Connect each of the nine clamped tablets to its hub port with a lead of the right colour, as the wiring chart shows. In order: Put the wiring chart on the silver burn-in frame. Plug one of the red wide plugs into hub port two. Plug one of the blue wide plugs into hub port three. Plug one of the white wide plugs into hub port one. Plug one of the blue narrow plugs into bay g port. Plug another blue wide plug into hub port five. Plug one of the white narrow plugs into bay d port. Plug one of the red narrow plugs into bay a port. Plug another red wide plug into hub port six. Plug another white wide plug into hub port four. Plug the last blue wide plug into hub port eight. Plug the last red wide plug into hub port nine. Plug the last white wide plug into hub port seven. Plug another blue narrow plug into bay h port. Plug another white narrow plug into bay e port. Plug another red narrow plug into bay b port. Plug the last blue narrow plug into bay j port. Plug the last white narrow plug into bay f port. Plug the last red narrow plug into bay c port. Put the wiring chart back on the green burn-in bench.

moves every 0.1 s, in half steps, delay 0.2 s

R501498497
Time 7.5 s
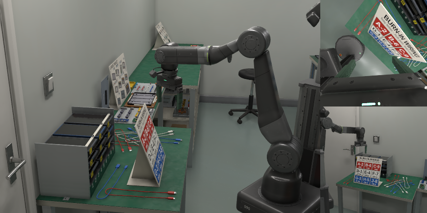C520 R513647646500600500430500572110e586568594

hold
R502500495 B500499499
R503500490 B500498498
R502498488500498500500 B500498497
R501498487 B500497495
R502498484500498500500 B500496494
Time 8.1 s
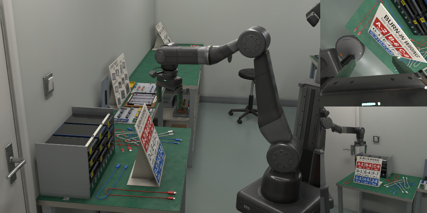C520 R512648646500600500431500572110e586568594

R504500483500496500500 B500496494
R504500479 B500495493
R503498475500496500500 B500494491
R502498473500496500500 B500494490
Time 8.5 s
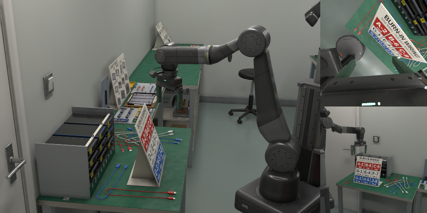C520 R513648646500600500430500572110e587567594

R504500470500496500500 B501493490
R505498467500496500500 B501492489
R502498466500494500500 B500492488
R504500465500494500500 B500491487
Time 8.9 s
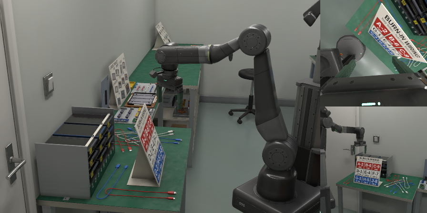C520 R513647645500600500430500572110e587566595

R505498460501494502500 B500490486
R504500458500494500500 B500490485
R505498457500494500500 B500489484
R506498454498494501500 B500489483
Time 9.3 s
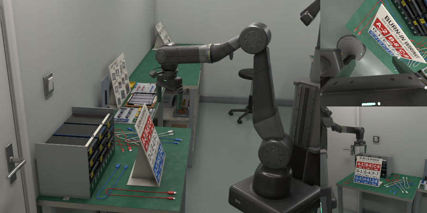C520 R512648645500600501430499571110e588565596

R504498452498494501500 B500488482
R506500449500492500500 B500488482
R505498449500492500500 B501487481
R507498445500492500500 B501487480
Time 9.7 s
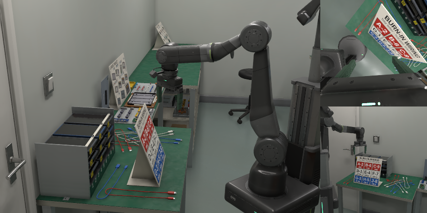C520 R513648645500600500430500572110e589564598

R506498445500492500500 B500486480
R507500444500492500500 B500486480
R506500443500492500500 B500486479
R506500441500490500500 B500485478
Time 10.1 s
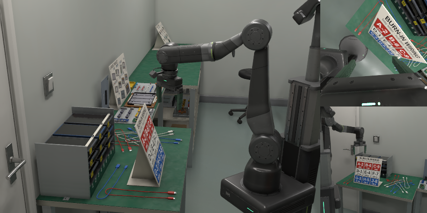C520 R513647645500600501430499572110e590562601

R508498438498490501500 B500485477
R507498438497490500500 B500484477
R508498437499490498500 B500484477
R505500438500490500500 B501484477
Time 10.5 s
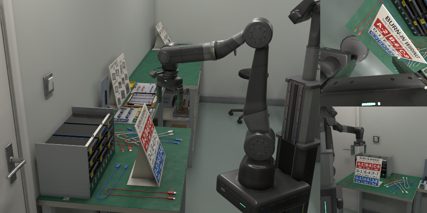C520 R513647645500600501430499571110e592561605

R507500435500490500500 B501484476
R507498434498492501500 B500484476
R507500435498490501500 B500484475
R509498435500490500500 B500483475
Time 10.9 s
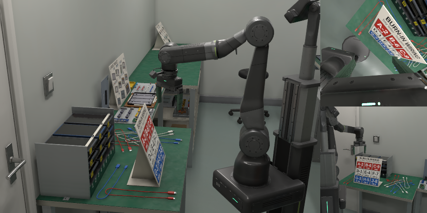C520 R512647644500600501430500571110e594561610

R506500434499490499500 B500483475
R507500435497490500500 B500483476
R507500433500490500500 B500483476
R508498433500490500500 B500483475
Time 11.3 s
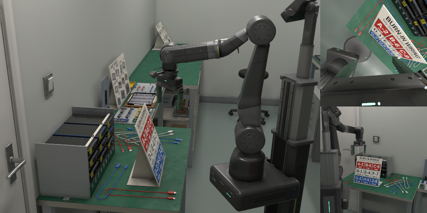C520 R513647644500600500430500571110e597561616

R507500433499490501500 B500484475
R506500436499490502500 B501484475
R507498436498490499500 B501484476
R506500435498490499500 B500483476
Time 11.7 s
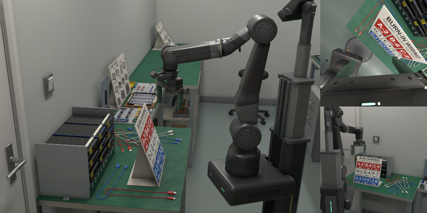C520 R513647644499600501430499571110e599561624

R507500437500490500500 B500483476
R507500438500490500500 B500484476
R506500438497490500500 B500485477
R506500439497492500500 B500485477
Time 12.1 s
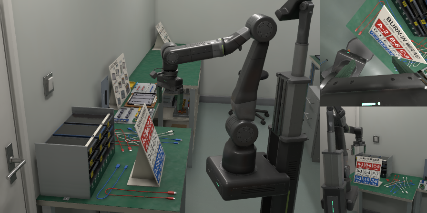C520 R513647644500600501430499571110e601561634

R506500441498492499500 B500485477
R506500442500490500500 B500485478
R507500443500490500500 B501485479
R505498445498492499500 B501485479
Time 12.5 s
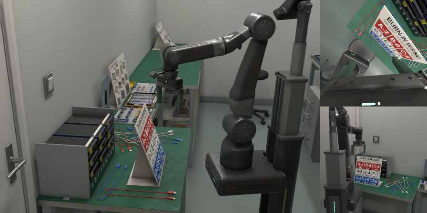C520 R513647643500600500430500571110e601562643

R503500446498492499500 B500486480
R506500448499492502500 B500487480
R507500449499492502500 B500487481
R504500453498492499500 B500488482
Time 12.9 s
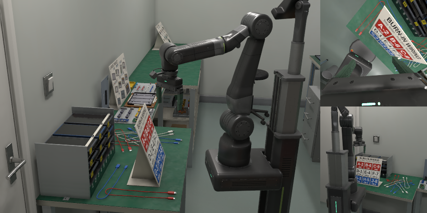C520 R513647643500600501429500571110e601562652

R503500454498494499500 B500488482
R504500455500494500500 B500488483
R504500458500494500500 B501489484
R505498460498494499500 B501490485
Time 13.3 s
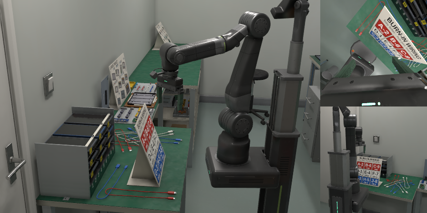C520 R513647643500600501430499571110e600562659

R503500462498494499500 B500491486
R504500465500494500500 B500491486
R503500467500494500500 B500491487
R502500468498496499500 B500492488
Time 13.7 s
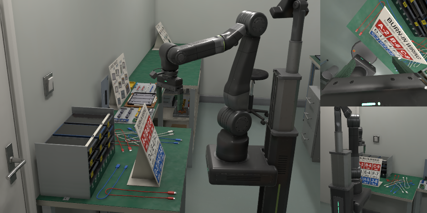C520 R513647643500600500430500571110e598562665

R502500473498496499500 B500493490
R503500475500496500500 B500493491
R502500477500496500500 B500494491
R503500480 B500495492
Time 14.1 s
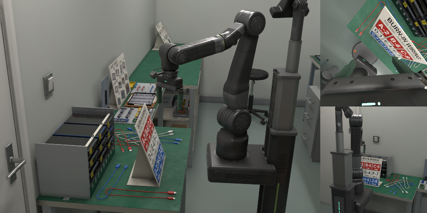C520 R513647643500600500430500571110e597561669

R502500482500496500500 B500496493
R501500485 B500496494
R499498489 B500497495
R501498492 B500497497
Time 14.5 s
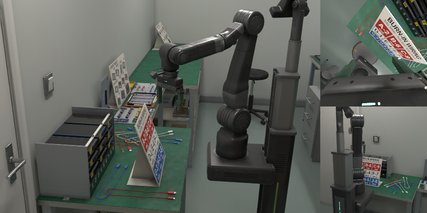C520 R513647643500600501429500571110e596561671

R502500494 B501498498
R501500498498498499500
hold
R501500498500500500500
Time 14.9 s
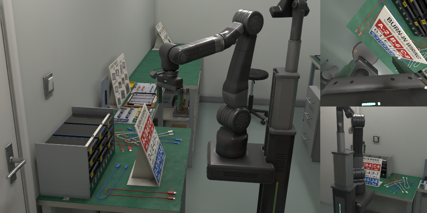C520 R513647643500600500430500571110e596561673

hold
hold
hold
E512499
E535498
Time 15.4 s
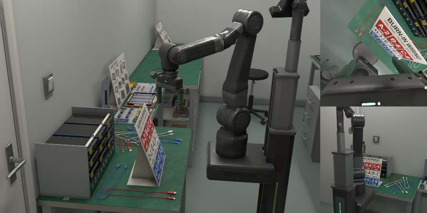C520 R513647643500600500429500571110e596561672

E567496
E599495
E625493
E643492
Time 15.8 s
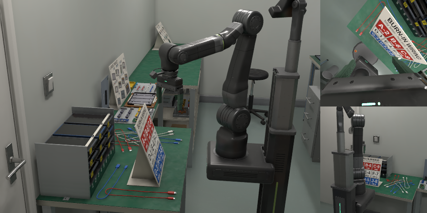C520 R513647643500600500429500571110e596561672

E650492
E645492
E630493
E604494
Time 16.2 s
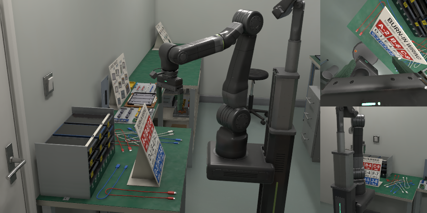C520 R513647643500600500429500571110e596561672

E571496
hold
hold
hold
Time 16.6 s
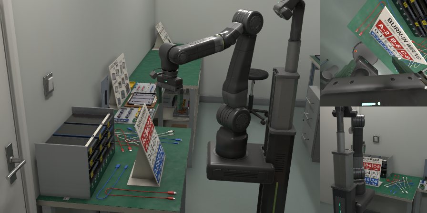C520 R513647643500600500429500571110e596561672

hold
hold
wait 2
R490500504500512502460
R480502508500528506460
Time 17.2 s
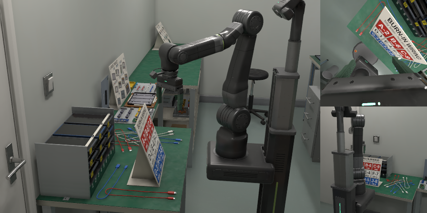C520 R513647643500600500429500571110e596561672

R468502512502544510460
R462502516504556514500
R460502518506562514500
R462502518506564512500
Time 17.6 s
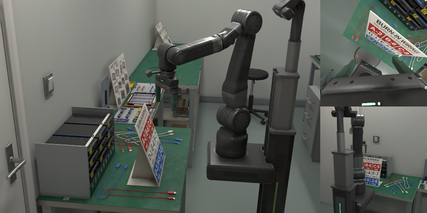C520 R508648644495600502450496586110e594561671

R464500516506566512460
R468500514508566510480
R472498512510566508500
R476498512510566506500
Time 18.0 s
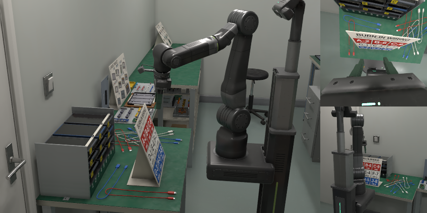C520 R499648648489599511498489599056e590561669

R480498512510566506500
R480498512510566504500
R480498510510564502500
R480500510510564502500
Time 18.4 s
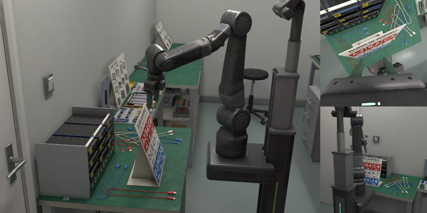C520 R494648650493597523547483587056e582561665

R480504512512566500500
R476508512512566498500
R470516512512564496500
R468524512512562494500
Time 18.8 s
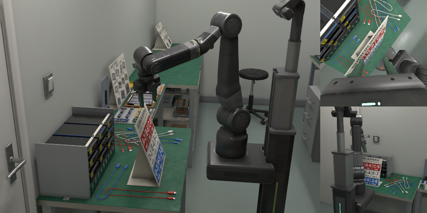C520 R489648653507595531583477552056e571562659

R464532514514558492500
R462538514512552490500
R470532510508538492500
R482520506506524494500
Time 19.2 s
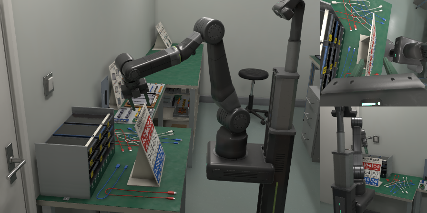C520 R481654655527591533595469507056e553568653

R494508504502512498500
R500502502
hold
hold
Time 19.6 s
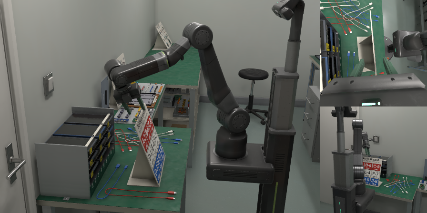C520 R477658656535588531593466490056e541572651

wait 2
R504498502
hold
R504498502
hold
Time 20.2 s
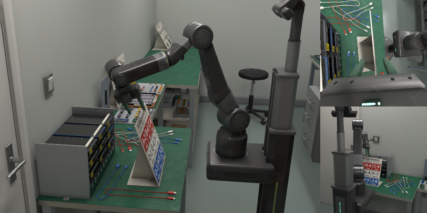C520 R478658656535588531594466491056e542572651

hold
R510514508
R516532514
R520544516
R522548518
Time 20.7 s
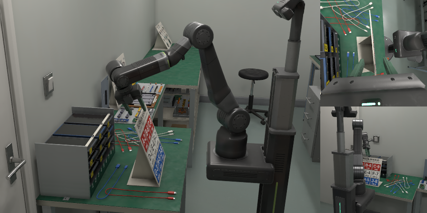C520 R479661657535588531594466491056e542572652

R520542516
R514530512500500500500
R508516506
hold
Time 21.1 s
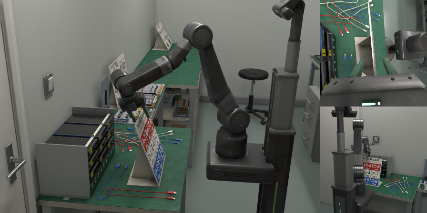C520 R483670661535588531593466491056e541572652

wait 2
R502498500500500500460
R502498500500500500460
R502500502500500500460
hold
R504498502500500500460
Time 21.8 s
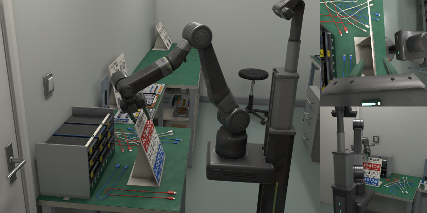C520 R483672661536588531593466490056e541573652

R504498500500500500467
hold
hold
hold
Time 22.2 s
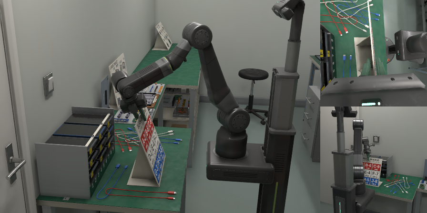C520 R483672661536588531593465490015e541573652

hold
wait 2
R504476502500494500500
R506454502500484500500
R514436502500470500500
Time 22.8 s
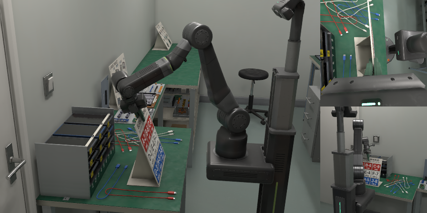C520 R483672661535588531593466491003e541573652

R518424502500454500500
R522420502500444500500
R522420504500440500500
R522422504500438500500
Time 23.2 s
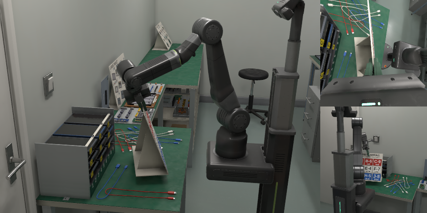C520 R486657661525588540592466518003e551568654

R524420504500436500500
R520418504500434500500
R512418502500434500500
R500416500500436498500
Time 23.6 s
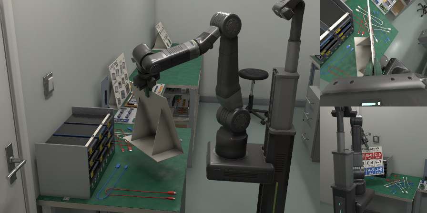C520 R491640662503588547573466559003e570563659

R490414500500436498500
R472410498500436500500
R456410496500434502500
R436420491500434500500
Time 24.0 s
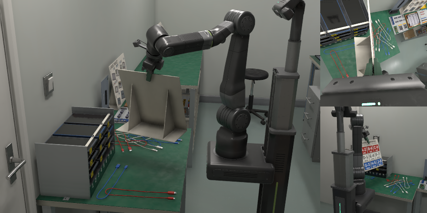C520 R490621662481588542535466587003e586561667

R422434489500434500500
R408454487502434502500
R400470485502434502500
R394486483502436500500
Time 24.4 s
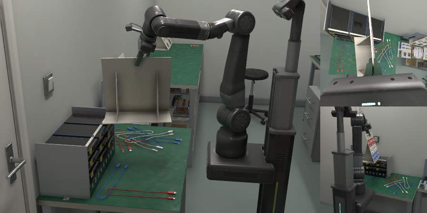C520 R475605660462589527488467593003e586561667

R390496483500436500500
R390506485500434502500
R392512489502434502500
R398520493502434500500
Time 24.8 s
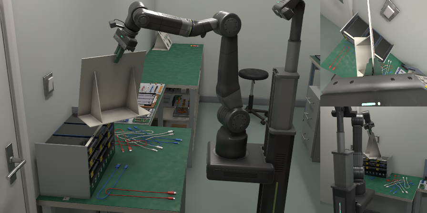C520 R451602656454589505444467576003e571562663

R402528497500436500500
R410532499500440502500
R422534499500444502500
R440536499500456500500
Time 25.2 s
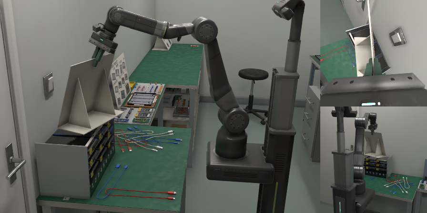C520 R428607654457588482415466540003e548568661

R458536502500470502500
R480532502502484502500
R498524502
R504512500500500500500
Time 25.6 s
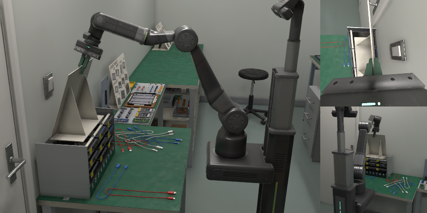C520 R416615654463588470407466514003e530578663

R504502500
hold
R502500500
R502500500500500500537
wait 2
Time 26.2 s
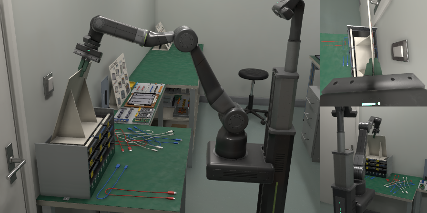C520 R416618654464588470407466512003e529578663

R502500500
hold
hold
hold
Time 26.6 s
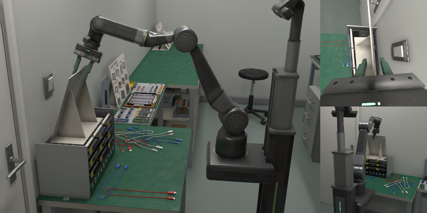C520 R415618654464588470407466512040e529578663

hold
R512478508500500500486
R522454514
R534436518500496500500
R542434516500492498500
R546458502498484496500
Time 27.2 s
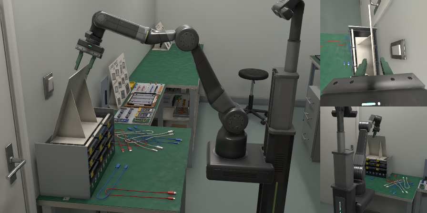C520 R418612656464588470407466512040e531577664

R550492482496474494500
R554532462496460492500
R562558453496450490500
R574568455496442488500
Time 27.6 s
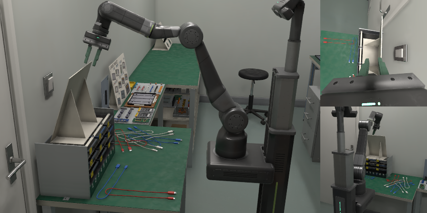C520 R428606655472589463405469497026e535575665

R588566461498438488500
R594564465500442488500
R596564465500450488500
R594564461502460488500
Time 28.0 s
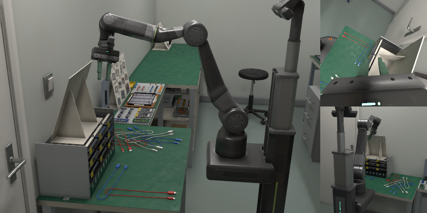C520 R443619646495589455411475462026e539572664

R592562459502468490500
R586558457502474492500
R576552461502480494500
R558540470502486496500
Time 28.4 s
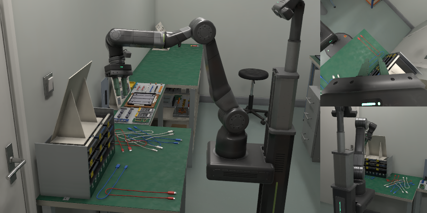C520 R466636636518589458428483433026e547569662

R540524482502492496500
R520510494
R506502498
hold
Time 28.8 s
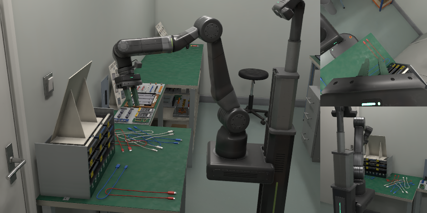C520 R477643630524589461434486426026e552567659

hold
R502500502
R502504502
R502514502e500514500
R502524500e502528500
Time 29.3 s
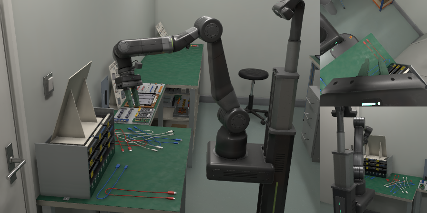C520 R477644630524589461434486426026e552567659

R502532500e502538500
R502540500e500540500
R502548502e498542500
R502548502e498542500
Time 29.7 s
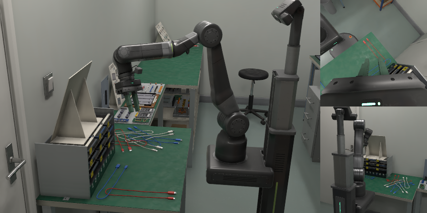C520 R477650630524589461434486427026e552572659

R502544500e500542500
R502540500e500542500
R502540500e500542500
R502540502e500540500
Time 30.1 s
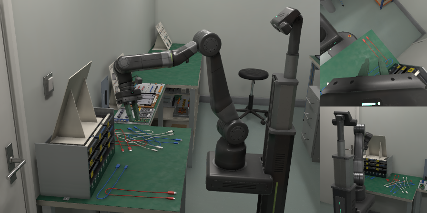C520 R477661630524589461434486427026e552582659

R502538502e502538500
R502534500e502538500
R502538500e502540500
R502540500e500542500
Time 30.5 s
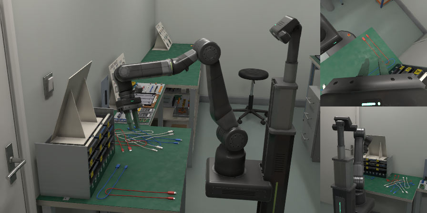C520 R477670630524589461434486427026e552591659

R502538502e502542500
R502540502e500542500
R502542500e500542500
R502540500e500542500
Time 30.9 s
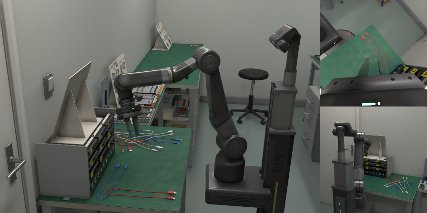C520 R477679630524589461434486427026e552600659

R502538500e502540500
R502538502e502540500
R502540500e500540500
R502538500e500540500
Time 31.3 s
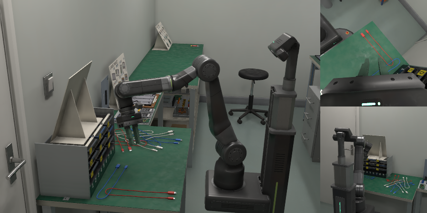C520 R477688630524589461434486427026e552609659

R502536500e502540500
R502530502e504540500
R502520502e504532500
R502508500
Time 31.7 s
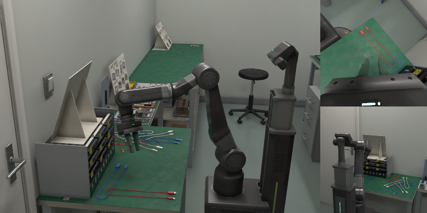C520 R477697630524589461434486427026e552618659

R502502500
hold
hold
hold
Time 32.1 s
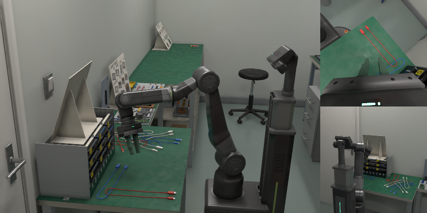C520 R477698630524589461434486427026e553622659

R518512490500490498500
R540526478502480496500
R560542466504468494500
R576554457504460492500
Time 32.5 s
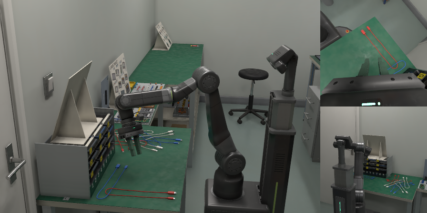C520 R479701629528589463437487423026e552622659

R584560451506456492500
R588560451508454492500
R586558453508456492500
R576554457506460494500
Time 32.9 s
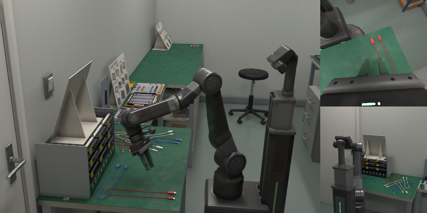C520 R496713619542588478463494407026e554622654

R556540468504470496500
R538524480504482498500
R518510492502492498500
R506502498
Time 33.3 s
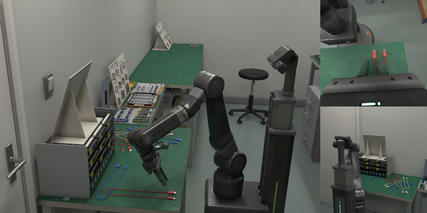C520 R511723610549587494489500401026e555623646

hold
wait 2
R510512500
R520526500500502502500
R520532500
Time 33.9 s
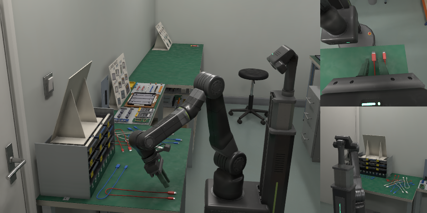C520 R512724610550587496491500400026e555623644

R516530500498502500500
R512528500
R506522500
R502512500
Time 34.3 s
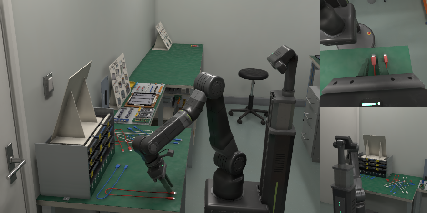C520 R516731609549587495490500401026e555624643

hold
hold
R502500502500500500474
hold
hold
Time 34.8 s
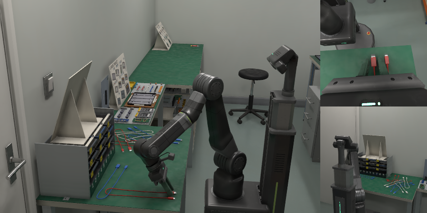C520 R516734609550587494490500401025e553624643

hold
hold
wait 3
R498476500500504500500
R492452500500510500500
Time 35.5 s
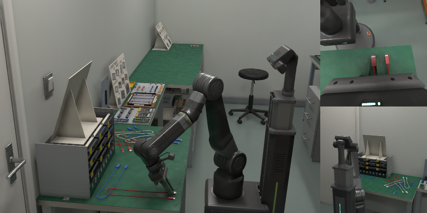C520 R516734609550587495490500401015e553624643

R482450502500526500500
R472460502500544500500
R466476500500558500500
R462492500500564500500
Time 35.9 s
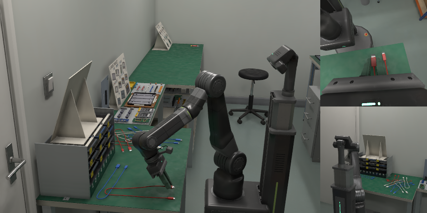C520 R513725609548587488475500403015e556623646

R460502500500568500500
R460504498498570502500
R462502498498570502500
R462498498500570500500
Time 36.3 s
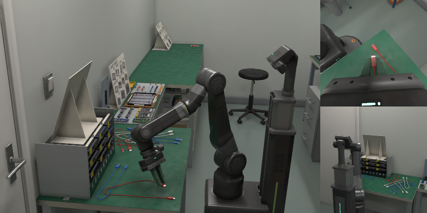C520 R506724609539587469437500423015e557621651

R458492496500570500500
R458486494500570502500
R458482494502570502500
R460478494502570500500
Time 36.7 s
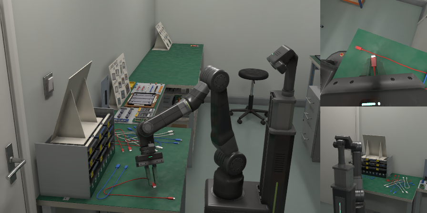C520 R495723608514586452404500473015e561620655

R458474492500570500500
R456474494500572500500
R456480498500572500500
R456484502500570502500
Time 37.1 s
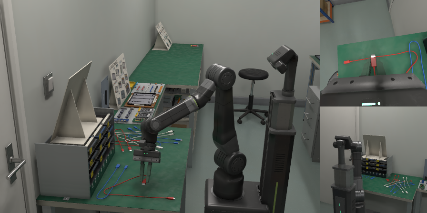C520 R486718606487587452403500526015e568618658

R456492506500570502500
R454500510500572500500
R452510518500572500500
R452518524500570502500
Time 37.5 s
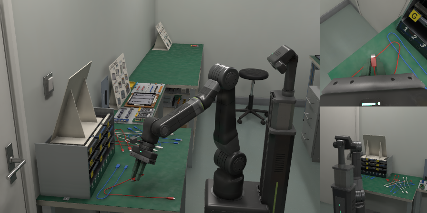C520 R476716606464587466431500572015e571617657

R452524526500568502500
R450528528500568502500
R446530530500562502500
R442532528500554502500
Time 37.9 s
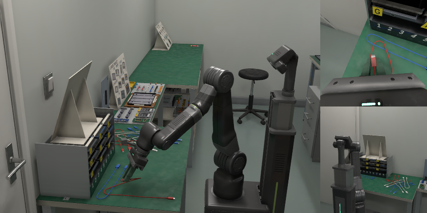C520 R465720611452587488476500597015e565619651

R442530522500538500500
R444526516500520500500
R454520512
R464516508
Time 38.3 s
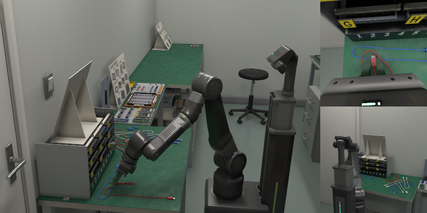C520 R452727616450587505510500599015e553624644

R480508504
hold
hold
hold
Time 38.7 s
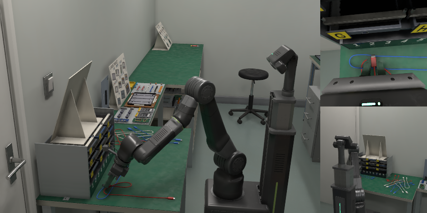C520 R445730617450587506512500599015e545628641

hold
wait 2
R498498502500502510500
R492498504502504520500
R488498504506502528500
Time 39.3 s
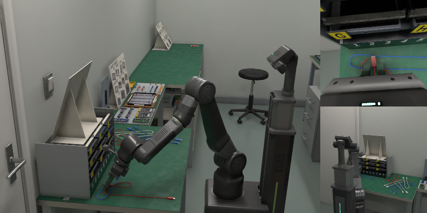C520 R445730617449586506512500599015e545628641

R488498502506500532500
R492500502502500528500
R496500500500500520500
hold
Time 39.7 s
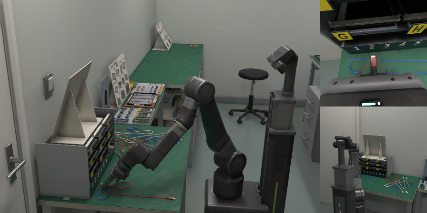C520 R443730617435575510514499599015e545628641

hold
hold
hold
hold
hold
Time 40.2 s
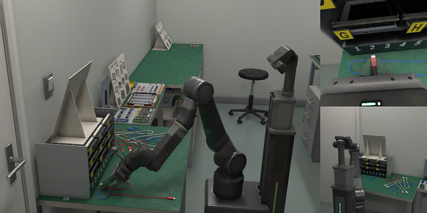C520 R442730617429569510514500599015e544628642

hold
R500496502500500490500
R502494504498500480500
R504494502496500472500
R504494500496500468500
R504496498496498470500
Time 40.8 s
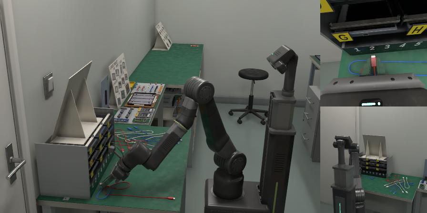C520 R442730618434575509514500599015e544628642

R504498500496498476500
R504498500498500486500
R502498500500500494500
hold
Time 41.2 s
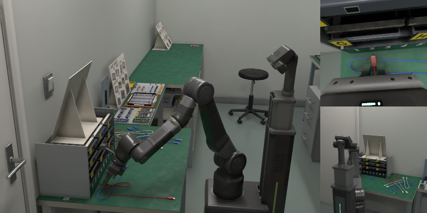C520 R442729617451587506513500599015e544629641

R502498502
hold
hold
hold
R492500504500500504500
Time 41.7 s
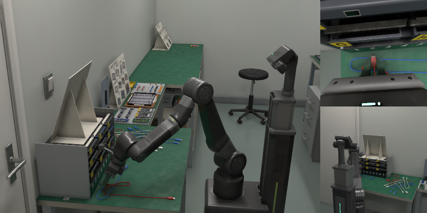C520 R443729617453588506513499599015e543629641

R486504506500500508500
R488504504
R490498502
R492496504
R492498504
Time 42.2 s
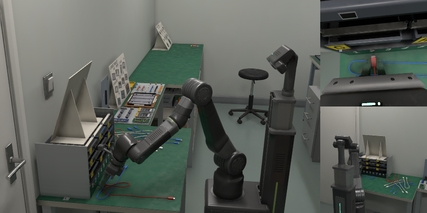C520 R440730618451587507513500599015e542630641

R488498504
R484498504
R482498504
R480498504500500504500
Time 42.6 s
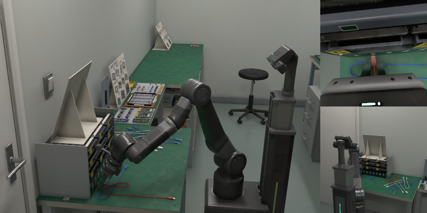C520 R438730618451587507513500599015e540630640

hold
hold
hold
R496498502
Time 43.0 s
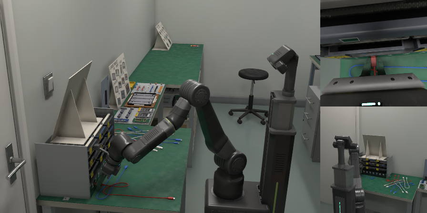C520 R437730618451587507513500599015e539631640

R504498502
R504498502
R504498502
hold
hold
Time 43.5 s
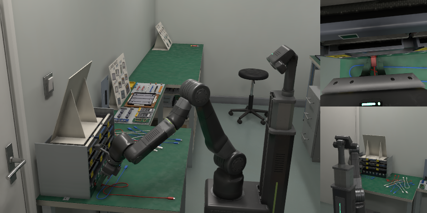C520 R437730618450586506513500599015e540631640

R502498502500500500511
R500498502
hold
hold
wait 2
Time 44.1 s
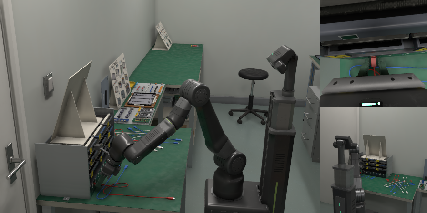C520 R436730618450586507513500599026e540631640

hold
R512478504500502500519
R522458510500506500500
R530454532500518500500
R532462558500532500500
R533476586500546500500
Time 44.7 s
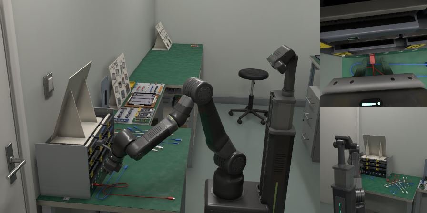C520 R440724620450586509516500599045e543629642

R533490604500558500500
R533498612500562500500
R533504612500560500500
R531512606500558500500
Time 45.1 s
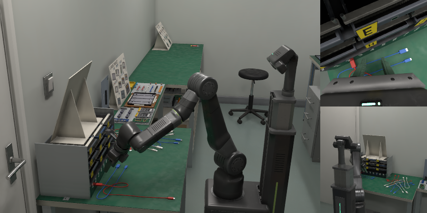C520 R446720639457586526551500586045e548625647

R527520594500552500500
R521520570502538500500
R514512546502524500500
R508504522500512500500
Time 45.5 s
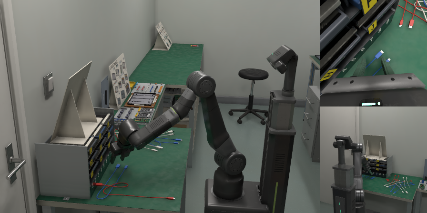C520 R453723661471587540581501558045e547625652

R504500506500504500500
hold
R500500500
hold
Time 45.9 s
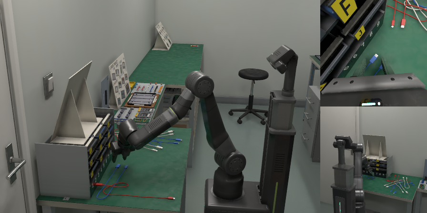C520 R454725665474587543586500552045e546625653

hold
hold
R496512506
R492524512
R492532512500502500500
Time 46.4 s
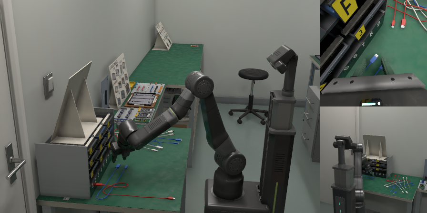C520 R454725665474586543586500552045e545625653

R494532510
R496528506
R500522504
R502510502
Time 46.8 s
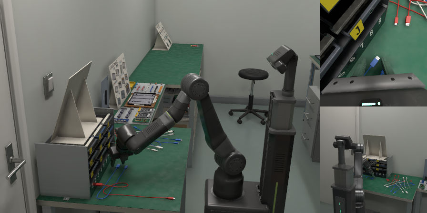C520 R451732668474586543586500551045e540628652

R502504502
hold
hold
R502504502500500500460
R502504502500500500460
R502504502498500500460
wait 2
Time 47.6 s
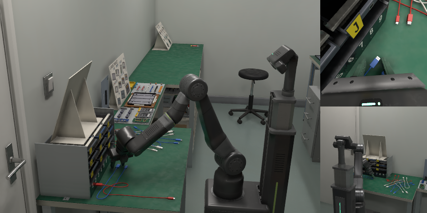C520 R451734668474586544586500551044e539628652

R500504502500500500490
R500504502500500500492
R502504502500500500492
R502504502500500500492
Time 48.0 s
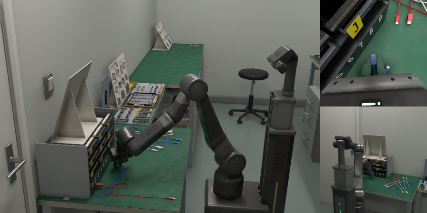C520 R451734668474586543586500551015e539628652

hold
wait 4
R502482500
R504458494500496500500
R514444474500484500500
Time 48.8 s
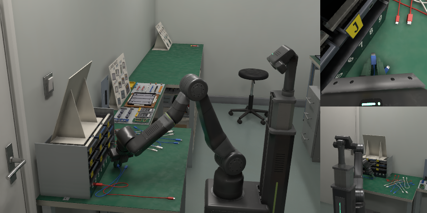C520 R451734668474586543586500551015e539628652

R524448454500470500500
R531472434500456500500
R529494424500446500500
R513498432500450500500
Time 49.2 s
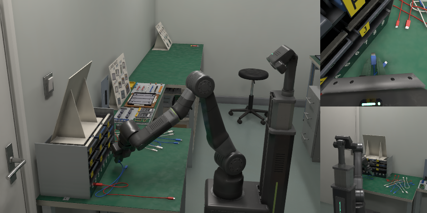C520 R454724662469586540579500561015e548624653

R494492444500458500500
R489494438498458500500
R489498426498454500500
R487508420500452500500
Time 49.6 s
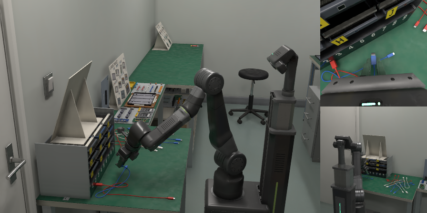C520 R457723647457586527552499586015e555622652

R483520424498456498500
R468526454498470500500
R454524484498486500500
R456520500500494500500
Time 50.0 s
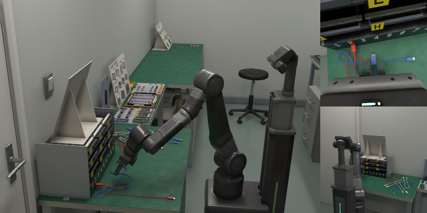C520 R453725630451587510519499598015e554623649

R466514504
R482506504
hold
hold
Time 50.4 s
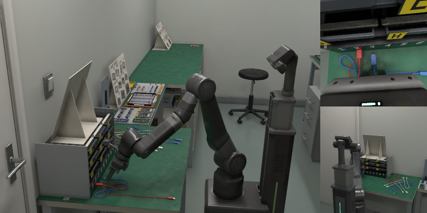C520 R444729628450587507512500599015e546626646

R502498502
hold
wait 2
R498500502500500504500
R494502502500500506500
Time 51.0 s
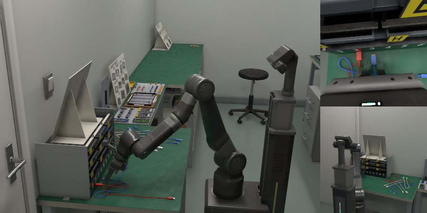C520 R443730628450586507512500599015e545627646

R494500500
R494498502500500502500
R492498502
R490500502
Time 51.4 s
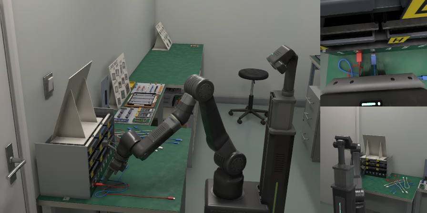C520 R442730628448585507512500599015e544627646

R486500504
R482500504
R480500504
R478500504
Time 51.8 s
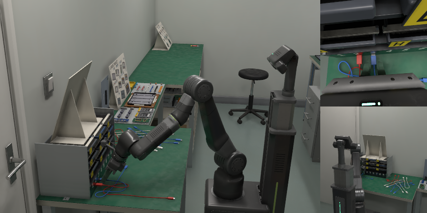C520 R440730629448585507512500599015e543628645

hold
hold
hold
R482500504
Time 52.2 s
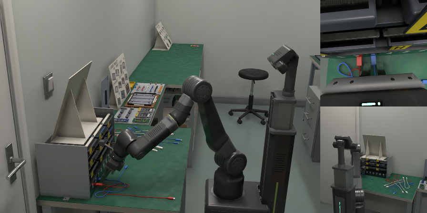C520 R439730629449586507512500599015e542628645

R480500504
hold
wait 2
R492500502
R502500502
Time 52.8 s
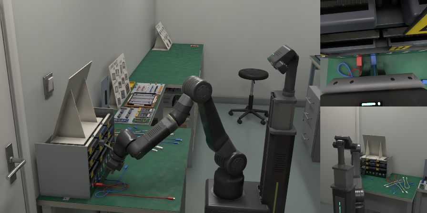C520 R439730629450586507512500599015e542629645

R504500502
R504500502
hold
hold
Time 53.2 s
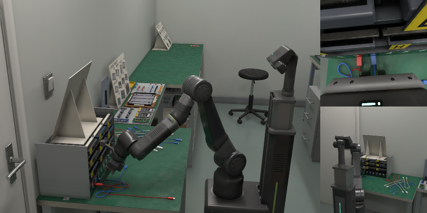C520 R439730629447585506512500599015e543628646

R502500502500502500511
R500500502
hold
hold
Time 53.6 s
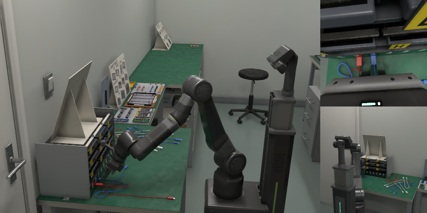C520 R439730629447585507513500599015e543628645

hold
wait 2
R512480506500498500500
R522462516
R528460546500494500500
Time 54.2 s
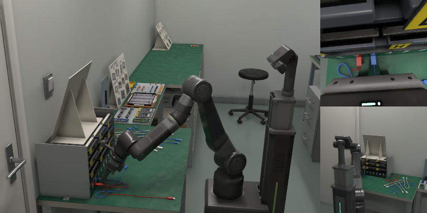C520 R439730629448585507513500599026e542628645

R527472576500490500500
R527484598500488500500
R525492610500488498500
R521496616500488498500
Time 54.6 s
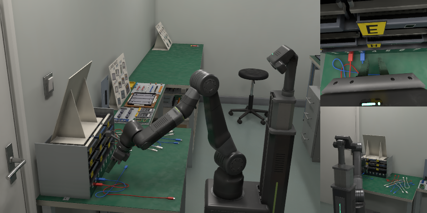C520 R445723641447585504507500600026e550623652

R519498618500490500500
R517496618500492500500
R517494618502494498500
R515490620502496498500
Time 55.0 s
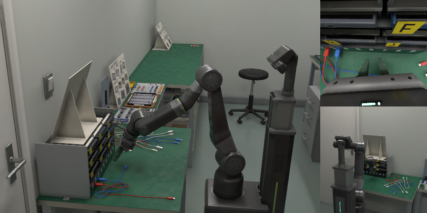C520 R449722667447585499499501600026e556621662

R513488620500496500500
R509488618
R503490618502500498500
R491492618502498498500
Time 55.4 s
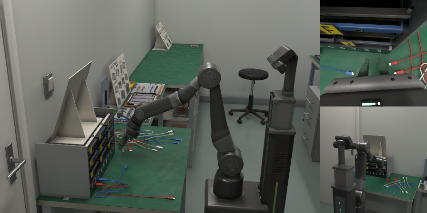C520 R452720693448585497495501600026e557620670

R479496616502496498500
R467502614502494498500
R455508610500492498500
R443512604500490500500
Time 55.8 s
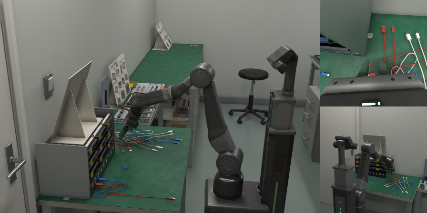C520 R450719716449586496493500600026e551623679

R437516597502490500500
R439516589502490500500
R443514580502490500500
R457510560500492500500
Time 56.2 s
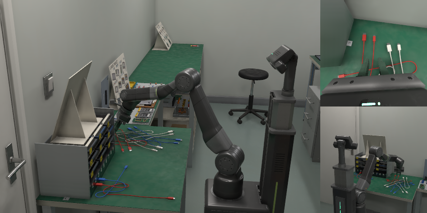C520 R438722739450586492486500599026e536632693

R472506538500496500500
R488500518502498502500
R498498504
hold
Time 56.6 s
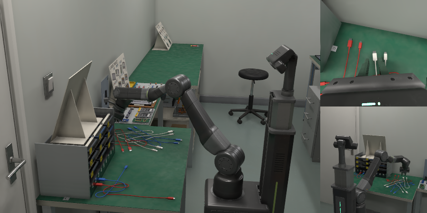C520 R427725754451587490480500598026e525643703

hold
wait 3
R500498496
hold
hold
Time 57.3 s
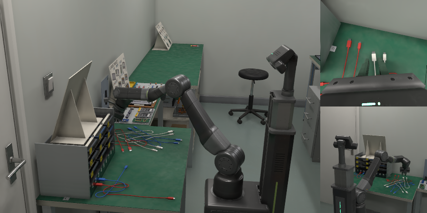C520 R427725754451586490479500598026e525643704

hold
R494510496
R488522494
R484530496
R488530498
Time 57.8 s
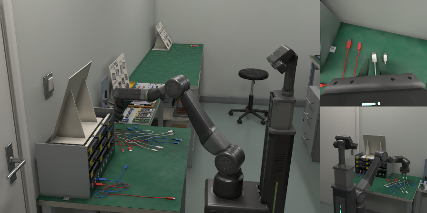C520 R426727753451586490479500598026e524644703

R492526498
R498518496500500500500
R500510498
hold
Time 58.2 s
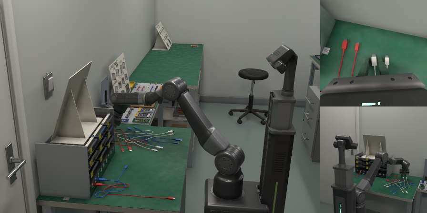C520 R424732753451587490479500598026e521647704

hold
R500498498500500500474
hold
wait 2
R502500498
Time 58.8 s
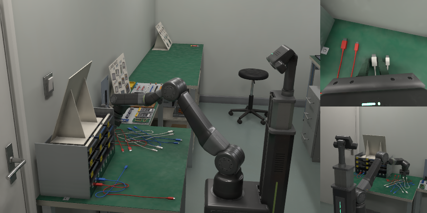C520 R424734753451587490479500598018e520648705

hold
hold
hold
R502476498
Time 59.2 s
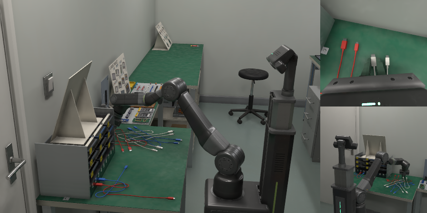C520 R424734753451586490479500598015e520648705

R506452498
R520430494
R540422490500496500500
R564424485500494500500
R584438481500494500500
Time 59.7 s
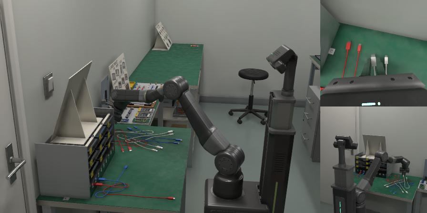C520 R424727753451587490479500598015e523644703

R596450475500492500500
R602462467500492498500
R602472453500492498500
R599482439500492498500
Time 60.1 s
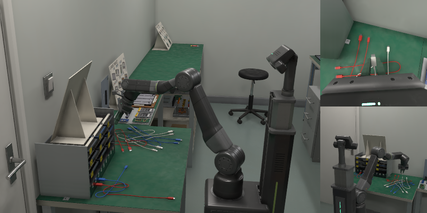C520 R442711749451586487475500597015e539632697

R591490425500492500500
R581498413498494500500
R573504405498496498500
R565508401500496498500
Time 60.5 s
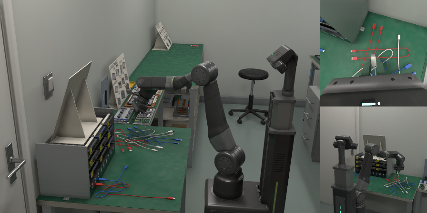C520 R464707736452586485469499595015e557622687

R559510398500496500500
R553510394
R543510392
R533512388
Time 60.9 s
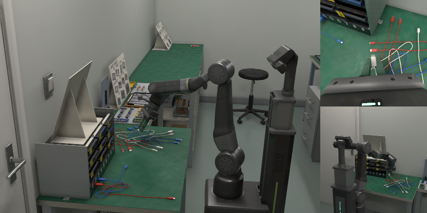C520 R478709715452586484467500594015e574617674

R519512386500500498500
R505512384500504498500
R499512384498504500500
R497512384498504502500
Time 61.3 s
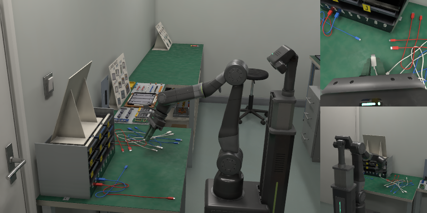C520 R485711690453587484467500594015e588616667

R495512384498506500500
R493512384498506500500
R493512384500504500500
R495512384500504500500
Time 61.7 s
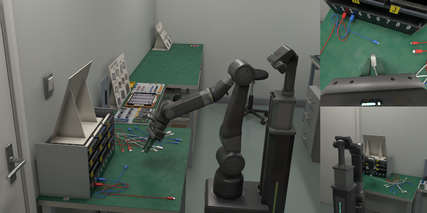C520 R485714665452587486471500596015e592616668

R495512384498504500500
R493512384498504500500
R493512390498504500500
R495510402498504500500
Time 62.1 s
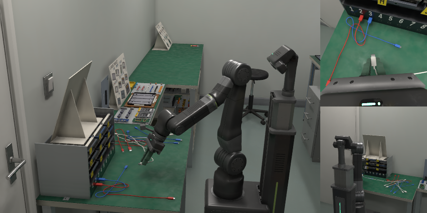C520 R484717639452587488474499597015e586616667

R497508426498504500500
R496506452
R498502478
hold
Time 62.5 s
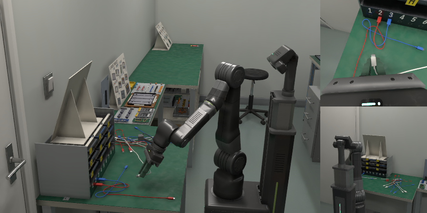C520 R483719618451587489478500597015e578616660

hold
hold
hold
hold
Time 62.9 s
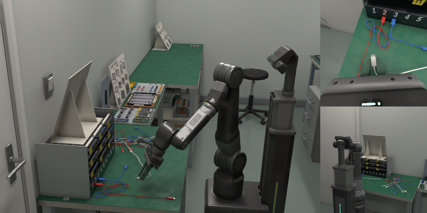C520 R483719615451587489478500597015e577617658

R500500504
hold
hold
hold
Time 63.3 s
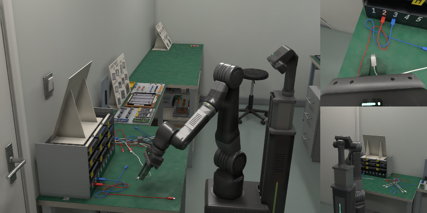C520 R482719615451587489478500597015e577617659

hold
R516498488
R532494472500498500500
R546492460500496498500
R554494454500494496500
R558492452500494498500
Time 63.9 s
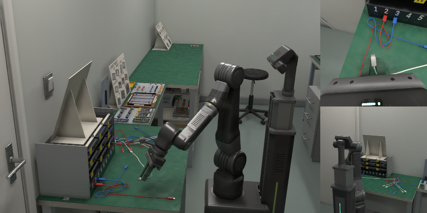C520 R486719612451587489477500597015e578616659

R556492452500494498500
R556492452500494496500
R556492450500494496500
R556492450500494496500
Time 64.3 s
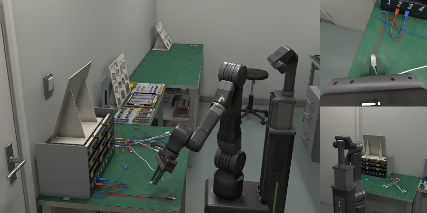C520 R498717602453587487473500596015e582616661

R556492450500494496500
R556492452500494498500
R556492452500494498500
R556492452500494496500
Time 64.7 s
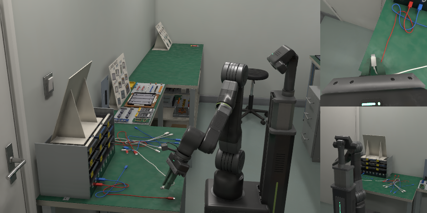C520 R511716591456589486469500595015e584616661

R554492452500494496500
R554492452500494496500
R554492452
R544494462500496498500
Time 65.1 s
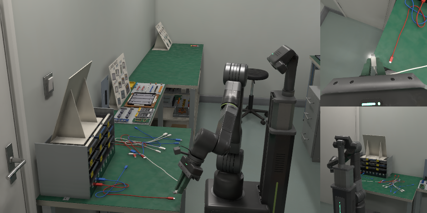C520 R523714580458589485465499594015e585616659

R530496474500496498500
R516496488
hold
hold
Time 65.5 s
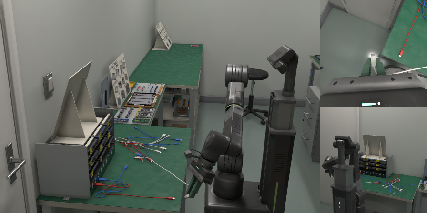C520 R532713572459590484462499593015e585616656

hold
hold
hold
R478502510500504500500
R454506520498508502500
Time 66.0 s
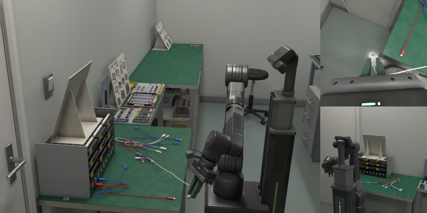C520 R533713571460590483462500592015e585616656

R430510529498512504500
R412512539500516504500
R400512545500520504500
R394512547498520506500
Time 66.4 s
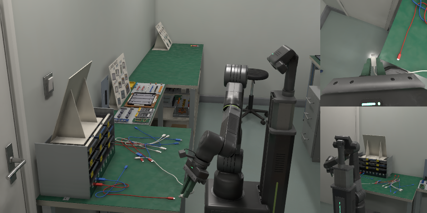C520 R524714575458589485467500594015e584616655

R392512547498520506500
R392512547500520506500
R394512547500520506500
R394512547500520506500
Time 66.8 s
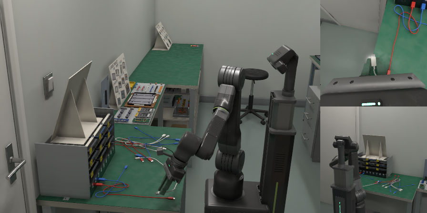C520 R502717584454588491481501598015e578618650

R392512547500520506500
R394514547500520506500
R396516545500520506500
R398516543500520506500
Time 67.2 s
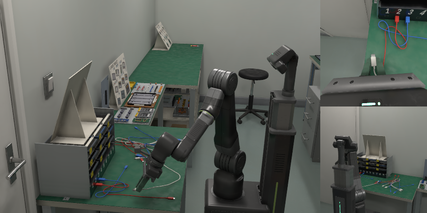C520 R478720594450587498496500600015e567620644

R406518537502516504500
R418518529502510504500
R432520519500506504500
R444520514
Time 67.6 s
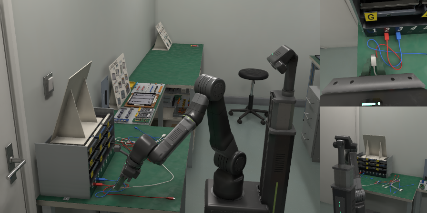C520 R456724603448585505510500600015e553625639

R456518510
R466514506
R482506504
hold
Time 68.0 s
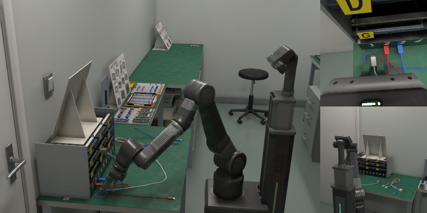C520 R443729606447585507512500599015e543630636

hold
R502498500
hold
hold
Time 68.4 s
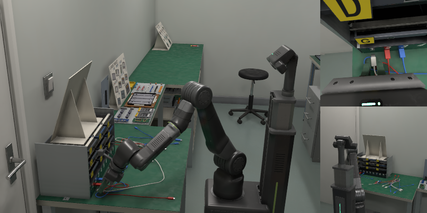C520 R440730607447584507512500599015e541631636

hold
hold
hold
R504496502
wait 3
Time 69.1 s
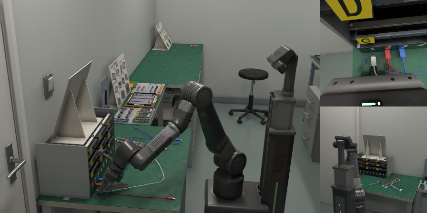C520 R440730607447584507512500599015e541631635

hold
hold
R496498502
R490498504
R488498504
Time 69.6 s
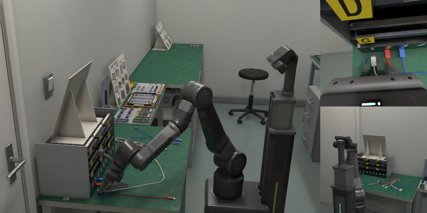C520 R440730607447584507512500599015e542631635

R490498502
R492498502
R492498504
R488500504
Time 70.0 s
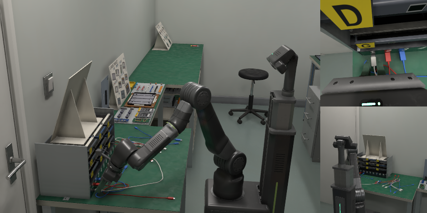C520 R438730607447584507512500599015e540632635

R484500504
R480500504
R478500504
hold
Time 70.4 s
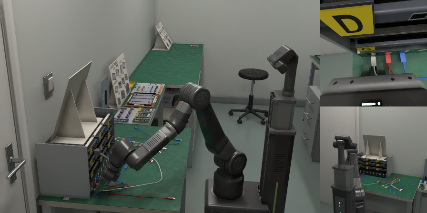C520 R437730607448585507512500599015e539633635

hold
hold
R496500502
R504500502
R504500502500500502500
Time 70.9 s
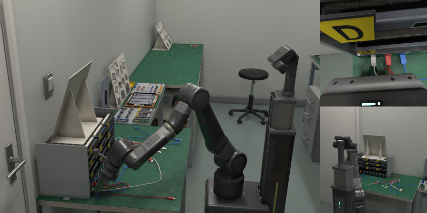C520 R435730607448585507513500599015e538634635

hold
hold
R502500502500500500511
R500500502
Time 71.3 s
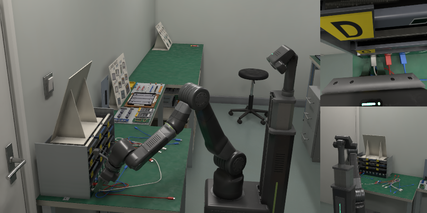C520 R436730607447584507513500599015e539633635

hold
hold
R502496502
hold
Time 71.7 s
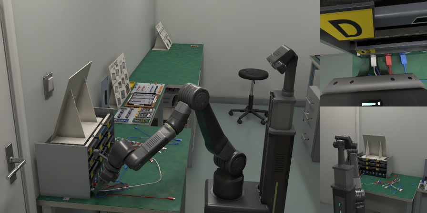C520 R435730607447584507513500599026e538633635

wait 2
R514478504500504500500
R526458508500512500500
R536458522500530500500
R540472536500550500500
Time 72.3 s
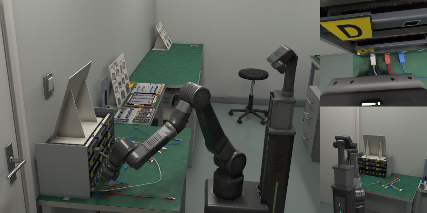C520 R437727608447584508515500599026e540632635

R540484546500562498500
R538490554500568498500
R537494564500570500500
R539496574500570500500
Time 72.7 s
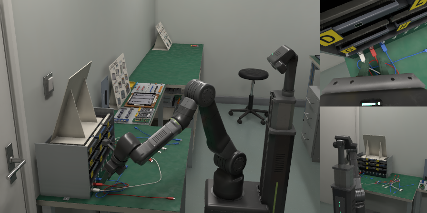C520 R445722616455585527551500586026e544630636

R541492588500570498500
R543488598498572498500
R541492604498572500500
R537498604500570500500
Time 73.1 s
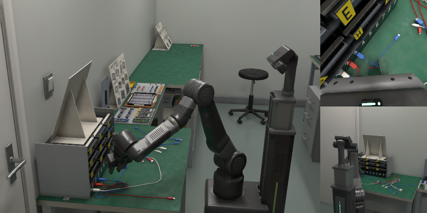C520 R454720633475585546588500548026e544629638

R529512596498566498500
R519522582498562498500
R509522560498548500500
R506514538498530500500
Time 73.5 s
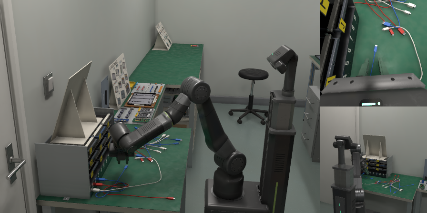C520 R460721652498586551600500504026e540629645

R504506518500514500500
hold
hold
R502498502
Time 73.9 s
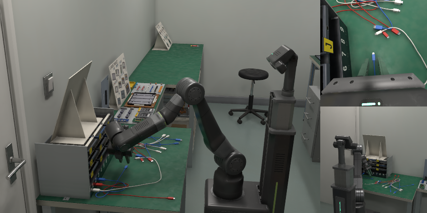C520 R462725661511587549598500478026e535631648

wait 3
R504510506
R504524512
R504532514
R504532512
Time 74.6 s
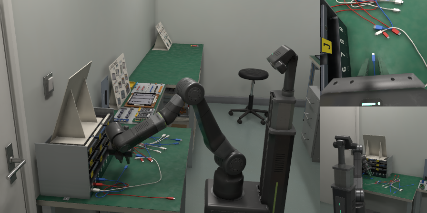C520 R462726662511586549598500478026e535631648

R502526508
R502520506
hold
hold
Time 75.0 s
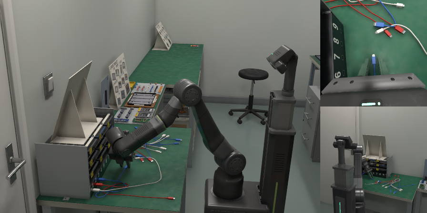C520 R462733664511586549598500478026e532633648

R502500500
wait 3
R502500500500500500474
hold
hold
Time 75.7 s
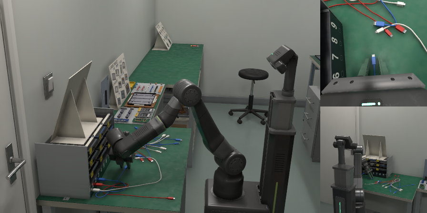C520 R462734664511586549598500478026e532633648

R502500502
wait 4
R502478498
R504456494500496500500
R510446478500478500500
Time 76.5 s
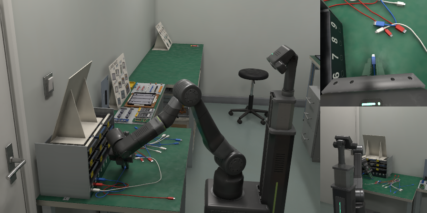C520 R462734664511586549598500478011e532633648

R516452462500460500500
R522468452500448500500
R522488446498440500500
R520498444498436500500
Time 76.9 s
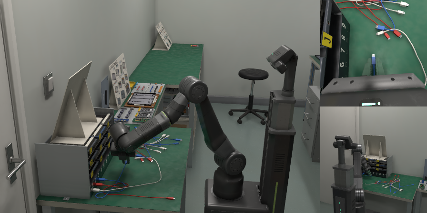C520 R464724659503586550600500494011e540629648

R514498444500434500500
R500494442500434500500
R482490442498434500500
R454480444498438500500
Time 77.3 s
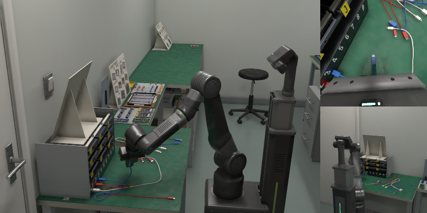C520 R468722647479586546591500541011e553623647

R434468441500440502500
R441462432500438502500
R459458422498436500500
R475458424498440500500
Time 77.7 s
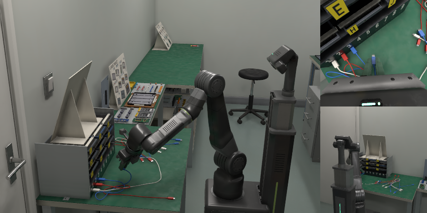C520 R459718634460586531561499579011e555623647

R479464434500448500500
R466480460500466500500
R454494484498482500500
R454502500
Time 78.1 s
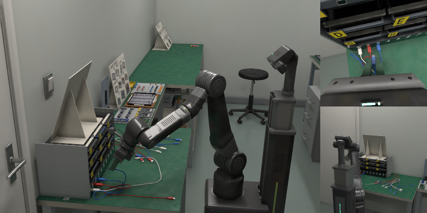C520 R452711619451586513525500597011e556622646

R464502506
R480500504
hold
hold
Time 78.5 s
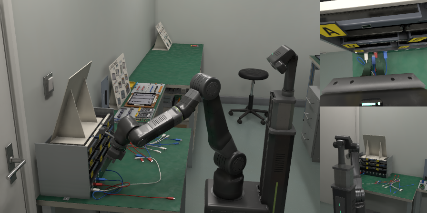C520 R443710615451587506513500599011e550625644

hold
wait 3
R496498502
R492498502
R492500502
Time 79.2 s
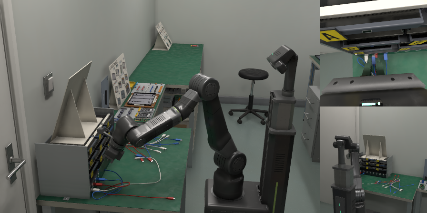C520 R441710616450587506513500599011e549625644

R492500504
R492498504
R492496502
R490498502
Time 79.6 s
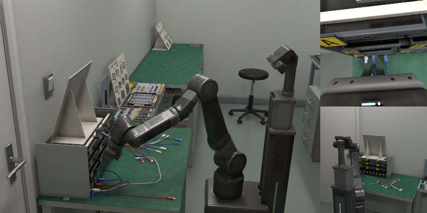C520 R439710616450587506513500599011e548626643

R488498502
R484498502
R482498504
hold
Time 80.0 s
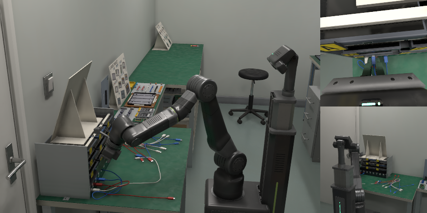C520 R438710616451587506513500599011e547627643

hold
hold
R498498502
R504498502
R504498502
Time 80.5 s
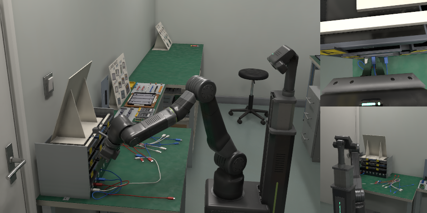C520 R437710616452587506513500599011e546627643

R504498502
hold
hold
R502498502500500500515
R500498502
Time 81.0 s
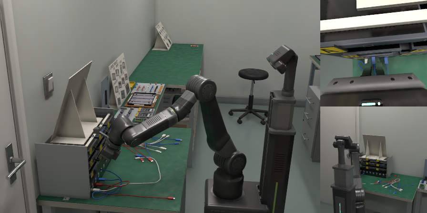C520 R437710616450586506513500599011e547627643

hold
hold
hold
hold
hold
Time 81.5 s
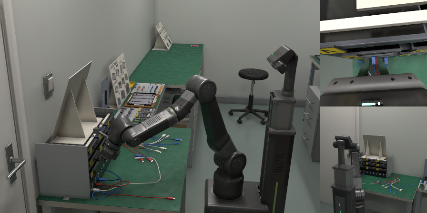C520 R437710616450587506513500599026e546627643

R512480504
R524464510500502500500
R538468532500504500500
R544486556500508500500
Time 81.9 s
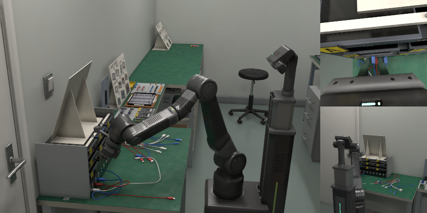C520 R438707616450587506513500599026e547626644

R547504580500512500500
R549520594500514500500
R549526598500514500500
R549528598500514500500
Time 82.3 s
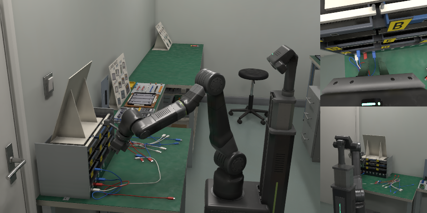C520 R448706630451587510520500598026e556622650

R551530598500514500500
R551530598502512500500
R549530598502514500500
R549530598500514500500
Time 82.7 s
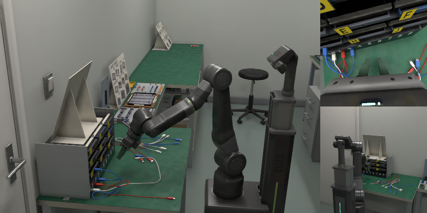C520 R458713652452586514530501596026e565619658

R549528596500514498500
R549528596502514498500
R545528590502514500500
R539524580500512500500
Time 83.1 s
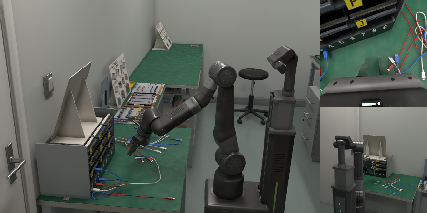C520 R469719673454587519539500592026e571617664

R529516560500508500500
R520510540502506500500
R510506518
R504502504
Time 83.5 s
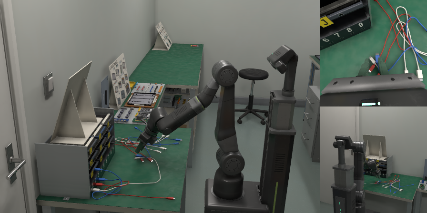C520 R477724689455587523546501589026e574617667

hold
hold
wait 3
R498500500
hold
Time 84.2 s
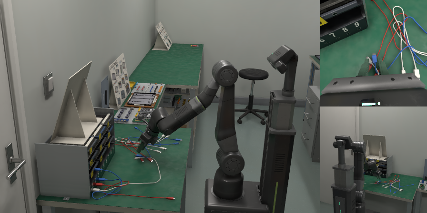C520 R478725690456587524547500588026e574617667

hold
hold
R490510508500500500496
R480522516
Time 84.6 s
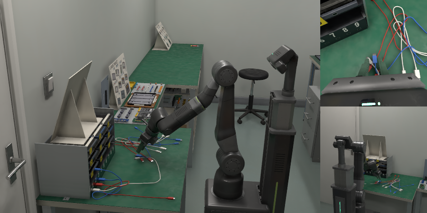C520 R477725690456587524547500588026e574617667

R478528518500498500500
R484528514
R496524506
R508518498
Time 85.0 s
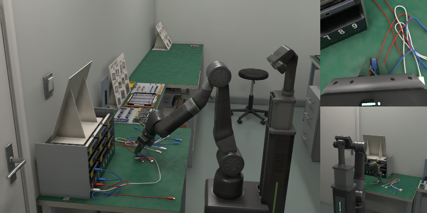C520 R473729693456587523546500589022e567618667

R512510492
R516506492
R512506494
hold
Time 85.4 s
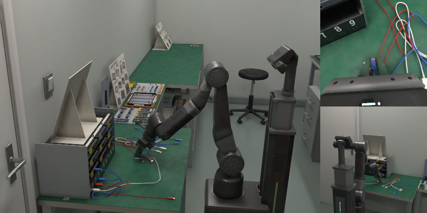C520 R474732693455586523546500589021e565618667

hold
hold
hold
R502506500500500498478
hold
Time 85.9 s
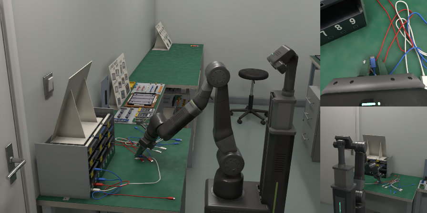C520 R475732693455586523546500589021e566618667

hold
hold
hold
hold
hold
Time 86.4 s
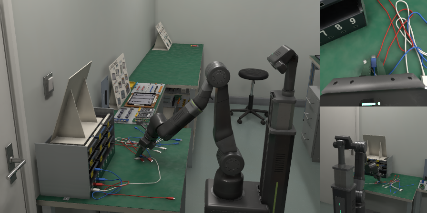C520 R475732692455586523546501589015e566618667

hold
hold
hold
hold
R502482500
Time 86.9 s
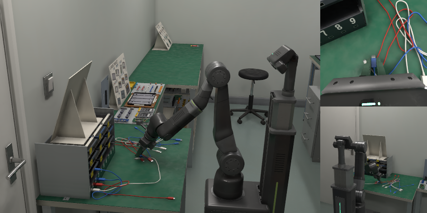C520 R475732692455586523546501589015e566618667

R502460492500498498500
R492448468500492502500
R480454442502488502500
R469470418502482504500
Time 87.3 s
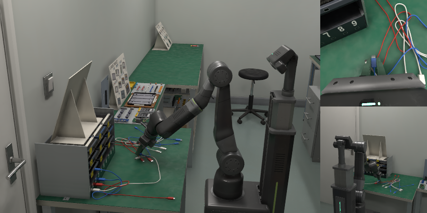C520 R475728692455587523545500589015e570617667

R457486398502476506500
R453500388500474506500
R453508388500474506500
R451518398500474506500
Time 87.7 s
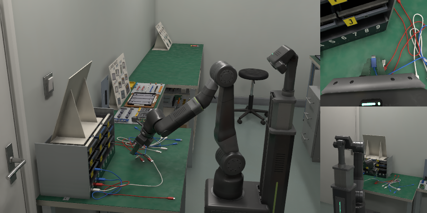C520 R469721675450585518533499594015e571617664

R447526414500478506500
R442526448500486504500
R440522482498494502500
R448518500
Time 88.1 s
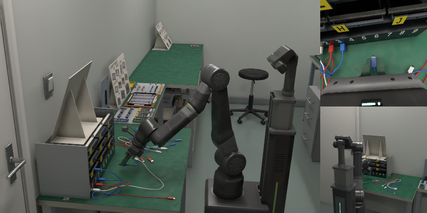C520 R458725652444583509516499599015e561620658

R460512506
R480504504
R496500502
hold
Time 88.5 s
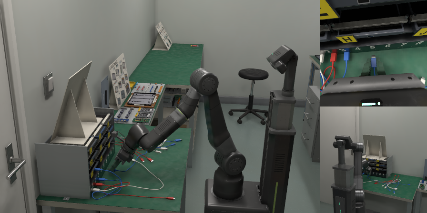C520 R446729650444582507513500599015e550623655

hold
hold
hold
hold
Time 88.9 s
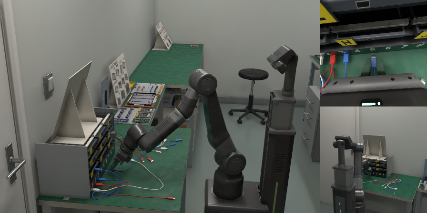C520 R445729650443582507513500599015e549624655

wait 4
R496498504500500494500
R492498504500500490500
R490498500
R492498500
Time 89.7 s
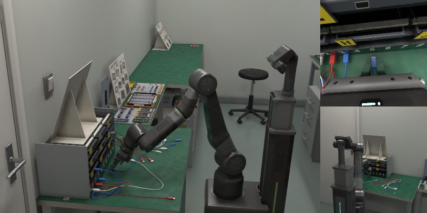C520 R445729650444582507513500599015e549624655

R492498502
R490498502
R490500502
R488498502
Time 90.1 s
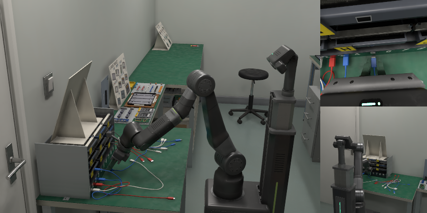C520 R443729651447585507513500599015e547625655

R484498504
R482498504
hold
hold
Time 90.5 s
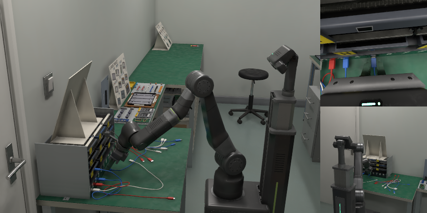C520 R441729651448585507513499599015e545625654

hold
hold
hold
R498498500
R504498500
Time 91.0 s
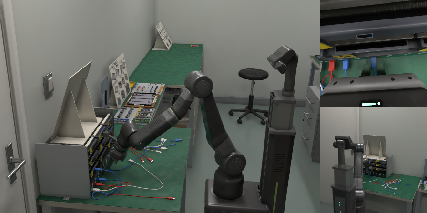C520 R440729651448585507513500599015e544626654

hold
hold
hold
hold
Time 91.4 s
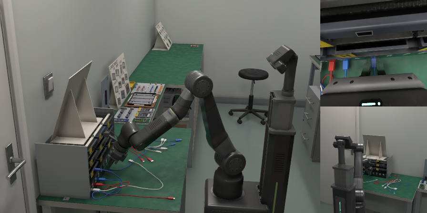C520 R440729651447585507513500599015e545625654

R502498500498500500511
hold
R500498500
hold
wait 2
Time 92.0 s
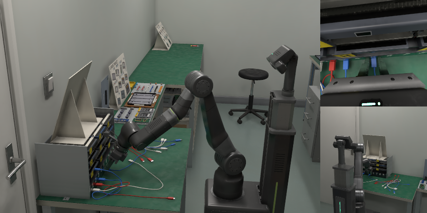C520 R440729651447585507513500599026e545625654

hold
R512478502
R526458506500504500500
R546454522500516498500
R558466542500530498500
R569480565500544498500
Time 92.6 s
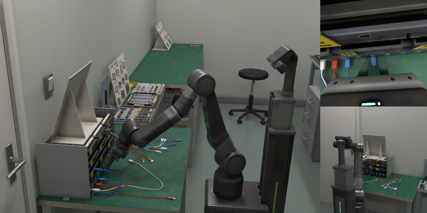C520 R443725651447585507514500599026e549623655

R577494579500552498500
R577508581500554498500
R571520573500550496500
R552522554498536498500
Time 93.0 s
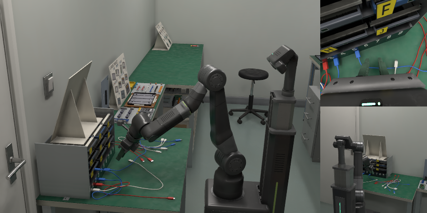C520 R457720664453586522543500590026e560619660

R532516534500524498500
R518508516500512498500
hold
hold
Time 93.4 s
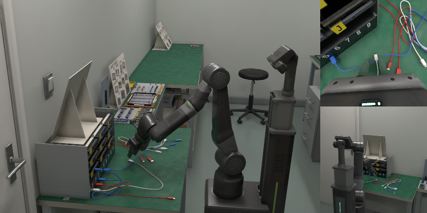C520 R469724676463586534567500574026e563619662

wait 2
R490512510500496500500
R480524520500492500500
R480532522500490500500
R484532518500492502500
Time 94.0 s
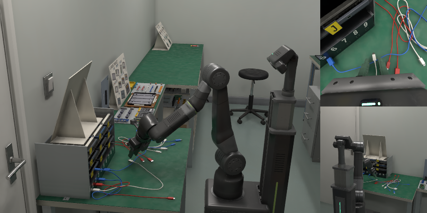C520 R469725678463587534567500574026e562619662

R494526508
R504518498500498500500
R510510492
R512504490
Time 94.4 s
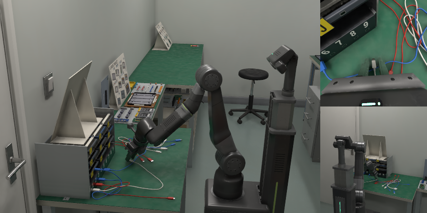C520 R465732681461587532563500577026e556621662

R510500494
hold
hold
hold
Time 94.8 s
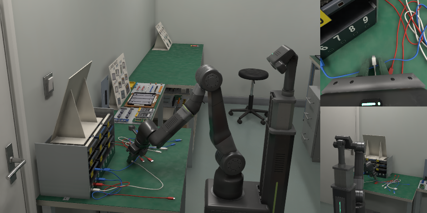C520 R467734680461586532563500578026e556620662

R502500500500500500474
hold
hold
hold
hold
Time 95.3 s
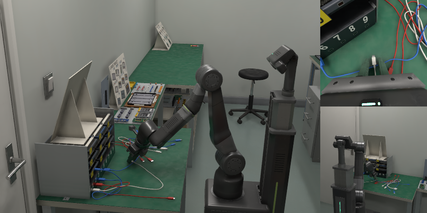C520 R467734680461586532563500578026e556620662

hold
hold
hold
R502478498
R502454492
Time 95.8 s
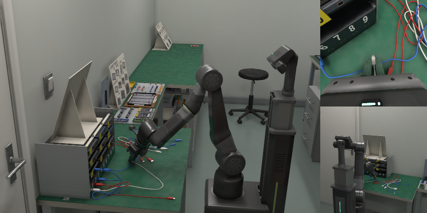C520 R467734680461586532563500578011e556620662

R498432472502494500500
R492426450502488502500
R487434424502482504500
R481448406502476504500
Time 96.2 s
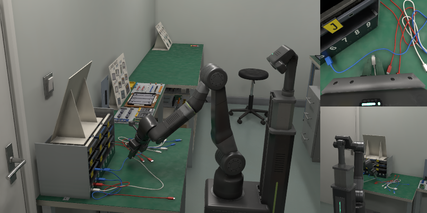C520 R467725677460586531561500579011e563619662

R477456396502474504500
R475456394502474506500
R475458394502474506500
R477458394502474506500
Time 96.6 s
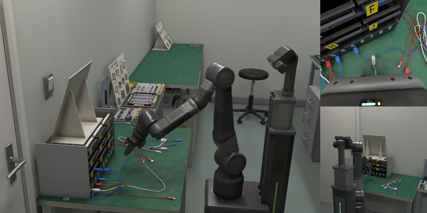C520 R463712657453584526548500588011e568618660

R477458394502472506500
R475458396502472506500
R469460404500474506500
R463466416500478506500
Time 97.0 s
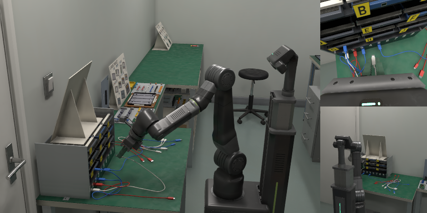C520 R458703633445582518529499596011e567618655

R452480448500486504500
R446494480498494502500
R450502500498498502500
R462502506
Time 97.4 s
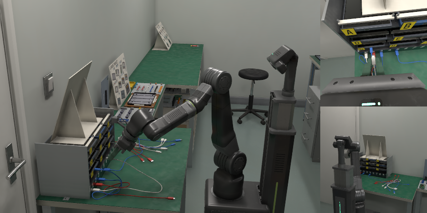C520 R449696615440579509514499599011e562620649

R480500504
hold
hold
hold
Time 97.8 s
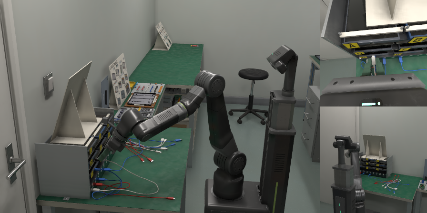C520 R440697615439579508513500599011e556623647

hold
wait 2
R502496502498500490500
R502494504498500482500
R500494504498500482500
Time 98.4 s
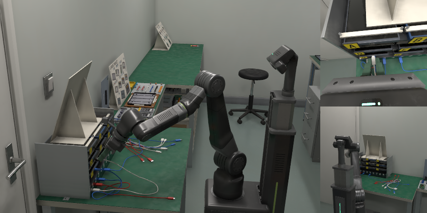C520 R441697615439579508513500599011e556623647

R500496502498500484500
R502496500498502490500
hold
R502498502500500500500
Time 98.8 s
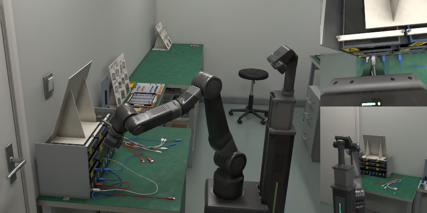C520 R440696616451587507513500599011e552624646

hold
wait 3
R498498502
R496498502
R494498504
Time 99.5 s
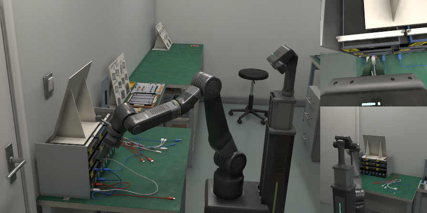C520 R440696616451587507513500599011e552624645

R492498504
R492498502
R492498502
R490500504
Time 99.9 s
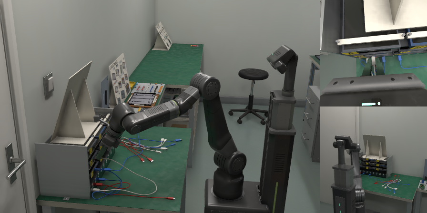C520 R438696616451587507513500599011e551625645

R488500504
R484500504
R482500504
R484500504
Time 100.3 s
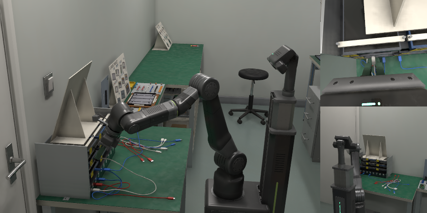C520 R437696616452588507513500599011e549625645

hold
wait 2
R498500502
R504500502
R506500502
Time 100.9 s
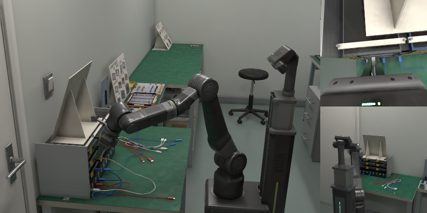C520 R437696616453588507513499599011e548626644

hold
hold
R502500502500500498515
hold
hold
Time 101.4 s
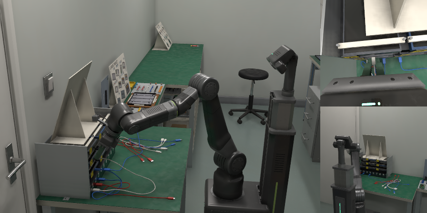C520 R437696616451587507513500599011e549625645

R502500502
hold
hold
hold
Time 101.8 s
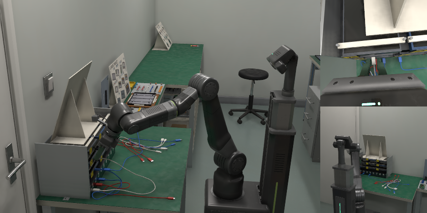C520 R437696616451587507513500599026e549625645

hold
R514480500500496500500
R528464498500488500500
R544470496500470502500
R554488494500452500500
R558502494500442500500
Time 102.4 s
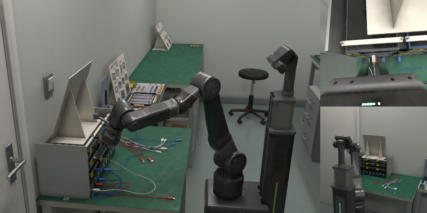C520 R439692616451587505509499600026e552624646

R560512492498438500500
R560520492498436500500
R558522494500432500500
R556524492500432500500
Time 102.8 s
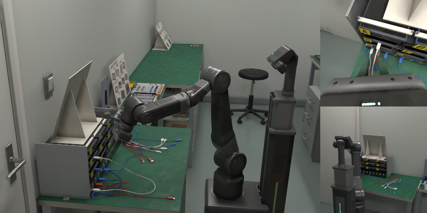C520 R452693614453587484468500595026e563619654

R556524490500432498500
R554524490500430498500
R550522490500430500500
R548522488500430500500
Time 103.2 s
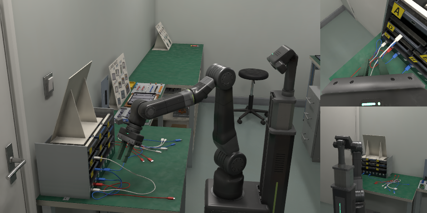C520 R464698612467587463426500567026e568618658

R546522488500432500500
R544522486500432500500
R544524486500430498500
R544524486500430498500
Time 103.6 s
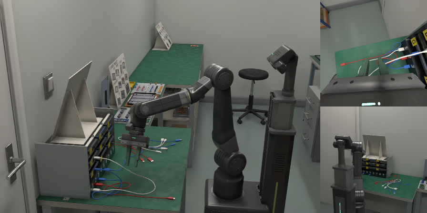C520 R475703609489587451402499520026e566618658

R544524486500432500500
R548526488500432500500
R550528488500432500500
R552530488500432500500
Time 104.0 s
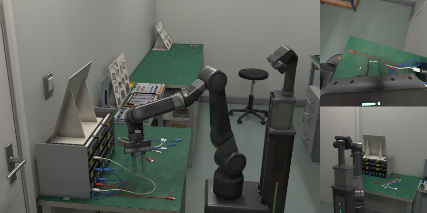C520 R484709606516587453405500468026e558620655

R554530488500432500500
R554532488500432498500
R556534488500432500500
R554532488500436500500
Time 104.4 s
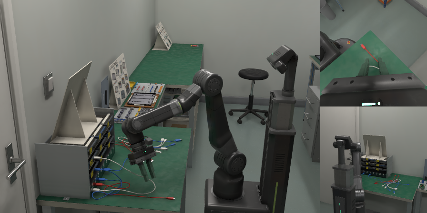C520 R496715603537587467434500425026e553623649

R550528490500442500500
R536522494500456500500
R524512498500472500500
R512506500500486500500
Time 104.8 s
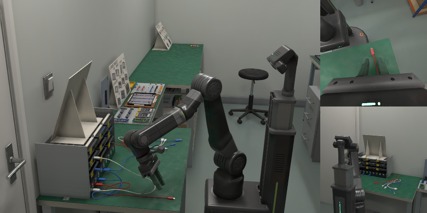C520 R507723601548587489477500403026e552625642

hold
hold
hold
hold
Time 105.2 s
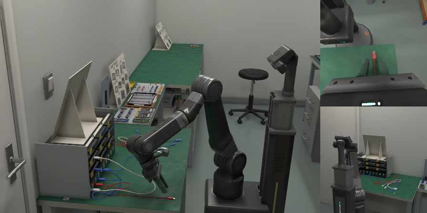C520 R510725600549587496491500400026e552626640

R512510500
R520522498500502500500
R524528498
R520530498
R514528500
R506520500
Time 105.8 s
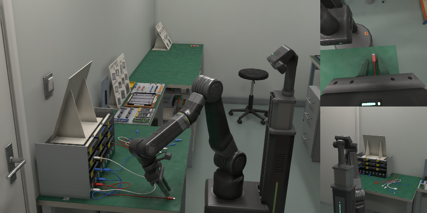C520 R513728600549587495490500401026e552626639

R502510502
R502502502
hold
hold
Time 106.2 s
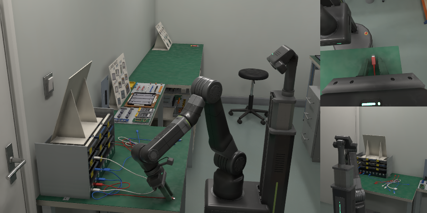C520 R515734599550587495490500401026e551626638

R502500502500500500474
hold
hold
hold
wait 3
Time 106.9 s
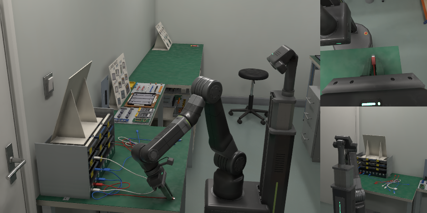C520 R515734599549587495490500401011e552626638

hold
R498476504500502500500
R494452504500508500500
R480434506500526500500
R468428510500544500500
R460438512500556500500
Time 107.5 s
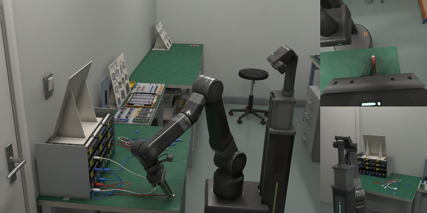C520 R514729599549587493487500401011e553625640

R456454512500564500500
R454464512498568500500
R456468512498570500500
R456468512500570500500
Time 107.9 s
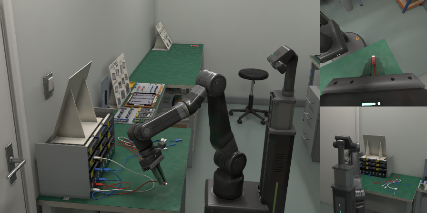C520 R506716601543587475448500414011e557622648

R456468512500568500500
R454468514500568500500
R454468514500570502500
R456468512500570502500
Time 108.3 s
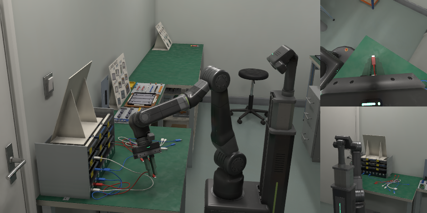C520 R495709604524586456412500452011e563619655

R456468512500570500500
R454468512500570500500
R454468512500570500500
R456468512500570500500
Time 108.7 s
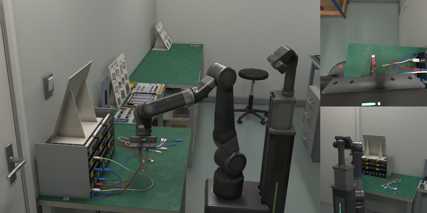C520 R486703606501586450400500497011e570617660

R456468512500570502500
R454468512502570502500
R454468512500570500500
R454470512500570500500
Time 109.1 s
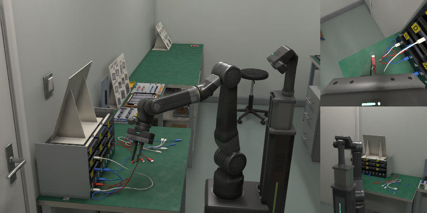C520 R475695609473587458416500555011e575617661

R454470512500570500500
R454470512500568502500
R454470512500566502500
R452472512500562500500
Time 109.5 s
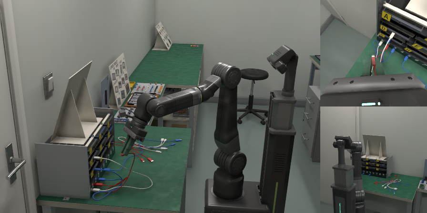C520 R464688611456587478456500590011e574617659

R448478514500556500500
R442486512500542500500
R440494512500526500500
R448500510
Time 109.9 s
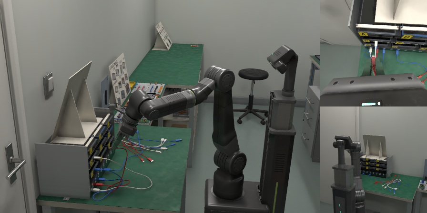C520 R453682614450587500501500600011e565619652

R460502508500502502500
R480502506
hold
R502498502
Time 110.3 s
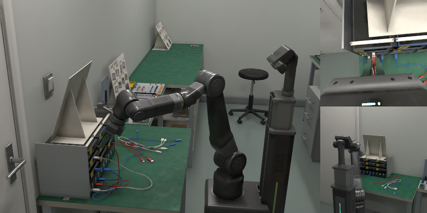C520 R442682615451587506512500599011e555623647

hold
hold
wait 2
R498498502
R492498504
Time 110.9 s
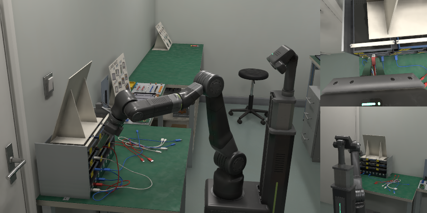C520 R441682616450587506512500599011e555623647

R490498504
R492498502
R492496502
R492498502
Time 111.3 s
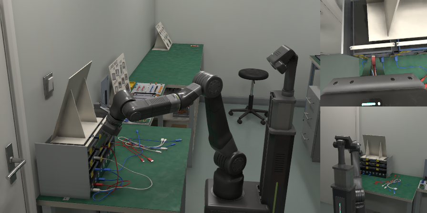C520 R439682616450587506512500599011e553623647

R490498504
R488498504
R484498504
R482500504
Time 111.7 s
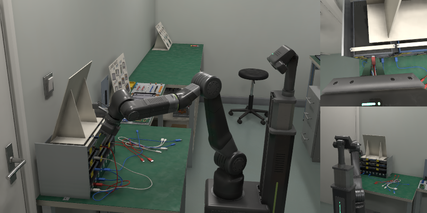C520 R438682616451587506512500599011e552624646

R484500504
hold
hold
R498500502
R504500502
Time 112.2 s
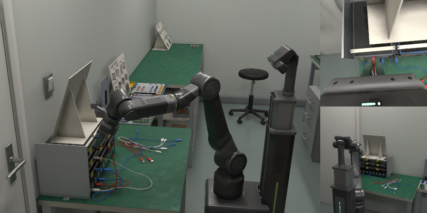C520 R437682616452587506512500599011e550625645

R506500502
hold
hold
R502498502500502498515
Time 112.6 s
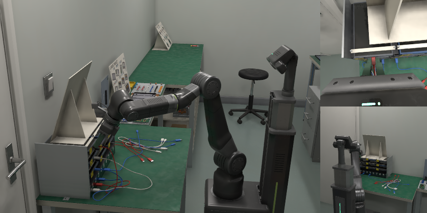C520 R437682616450586506512500599011e551624646

hold
R502498502500500500500
hold
hold
hold
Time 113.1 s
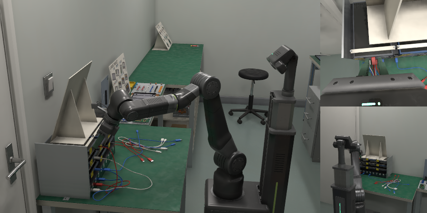C520 R437682616450587506513500599026e551624646

hold
R512482504500496500500
R522466510500490500500
R534470526500474500500
R542488544500458500500
R544504558500446500500
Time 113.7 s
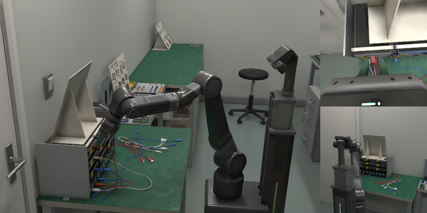C520 R439679617450587505509500600026e554623647

R541516564500440500500
R543526566500436500500
R545532566500434498500
R549536566500434498500
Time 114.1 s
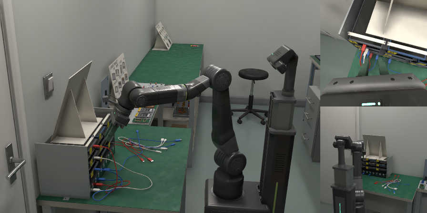C520 R446679626451587489477500597026e565619658

R553540564500434500500
R559546565500432500500
R563552565502432500500
R563556565502434500500
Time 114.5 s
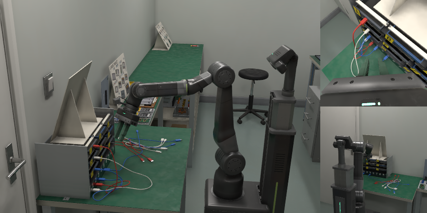C520 R458688643465586464429500570026e570617665

R561558567502434498500
R557562570502432498500
R551566574500432500500
R547568576500434500500
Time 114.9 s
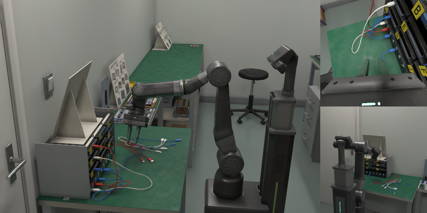C520 R472700657486587452404500527026e566618668

R545568578502434498500
R543564574502436498500
R537558568502444500500
R528544552502458500500
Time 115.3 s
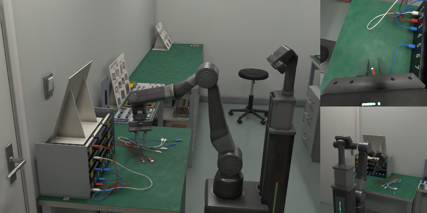C520 R482714674511586451403499476026e554621674

R518528532502472498500
R510514516502486500500
hold
R502498500502498500500
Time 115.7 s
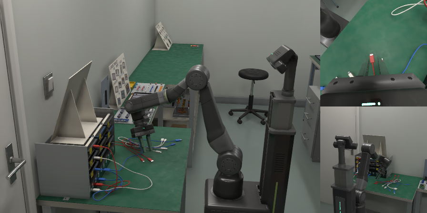C520 R488724685527586457416500446026e545625678

hold
hold
hold
R506512494
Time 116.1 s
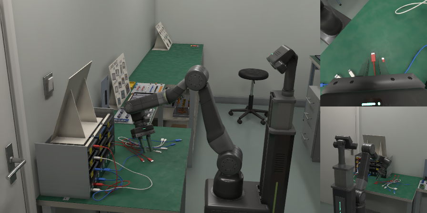C520 R489725686528586458417500444026e545625678

R510524490500498500500
R512530488
R512532490500498500500
R508528492
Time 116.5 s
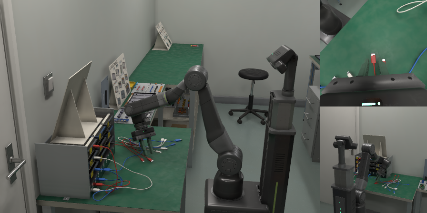C520 R490728685528586459417500444026e544625677

R504520496
R502510498
hold
hold
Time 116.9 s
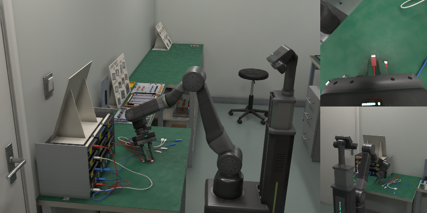C520 R491734683529586459418500443026e542626677

R502500500502500500474
hold
hold
hold
hold
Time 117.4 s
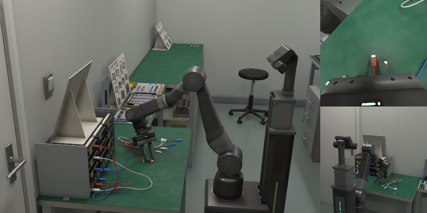C520 R491734683529587459418500443026e542626677

hold
hold
hold
R502478500
R498456498500506500500
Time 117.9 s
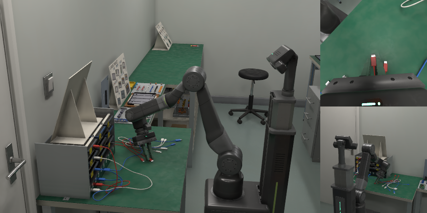C520 R491734683529587459418500443015e542626677

R492446490500522502500
R486450480500538500500
R482466472500552500500
R480482466498560500500
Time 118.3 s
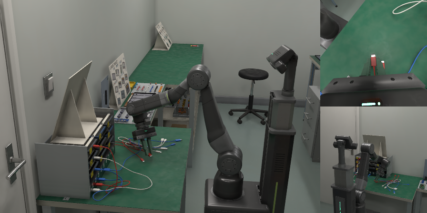C520 R490725682523587456412500453015e547624676

R482490464500564502500
R482492464502566502500
R486490464502566500500
R490488468504566500500
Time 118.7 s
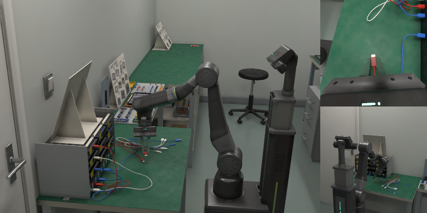C520 R485721674501587451400500497015e556621674

R496484470506566500500
R498478470506566498500
R500476472506566496500
R500476474506566494500
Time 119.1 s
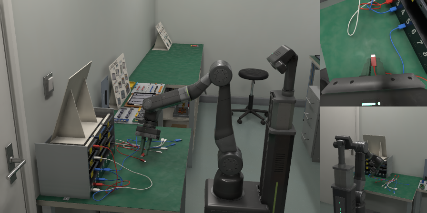C520 R483718667478589459411500546015e570617670

R494480476504566496500
R484488480502568498500
R470502484500568500500
R452514488498566502500
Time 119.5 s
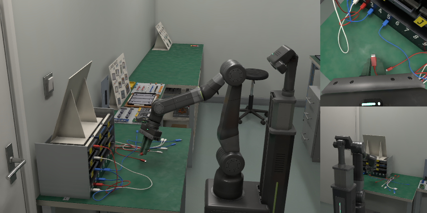C520 R482714662465591477445500583015e583616667

R432532493498564508500
R418544499498558512500
R418546501498546512500
R424540503500534510500
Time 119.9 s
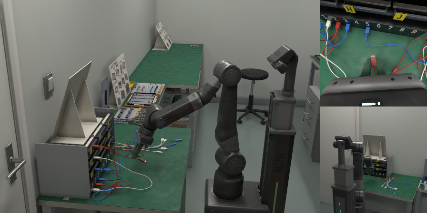C520 R470719660455589496490499600015e576616665

R434532507500520506500
R444528510500510504500
R456522510
R468516506
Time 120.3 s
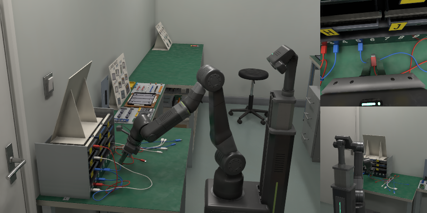C520 R454727660451587506512500599015e558620660

R482506504
hold
hold
hold
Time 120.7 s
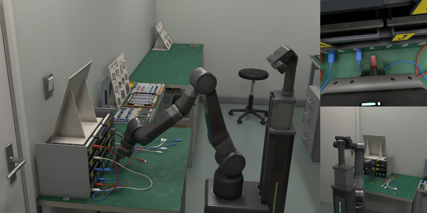C520 R448730661450587507513500599015e550623659

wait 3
R494498502
R488498502
R488498502
R492498502
R492498502
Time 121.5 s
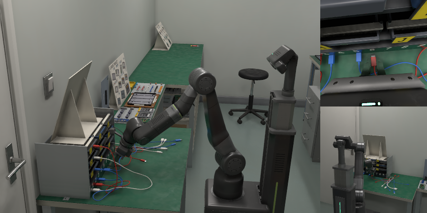C520 R446730661450587507513500599015e548623659

R492498502
R488498502
R484500504
R482500504
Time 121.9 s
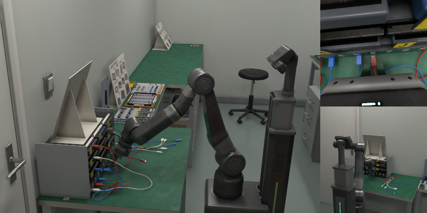C520 R444730661450587507513500599015e547624659

R480500504
hold
hold
hold
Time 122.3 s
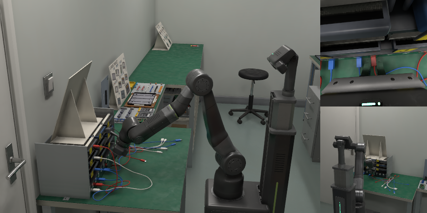C520 R442730662451587507513500599015e545625658

R496500502
R504500500
hold
hold
hold
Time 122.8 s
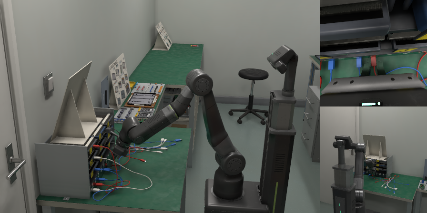C520 R442730662450587507513500599015e546625658

hold
R502500502500500500511
R500500502
hold
R500498500
hold
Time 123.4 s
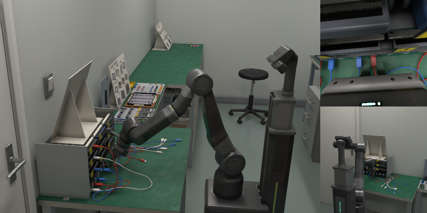C520 R442730662450586507513500599015e546625658

hold
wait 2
R512482504500502500500
R526466510500506500500
R542464530500516500500
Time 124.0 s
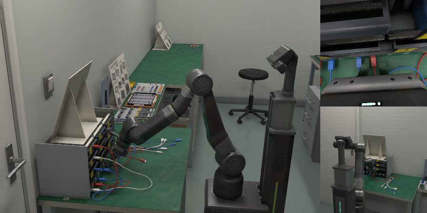C520 R442729662450586507513500599026e546625658

R554472552500528500500
R559486570500538500500
R563498581500544500500
R565504587500546500500
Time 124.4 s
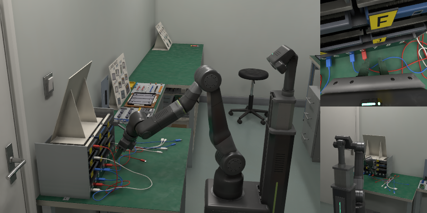C520 R452723670452586514529500596026e555621661

R567504589500548500500
R569500589500550500500
R569498587502552500500
R573494585502554500500
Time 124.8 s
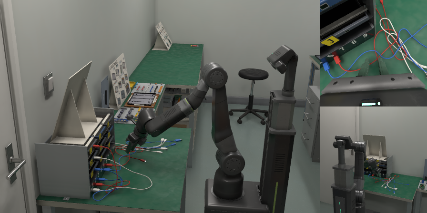C520 R466724689460587530560501580026e562619665

R573490583500556500500
R573490585500558500500
R573494587500558498500
R569500587500558498500
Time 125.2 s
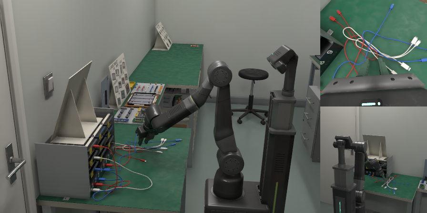C520 R482722708475587543587501549026e569617668

R563504587502558498500
R557510584502554498500
R549512576502550500500
R536510558500538500500
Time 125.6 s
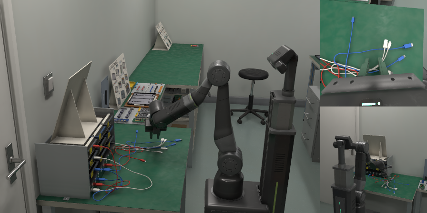C520 R497722727496587550600500507026e568617671

R524506536500522500500
R512502516502510500500
R504500504
hold
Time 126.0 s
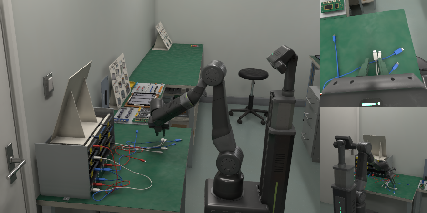C520 R504725738508587549599500484026e564619675

R500500500500500498500
hold
hold
hold
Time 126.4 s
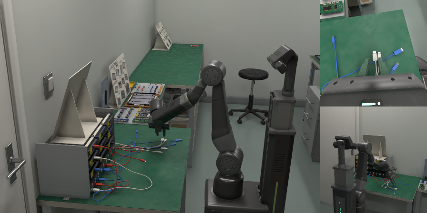C520 R504725739509587549598500482026e563619675

hold
hold
R500500498
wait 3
R504508520500498502500
R508518540500496502500
R510526550500496500500
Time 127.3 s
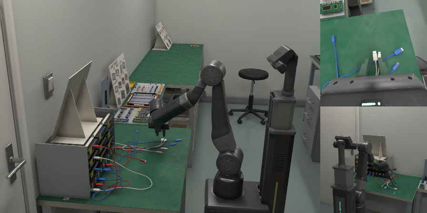C520 R504725738509586549598500482026e563619675

R506528546500494500500
R500528528
R494524510
R490512496
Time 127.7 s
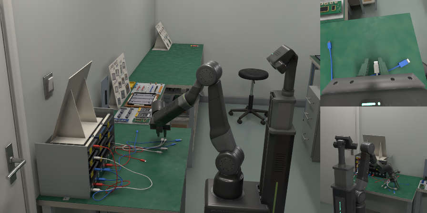C520 R505731749507587549599500486026e559620680

R488506488
R490506478
R494508470
R496510466
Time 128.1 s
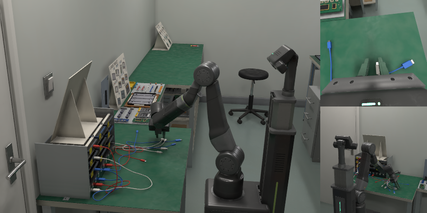C520 R503732749507586550599500486026e556621682

R498512468
R498512476
hold
hold
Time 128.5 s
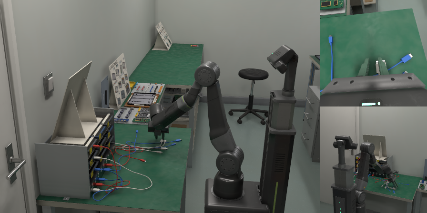C520 R503732744507586551599500487026e556621679

hold
hold
hold
hold
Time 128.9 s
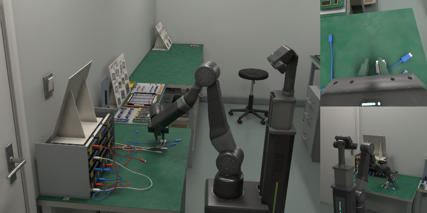C520 R503732744507586551599500487026e556621679

hold
hold
hold
hold
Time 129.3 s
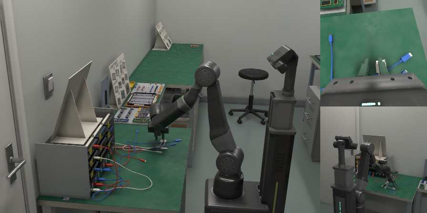C520 R503732743507586551599500487026e556621679

R500500498
R502490504
R508490510498500502500
R514494510
R510502504
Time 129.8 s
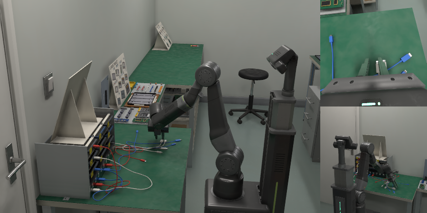C520 R503732744507586550599500487026e557621679

R504508500
R502512500
R502510500
R502506500
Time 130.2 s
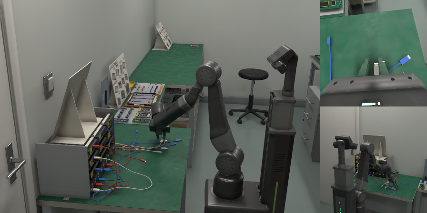C520 R504732745506587550599500487026e558620679

R504506498
R508502498
R512500496
R510498496
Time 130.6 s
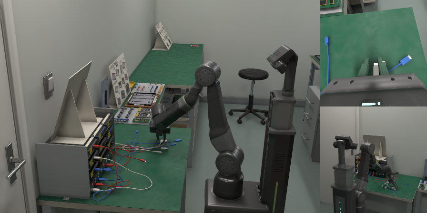C520 R505734745506586550599500487026e557621680

R504498494
R496498488
R490500482
R490500478
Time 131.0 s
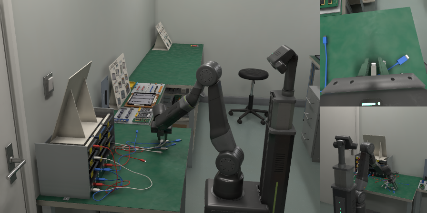C520 R506734744506587550599500487026e559620679

R494500476
R498498478
R498498480
R500500488
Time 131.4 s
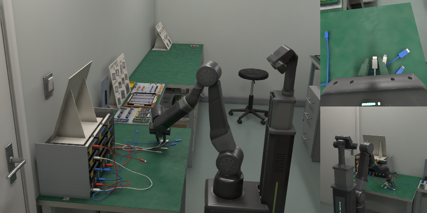C520 R505734740506586550599500487026e558620678

R500502496
hold
hold
hold
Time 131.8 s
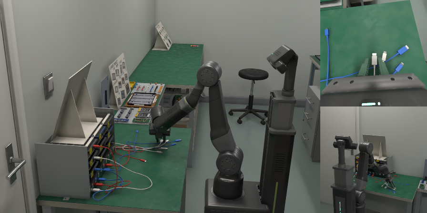C520 R504734737506586550599500487026e559620677

hold
hold
R500500500500500500474
hold
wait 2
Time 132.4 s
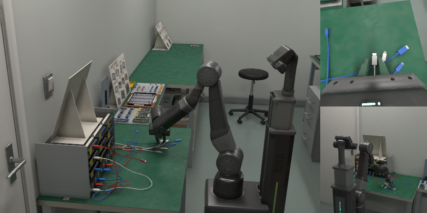C520 R504734737507587550599500487025e558620677

hold
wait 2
R500476498
R498450492500496500500
R490434470500484500500
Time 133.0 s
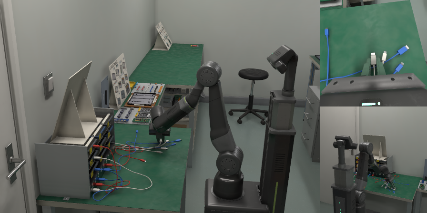C520 R504734737507587550599500487015e558620677

R478434448500470500500
R465452424500454500500
R455472408500442500500
R451490398500436500500
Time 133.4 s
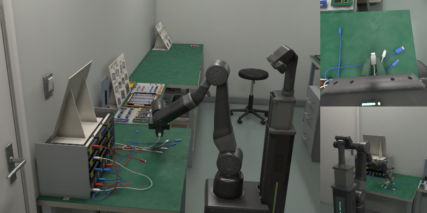C520 R502721731500586550600500499015e569617672

R447502394500434500500
R447508392500436500500
R447506390500442502500
R449504388500454502500
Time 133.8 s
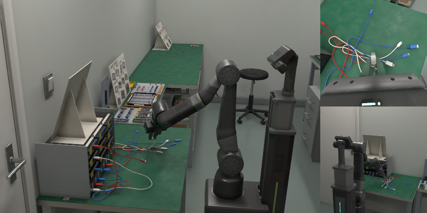C520 R491718709478586546590500544015e578616668

R449502388500466502500
R455500386500470502500
R461498384498468502500
R467500382498460500500
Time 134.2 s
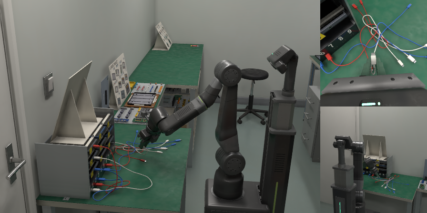C520 R480718685462585537569499573015e576616665

R471504382500454500500
R471506386500454502500
R467510394498454502500
R457516412498460500500
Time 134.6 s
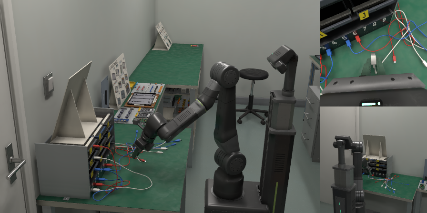C520 R472718659453585525545499589015e573617662

R447520434498468500500
R442526462498480500500
R442526486498490500500
R444526502
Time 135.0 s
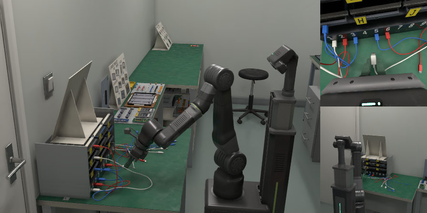C520 R463721640447585510517499599015e565619656

R450524508500500502500
R458522508
R464516506
R480508504
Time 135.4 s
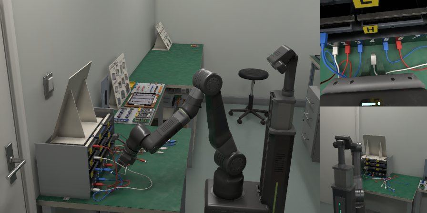C520 R450728638447585507513500599015e552623652

hold
hold
R502498500
hold
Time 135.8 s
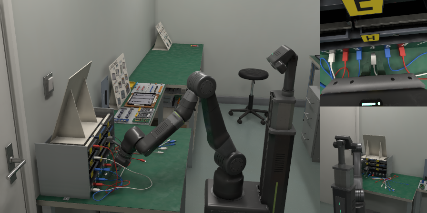C520 R445730639447584507513500599015e547625651

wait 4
R502498502
hold
hold
hold
R498498502
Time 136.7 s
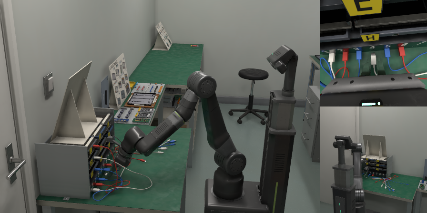C520 R445730639447584507513500599015e548625651

R494498502
R492498502
R492498502
R492498502
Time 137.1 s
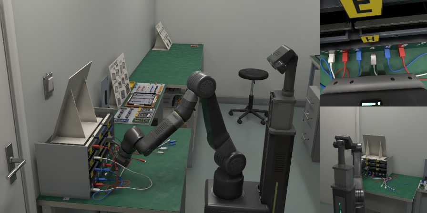C520 R445730639447584507513500599015e547625651

R492498502
R488498502
R484498504
R482498504
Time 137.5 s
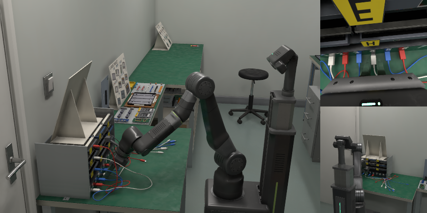C520 R443730640447585507513500599015e546626650

R480498504
R482498504
hold
hold
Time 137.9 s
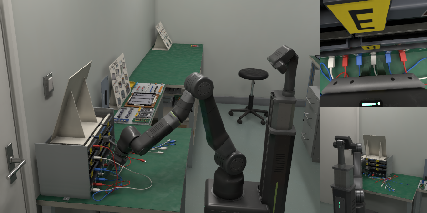C520 R441730640448585507513500599015e544626650

R498498502
R504498502
R504498502
R504498502
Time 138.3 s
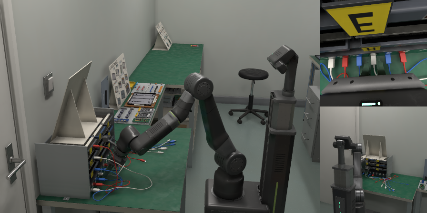C520 R441730640448585507513500599015e544626650

hold
hold
R502498502500500500511
hold
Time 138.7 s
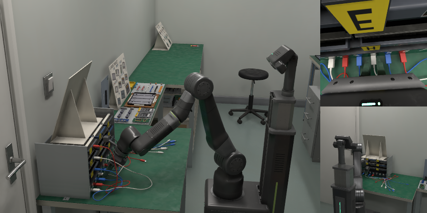C520 R441730640447584507512500599015e544626650

R500498502
hold
hold
hold
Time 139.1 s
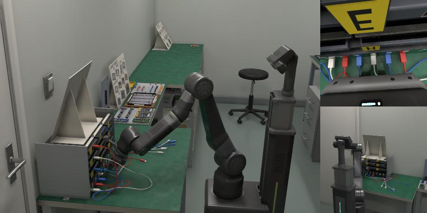C520 R441730640447584506512500599016e544626650

hold
hold
R514480504500504500500
R528462512500510500500
R542458536500526500500
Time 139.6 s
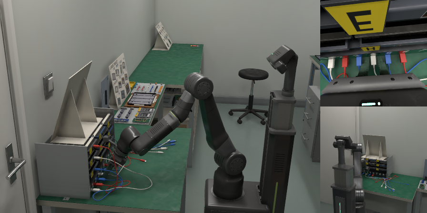C520 R441730640447584507513500599026e544626650

R550466560500542500500
R555474576500552500500
R557480586500558498500
R557486594500564498500
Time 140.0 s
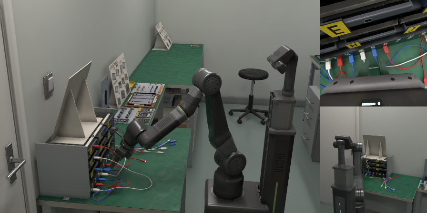C520 R450722649450584519536500593026e553622654

R557492598500568500500
R559494598500568500500
R561494599500568498500
R563494599500568498500
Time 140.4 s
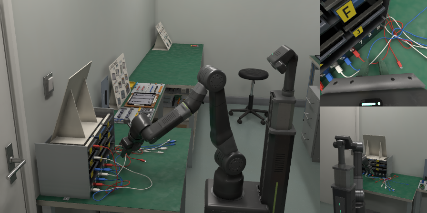C520 R463719670465585539575501566026e559620658

R563496599500568500500
R563498599500568500500
R565498597500568498500
R565500595500568498500
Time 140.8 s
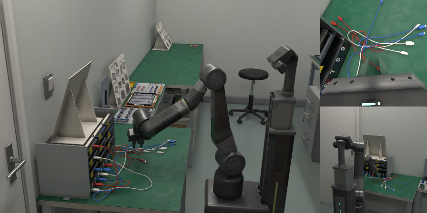C520 R476718692489585551598501520026e560619662

R567502593500568500500
R569506589500568500500
R569508583500568500500
R571512577498568500500
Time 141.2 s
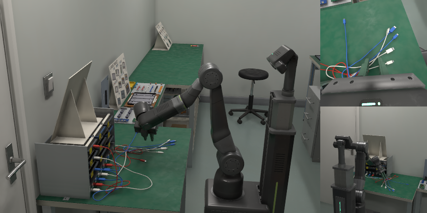C520 R491718712515586549595501469026e558620667

R573516569498568500500
R572520559500564500500
R566520551500556500500
R550516536500542500500
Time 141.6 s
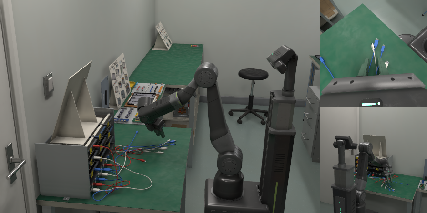C520 R506721728537587534568500426026e555621675

R532510522500528500500
R516504510500514500500
hold
hold
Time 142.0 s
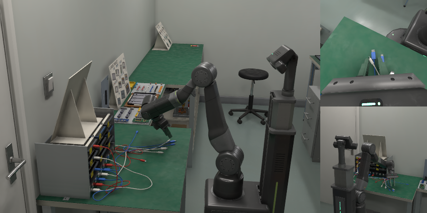C520 R516725735545587522544500410026e553622681

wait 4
R502500498
hold
hold
hold
R516514506500500500496
R532528514502498500500
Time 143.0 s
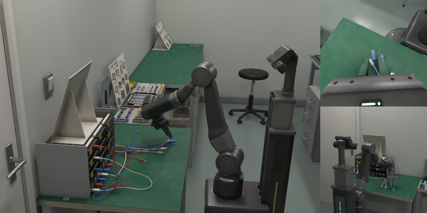C520 R516725735545587522544500410026e553622681

R532534516
R522532510500498500500
R506526500
R494514494
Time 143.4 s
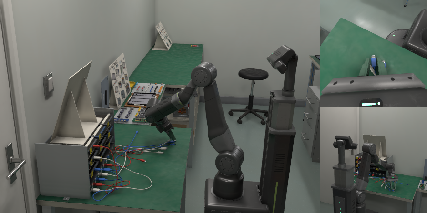C520 R521731738545587523545500411022e553622683

R492506494
hold
hold
hold
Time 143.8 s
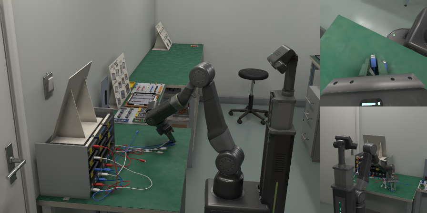C520 R521734738545586523545500411022e551623683

hold
hold
hold
R500502498
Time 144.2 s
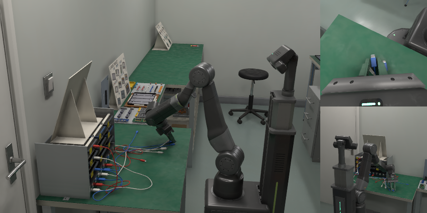C520 R521734738545586523545500411022e551623683

hold
R500502498500500500478
hold
hold
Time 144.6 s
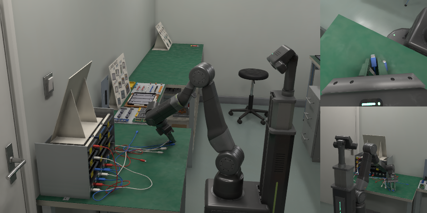C520 R521734738545586523545500411022e551623683

hold
hold
hold
hold
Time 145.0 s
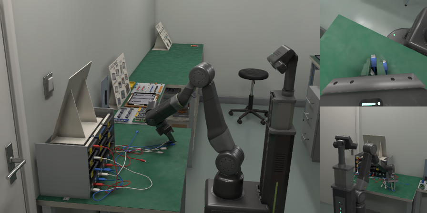C520 R521734738545586523545501411015e551623683

hold
R504484504498498500500
R510464514498496500500
R516452526500494500500
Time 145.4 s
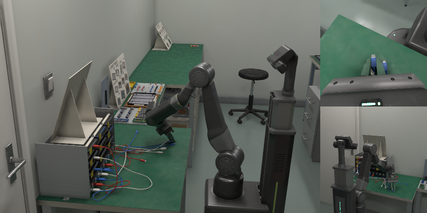C520 R521733738545586523545500411015e551623683

R516450536500488500500
R504452534500474500500
R488452528502460500500
R470454516502448500500
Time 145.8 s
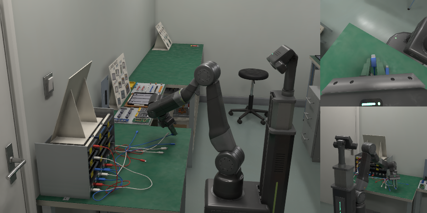C520 R523723744543587526552500415015e557621683

R458458506500440500500
R450462498500436500500
R446466490500434500500
R442472480500434502500
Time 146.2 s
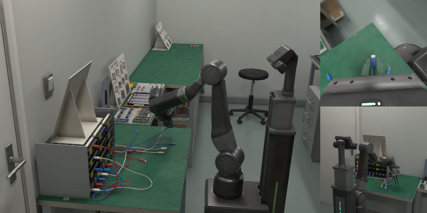C520 R516714747529587541582500443015e564619679

R440480470500432502500
R438492451500432500500
R437504433500434500500
R435516417500434502500
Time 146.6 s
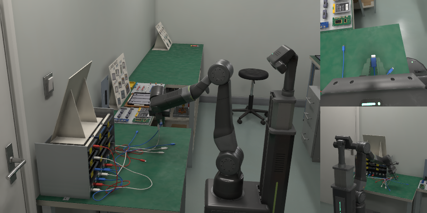C520 R503709742505587550600500491015e571617674

R435522409500434502500
R435526405498434500500
R435528405498434500500
R433526405498434500500
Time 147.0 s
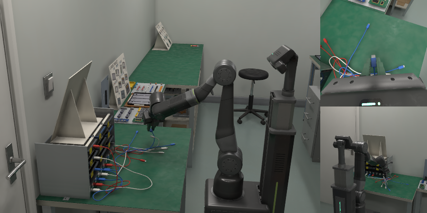C520 R488712723480586547591499541015e575617670

R433526405498434500500
R433526407498434500500
R435526407498434500500
R435526411498438500500
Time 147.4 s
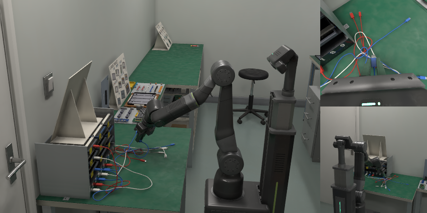C520 R475717705463586534565499576015e572617668

R435528421498444500500
R438530447498460500500
R444532472498476502500
R456530490
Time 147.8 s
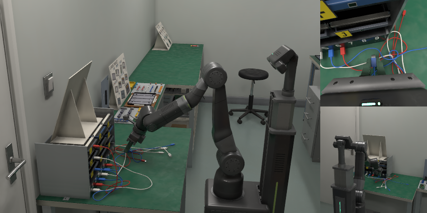C520 R459724685451587511520499598015e563619666

R468522500498498500500
R484512504
hold
hold
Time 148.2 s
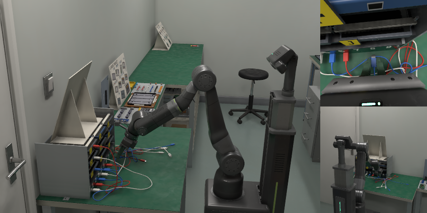C520 R450730683450587507513500599015e551622666

R502498500
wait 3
R494498500
R488496500
R488498502
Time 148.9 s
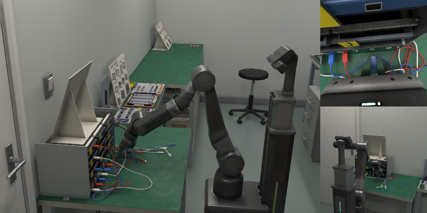C520 R449730683450587507513500599015e550622666

R490498502
R492498502
R492498502
R488500502
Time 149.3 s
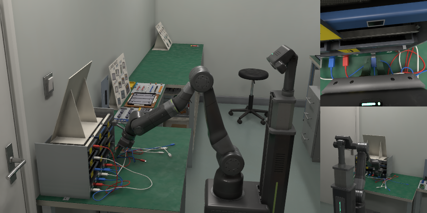C520 R447729683450587507513500599015e548623666

R484500502
R480500502
R480500502
R484500502
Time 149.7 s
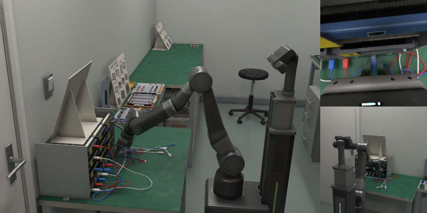C520 R445729683452587507513500599015e547624666

hold
hold
R496500500
R504500500
hold
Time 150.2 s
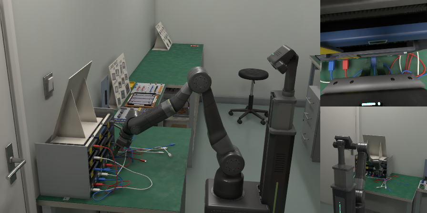C520 R444729684452588506513500599015e546624666

R504500500
hold
hold
R502500500500500500511
R500498500
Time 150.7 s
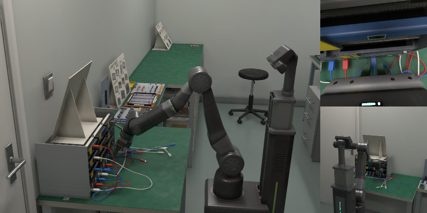C520 R444730684450586507513500599015e547624666

hold
hold
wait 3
R512478504500498500528
R524460512500496500500
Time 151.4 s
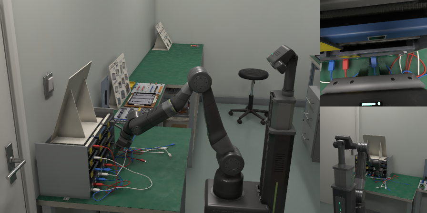C520 R444729684450586507513500599026e547624666

R534456542500490498500
R535468576500482498500
R527482602500474498500
R511492612500468500500
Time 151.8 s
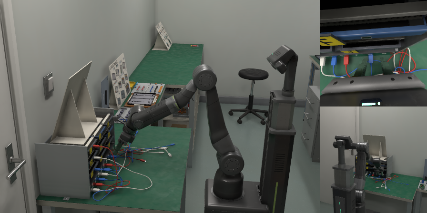C520 R449723688450587505509500600051e553621668

R475500610500462502500
R443504600500456506500
R415508579500456504500
R399510559500460502500
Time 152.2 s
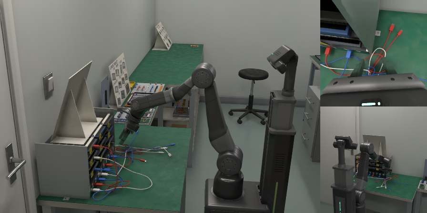C520 R450721711450586492485500599054e550623679

R396512537502468500500
R402510523502474498500
R424506509502480498500
R450504506502488500500
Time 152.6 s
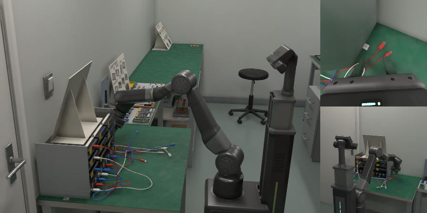C520 R429723725454586478457500590054e529636692

R476498502
hold
hold
hold
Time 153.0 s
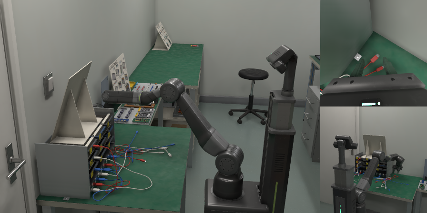C520 R416725727458587474447500585054e518646696

hold
R494510496
R488524492
R484532492
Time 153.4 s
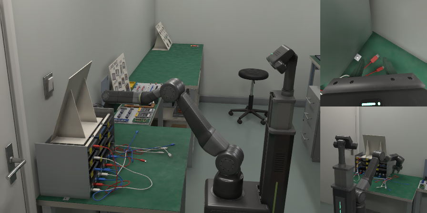C520 R416725727457587474448500585054e518646696

R488530492
R492526494
R498520496
R500510498
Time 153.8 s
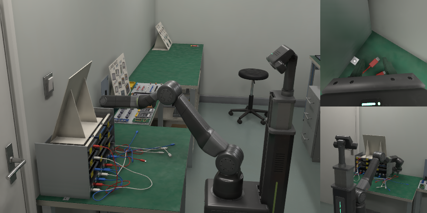C520 R413732725457587474448500585054e515649696

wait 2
R502500498500500500460
R502500498500500500460
R502500500500500500460
R500500500500500500460
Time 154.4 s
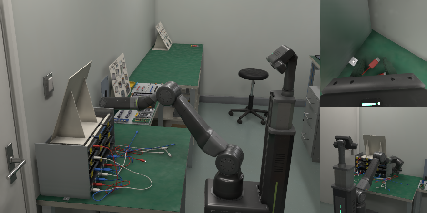C520 R413734725457586474448500585053e514650696

R500500498500500500474
hold
hold
hold
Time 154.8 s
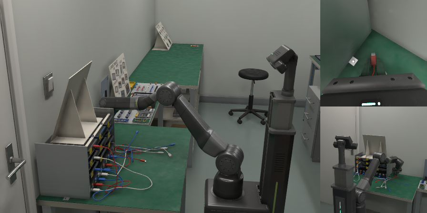C520 R413734726457587474448500585015e514650696

hold
hold
hold
R502476498
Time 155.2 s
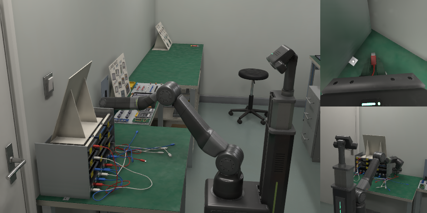C520 R413734726457587474448500585015e514650696

R508452498500502500500
R530434500502506500500
R556434498500512500500
R584452495500520500500
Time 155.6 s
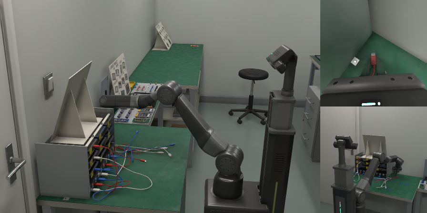C520 R413731725457587474448500585015e515648695

R604476491500526500500
R612492479500532500500
R610498465500538498500
R597502439500544498500
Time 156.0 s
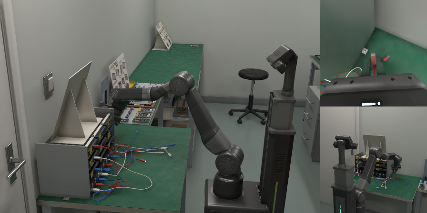C520 R430719724453586481461500592015e532634690

R583504419500546500500
R569508407500540500500
R559510404500530498500
R537516416500522498500
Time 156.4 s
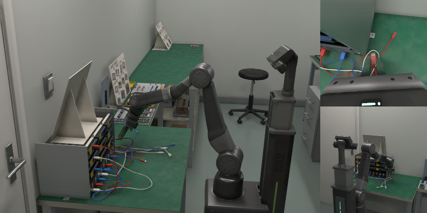C520 R452719712449586496492500600015e553622678

R515524436500516500500
R486532466498510500500
R464532490
R460528502
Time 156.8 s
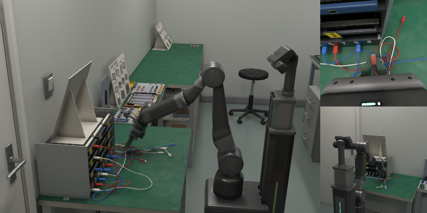C520 R460723694450586506511499599015e561619669

R468522504
R482510502
hold
hold
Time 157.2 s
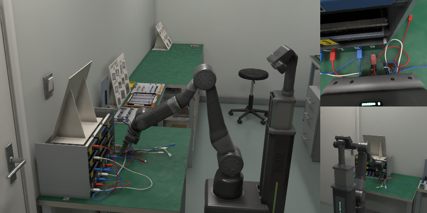C520 R452729694451587506512500599015e552622670

hold
hold
hold
hold
R500498502
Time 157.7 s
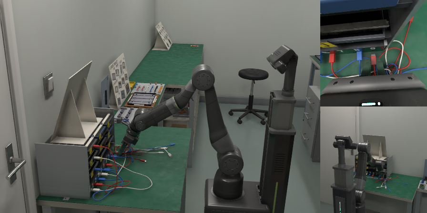C520 R452730694450587506512500599015e551622670

R498498502
R494498502
R492498502
R492500502
R492500500
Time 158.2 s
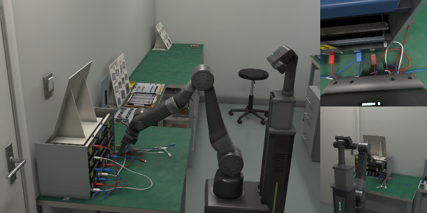C520 R450730694450587506512500599015e550622670

R490498502
R484498502
R482500502
R480500502
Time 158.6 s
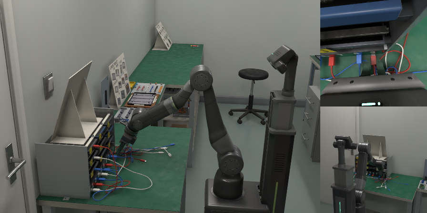C520 R449730694451587506512500599015e549623670

hold
R488500502
hold
hold
R496500500
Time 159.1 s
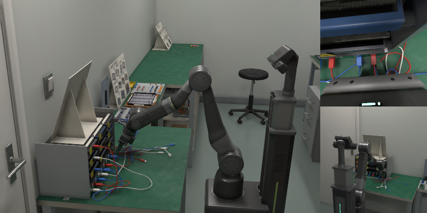C520 R447730694452587506512500599015e547624670

R504500500
hold
hold
hold
hold
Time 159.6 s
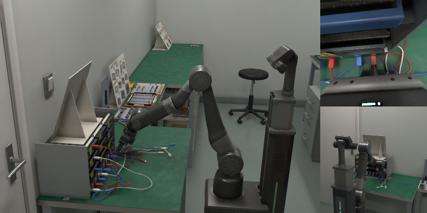C520 R447730694450586506512500599015e548623670

R504498500
R506498500
hold
hold
R504498500500500500511
hold
R502498500
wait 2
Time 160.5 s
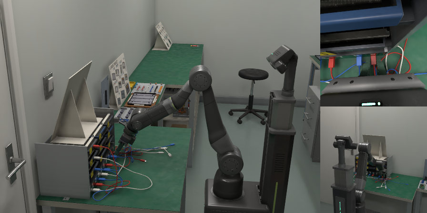C520 R448730694450586506512500599018e548623670

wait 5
R500498500
hold
hold
hold
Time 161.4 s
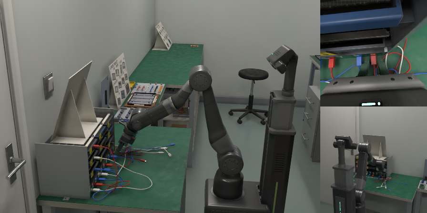C520 R447730694450586506512500599026e548623670

R514480502500504500500
R528462506500512500500
R544460518500530500500
R554470534500546500500
R558480542500556500500
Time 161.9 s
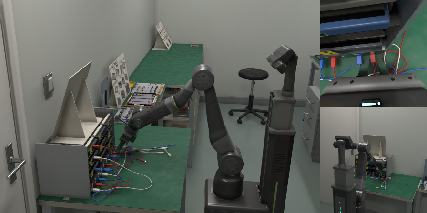C520 R450726695450586508516500599026e552622670

R558490546500562500500
R556496546500566500500
R556498544502568500500
R554498536502568500500
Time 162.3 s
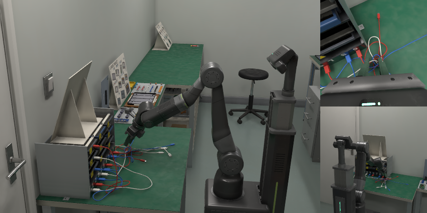C520 R462721704458587527554501584026e561619669

R550496528500568500500
R548496520500568500500
R546498514500568500500
R542496506500568500500
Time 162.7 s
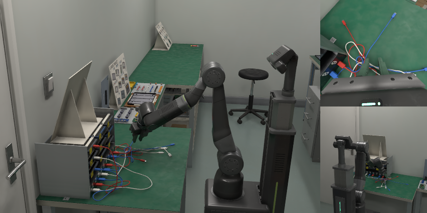C520 R474721712476586544588500547026e562619669

R540496500500568500500
R538496496500568500500
R538496494500568500500
R536498494500566500500
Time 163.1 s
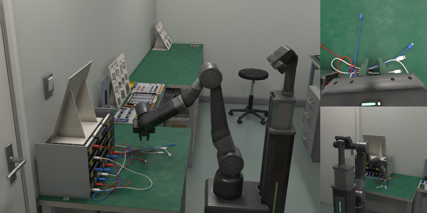C520 R482720714498587550600501503026e558620669

R536500494500566500500
R534504498498568500500
R534506500498568500500
R534510502500566498500
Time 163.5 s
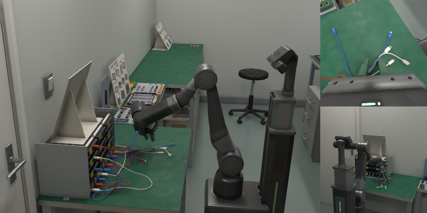C520 R491720713525587543585501448026e553621669

R534512504500566498500
R532514506500562500500
R528514506500556500500
R520510504500542500500
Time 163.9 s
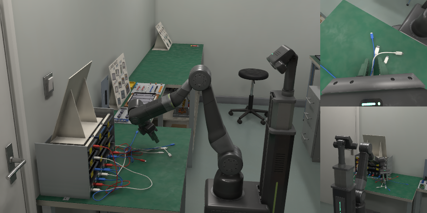C520 R498722713544587524548500412026e547624673

R514506502500528500500
R508502500500514500500
R504500500
hold
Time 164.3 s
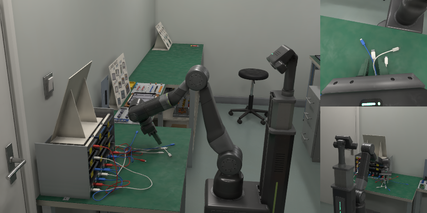C520 R503724714549587509516500401026e545625677

hold
hold
R532508506500494500494
R560516512500490500500
R564520513
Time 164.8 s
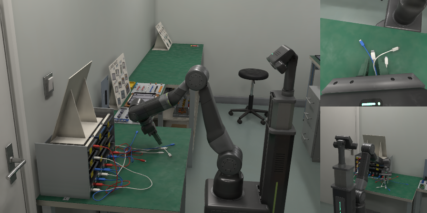C520 R503725714549587508515500401026e545625677

R550522508
R530522504
R514518502
R506518500
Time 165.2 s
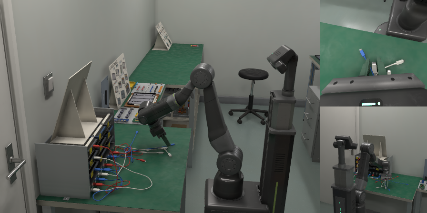C520 R514728717549587510519500402020e551622677

R502516500
R498508500
R496502500
R488500498
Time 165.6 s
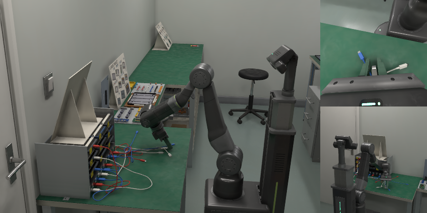C520 R517733717549587510519500402020e550623678

R482500496
R478498494
R476498494
R476500496
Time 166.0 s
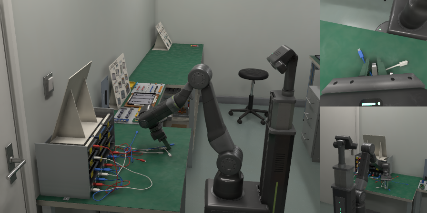C520 R515734717549587510519500402020e548624678

R478500496
R488500496
R496500498
R500500500
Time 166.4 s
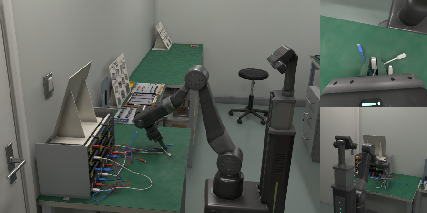C520 R509734716549586510519500402020e545625678

hold
hold
R496500498
R490500498
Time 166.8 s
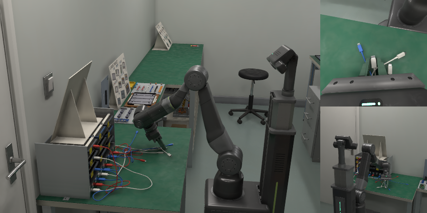C520 R509734716549587510519500402020e544625678

hold
hold
hold
hold
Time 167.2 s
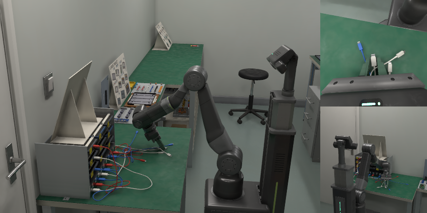C520 R507734716549587510519500402020e543626678

hold
R500500498500500500480
hold
hold
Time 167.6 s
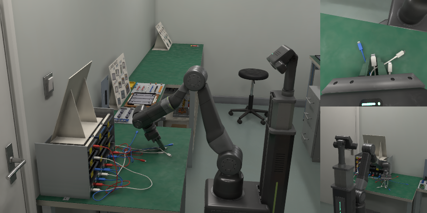C520 R507734716549587510519500402020e543626678

hold
hold
hold
R502500500
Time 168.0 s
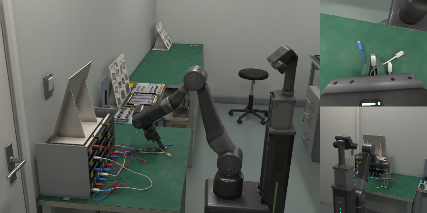C520 R507734716549586510519500402015e543626678

hold
hold
R520494502
R538490506
R550486508
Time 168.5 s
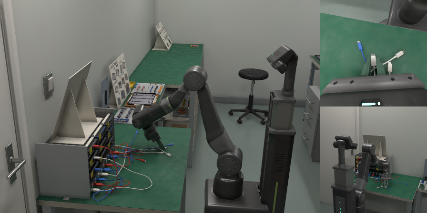C520 R507734716549587510519500402015e543626678

R556486510500498500500
R558484512500492500500
R552480514500482500500
R534474514500466500500
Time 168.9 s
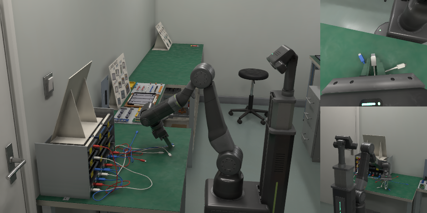C520 R519731718549587510521500402015e551622678

R514472516502452500500
R498470516502442500500
R486468514500436500500
R478468508500434500500
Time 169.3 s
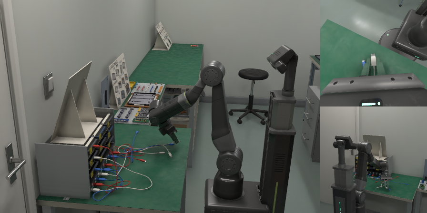C520 R525726721544587524548500412015e562619675

R470472500500432500500
R460476492500432500500
R454478486502434500500
R448480480500434500500
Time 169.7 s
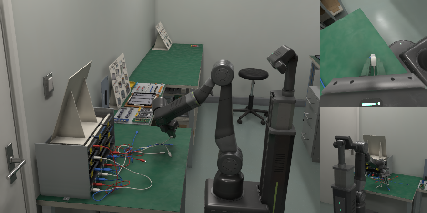C520 R520720723529587541581500442015e573617671

R442482472500434500500
R434484465500434500500
R430486461500432500500
R430486457498432502500
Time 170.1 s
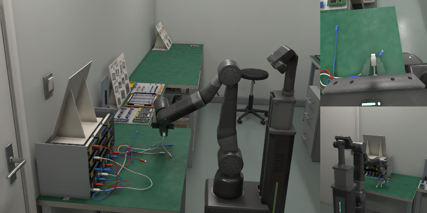C520 R506715717503586551600500496015e579616668

R428490451498434502500
R424498439498438500500
R419506429498442500500
R417516427498442500500
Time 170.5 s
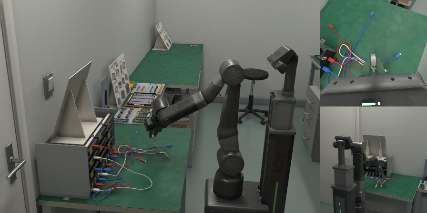C520 R491713707478586545589500545015e582616668

R417524427500440502500
R421528423500436502500
R429530417498434500500
R433532417498438500500
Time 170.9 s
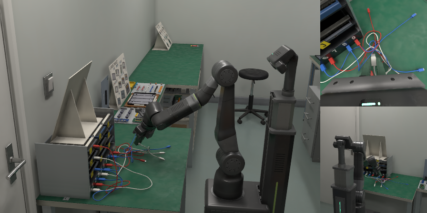C520 R472716691460586531560499580015e574617666

R439534425498444500500
R442536448498460500500
R448534474498478500500
R456530492498490500500
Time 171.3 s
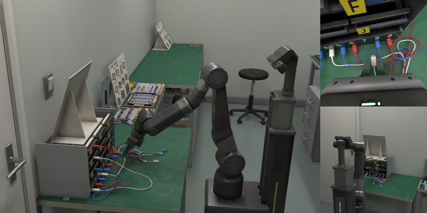C520 R458724674451587511519499598015e562619664

R468522502
R484512504
R496502502500500502500
hold
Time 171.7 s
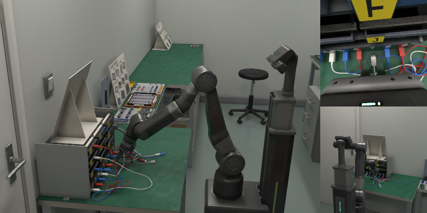C520 R449729672451587506513500599015e551622663

hold
hold
hold
hold
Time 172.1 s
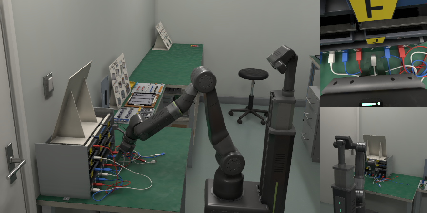C520 R449730672450586506512500599015e550622663

R496500500
R492500500
R490498500
R492498500
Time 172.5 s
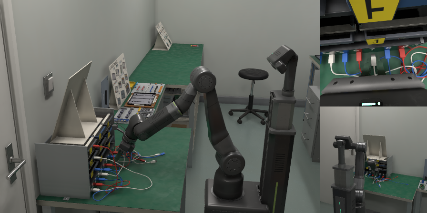C520 R448730672450586506512500599015e550623662

R492500502
R490500502
R488498502
R484500502
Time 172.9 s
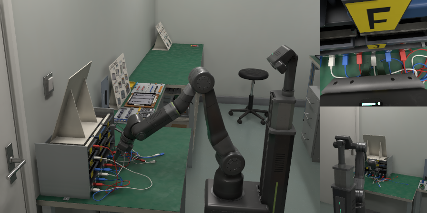C520 R446730672450587506512500599015e548623662

R482500502
R480500502
hold
R488500502
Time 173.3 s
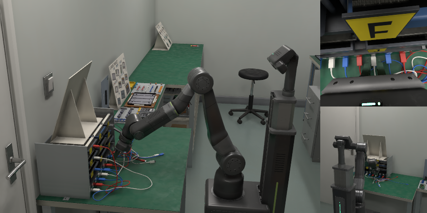C520 R444730672451587507513500599015e547624662

hold
hold
hold
hold
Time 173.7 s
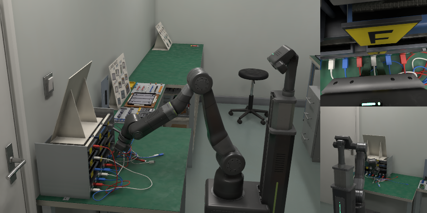C520 R444730673452587506512500599015e546624662

R496500500
R504500500
hold
R504500500
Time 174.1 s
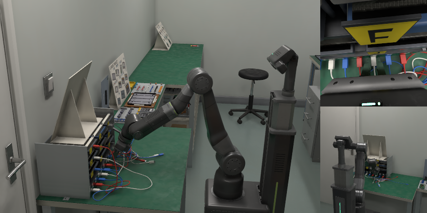C520 R444730673451587506513500599015e546624662

hold
hold
R502500500500500500511
R500500500
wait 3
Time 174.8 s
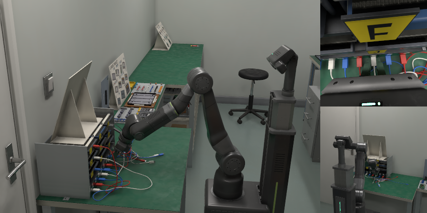C520 R444730673450586507512500599015e547624662

hold
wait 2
R512478504500502500500
R524460514500506500500
R536460542500516500500
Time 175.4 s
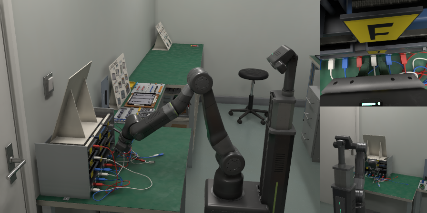C520 R444730672450586506512500599026e546624662

R539472574500528500500
R539486598500536500500
R537496610500542502500
R535500616500550502500
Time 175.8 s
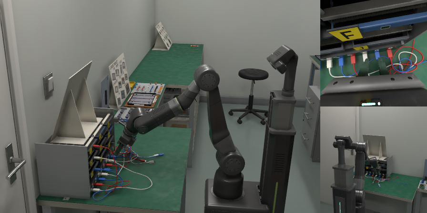C520 R450723682451586512525500597026e555621665

R529498618502556500500
R525496618502560498500
R523494620500564500500
R521494620500568500500
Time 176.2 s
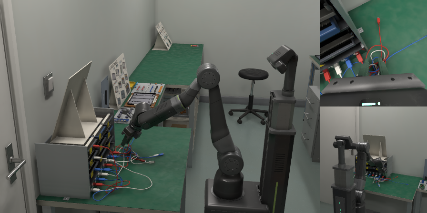C520 R458722707458586529558500582026e556621670

R519494620502568500500
R519500620502568500500
R521506618500568500500
R521510612500564500500
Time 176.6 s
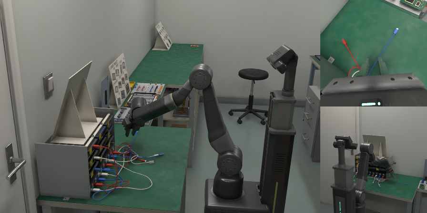C520 R462721733477587545590501544026e548623676

R519514602502558498500
R515512578502544498500
R510508550502528500500
R506502522502514502500
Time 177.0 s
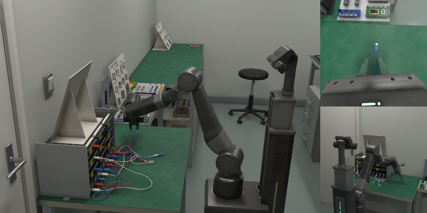C520 R467723758501587550600500498026e536631687

R502500506
R502498500500500500500
hold
hold
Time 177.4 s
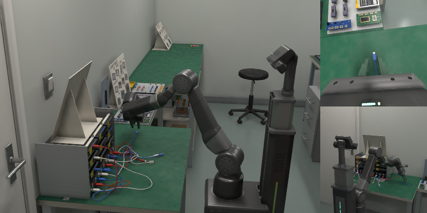C520 R468725765507587550599501484026e533634691

hold
R502512504
R504524510500498500500
R506530512500496500500
R508530512502496500500
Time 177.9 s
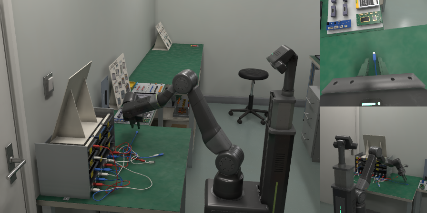C520 R468725765507587549599500485026e532634692

R504526508
R502520502500500500500
R502510500
hold
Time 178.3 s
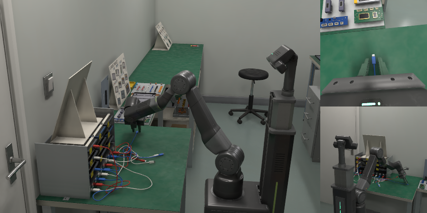C520 R469732768506586550599500487026e530636694

hold
R502500498500500500474
hold
hold
hold
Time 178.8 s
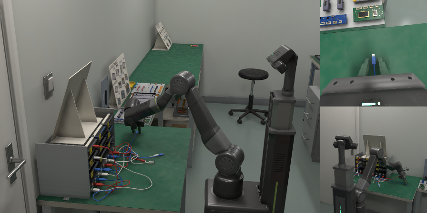C520 R469734768507586550599500487026e530636694

hold
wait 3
R502480490500494500500
R502456476500488500500
R502430460500482500500
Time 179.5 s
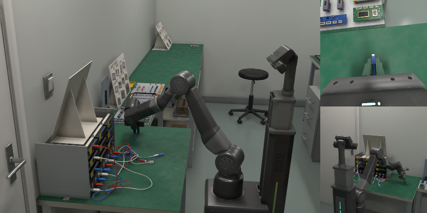C520 R469734767507587550599500487011e530636694

R506420448500474500500
R511414436500464500500
R513412428500456500500
R511418416500450500500
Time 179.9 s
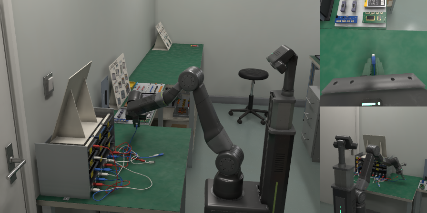C520 R470718758498586550600500505011e539629687

R509426406498446500500
R507438398498444500500
R505450392498442500500
R501462386500442498500
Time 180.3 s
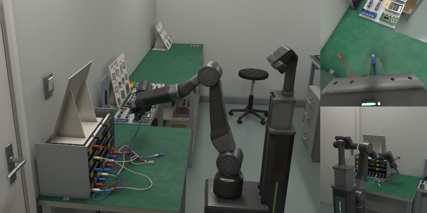C520 R472701739479586546591500543011e559620676

R497472384500442498500
R491486382498446500500
R487496380498452500500
R483506380498456500500
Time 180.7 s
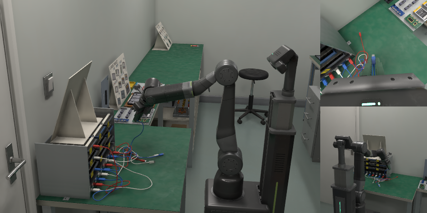C520 R472694714462586533564499577011e576616669

R481516382498460500500
R475524386498468500500
R469528392498476500500
R461532396498480498500
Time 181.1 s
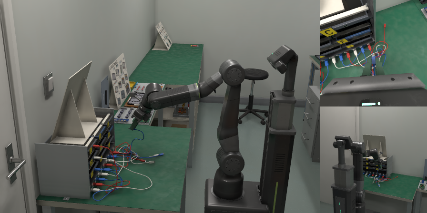C520 R468695688453586519536499593011e582616667

R455534398498480500500
R455538398498482500500
R459538400498484500500
R457534420498488500500
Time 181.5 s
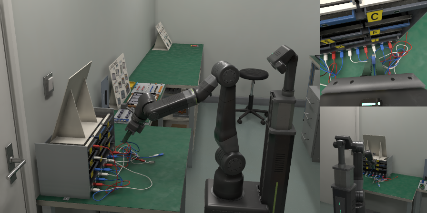C520 R459702665451587511521499598011e574617665

R452528446498492500500
R452520476
R460512496500498502500
R478504504
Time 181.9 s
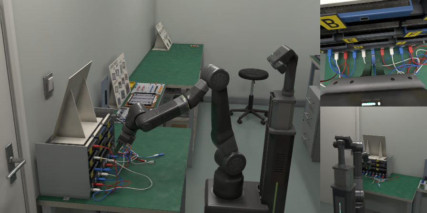C520 R450709650451587507513500599011e562619659

hold
hold
hold
hold
hold
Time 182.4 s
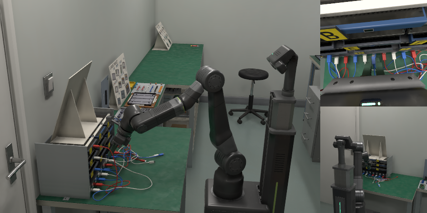C520 R445710650450586507513500599011e557621657

hold
R496498502
R492496504
R492496504
R492498502
R492498502
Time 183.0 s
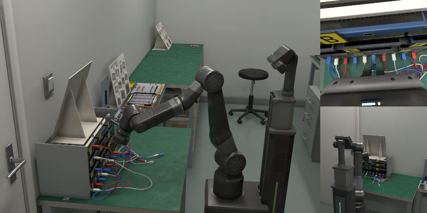C520 R444710650450586507513500599011e556621657

R492500502
R490500502
R486500504
R482500504
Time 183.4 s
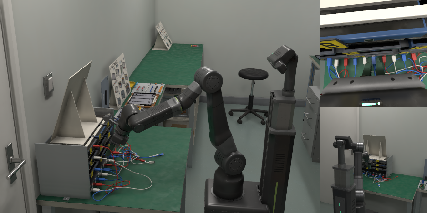C520 R443710650451587507513499599011e555621657

R480500504
hold
R486500502
hold
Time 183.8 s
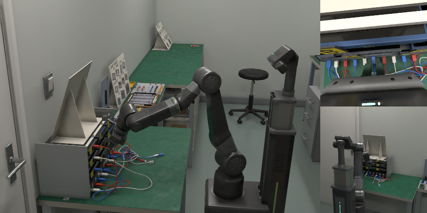C520 R441710651452587507513499599011e553622657

hold
R496500502
R502500500
R504500500
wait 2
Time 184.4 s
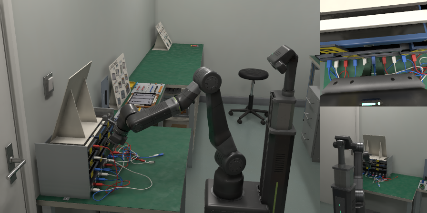C520 R441710651451587507513500599011e554622657

R502500502500500498515
R500500502
hold
hold
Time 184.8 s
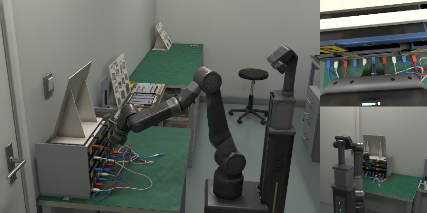C520 R441710651450587507513499599011e554622657

hold
hold
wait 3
R512478500500496502503
R526462502500488502500
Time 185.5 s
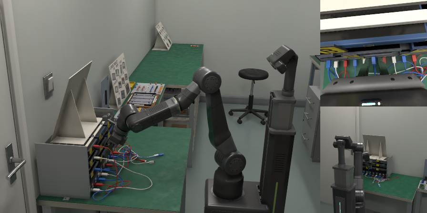C520 R441710651451587507513499599026e554622657

R536466508500470500500
R538484514500452498500
R538500516498440500500
R538510518498434500500
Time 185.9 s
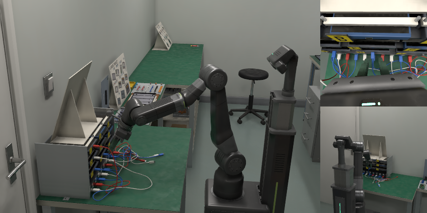C520 R447704652450587499496499600029e560619660

R536514520500430500500
R536516520500430500500
R536518520500430500500
R538518520502428500500
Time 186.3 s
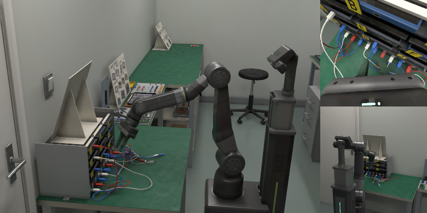C520 R455706656457586474448500586029e565618665

R536518522502428498500
R536518522500428498500
R536518522500430500500
R538518520500430500500
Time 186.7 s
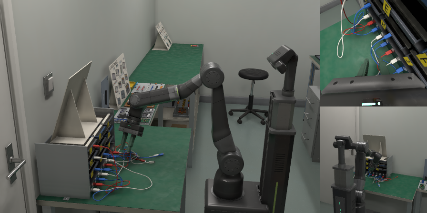C520 R463711661477587456412500547029e560619668

R538518520500430500500
R536520520500430500500
R538518520500430500500
R536518520500428500500
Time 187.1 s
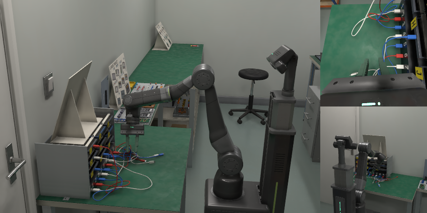C520 R471715665502587450400500495029e551622671

R536518520500430498500
R536518520502430498500
R538518520502430500500
R538518520500430500500
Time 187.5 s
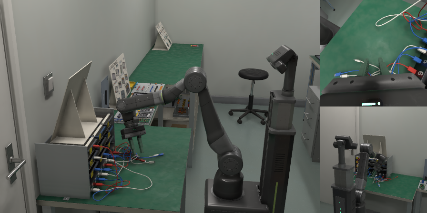C520 R478719670528586458417500444029e543625672

R536516520500434500500
R532516518500440500500
R524512512500454500500
R516506508500470500500
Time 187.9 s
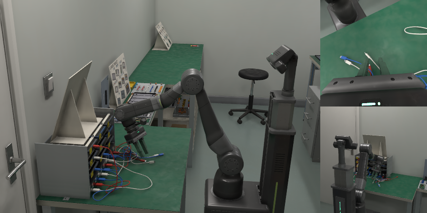C520 R486723675545587478455500411029e539627670

R510502504500486500500
hold
hold
hold
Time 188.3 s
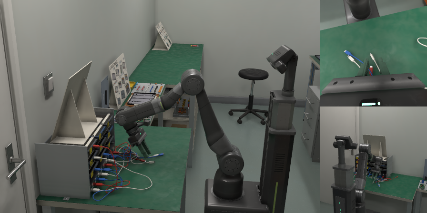C520 R489725676549586487473500404029e539627668

hold
R510510500500498500500
R518524498500496502500
R522530498500496502500
R520532498
R512528498500498500500
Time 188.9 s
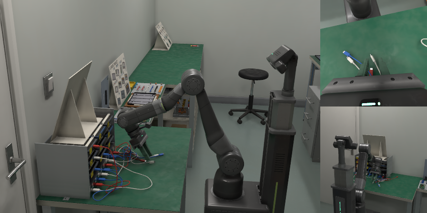C520 R491728676548587487475500403029e539627668

R506520498
R504510500
hold
R502500500
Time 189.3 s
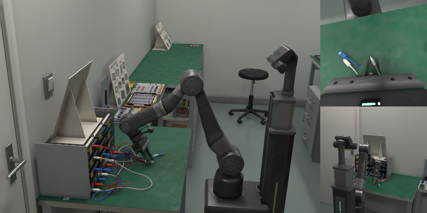C520 R493734676549587488476500403029e538628667

hold
R502500500500500500471
hold
hold
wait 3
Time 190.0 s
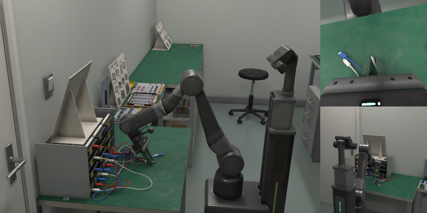C520 R493734676549587488476500403006e538628667

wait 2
R502478500500502500500
R500450498500508500500
R498424496500522500500
R494410494500538500500
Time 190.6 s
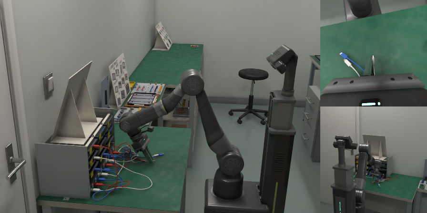C520 R493730676548587487475500403006e539627667

R492410490500554500500
R490420488502564498500
R490438488506566494500
R490456486510566488500
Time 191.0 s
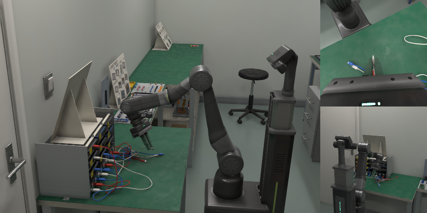C520 R491712674541587473445500417006e548623669

R492472486512564482500
R492482488514562478500
R494494488512562472500
R494500488510560466500
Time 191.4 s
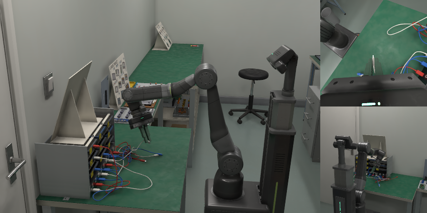C520 R489703671534586461412514454006e554621671

R490502488506558464500
R484502486502558464500
R480500486496558462500
R472494486494558462500
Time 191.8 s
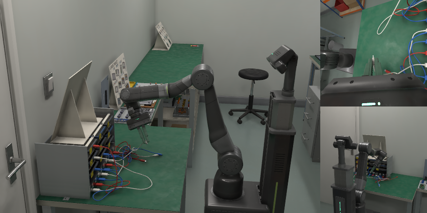C520 R487703668535580451408539498006e551622672

R464490486490556462500
R460488484484556464500
R454486482480558466500
R448482480478558470500
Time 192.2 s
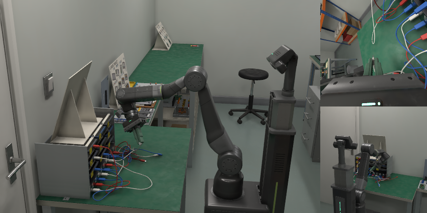C520 R479702665531566432430564531006e543625676

R448482478474558472500
R452484478470558474500
R458486478468558478500
R462486474466558482500
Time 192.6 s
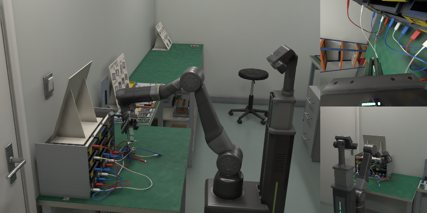C520 R468699660510547412464584541006e540628680

R466488472464558484500
R470490472464556488500
R472490474466554494500
R472494476466552496500
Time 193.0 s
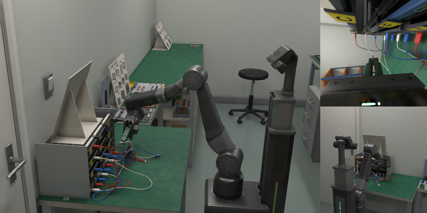C520 R460696655476523406492596526006e544626682

R464498480472544500500
R458500486478534502500
R460504494488520500500
R466504500496508500500
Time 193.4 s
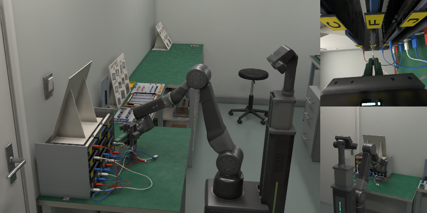C520 R453695650447505415500600506006e547624681

R480502502
hold
hold
hold
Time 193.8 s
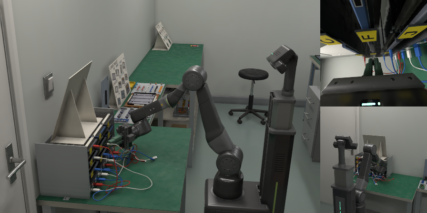C520 R445696650440500420500600500006e543626681

hold
hold
hold
R496498500
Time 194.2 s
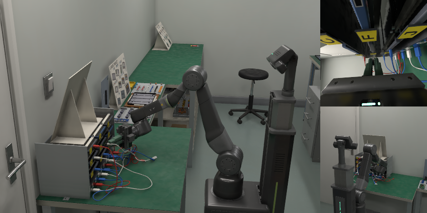C520 R445696650440500420500600500006e543626681

R490496500
R488496500
R492498500
R492500500
R492498500
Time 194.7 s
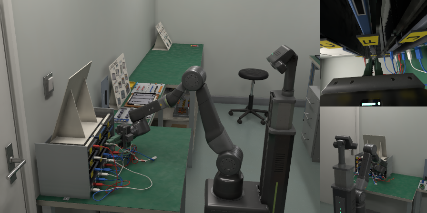C520 R443696650440500420500600500006e542627681

R492498500
R490498502
R486498502
R484498502
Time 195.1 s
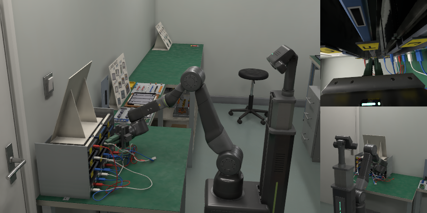C520 R442696650440500420500600500006e541627681

R486498502
hold
hold
hold
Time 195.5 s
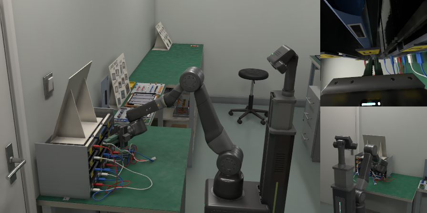C520 R441696650441500420500600500006e539628682

R498498500
R504498500
R506498500
hold
R504498500
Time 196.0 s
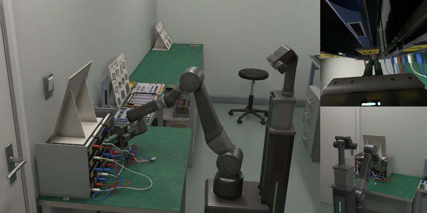C520 R441696650440500420500600500006e540628682

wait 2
R502498500500500502520
hold
R502498500500500500500
hold
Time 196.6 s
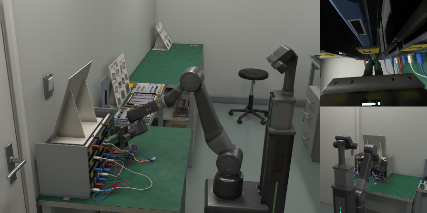C520 R441696650440500420499600500006e540628682

hold
hold
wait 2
R514496520
R530492538
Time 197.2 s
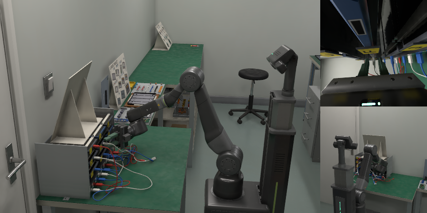C520 R441696650440500420500600500026e540628682

R548474546502498500500
R558458542506496500500
R556466532522484498500
R548486524538472498500
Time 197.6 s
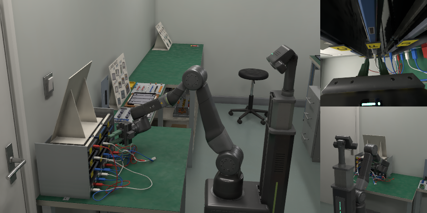C520 R446694657440500420500600501026e545626683

R540502520550464498500
R536512518556458502500
R534516518558456506500
R534518520558458508500
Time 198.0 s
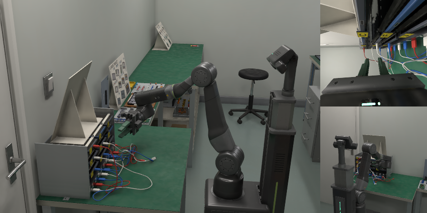C520 R457690664455522413498597526026e554622682

R534518518558458512500
R534518518558458516500
R534516518558458522500
R534516518556458524500
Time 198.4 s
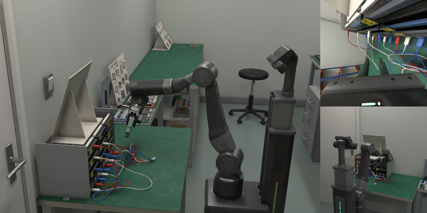C520 R465694669479557420478577560026e555621679

R534518520552458528500
R534518520550460530500
R534516518546462532500
R530514516540466532500
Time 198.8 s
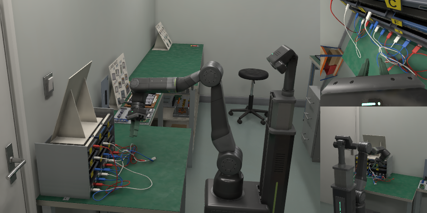C520 R472698673488582445445541573026e562619673

R522510512530474526500
R516506508518484518500
R508502504510492508500
hold
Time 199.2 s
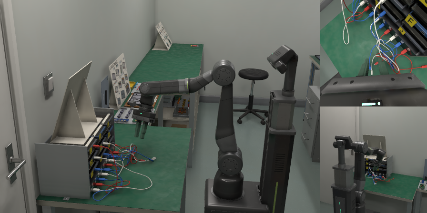C520 R478701677478592466423505563026e575617669

R500500500500500500500
hold
hold
hold
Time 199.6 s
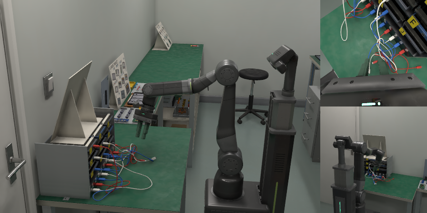C520 R479701677476592469420500560026e577616669

hold
R500504502500488500500
R500512504500474500500
R500522504502460500500
R502528504502450500500
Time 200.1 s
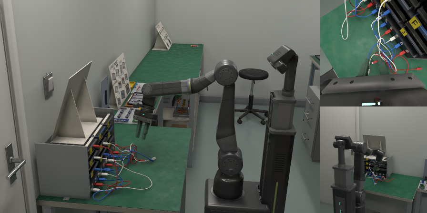C520 R479702677477592468418500557026e576616669

R502530506502442498500
R500530508502438498500
R500532508502438500500
R502532508502438500500
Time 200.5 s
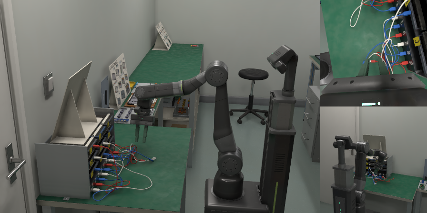C520 R479707679490593464403499524026e566618671

R502532506502436500500
R502534506502436500500
R502532508500438500500
R502530508500438500500
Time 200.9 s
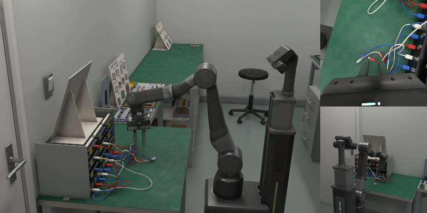C520 R479716681511593465405500470026e554621673

R500530506502442502500
R500526504502450502500
R502518504502462502500
R502512504500476502500
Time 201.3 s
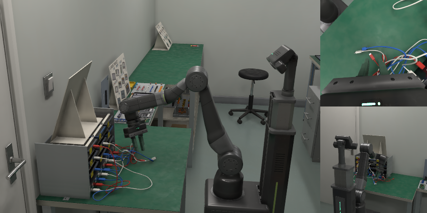C520 R479722682523593473424500435026e544625673

R502506502500488500500
hold
hold
hold
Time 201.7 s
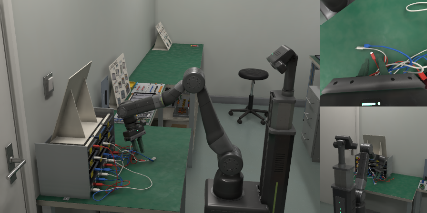C520 R479725683528594479440500420026e541626672

hold
R508510496500492500500
R512522492500484500500
R514530492500482500500
R514532494500484500500
R510528496500490502500
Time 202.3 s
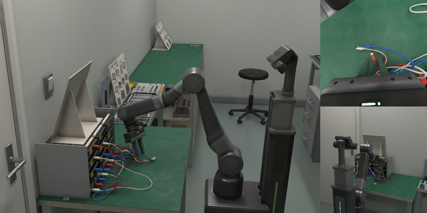C520 R480728682529594480444500417026e540627671

R506520498
R502510498
hold
R502500500
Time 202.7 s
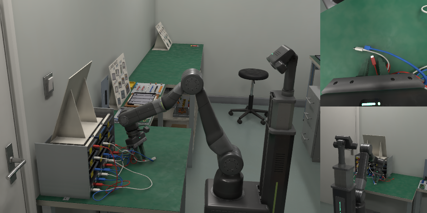C520 R482734681530594483451500413026e539627671

R502500500500500500500
R502500500500500500474
hold
hold
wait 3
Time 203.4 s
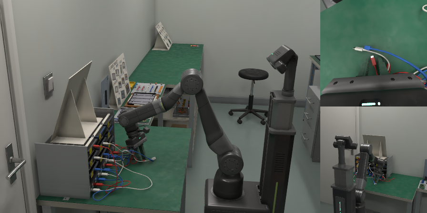C520 R482734681530594483451500413022e539627671

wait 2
R512480496500508500500
R526460492500518500500
R548442484500528500500
R564434477500534500500
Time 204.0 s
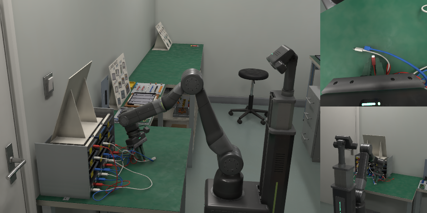C520 R482734681530594483450500413011e540627671

R568426471500544500500
R558424468500556500500
R536428468498564498500
R516432472498566498500
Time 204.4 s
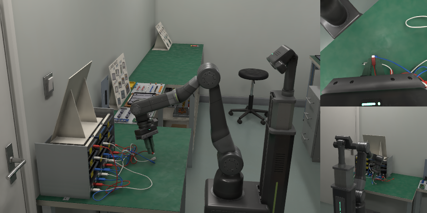C520 R493721677525594476432500427011e560619669

R498438474500566500500
R488444476500568500500
R472456478498568500500
R458466480498568500500
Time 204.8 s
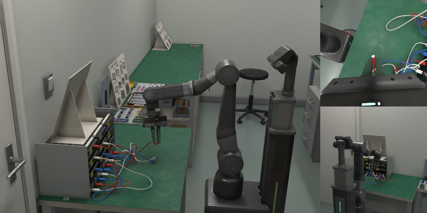C520 R499704670509594467404500473011e579616668

R442472480500568500500
R434476477502566500500
R436476479500562500500
R446478486500558502500
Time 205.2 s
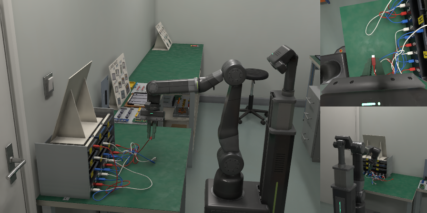C520 R490696665491594466403500525011e584616668

R462482494500544502500
R478490498500528500500
R490496502500514500500
R498498500
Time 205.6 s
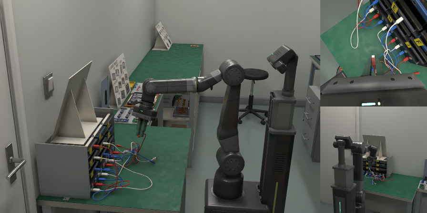C520 R479691662478594473422500562011e582616667

hold
R502500500500500500500
hold
hold
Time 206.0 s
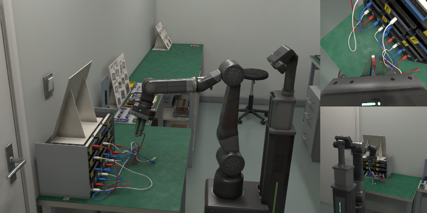C520 R477691662477594475426500567011e581616667

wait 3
R490494494500514500500
R478488488500528500500
R464484480500542500500
R454482474500554500500
R448478472500562500500
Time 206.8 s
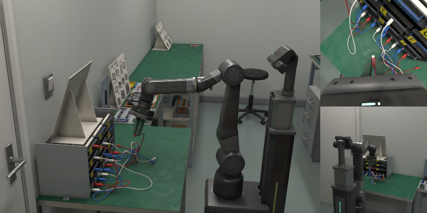C520 R475689660474594477433500574011e581616667

R446476472500566500500
R446476470500566500500
R446478472500562502500
R442486480500550502500
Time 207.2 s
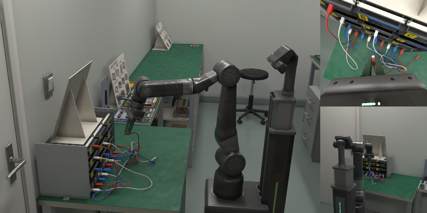C520 R464685654468594491473500596011e574617665

R440494490500534500500
R448500500498518500500
R462502504
R480502504500500502500
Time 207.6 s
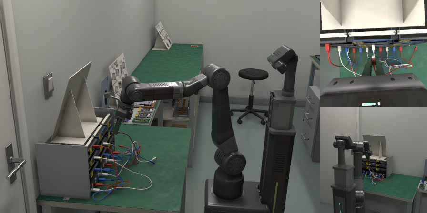C520 R451682650467594504510499599011e562619659

hold
hold
hold
hold
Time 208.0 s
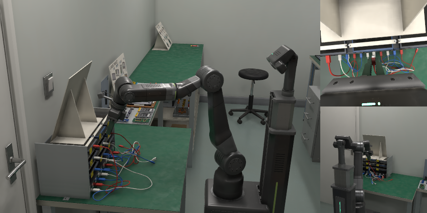C520 R445683650466594505513500599011e557621658

hold
hold
R496496502500500496500
R490496504498500494500
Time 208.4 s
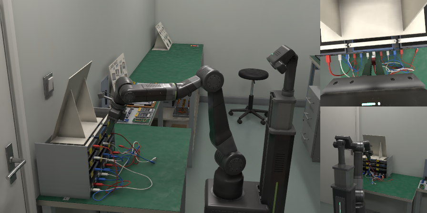C520 R445683650466594505513500599011e557621658

R490498504
R492498502
R494498502
R492498502
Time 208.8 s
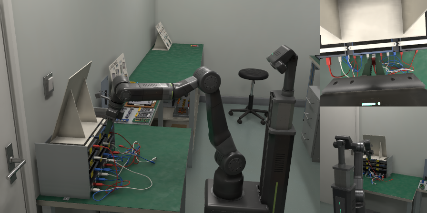C520 R443682651469595504513500599011e554622658

R490498502
R488498504
R486498504
R484498504
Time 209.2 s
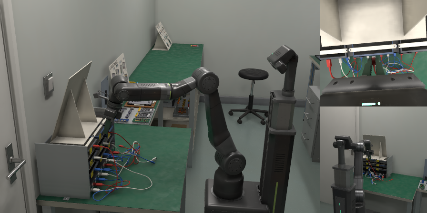C520 R442682651470595504513500599011e551622658

R484498502
R490498502
hold
hold
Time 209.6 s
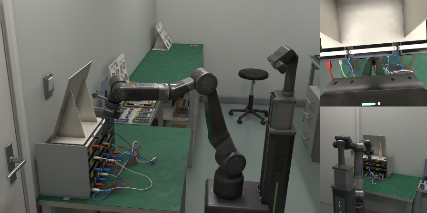C520 R441682651471595504513500599011e550623657

R498498502
R504498500
R506498500
hold
hold
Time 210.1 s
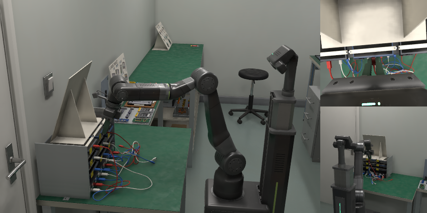C520 R441682651469595504513500599011e551623657

R502498502500500500515
hold
hold
hold
hold
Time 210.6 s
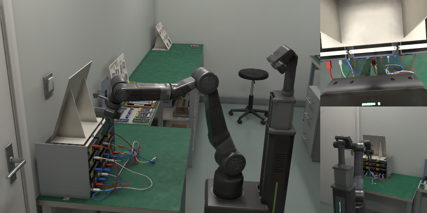C520 R441682651468595504513500599025e551622658

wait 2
R510478502500504500500
R524462504500512500500
R548468514502530502500
R570488527502548504500
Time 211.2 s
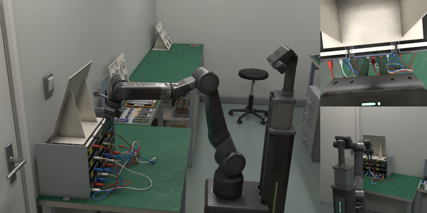C520 R442679651469595505515500599026e552622658

R582506533502560506500
R584522537502566504500
R582534541504570504500
R578542547504570504500
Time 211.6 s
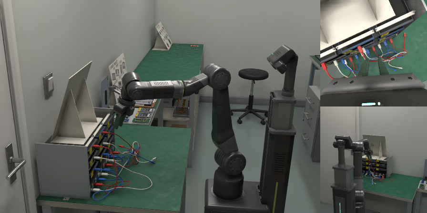C520 R457678657470594518551500586026e564619660

R572550551506570504500
R566558555506570502500
R558568556506570502500
R552576554508570502500
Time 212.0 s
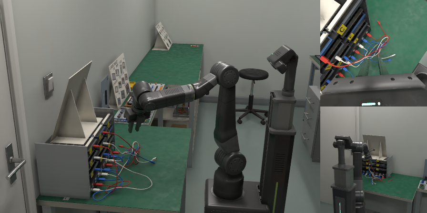C520 R474689667481592535588500548026e573617662

R546584540510570500500
R542588524508570500500
R534590506508568500500
R528586492508560498500
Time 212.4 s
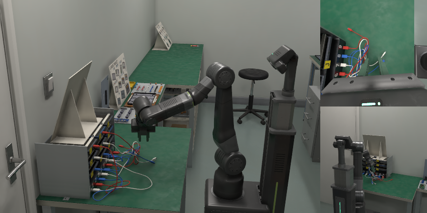C520 R484706677502589545600500497026e569618662

R518568488506546498500
R512544492504530498500
R508520496502514500500
R504504498500504500500
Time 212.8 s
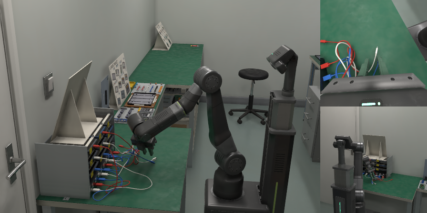C520 R489723676521587545590500457026e555621658

R502498500
hold
hold
R504492500492506506497
R506484498486514512497
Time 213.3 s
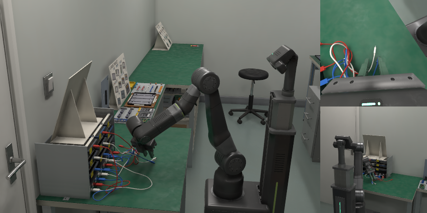C520 R490725676523586545589500454026e552622657

R510480498478524518500
R512480496472530524500
R514484496470534530500
R514490496472536534500
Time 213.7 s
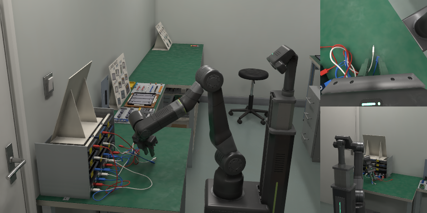C520 R491723676521591536585502447026e558620660

R512494496474532534500
R512496496480528530500
R510498496486520522500
R506498498490512514500
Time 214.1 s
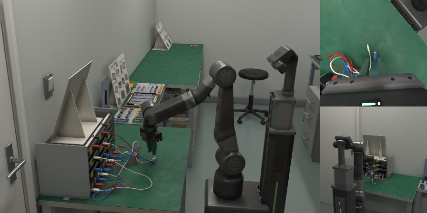C520 R494720675502600509565506424023e573617665

R502498500496506508500
hold
hold
hold
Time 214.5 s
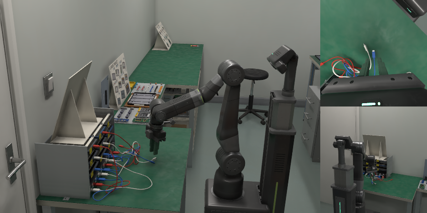C520 R495719674491600502556507417023e581616667

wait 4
R500502500
hold
hold
hold
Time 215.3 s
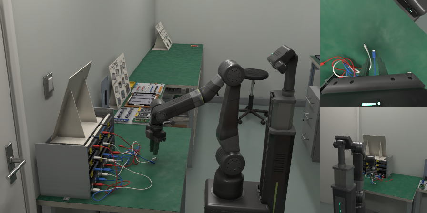C520 R495720674490599502556507417023e581616667

R498518500
R496538500
R496546500
R496542502502500500500
R498534502
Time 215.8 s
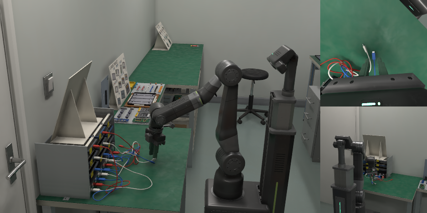C520 R494725674490600502556507417023e578616666

R498526500
R498514500
hold
hold
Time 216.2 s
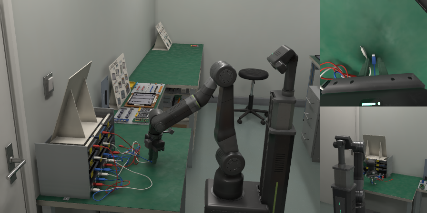C520 R494732674490600503556508417023e572617666

hold
R502500500500500500477
hold
hold
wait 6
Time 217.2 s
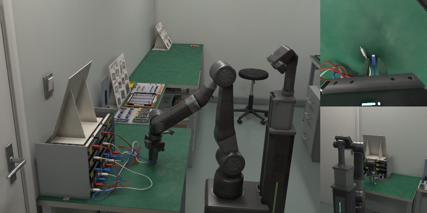C520 R494732674490599503556508417023e572617666

hold
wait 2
R500474502500498500500
R502448502500494498500
R504430508504476490500
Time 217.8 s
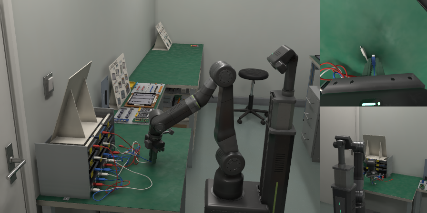C520 R494732674490599503556508417011e572617666

R506424516508458484500
R506430520512446480500
R504442520516440480500
R500452520520438482500
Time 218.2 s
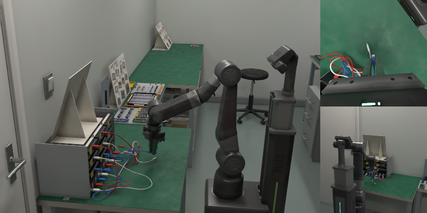C520 R494719676496600505570506429011e578616667

R496458520520436484500
R490466518520434490500
R484472518518434494500
R478474516518434498500
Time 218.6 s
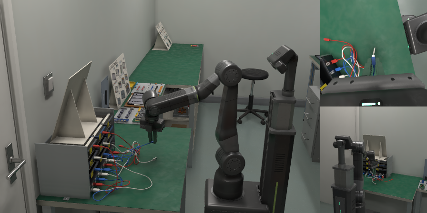C520 R494707681504598519595502469011e578616666

R472478514516432500500
R470484514514432502500
R466486514512432504500
R460488512512432508500
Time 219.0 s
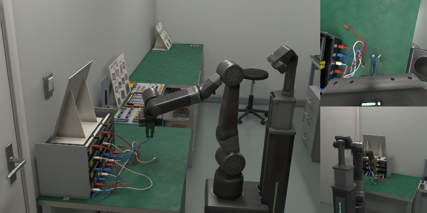C520 R489702684493595531598500521011e580616666

R456492508510432508500
R452498506508432508500
R446502502508432510500
R436510497506432510500
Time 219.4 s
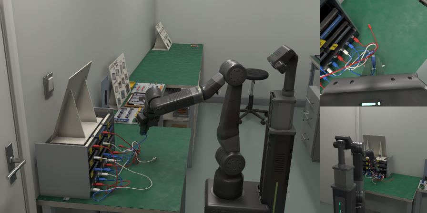C520 R482699686475592532579500562011e583616667

R432518495504438510500
R438522499502458506500
R448522502500474504500
R448530496500478502500
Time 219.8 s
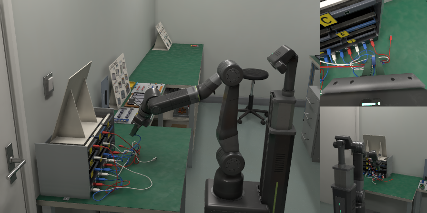C520 R467702686454587516533500594011e579616667

R448536490500478502500
R452528492500486502500
R460514500
R478506502
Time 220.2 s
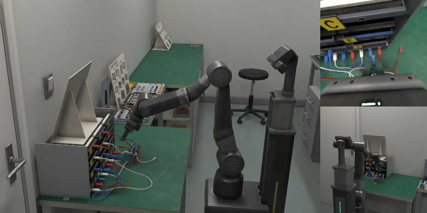C520 R455708685451587507515500599011e566618667

R494500502500500500500
hold
hold
hold
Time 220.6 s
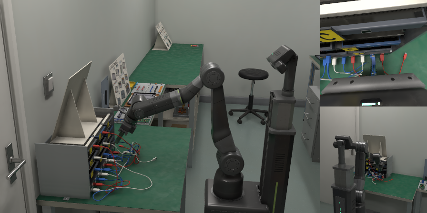C520 R449710685450586506513500599011e560619667

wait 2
R502500500
hold
R498498498496500500500
R494498498494500500500
R492498500
R492498500
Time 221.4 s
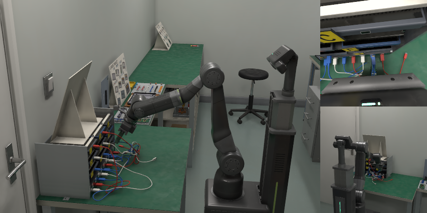C520 R449710685450587505513502599011e560619667

R492498500
R492498502
R490500502
R486500502500500502500
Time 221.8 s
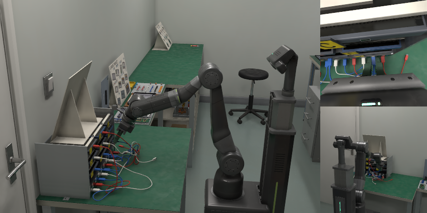C520 R447710685450587504513503599011e558620667

R484500502
R482500502
R482500502
hold
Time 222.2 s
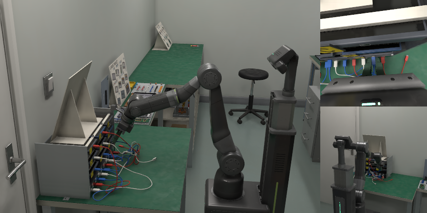C520 R446710685451587504513503599011e557620667

hold
R496500500
R504500500
R506500500
hold
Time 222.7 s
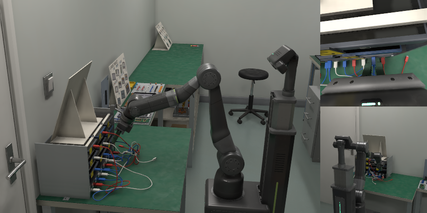C520 R445710686451587504513503599011e556620667

hold
R502500500500500498515
hold
R500500500
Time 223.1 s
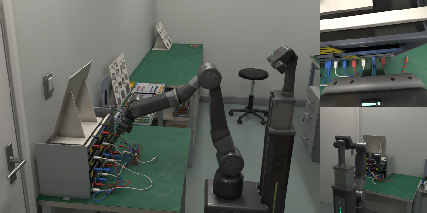C520 R445710686449586504512503599011e557620667

hold
hold
hold
hold
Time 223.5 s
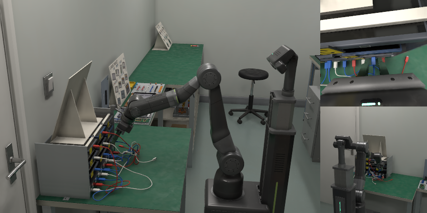C520 R445710686450587504512503599026e557620667

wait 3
R502498500
hold
R504498500
hold
hold
R512480498500502500500
R526460498500508500500
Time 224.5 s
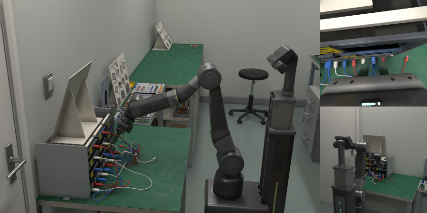C520 R446710686450587504512503599026e557620667

R548452498500524500500
R568456499502540500500
R580468499504554500500
R582482499504562498500
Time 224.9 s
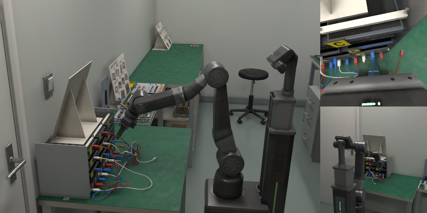C520 R453702685451587510525503597026e565618667

R576494499502566498500
R570500499500566500500
R566508499500566500500
R562514497500566498500
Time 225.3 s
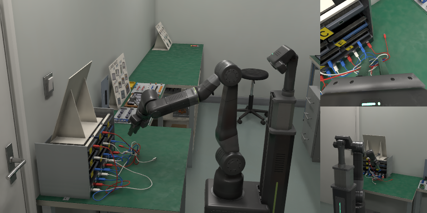C520 R470699685462586533566501575026e578616666

R558520496500566498500
R554524496500566498500
R546532496500564500500
R538540496500562500500
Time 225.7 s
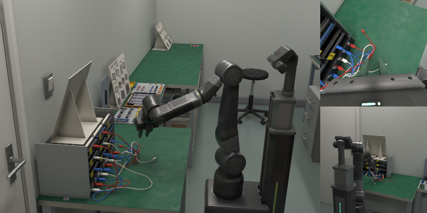C520 R482701684480586546592500540026e578616665

R530552494500564498500
R522562492498564500500
R518564492498562500500
R518558494500556500500
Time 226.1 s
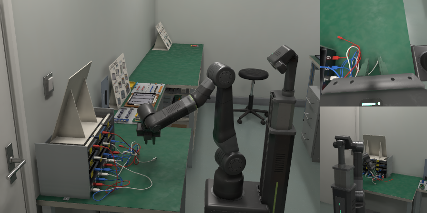C520 R491712683507586550599500486026e569617662

R514544496500540500500
R510526496500526500500
R504512498
R502504500500504500500
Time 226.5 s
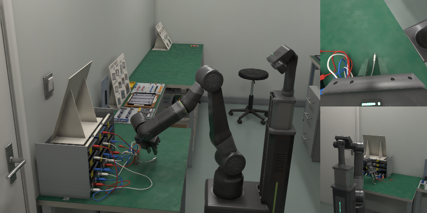C520 R494723682523586544588500453026e556621660

hold
hold
hold
R504518510498496500500
R508538516498494500500
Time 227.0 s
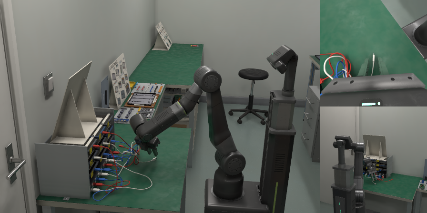C520 R495725682526586543585500448026e555621659

R508542514
R506534508
R504520504
hold
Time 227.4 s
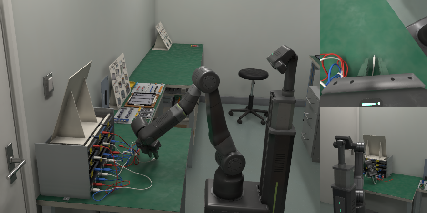C520 R496731684525587543587500450026e552622659

hold
R500500498
R498500496
hold
hold
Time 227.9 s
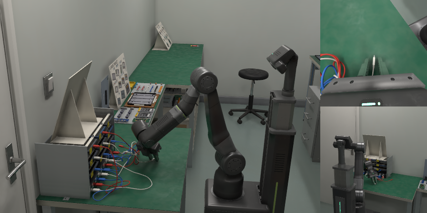C520 R496734684525587543587500450026e551623659

hold
R500500498500498500474
hold
hold
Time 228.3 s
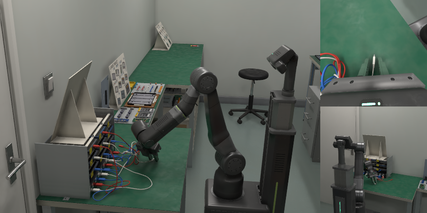C520 R496734684525587543587500450026e550623659

hold
hold
hold
hold
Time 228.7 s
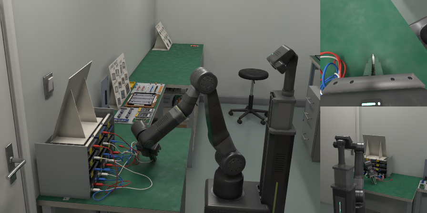C520 R496734684525587544587500451006e550623659

hold
R502478500
R502452502500498500500
R500426502500486502500
R498412502500472500500
R496410504500456500500
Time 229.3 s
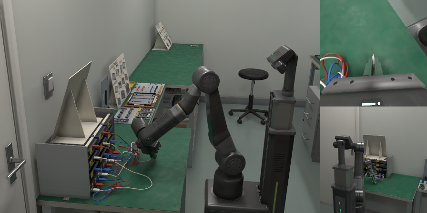C520 R496729684524587544587500451006e554621660

R490420506500442500500
R482432510496436504500
R470444514492436508500
R458454520488436510500
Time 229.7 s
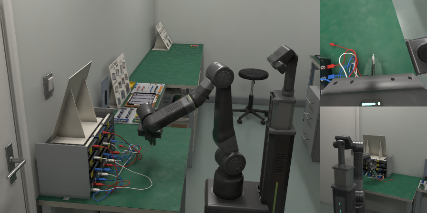C520 R494710684509587549598500482006e570617663

R446462524484436512500
R442468524478438516500
R444472522476440522500
R450472518476444530500
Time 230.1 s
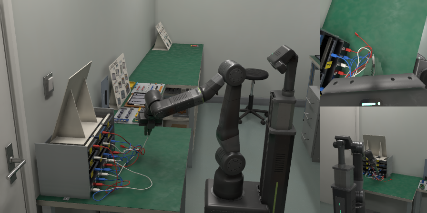C520 R485700688481591538595508530006e583616667

R458472512474450536500
R468472506472458540500
R476474502470464542500
R480478498466470542500
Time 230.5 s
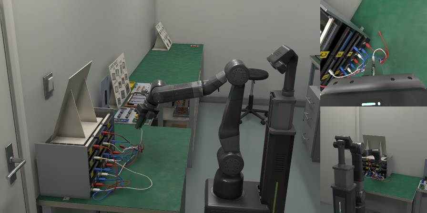C520 R474694692452587506570535562006e588616668

R480482494460472540500
R478488488456472538500
R476496484452472534500
R474506480448474528500
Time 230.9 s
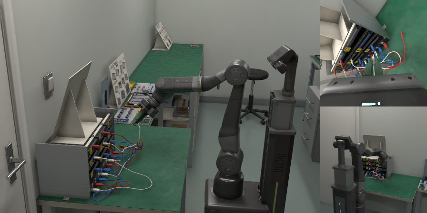C520 R469689692430566472539568561006e587616668

R474514478444474524500
R472520476444474520500
R470524476446476516500
R462526478454478512500
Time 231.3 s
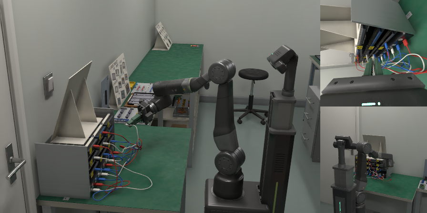C520 R463690689427532439512593535006e570618679

R456524484466484508500
R458516492480490504500
R466508500
R482502502
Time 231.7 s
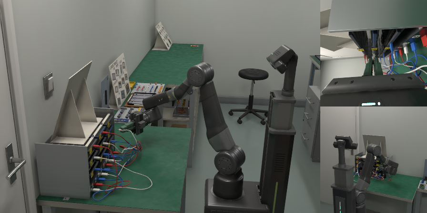C520 R456694685435505424501600505006e548626693

hold
hold
hold
R502500498
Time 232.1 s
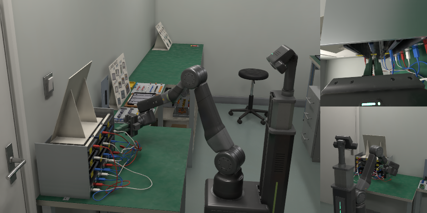C520 R450696685437499422499600500006e543629696

hold
hold
R502498498
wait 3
R498498498
R494498498
R492498498
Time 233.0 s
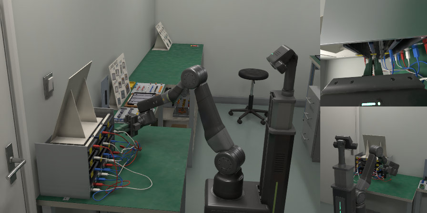C520 R450696685437499422500600500006e543629696

R492498500
R492498500
R492498500
R490498500
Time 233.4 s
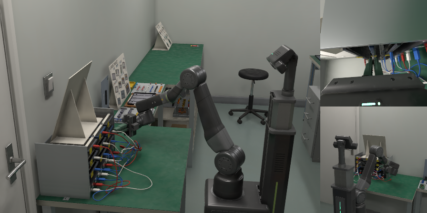C520 R448696685437499422500600500006e542630696

R488498500500502500500
R484498500
R482498502
hold
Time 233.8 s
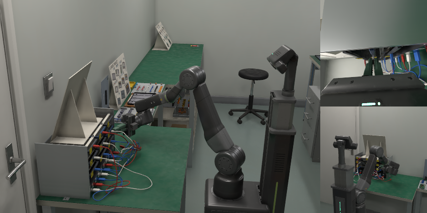C520 R446696685438500422500600500006e541630696

hold
hold
R498498498
R504498498
R506498498
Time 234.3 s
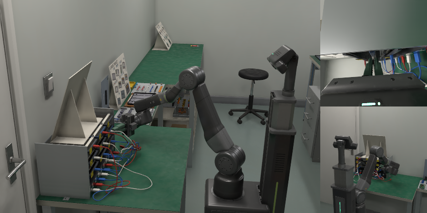C520 R446696685438500421500600500006e540631696

hold
hold
R502498498500498500520
hold
hold
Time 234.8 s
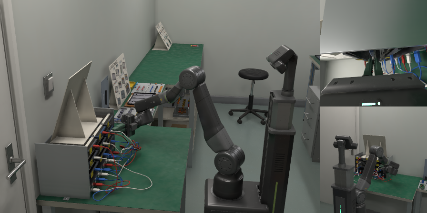C520 R446696685437500423500600500006e541630696

hold
hold
R500500500
hold
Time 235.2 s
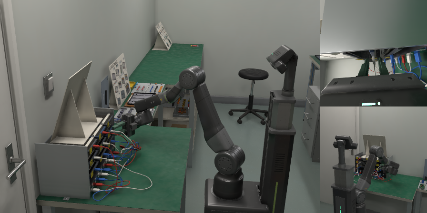C520 R446696685437500422500600500026e541630696

hold
hold
R516498518504502500500
R530498538512502498500
R536496544532506494500
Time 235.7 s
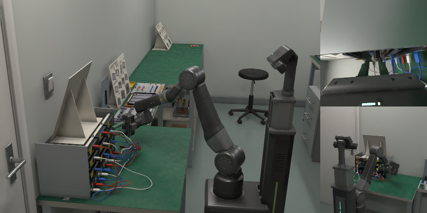C520 R445696685437500422500600500026e541631696

R534496538550510492500
R530496528560512488500
R524498524564512487500
R522500524566514483500
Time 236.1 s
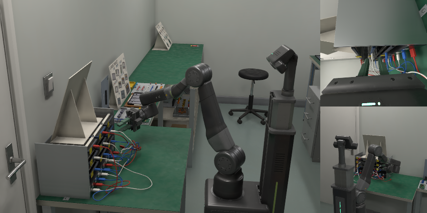C520 R452696694434519427504598522026e550626693

R522506528566516481500
R520518536560520481500
R516534546556524480500
R506562554558518476500
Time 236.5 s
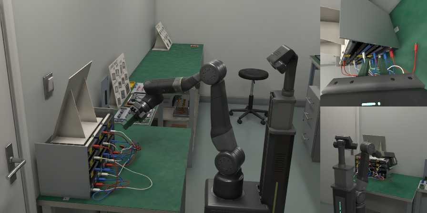C520 R457697700433557453519575563026e565619680

R496584554560510472500
R486592544560500473500
R482584532556492476500
R484564520544492482500
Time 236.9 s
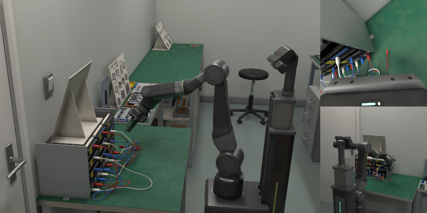C520 R459709712441581491538537585026e565618676

R490544510530496488500
R498522504516498496500
hold
R502500500500500500500
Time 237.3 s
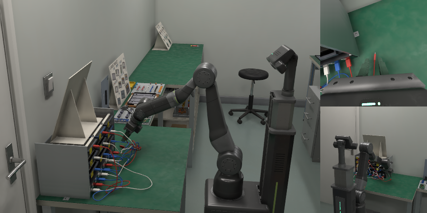C520 R455724717453587516536502593026e553622675

hold
hold
hold
R494512502500498500500
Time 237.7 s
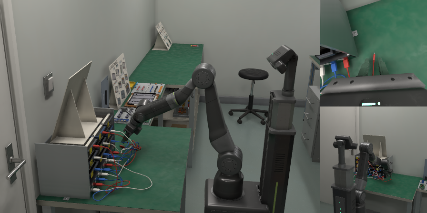C520 R455724717453587518536500593026e552622675

R488524504
R486532504500498500500
R488530504500496500500
R492526504
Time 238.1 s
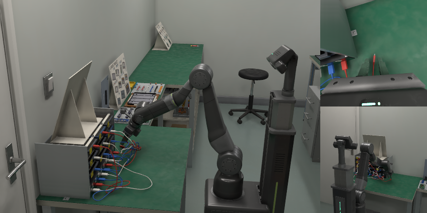C520 R453728718453587517535500594026e550623676

R498520502
R502510500
R502502500
hold
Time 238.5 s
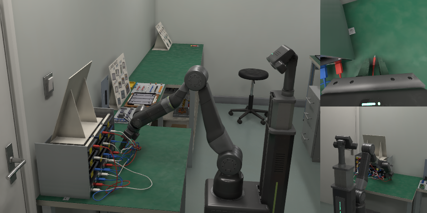C520 R452734718453587516533500594026e544625677

hold
R502500500500500500474
hold
hold
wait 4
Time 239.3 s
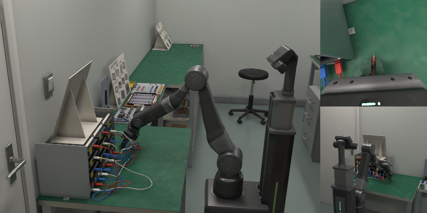C520 R452734719453587516533500594006e544625677

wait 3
R504478498
R508452496496500502500
R516424488484500506500
R522412478470498510500
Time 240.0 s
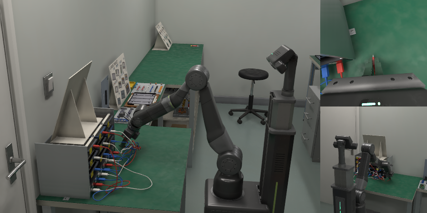C520 R452731718453587516533500594006e546625677

R526414468452496514500
R526422460440494518500
R520428456434492521500
R512430454432492521500
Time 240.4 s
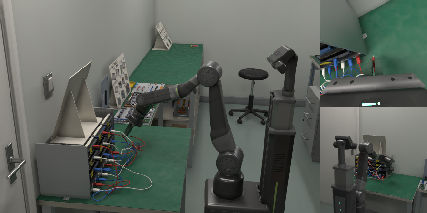C520 R457713713445583492531529591006e559620677

R498432452432492521500
R488432450432490519500
R488436446432488517500
R490440442432488517500
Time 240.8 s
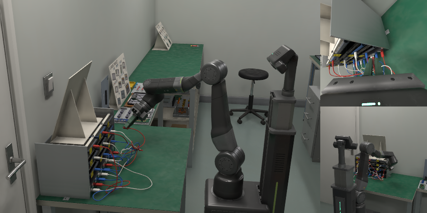C520 R458698703435560452518573566006e564619681

R497448438432488515500
R501454438436486513500
R490468450448488510500
R478482466462492506500
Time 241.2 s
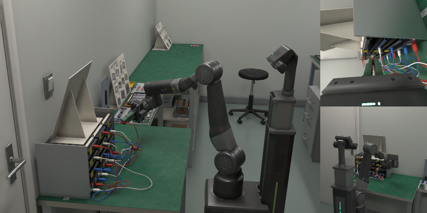C520 R457686690436521426505597523006e559621686

R468494484478496502500
R466502498
R480504502
hold
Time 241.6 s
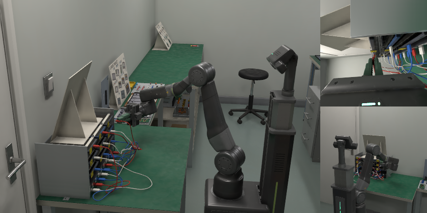C520 R452682684439500421500600500006e552624691

R502498498
hold
hold
hold
hold
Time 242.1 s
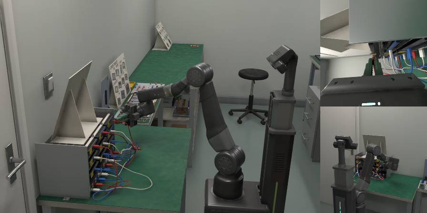C520 R449683685439500421500600500006e550625691

R496498500
R492498500500500502500
R492498500
R492498500
R492498500
R492498500
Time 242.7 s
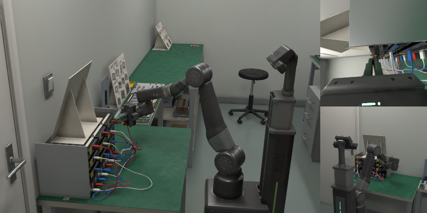C520 R448683685439500421500600500006e548626692

R490498500
R486498500
R484498502
R482498502
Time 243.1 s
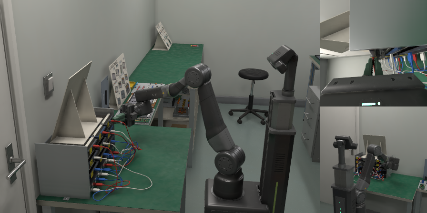C520 R446682685440500420500600500006e547627692

R484498500
hold
hold
R496498498
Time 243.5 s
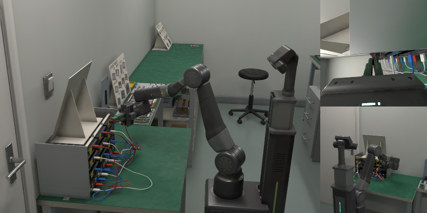C520 R445682685441500420500600500006e546627693

R504500498
hold
R504498498
hold
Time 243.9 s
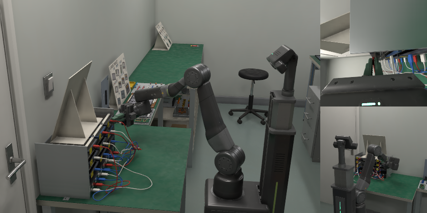C520 R445682685439500421499600500006e547627693

hold
R502498498500498500520
R500498498
hold
hold
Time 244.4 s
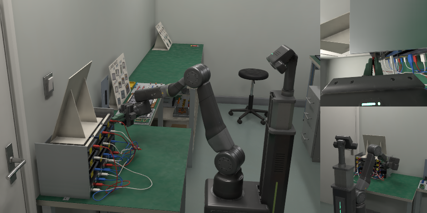C520 R445682685440500420500600500006e547627693

hold
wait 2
R516498518
R532494536
R550478538502502500500
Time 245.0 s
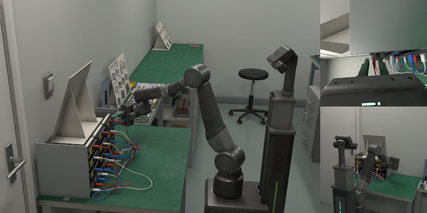C520 R445682685440500420500600500026e546627693

R560464526506500500500
R554462494522500498500
R538472462540502494500
R525480438556502492500
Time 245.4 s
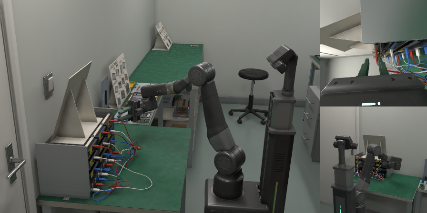C520 R455678693439501420500600502026e553624693

R515488430566502493500
R511492428568504493500
R513492428570504493500
R513492430570502493500
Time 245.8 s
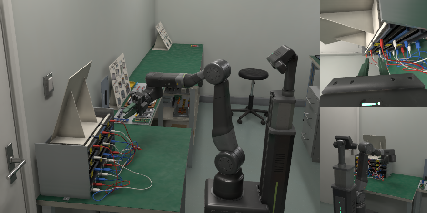C520 R460674682439534428505592540026e570618677

R511492432570502495500
R511492432570502495500
R511490432568502495500
R509492436564502497500
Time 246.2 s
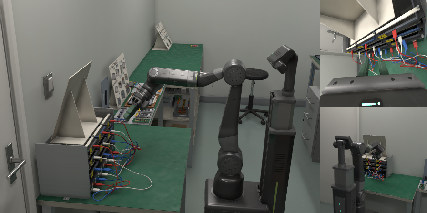C520 R463673666441568457510559580026e587616668

R508492442560502496500
R506494456546502498500
R502494472530500500500
R500498488514500498500
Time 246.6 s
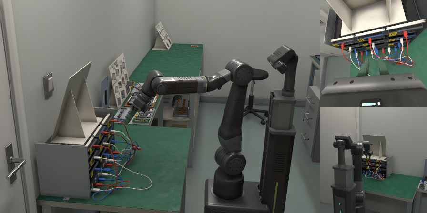C520 R465671651443582496512514598026e589616668

hold
R500500502500500500500
hold
hold
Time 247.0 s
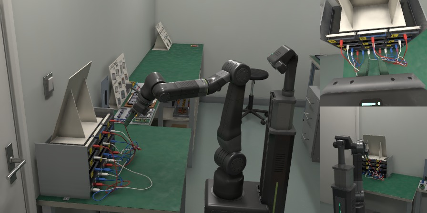C520 R465670647444582508513500599026e586616667

hold
hold
R500500502
R500502502
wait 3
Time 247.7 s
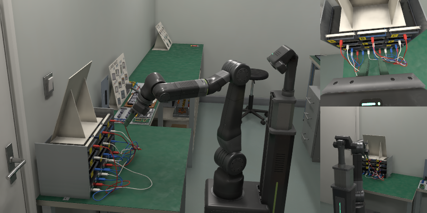C520 R465670648444582507513500599026e587616667

R502496502
R502490502e500494500
R500482500e500484500
R500474500e500472500
R500468500e500464500
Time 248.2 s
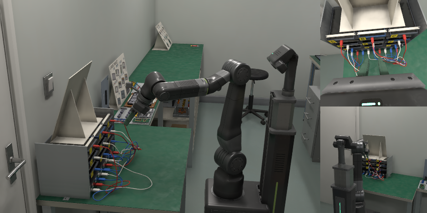C520 R465669648444582507513500599026e587615667

R500460502e500460500
R500452500e500460500
R502448500e502460500
R502454500e502460500
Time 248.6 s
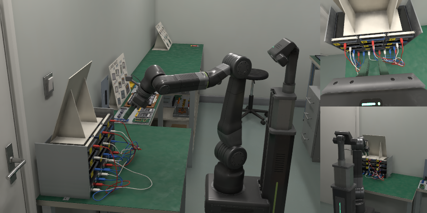C520 R465662648444582507513500599026e587608667

R502460502e500460500
R500462502e500460500
R500458500e500460500
R500460500e500460500
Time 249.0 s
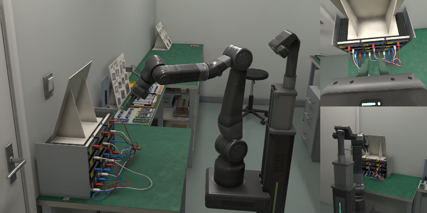C520 R465651648444582507513500599026e587599667

R502460500e500460500
R502462502e500460500
R500458502e500460500
R500458502e500460500
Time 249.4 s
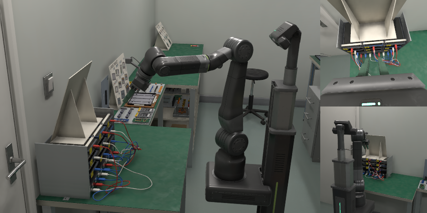C520 R465642648444582507513500599026e587590667

R500462500e500460500
R502460500e500460500
R502460500e500460500
R500460500e500460500
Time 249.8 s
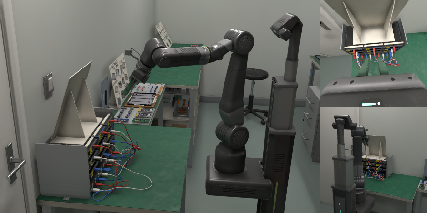C520 R465633648444582507513500599026e587581667

R500460500e500460500
R500458502e500460500
R502458502e500460500
R502460500e500460500
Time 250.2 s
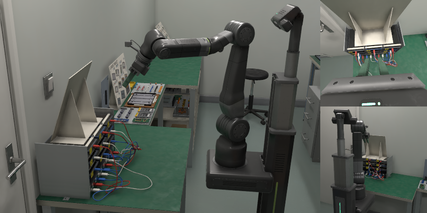C520 R465624648444582507513500599026e587573667

R500462500e500460500
R500460502e500460500
R500460502e500460500
R502460500e500460500
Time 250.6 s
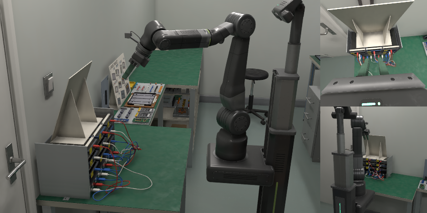C520 R465616648444582507513500599026e587564667

R502460500e500460500
R502460500e500460500
R500466502e500460500
R500474502e500462500
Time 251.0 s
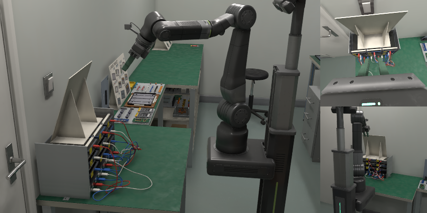C520 R465606648444582507513500599026e587555667

R500484502e500476500
R500492500e500492500
hold
hold
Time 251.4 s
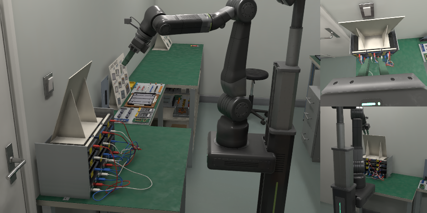C520 R465602648444582507513500599026e587547667

hold
R490498502496512496530
R476500504492526492500
R458504506488540488500
R446504508482552484500
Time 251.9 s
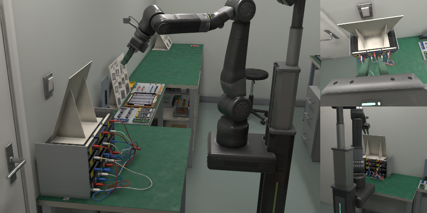C520 R464602648446584509519501598026e585547667

R440504510478556484500
R438502509476558488500
R440502509474560492500
R440502510474558494500
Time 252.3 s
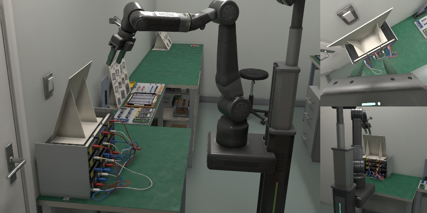C520 R451603649461591515555510583056e567549660

R440502510474556498500
R440502509472556500500
R442502510472556504500
R442502510474556508500
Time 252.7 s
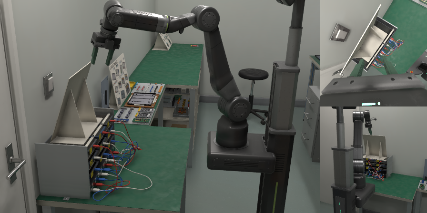C520 R437604651471595511586521547056e548555655

R446502510478552510500
R450500510480546510500
R462500506484534510500
R478500504490522508500
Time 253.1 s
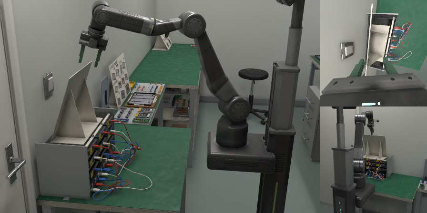C520 R426604653470595506595529509056e535562655

R492498502496512504500
hold
hold
hold
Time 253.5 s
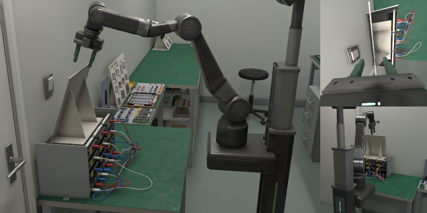C520 R420605654467594504593534487056e531564655

hold
hold
R504498502
R504496502
R504496502
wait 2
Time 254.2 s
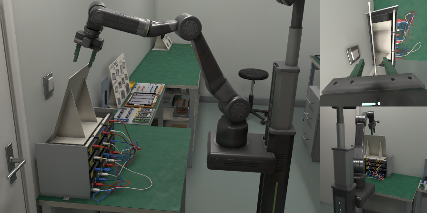C520 R420604654466594504593534488056e531564655

R496516502
R490536502
R484548504
R484550504
R486544504
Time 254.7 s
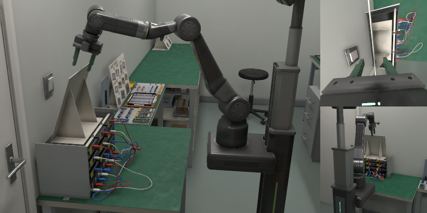C520 R418609654467594504593534488056e530565655

R490532502
R496516502
hold
hold
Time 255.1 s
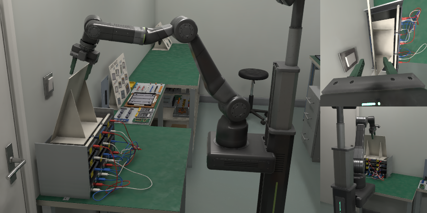C520 R415619654467594504593534488056e527567655

hold
R502498500500500502460
R502498500500500502460
R504498500500500500460
hold
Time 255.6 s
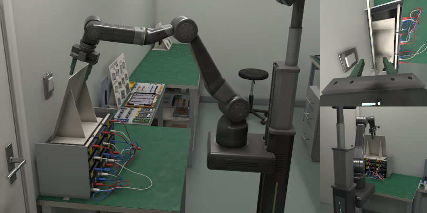C520 R414619654466594504593534488056e527567655

hold
R502498502500500500465
hold
hold
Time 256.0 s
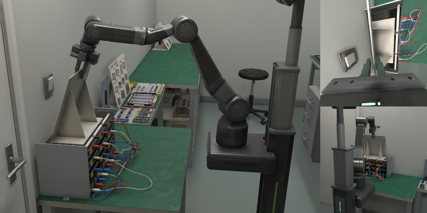C520 R415619654466594504593534488016e527567655

hold
hold
hold
hold
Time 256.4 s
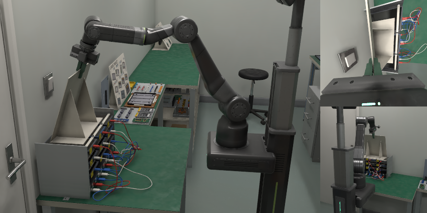C520 R415619654466594504593534488003e527567655

R512478500500492500500
R526458498500482500500
R552450496500466502500
R574454495500450502500
R588460499500440502500
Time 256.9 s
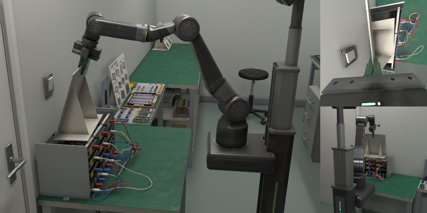C520 R418614654466594501594534497003e529565656

R594472503500434500500
R596482511500432500500
R596488517500434500500
R598492523500434500500
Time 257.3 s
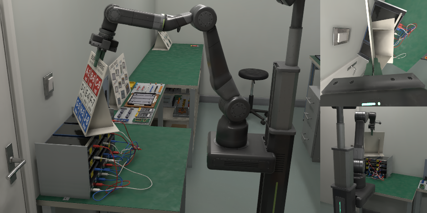C520 R437607654469594485585535541003e546556661

R600496527500432500500
R600500531502432500500
R600502531502434500500
R598508527500434500500
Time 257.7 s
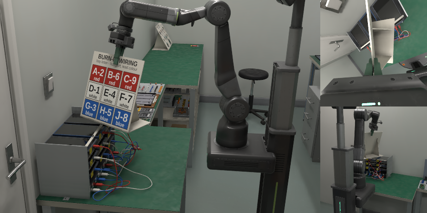C520 R456606658478594472558535573003e561550666

R596516527500432500500
R594528525502432498500
R594538521500434498500
R590552517500434500500
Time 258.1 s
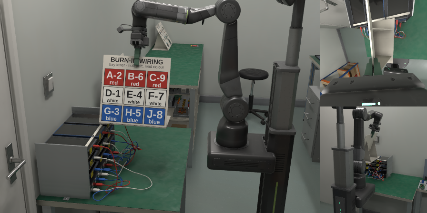C520 R480609665496594466508535593003e572548668

R586564513500432500500
R578574511500432498500
R564580513500432498500
R542584514500432500500
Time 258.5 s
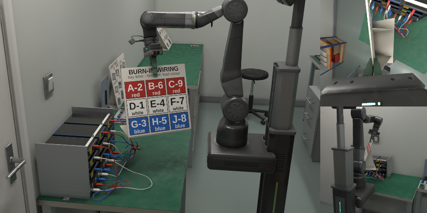C520 R497619668511594468466534588003e580548668

R520584514500434500500
R492584516500434498500
R470584520500434498500
R460582520500440500500
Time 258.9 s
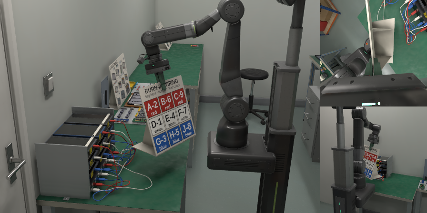C520 R506640671527594480423534554003e576548668

R460578516500448500500
R468570510500462500500
R478560504500476500500
R488548498500488500500
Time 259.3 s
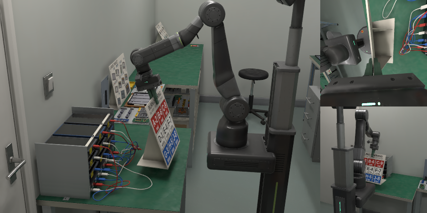C520 R497659675534594494408534517003e556552666

R492538490
R490528482
R488518476
R486510472
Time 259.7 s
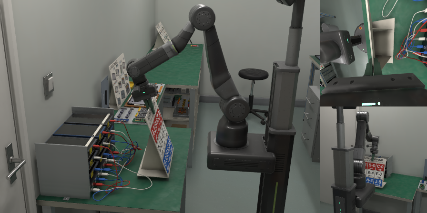C520 R494669674534594497406534509003e546555665

R486502474
R488500478
R492502482498500500500
R496500490
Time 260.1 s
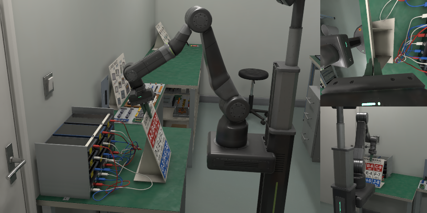C520 R491672668534594497406534510003e542557662

R500498498
hold
hold
R502498500500500500537
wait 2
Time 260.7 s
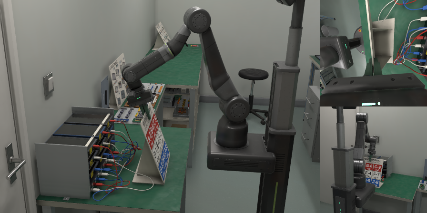C520 R490672666534594496406534509003e541558662

hold
hold
hold
hold
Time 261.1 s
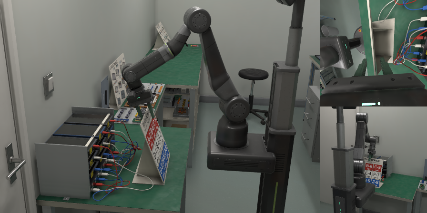C520 R490672666534594496406534509040e541558661

hold
hold
hold
R500500500
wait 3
R496478502
R486454502
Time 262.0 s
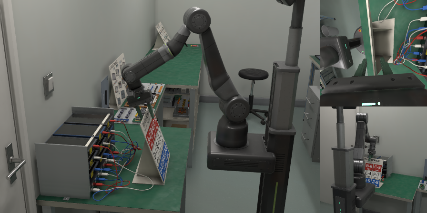C520 R489672666534594496407534509040e541558661

R480432502
R474418498502500502500
R472410490502500510500
R472406480502500516500
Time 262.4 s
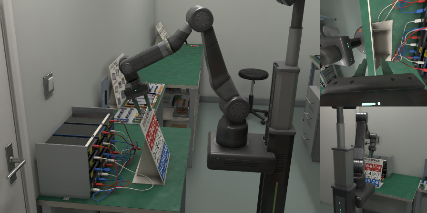C520 R485661666534594496406534509040e543557662

R474408468502500522500
R476418460502500526500
R484438466502500522500
R490458478502500516500
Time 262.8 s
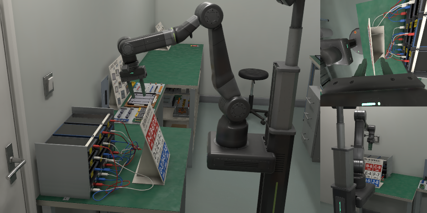C520 R479641661520598498403520510040e553553662

R496480490500500508500
R500494496
hold
hold
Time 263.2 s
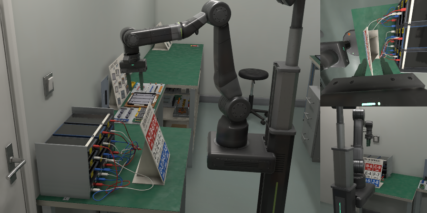C520 R477633656510599499401511510040e560551661

hold
hold
hold
hold
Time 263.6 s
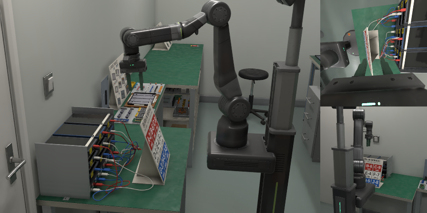C520 R477633656511599499401511510040e560551661

hold
hold
hold
hold
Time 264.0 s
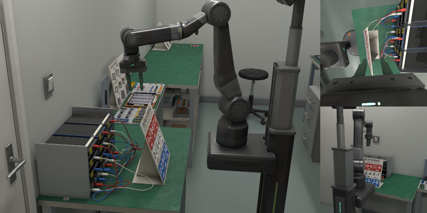C520 R477634656511599499401511510040e560551661

done
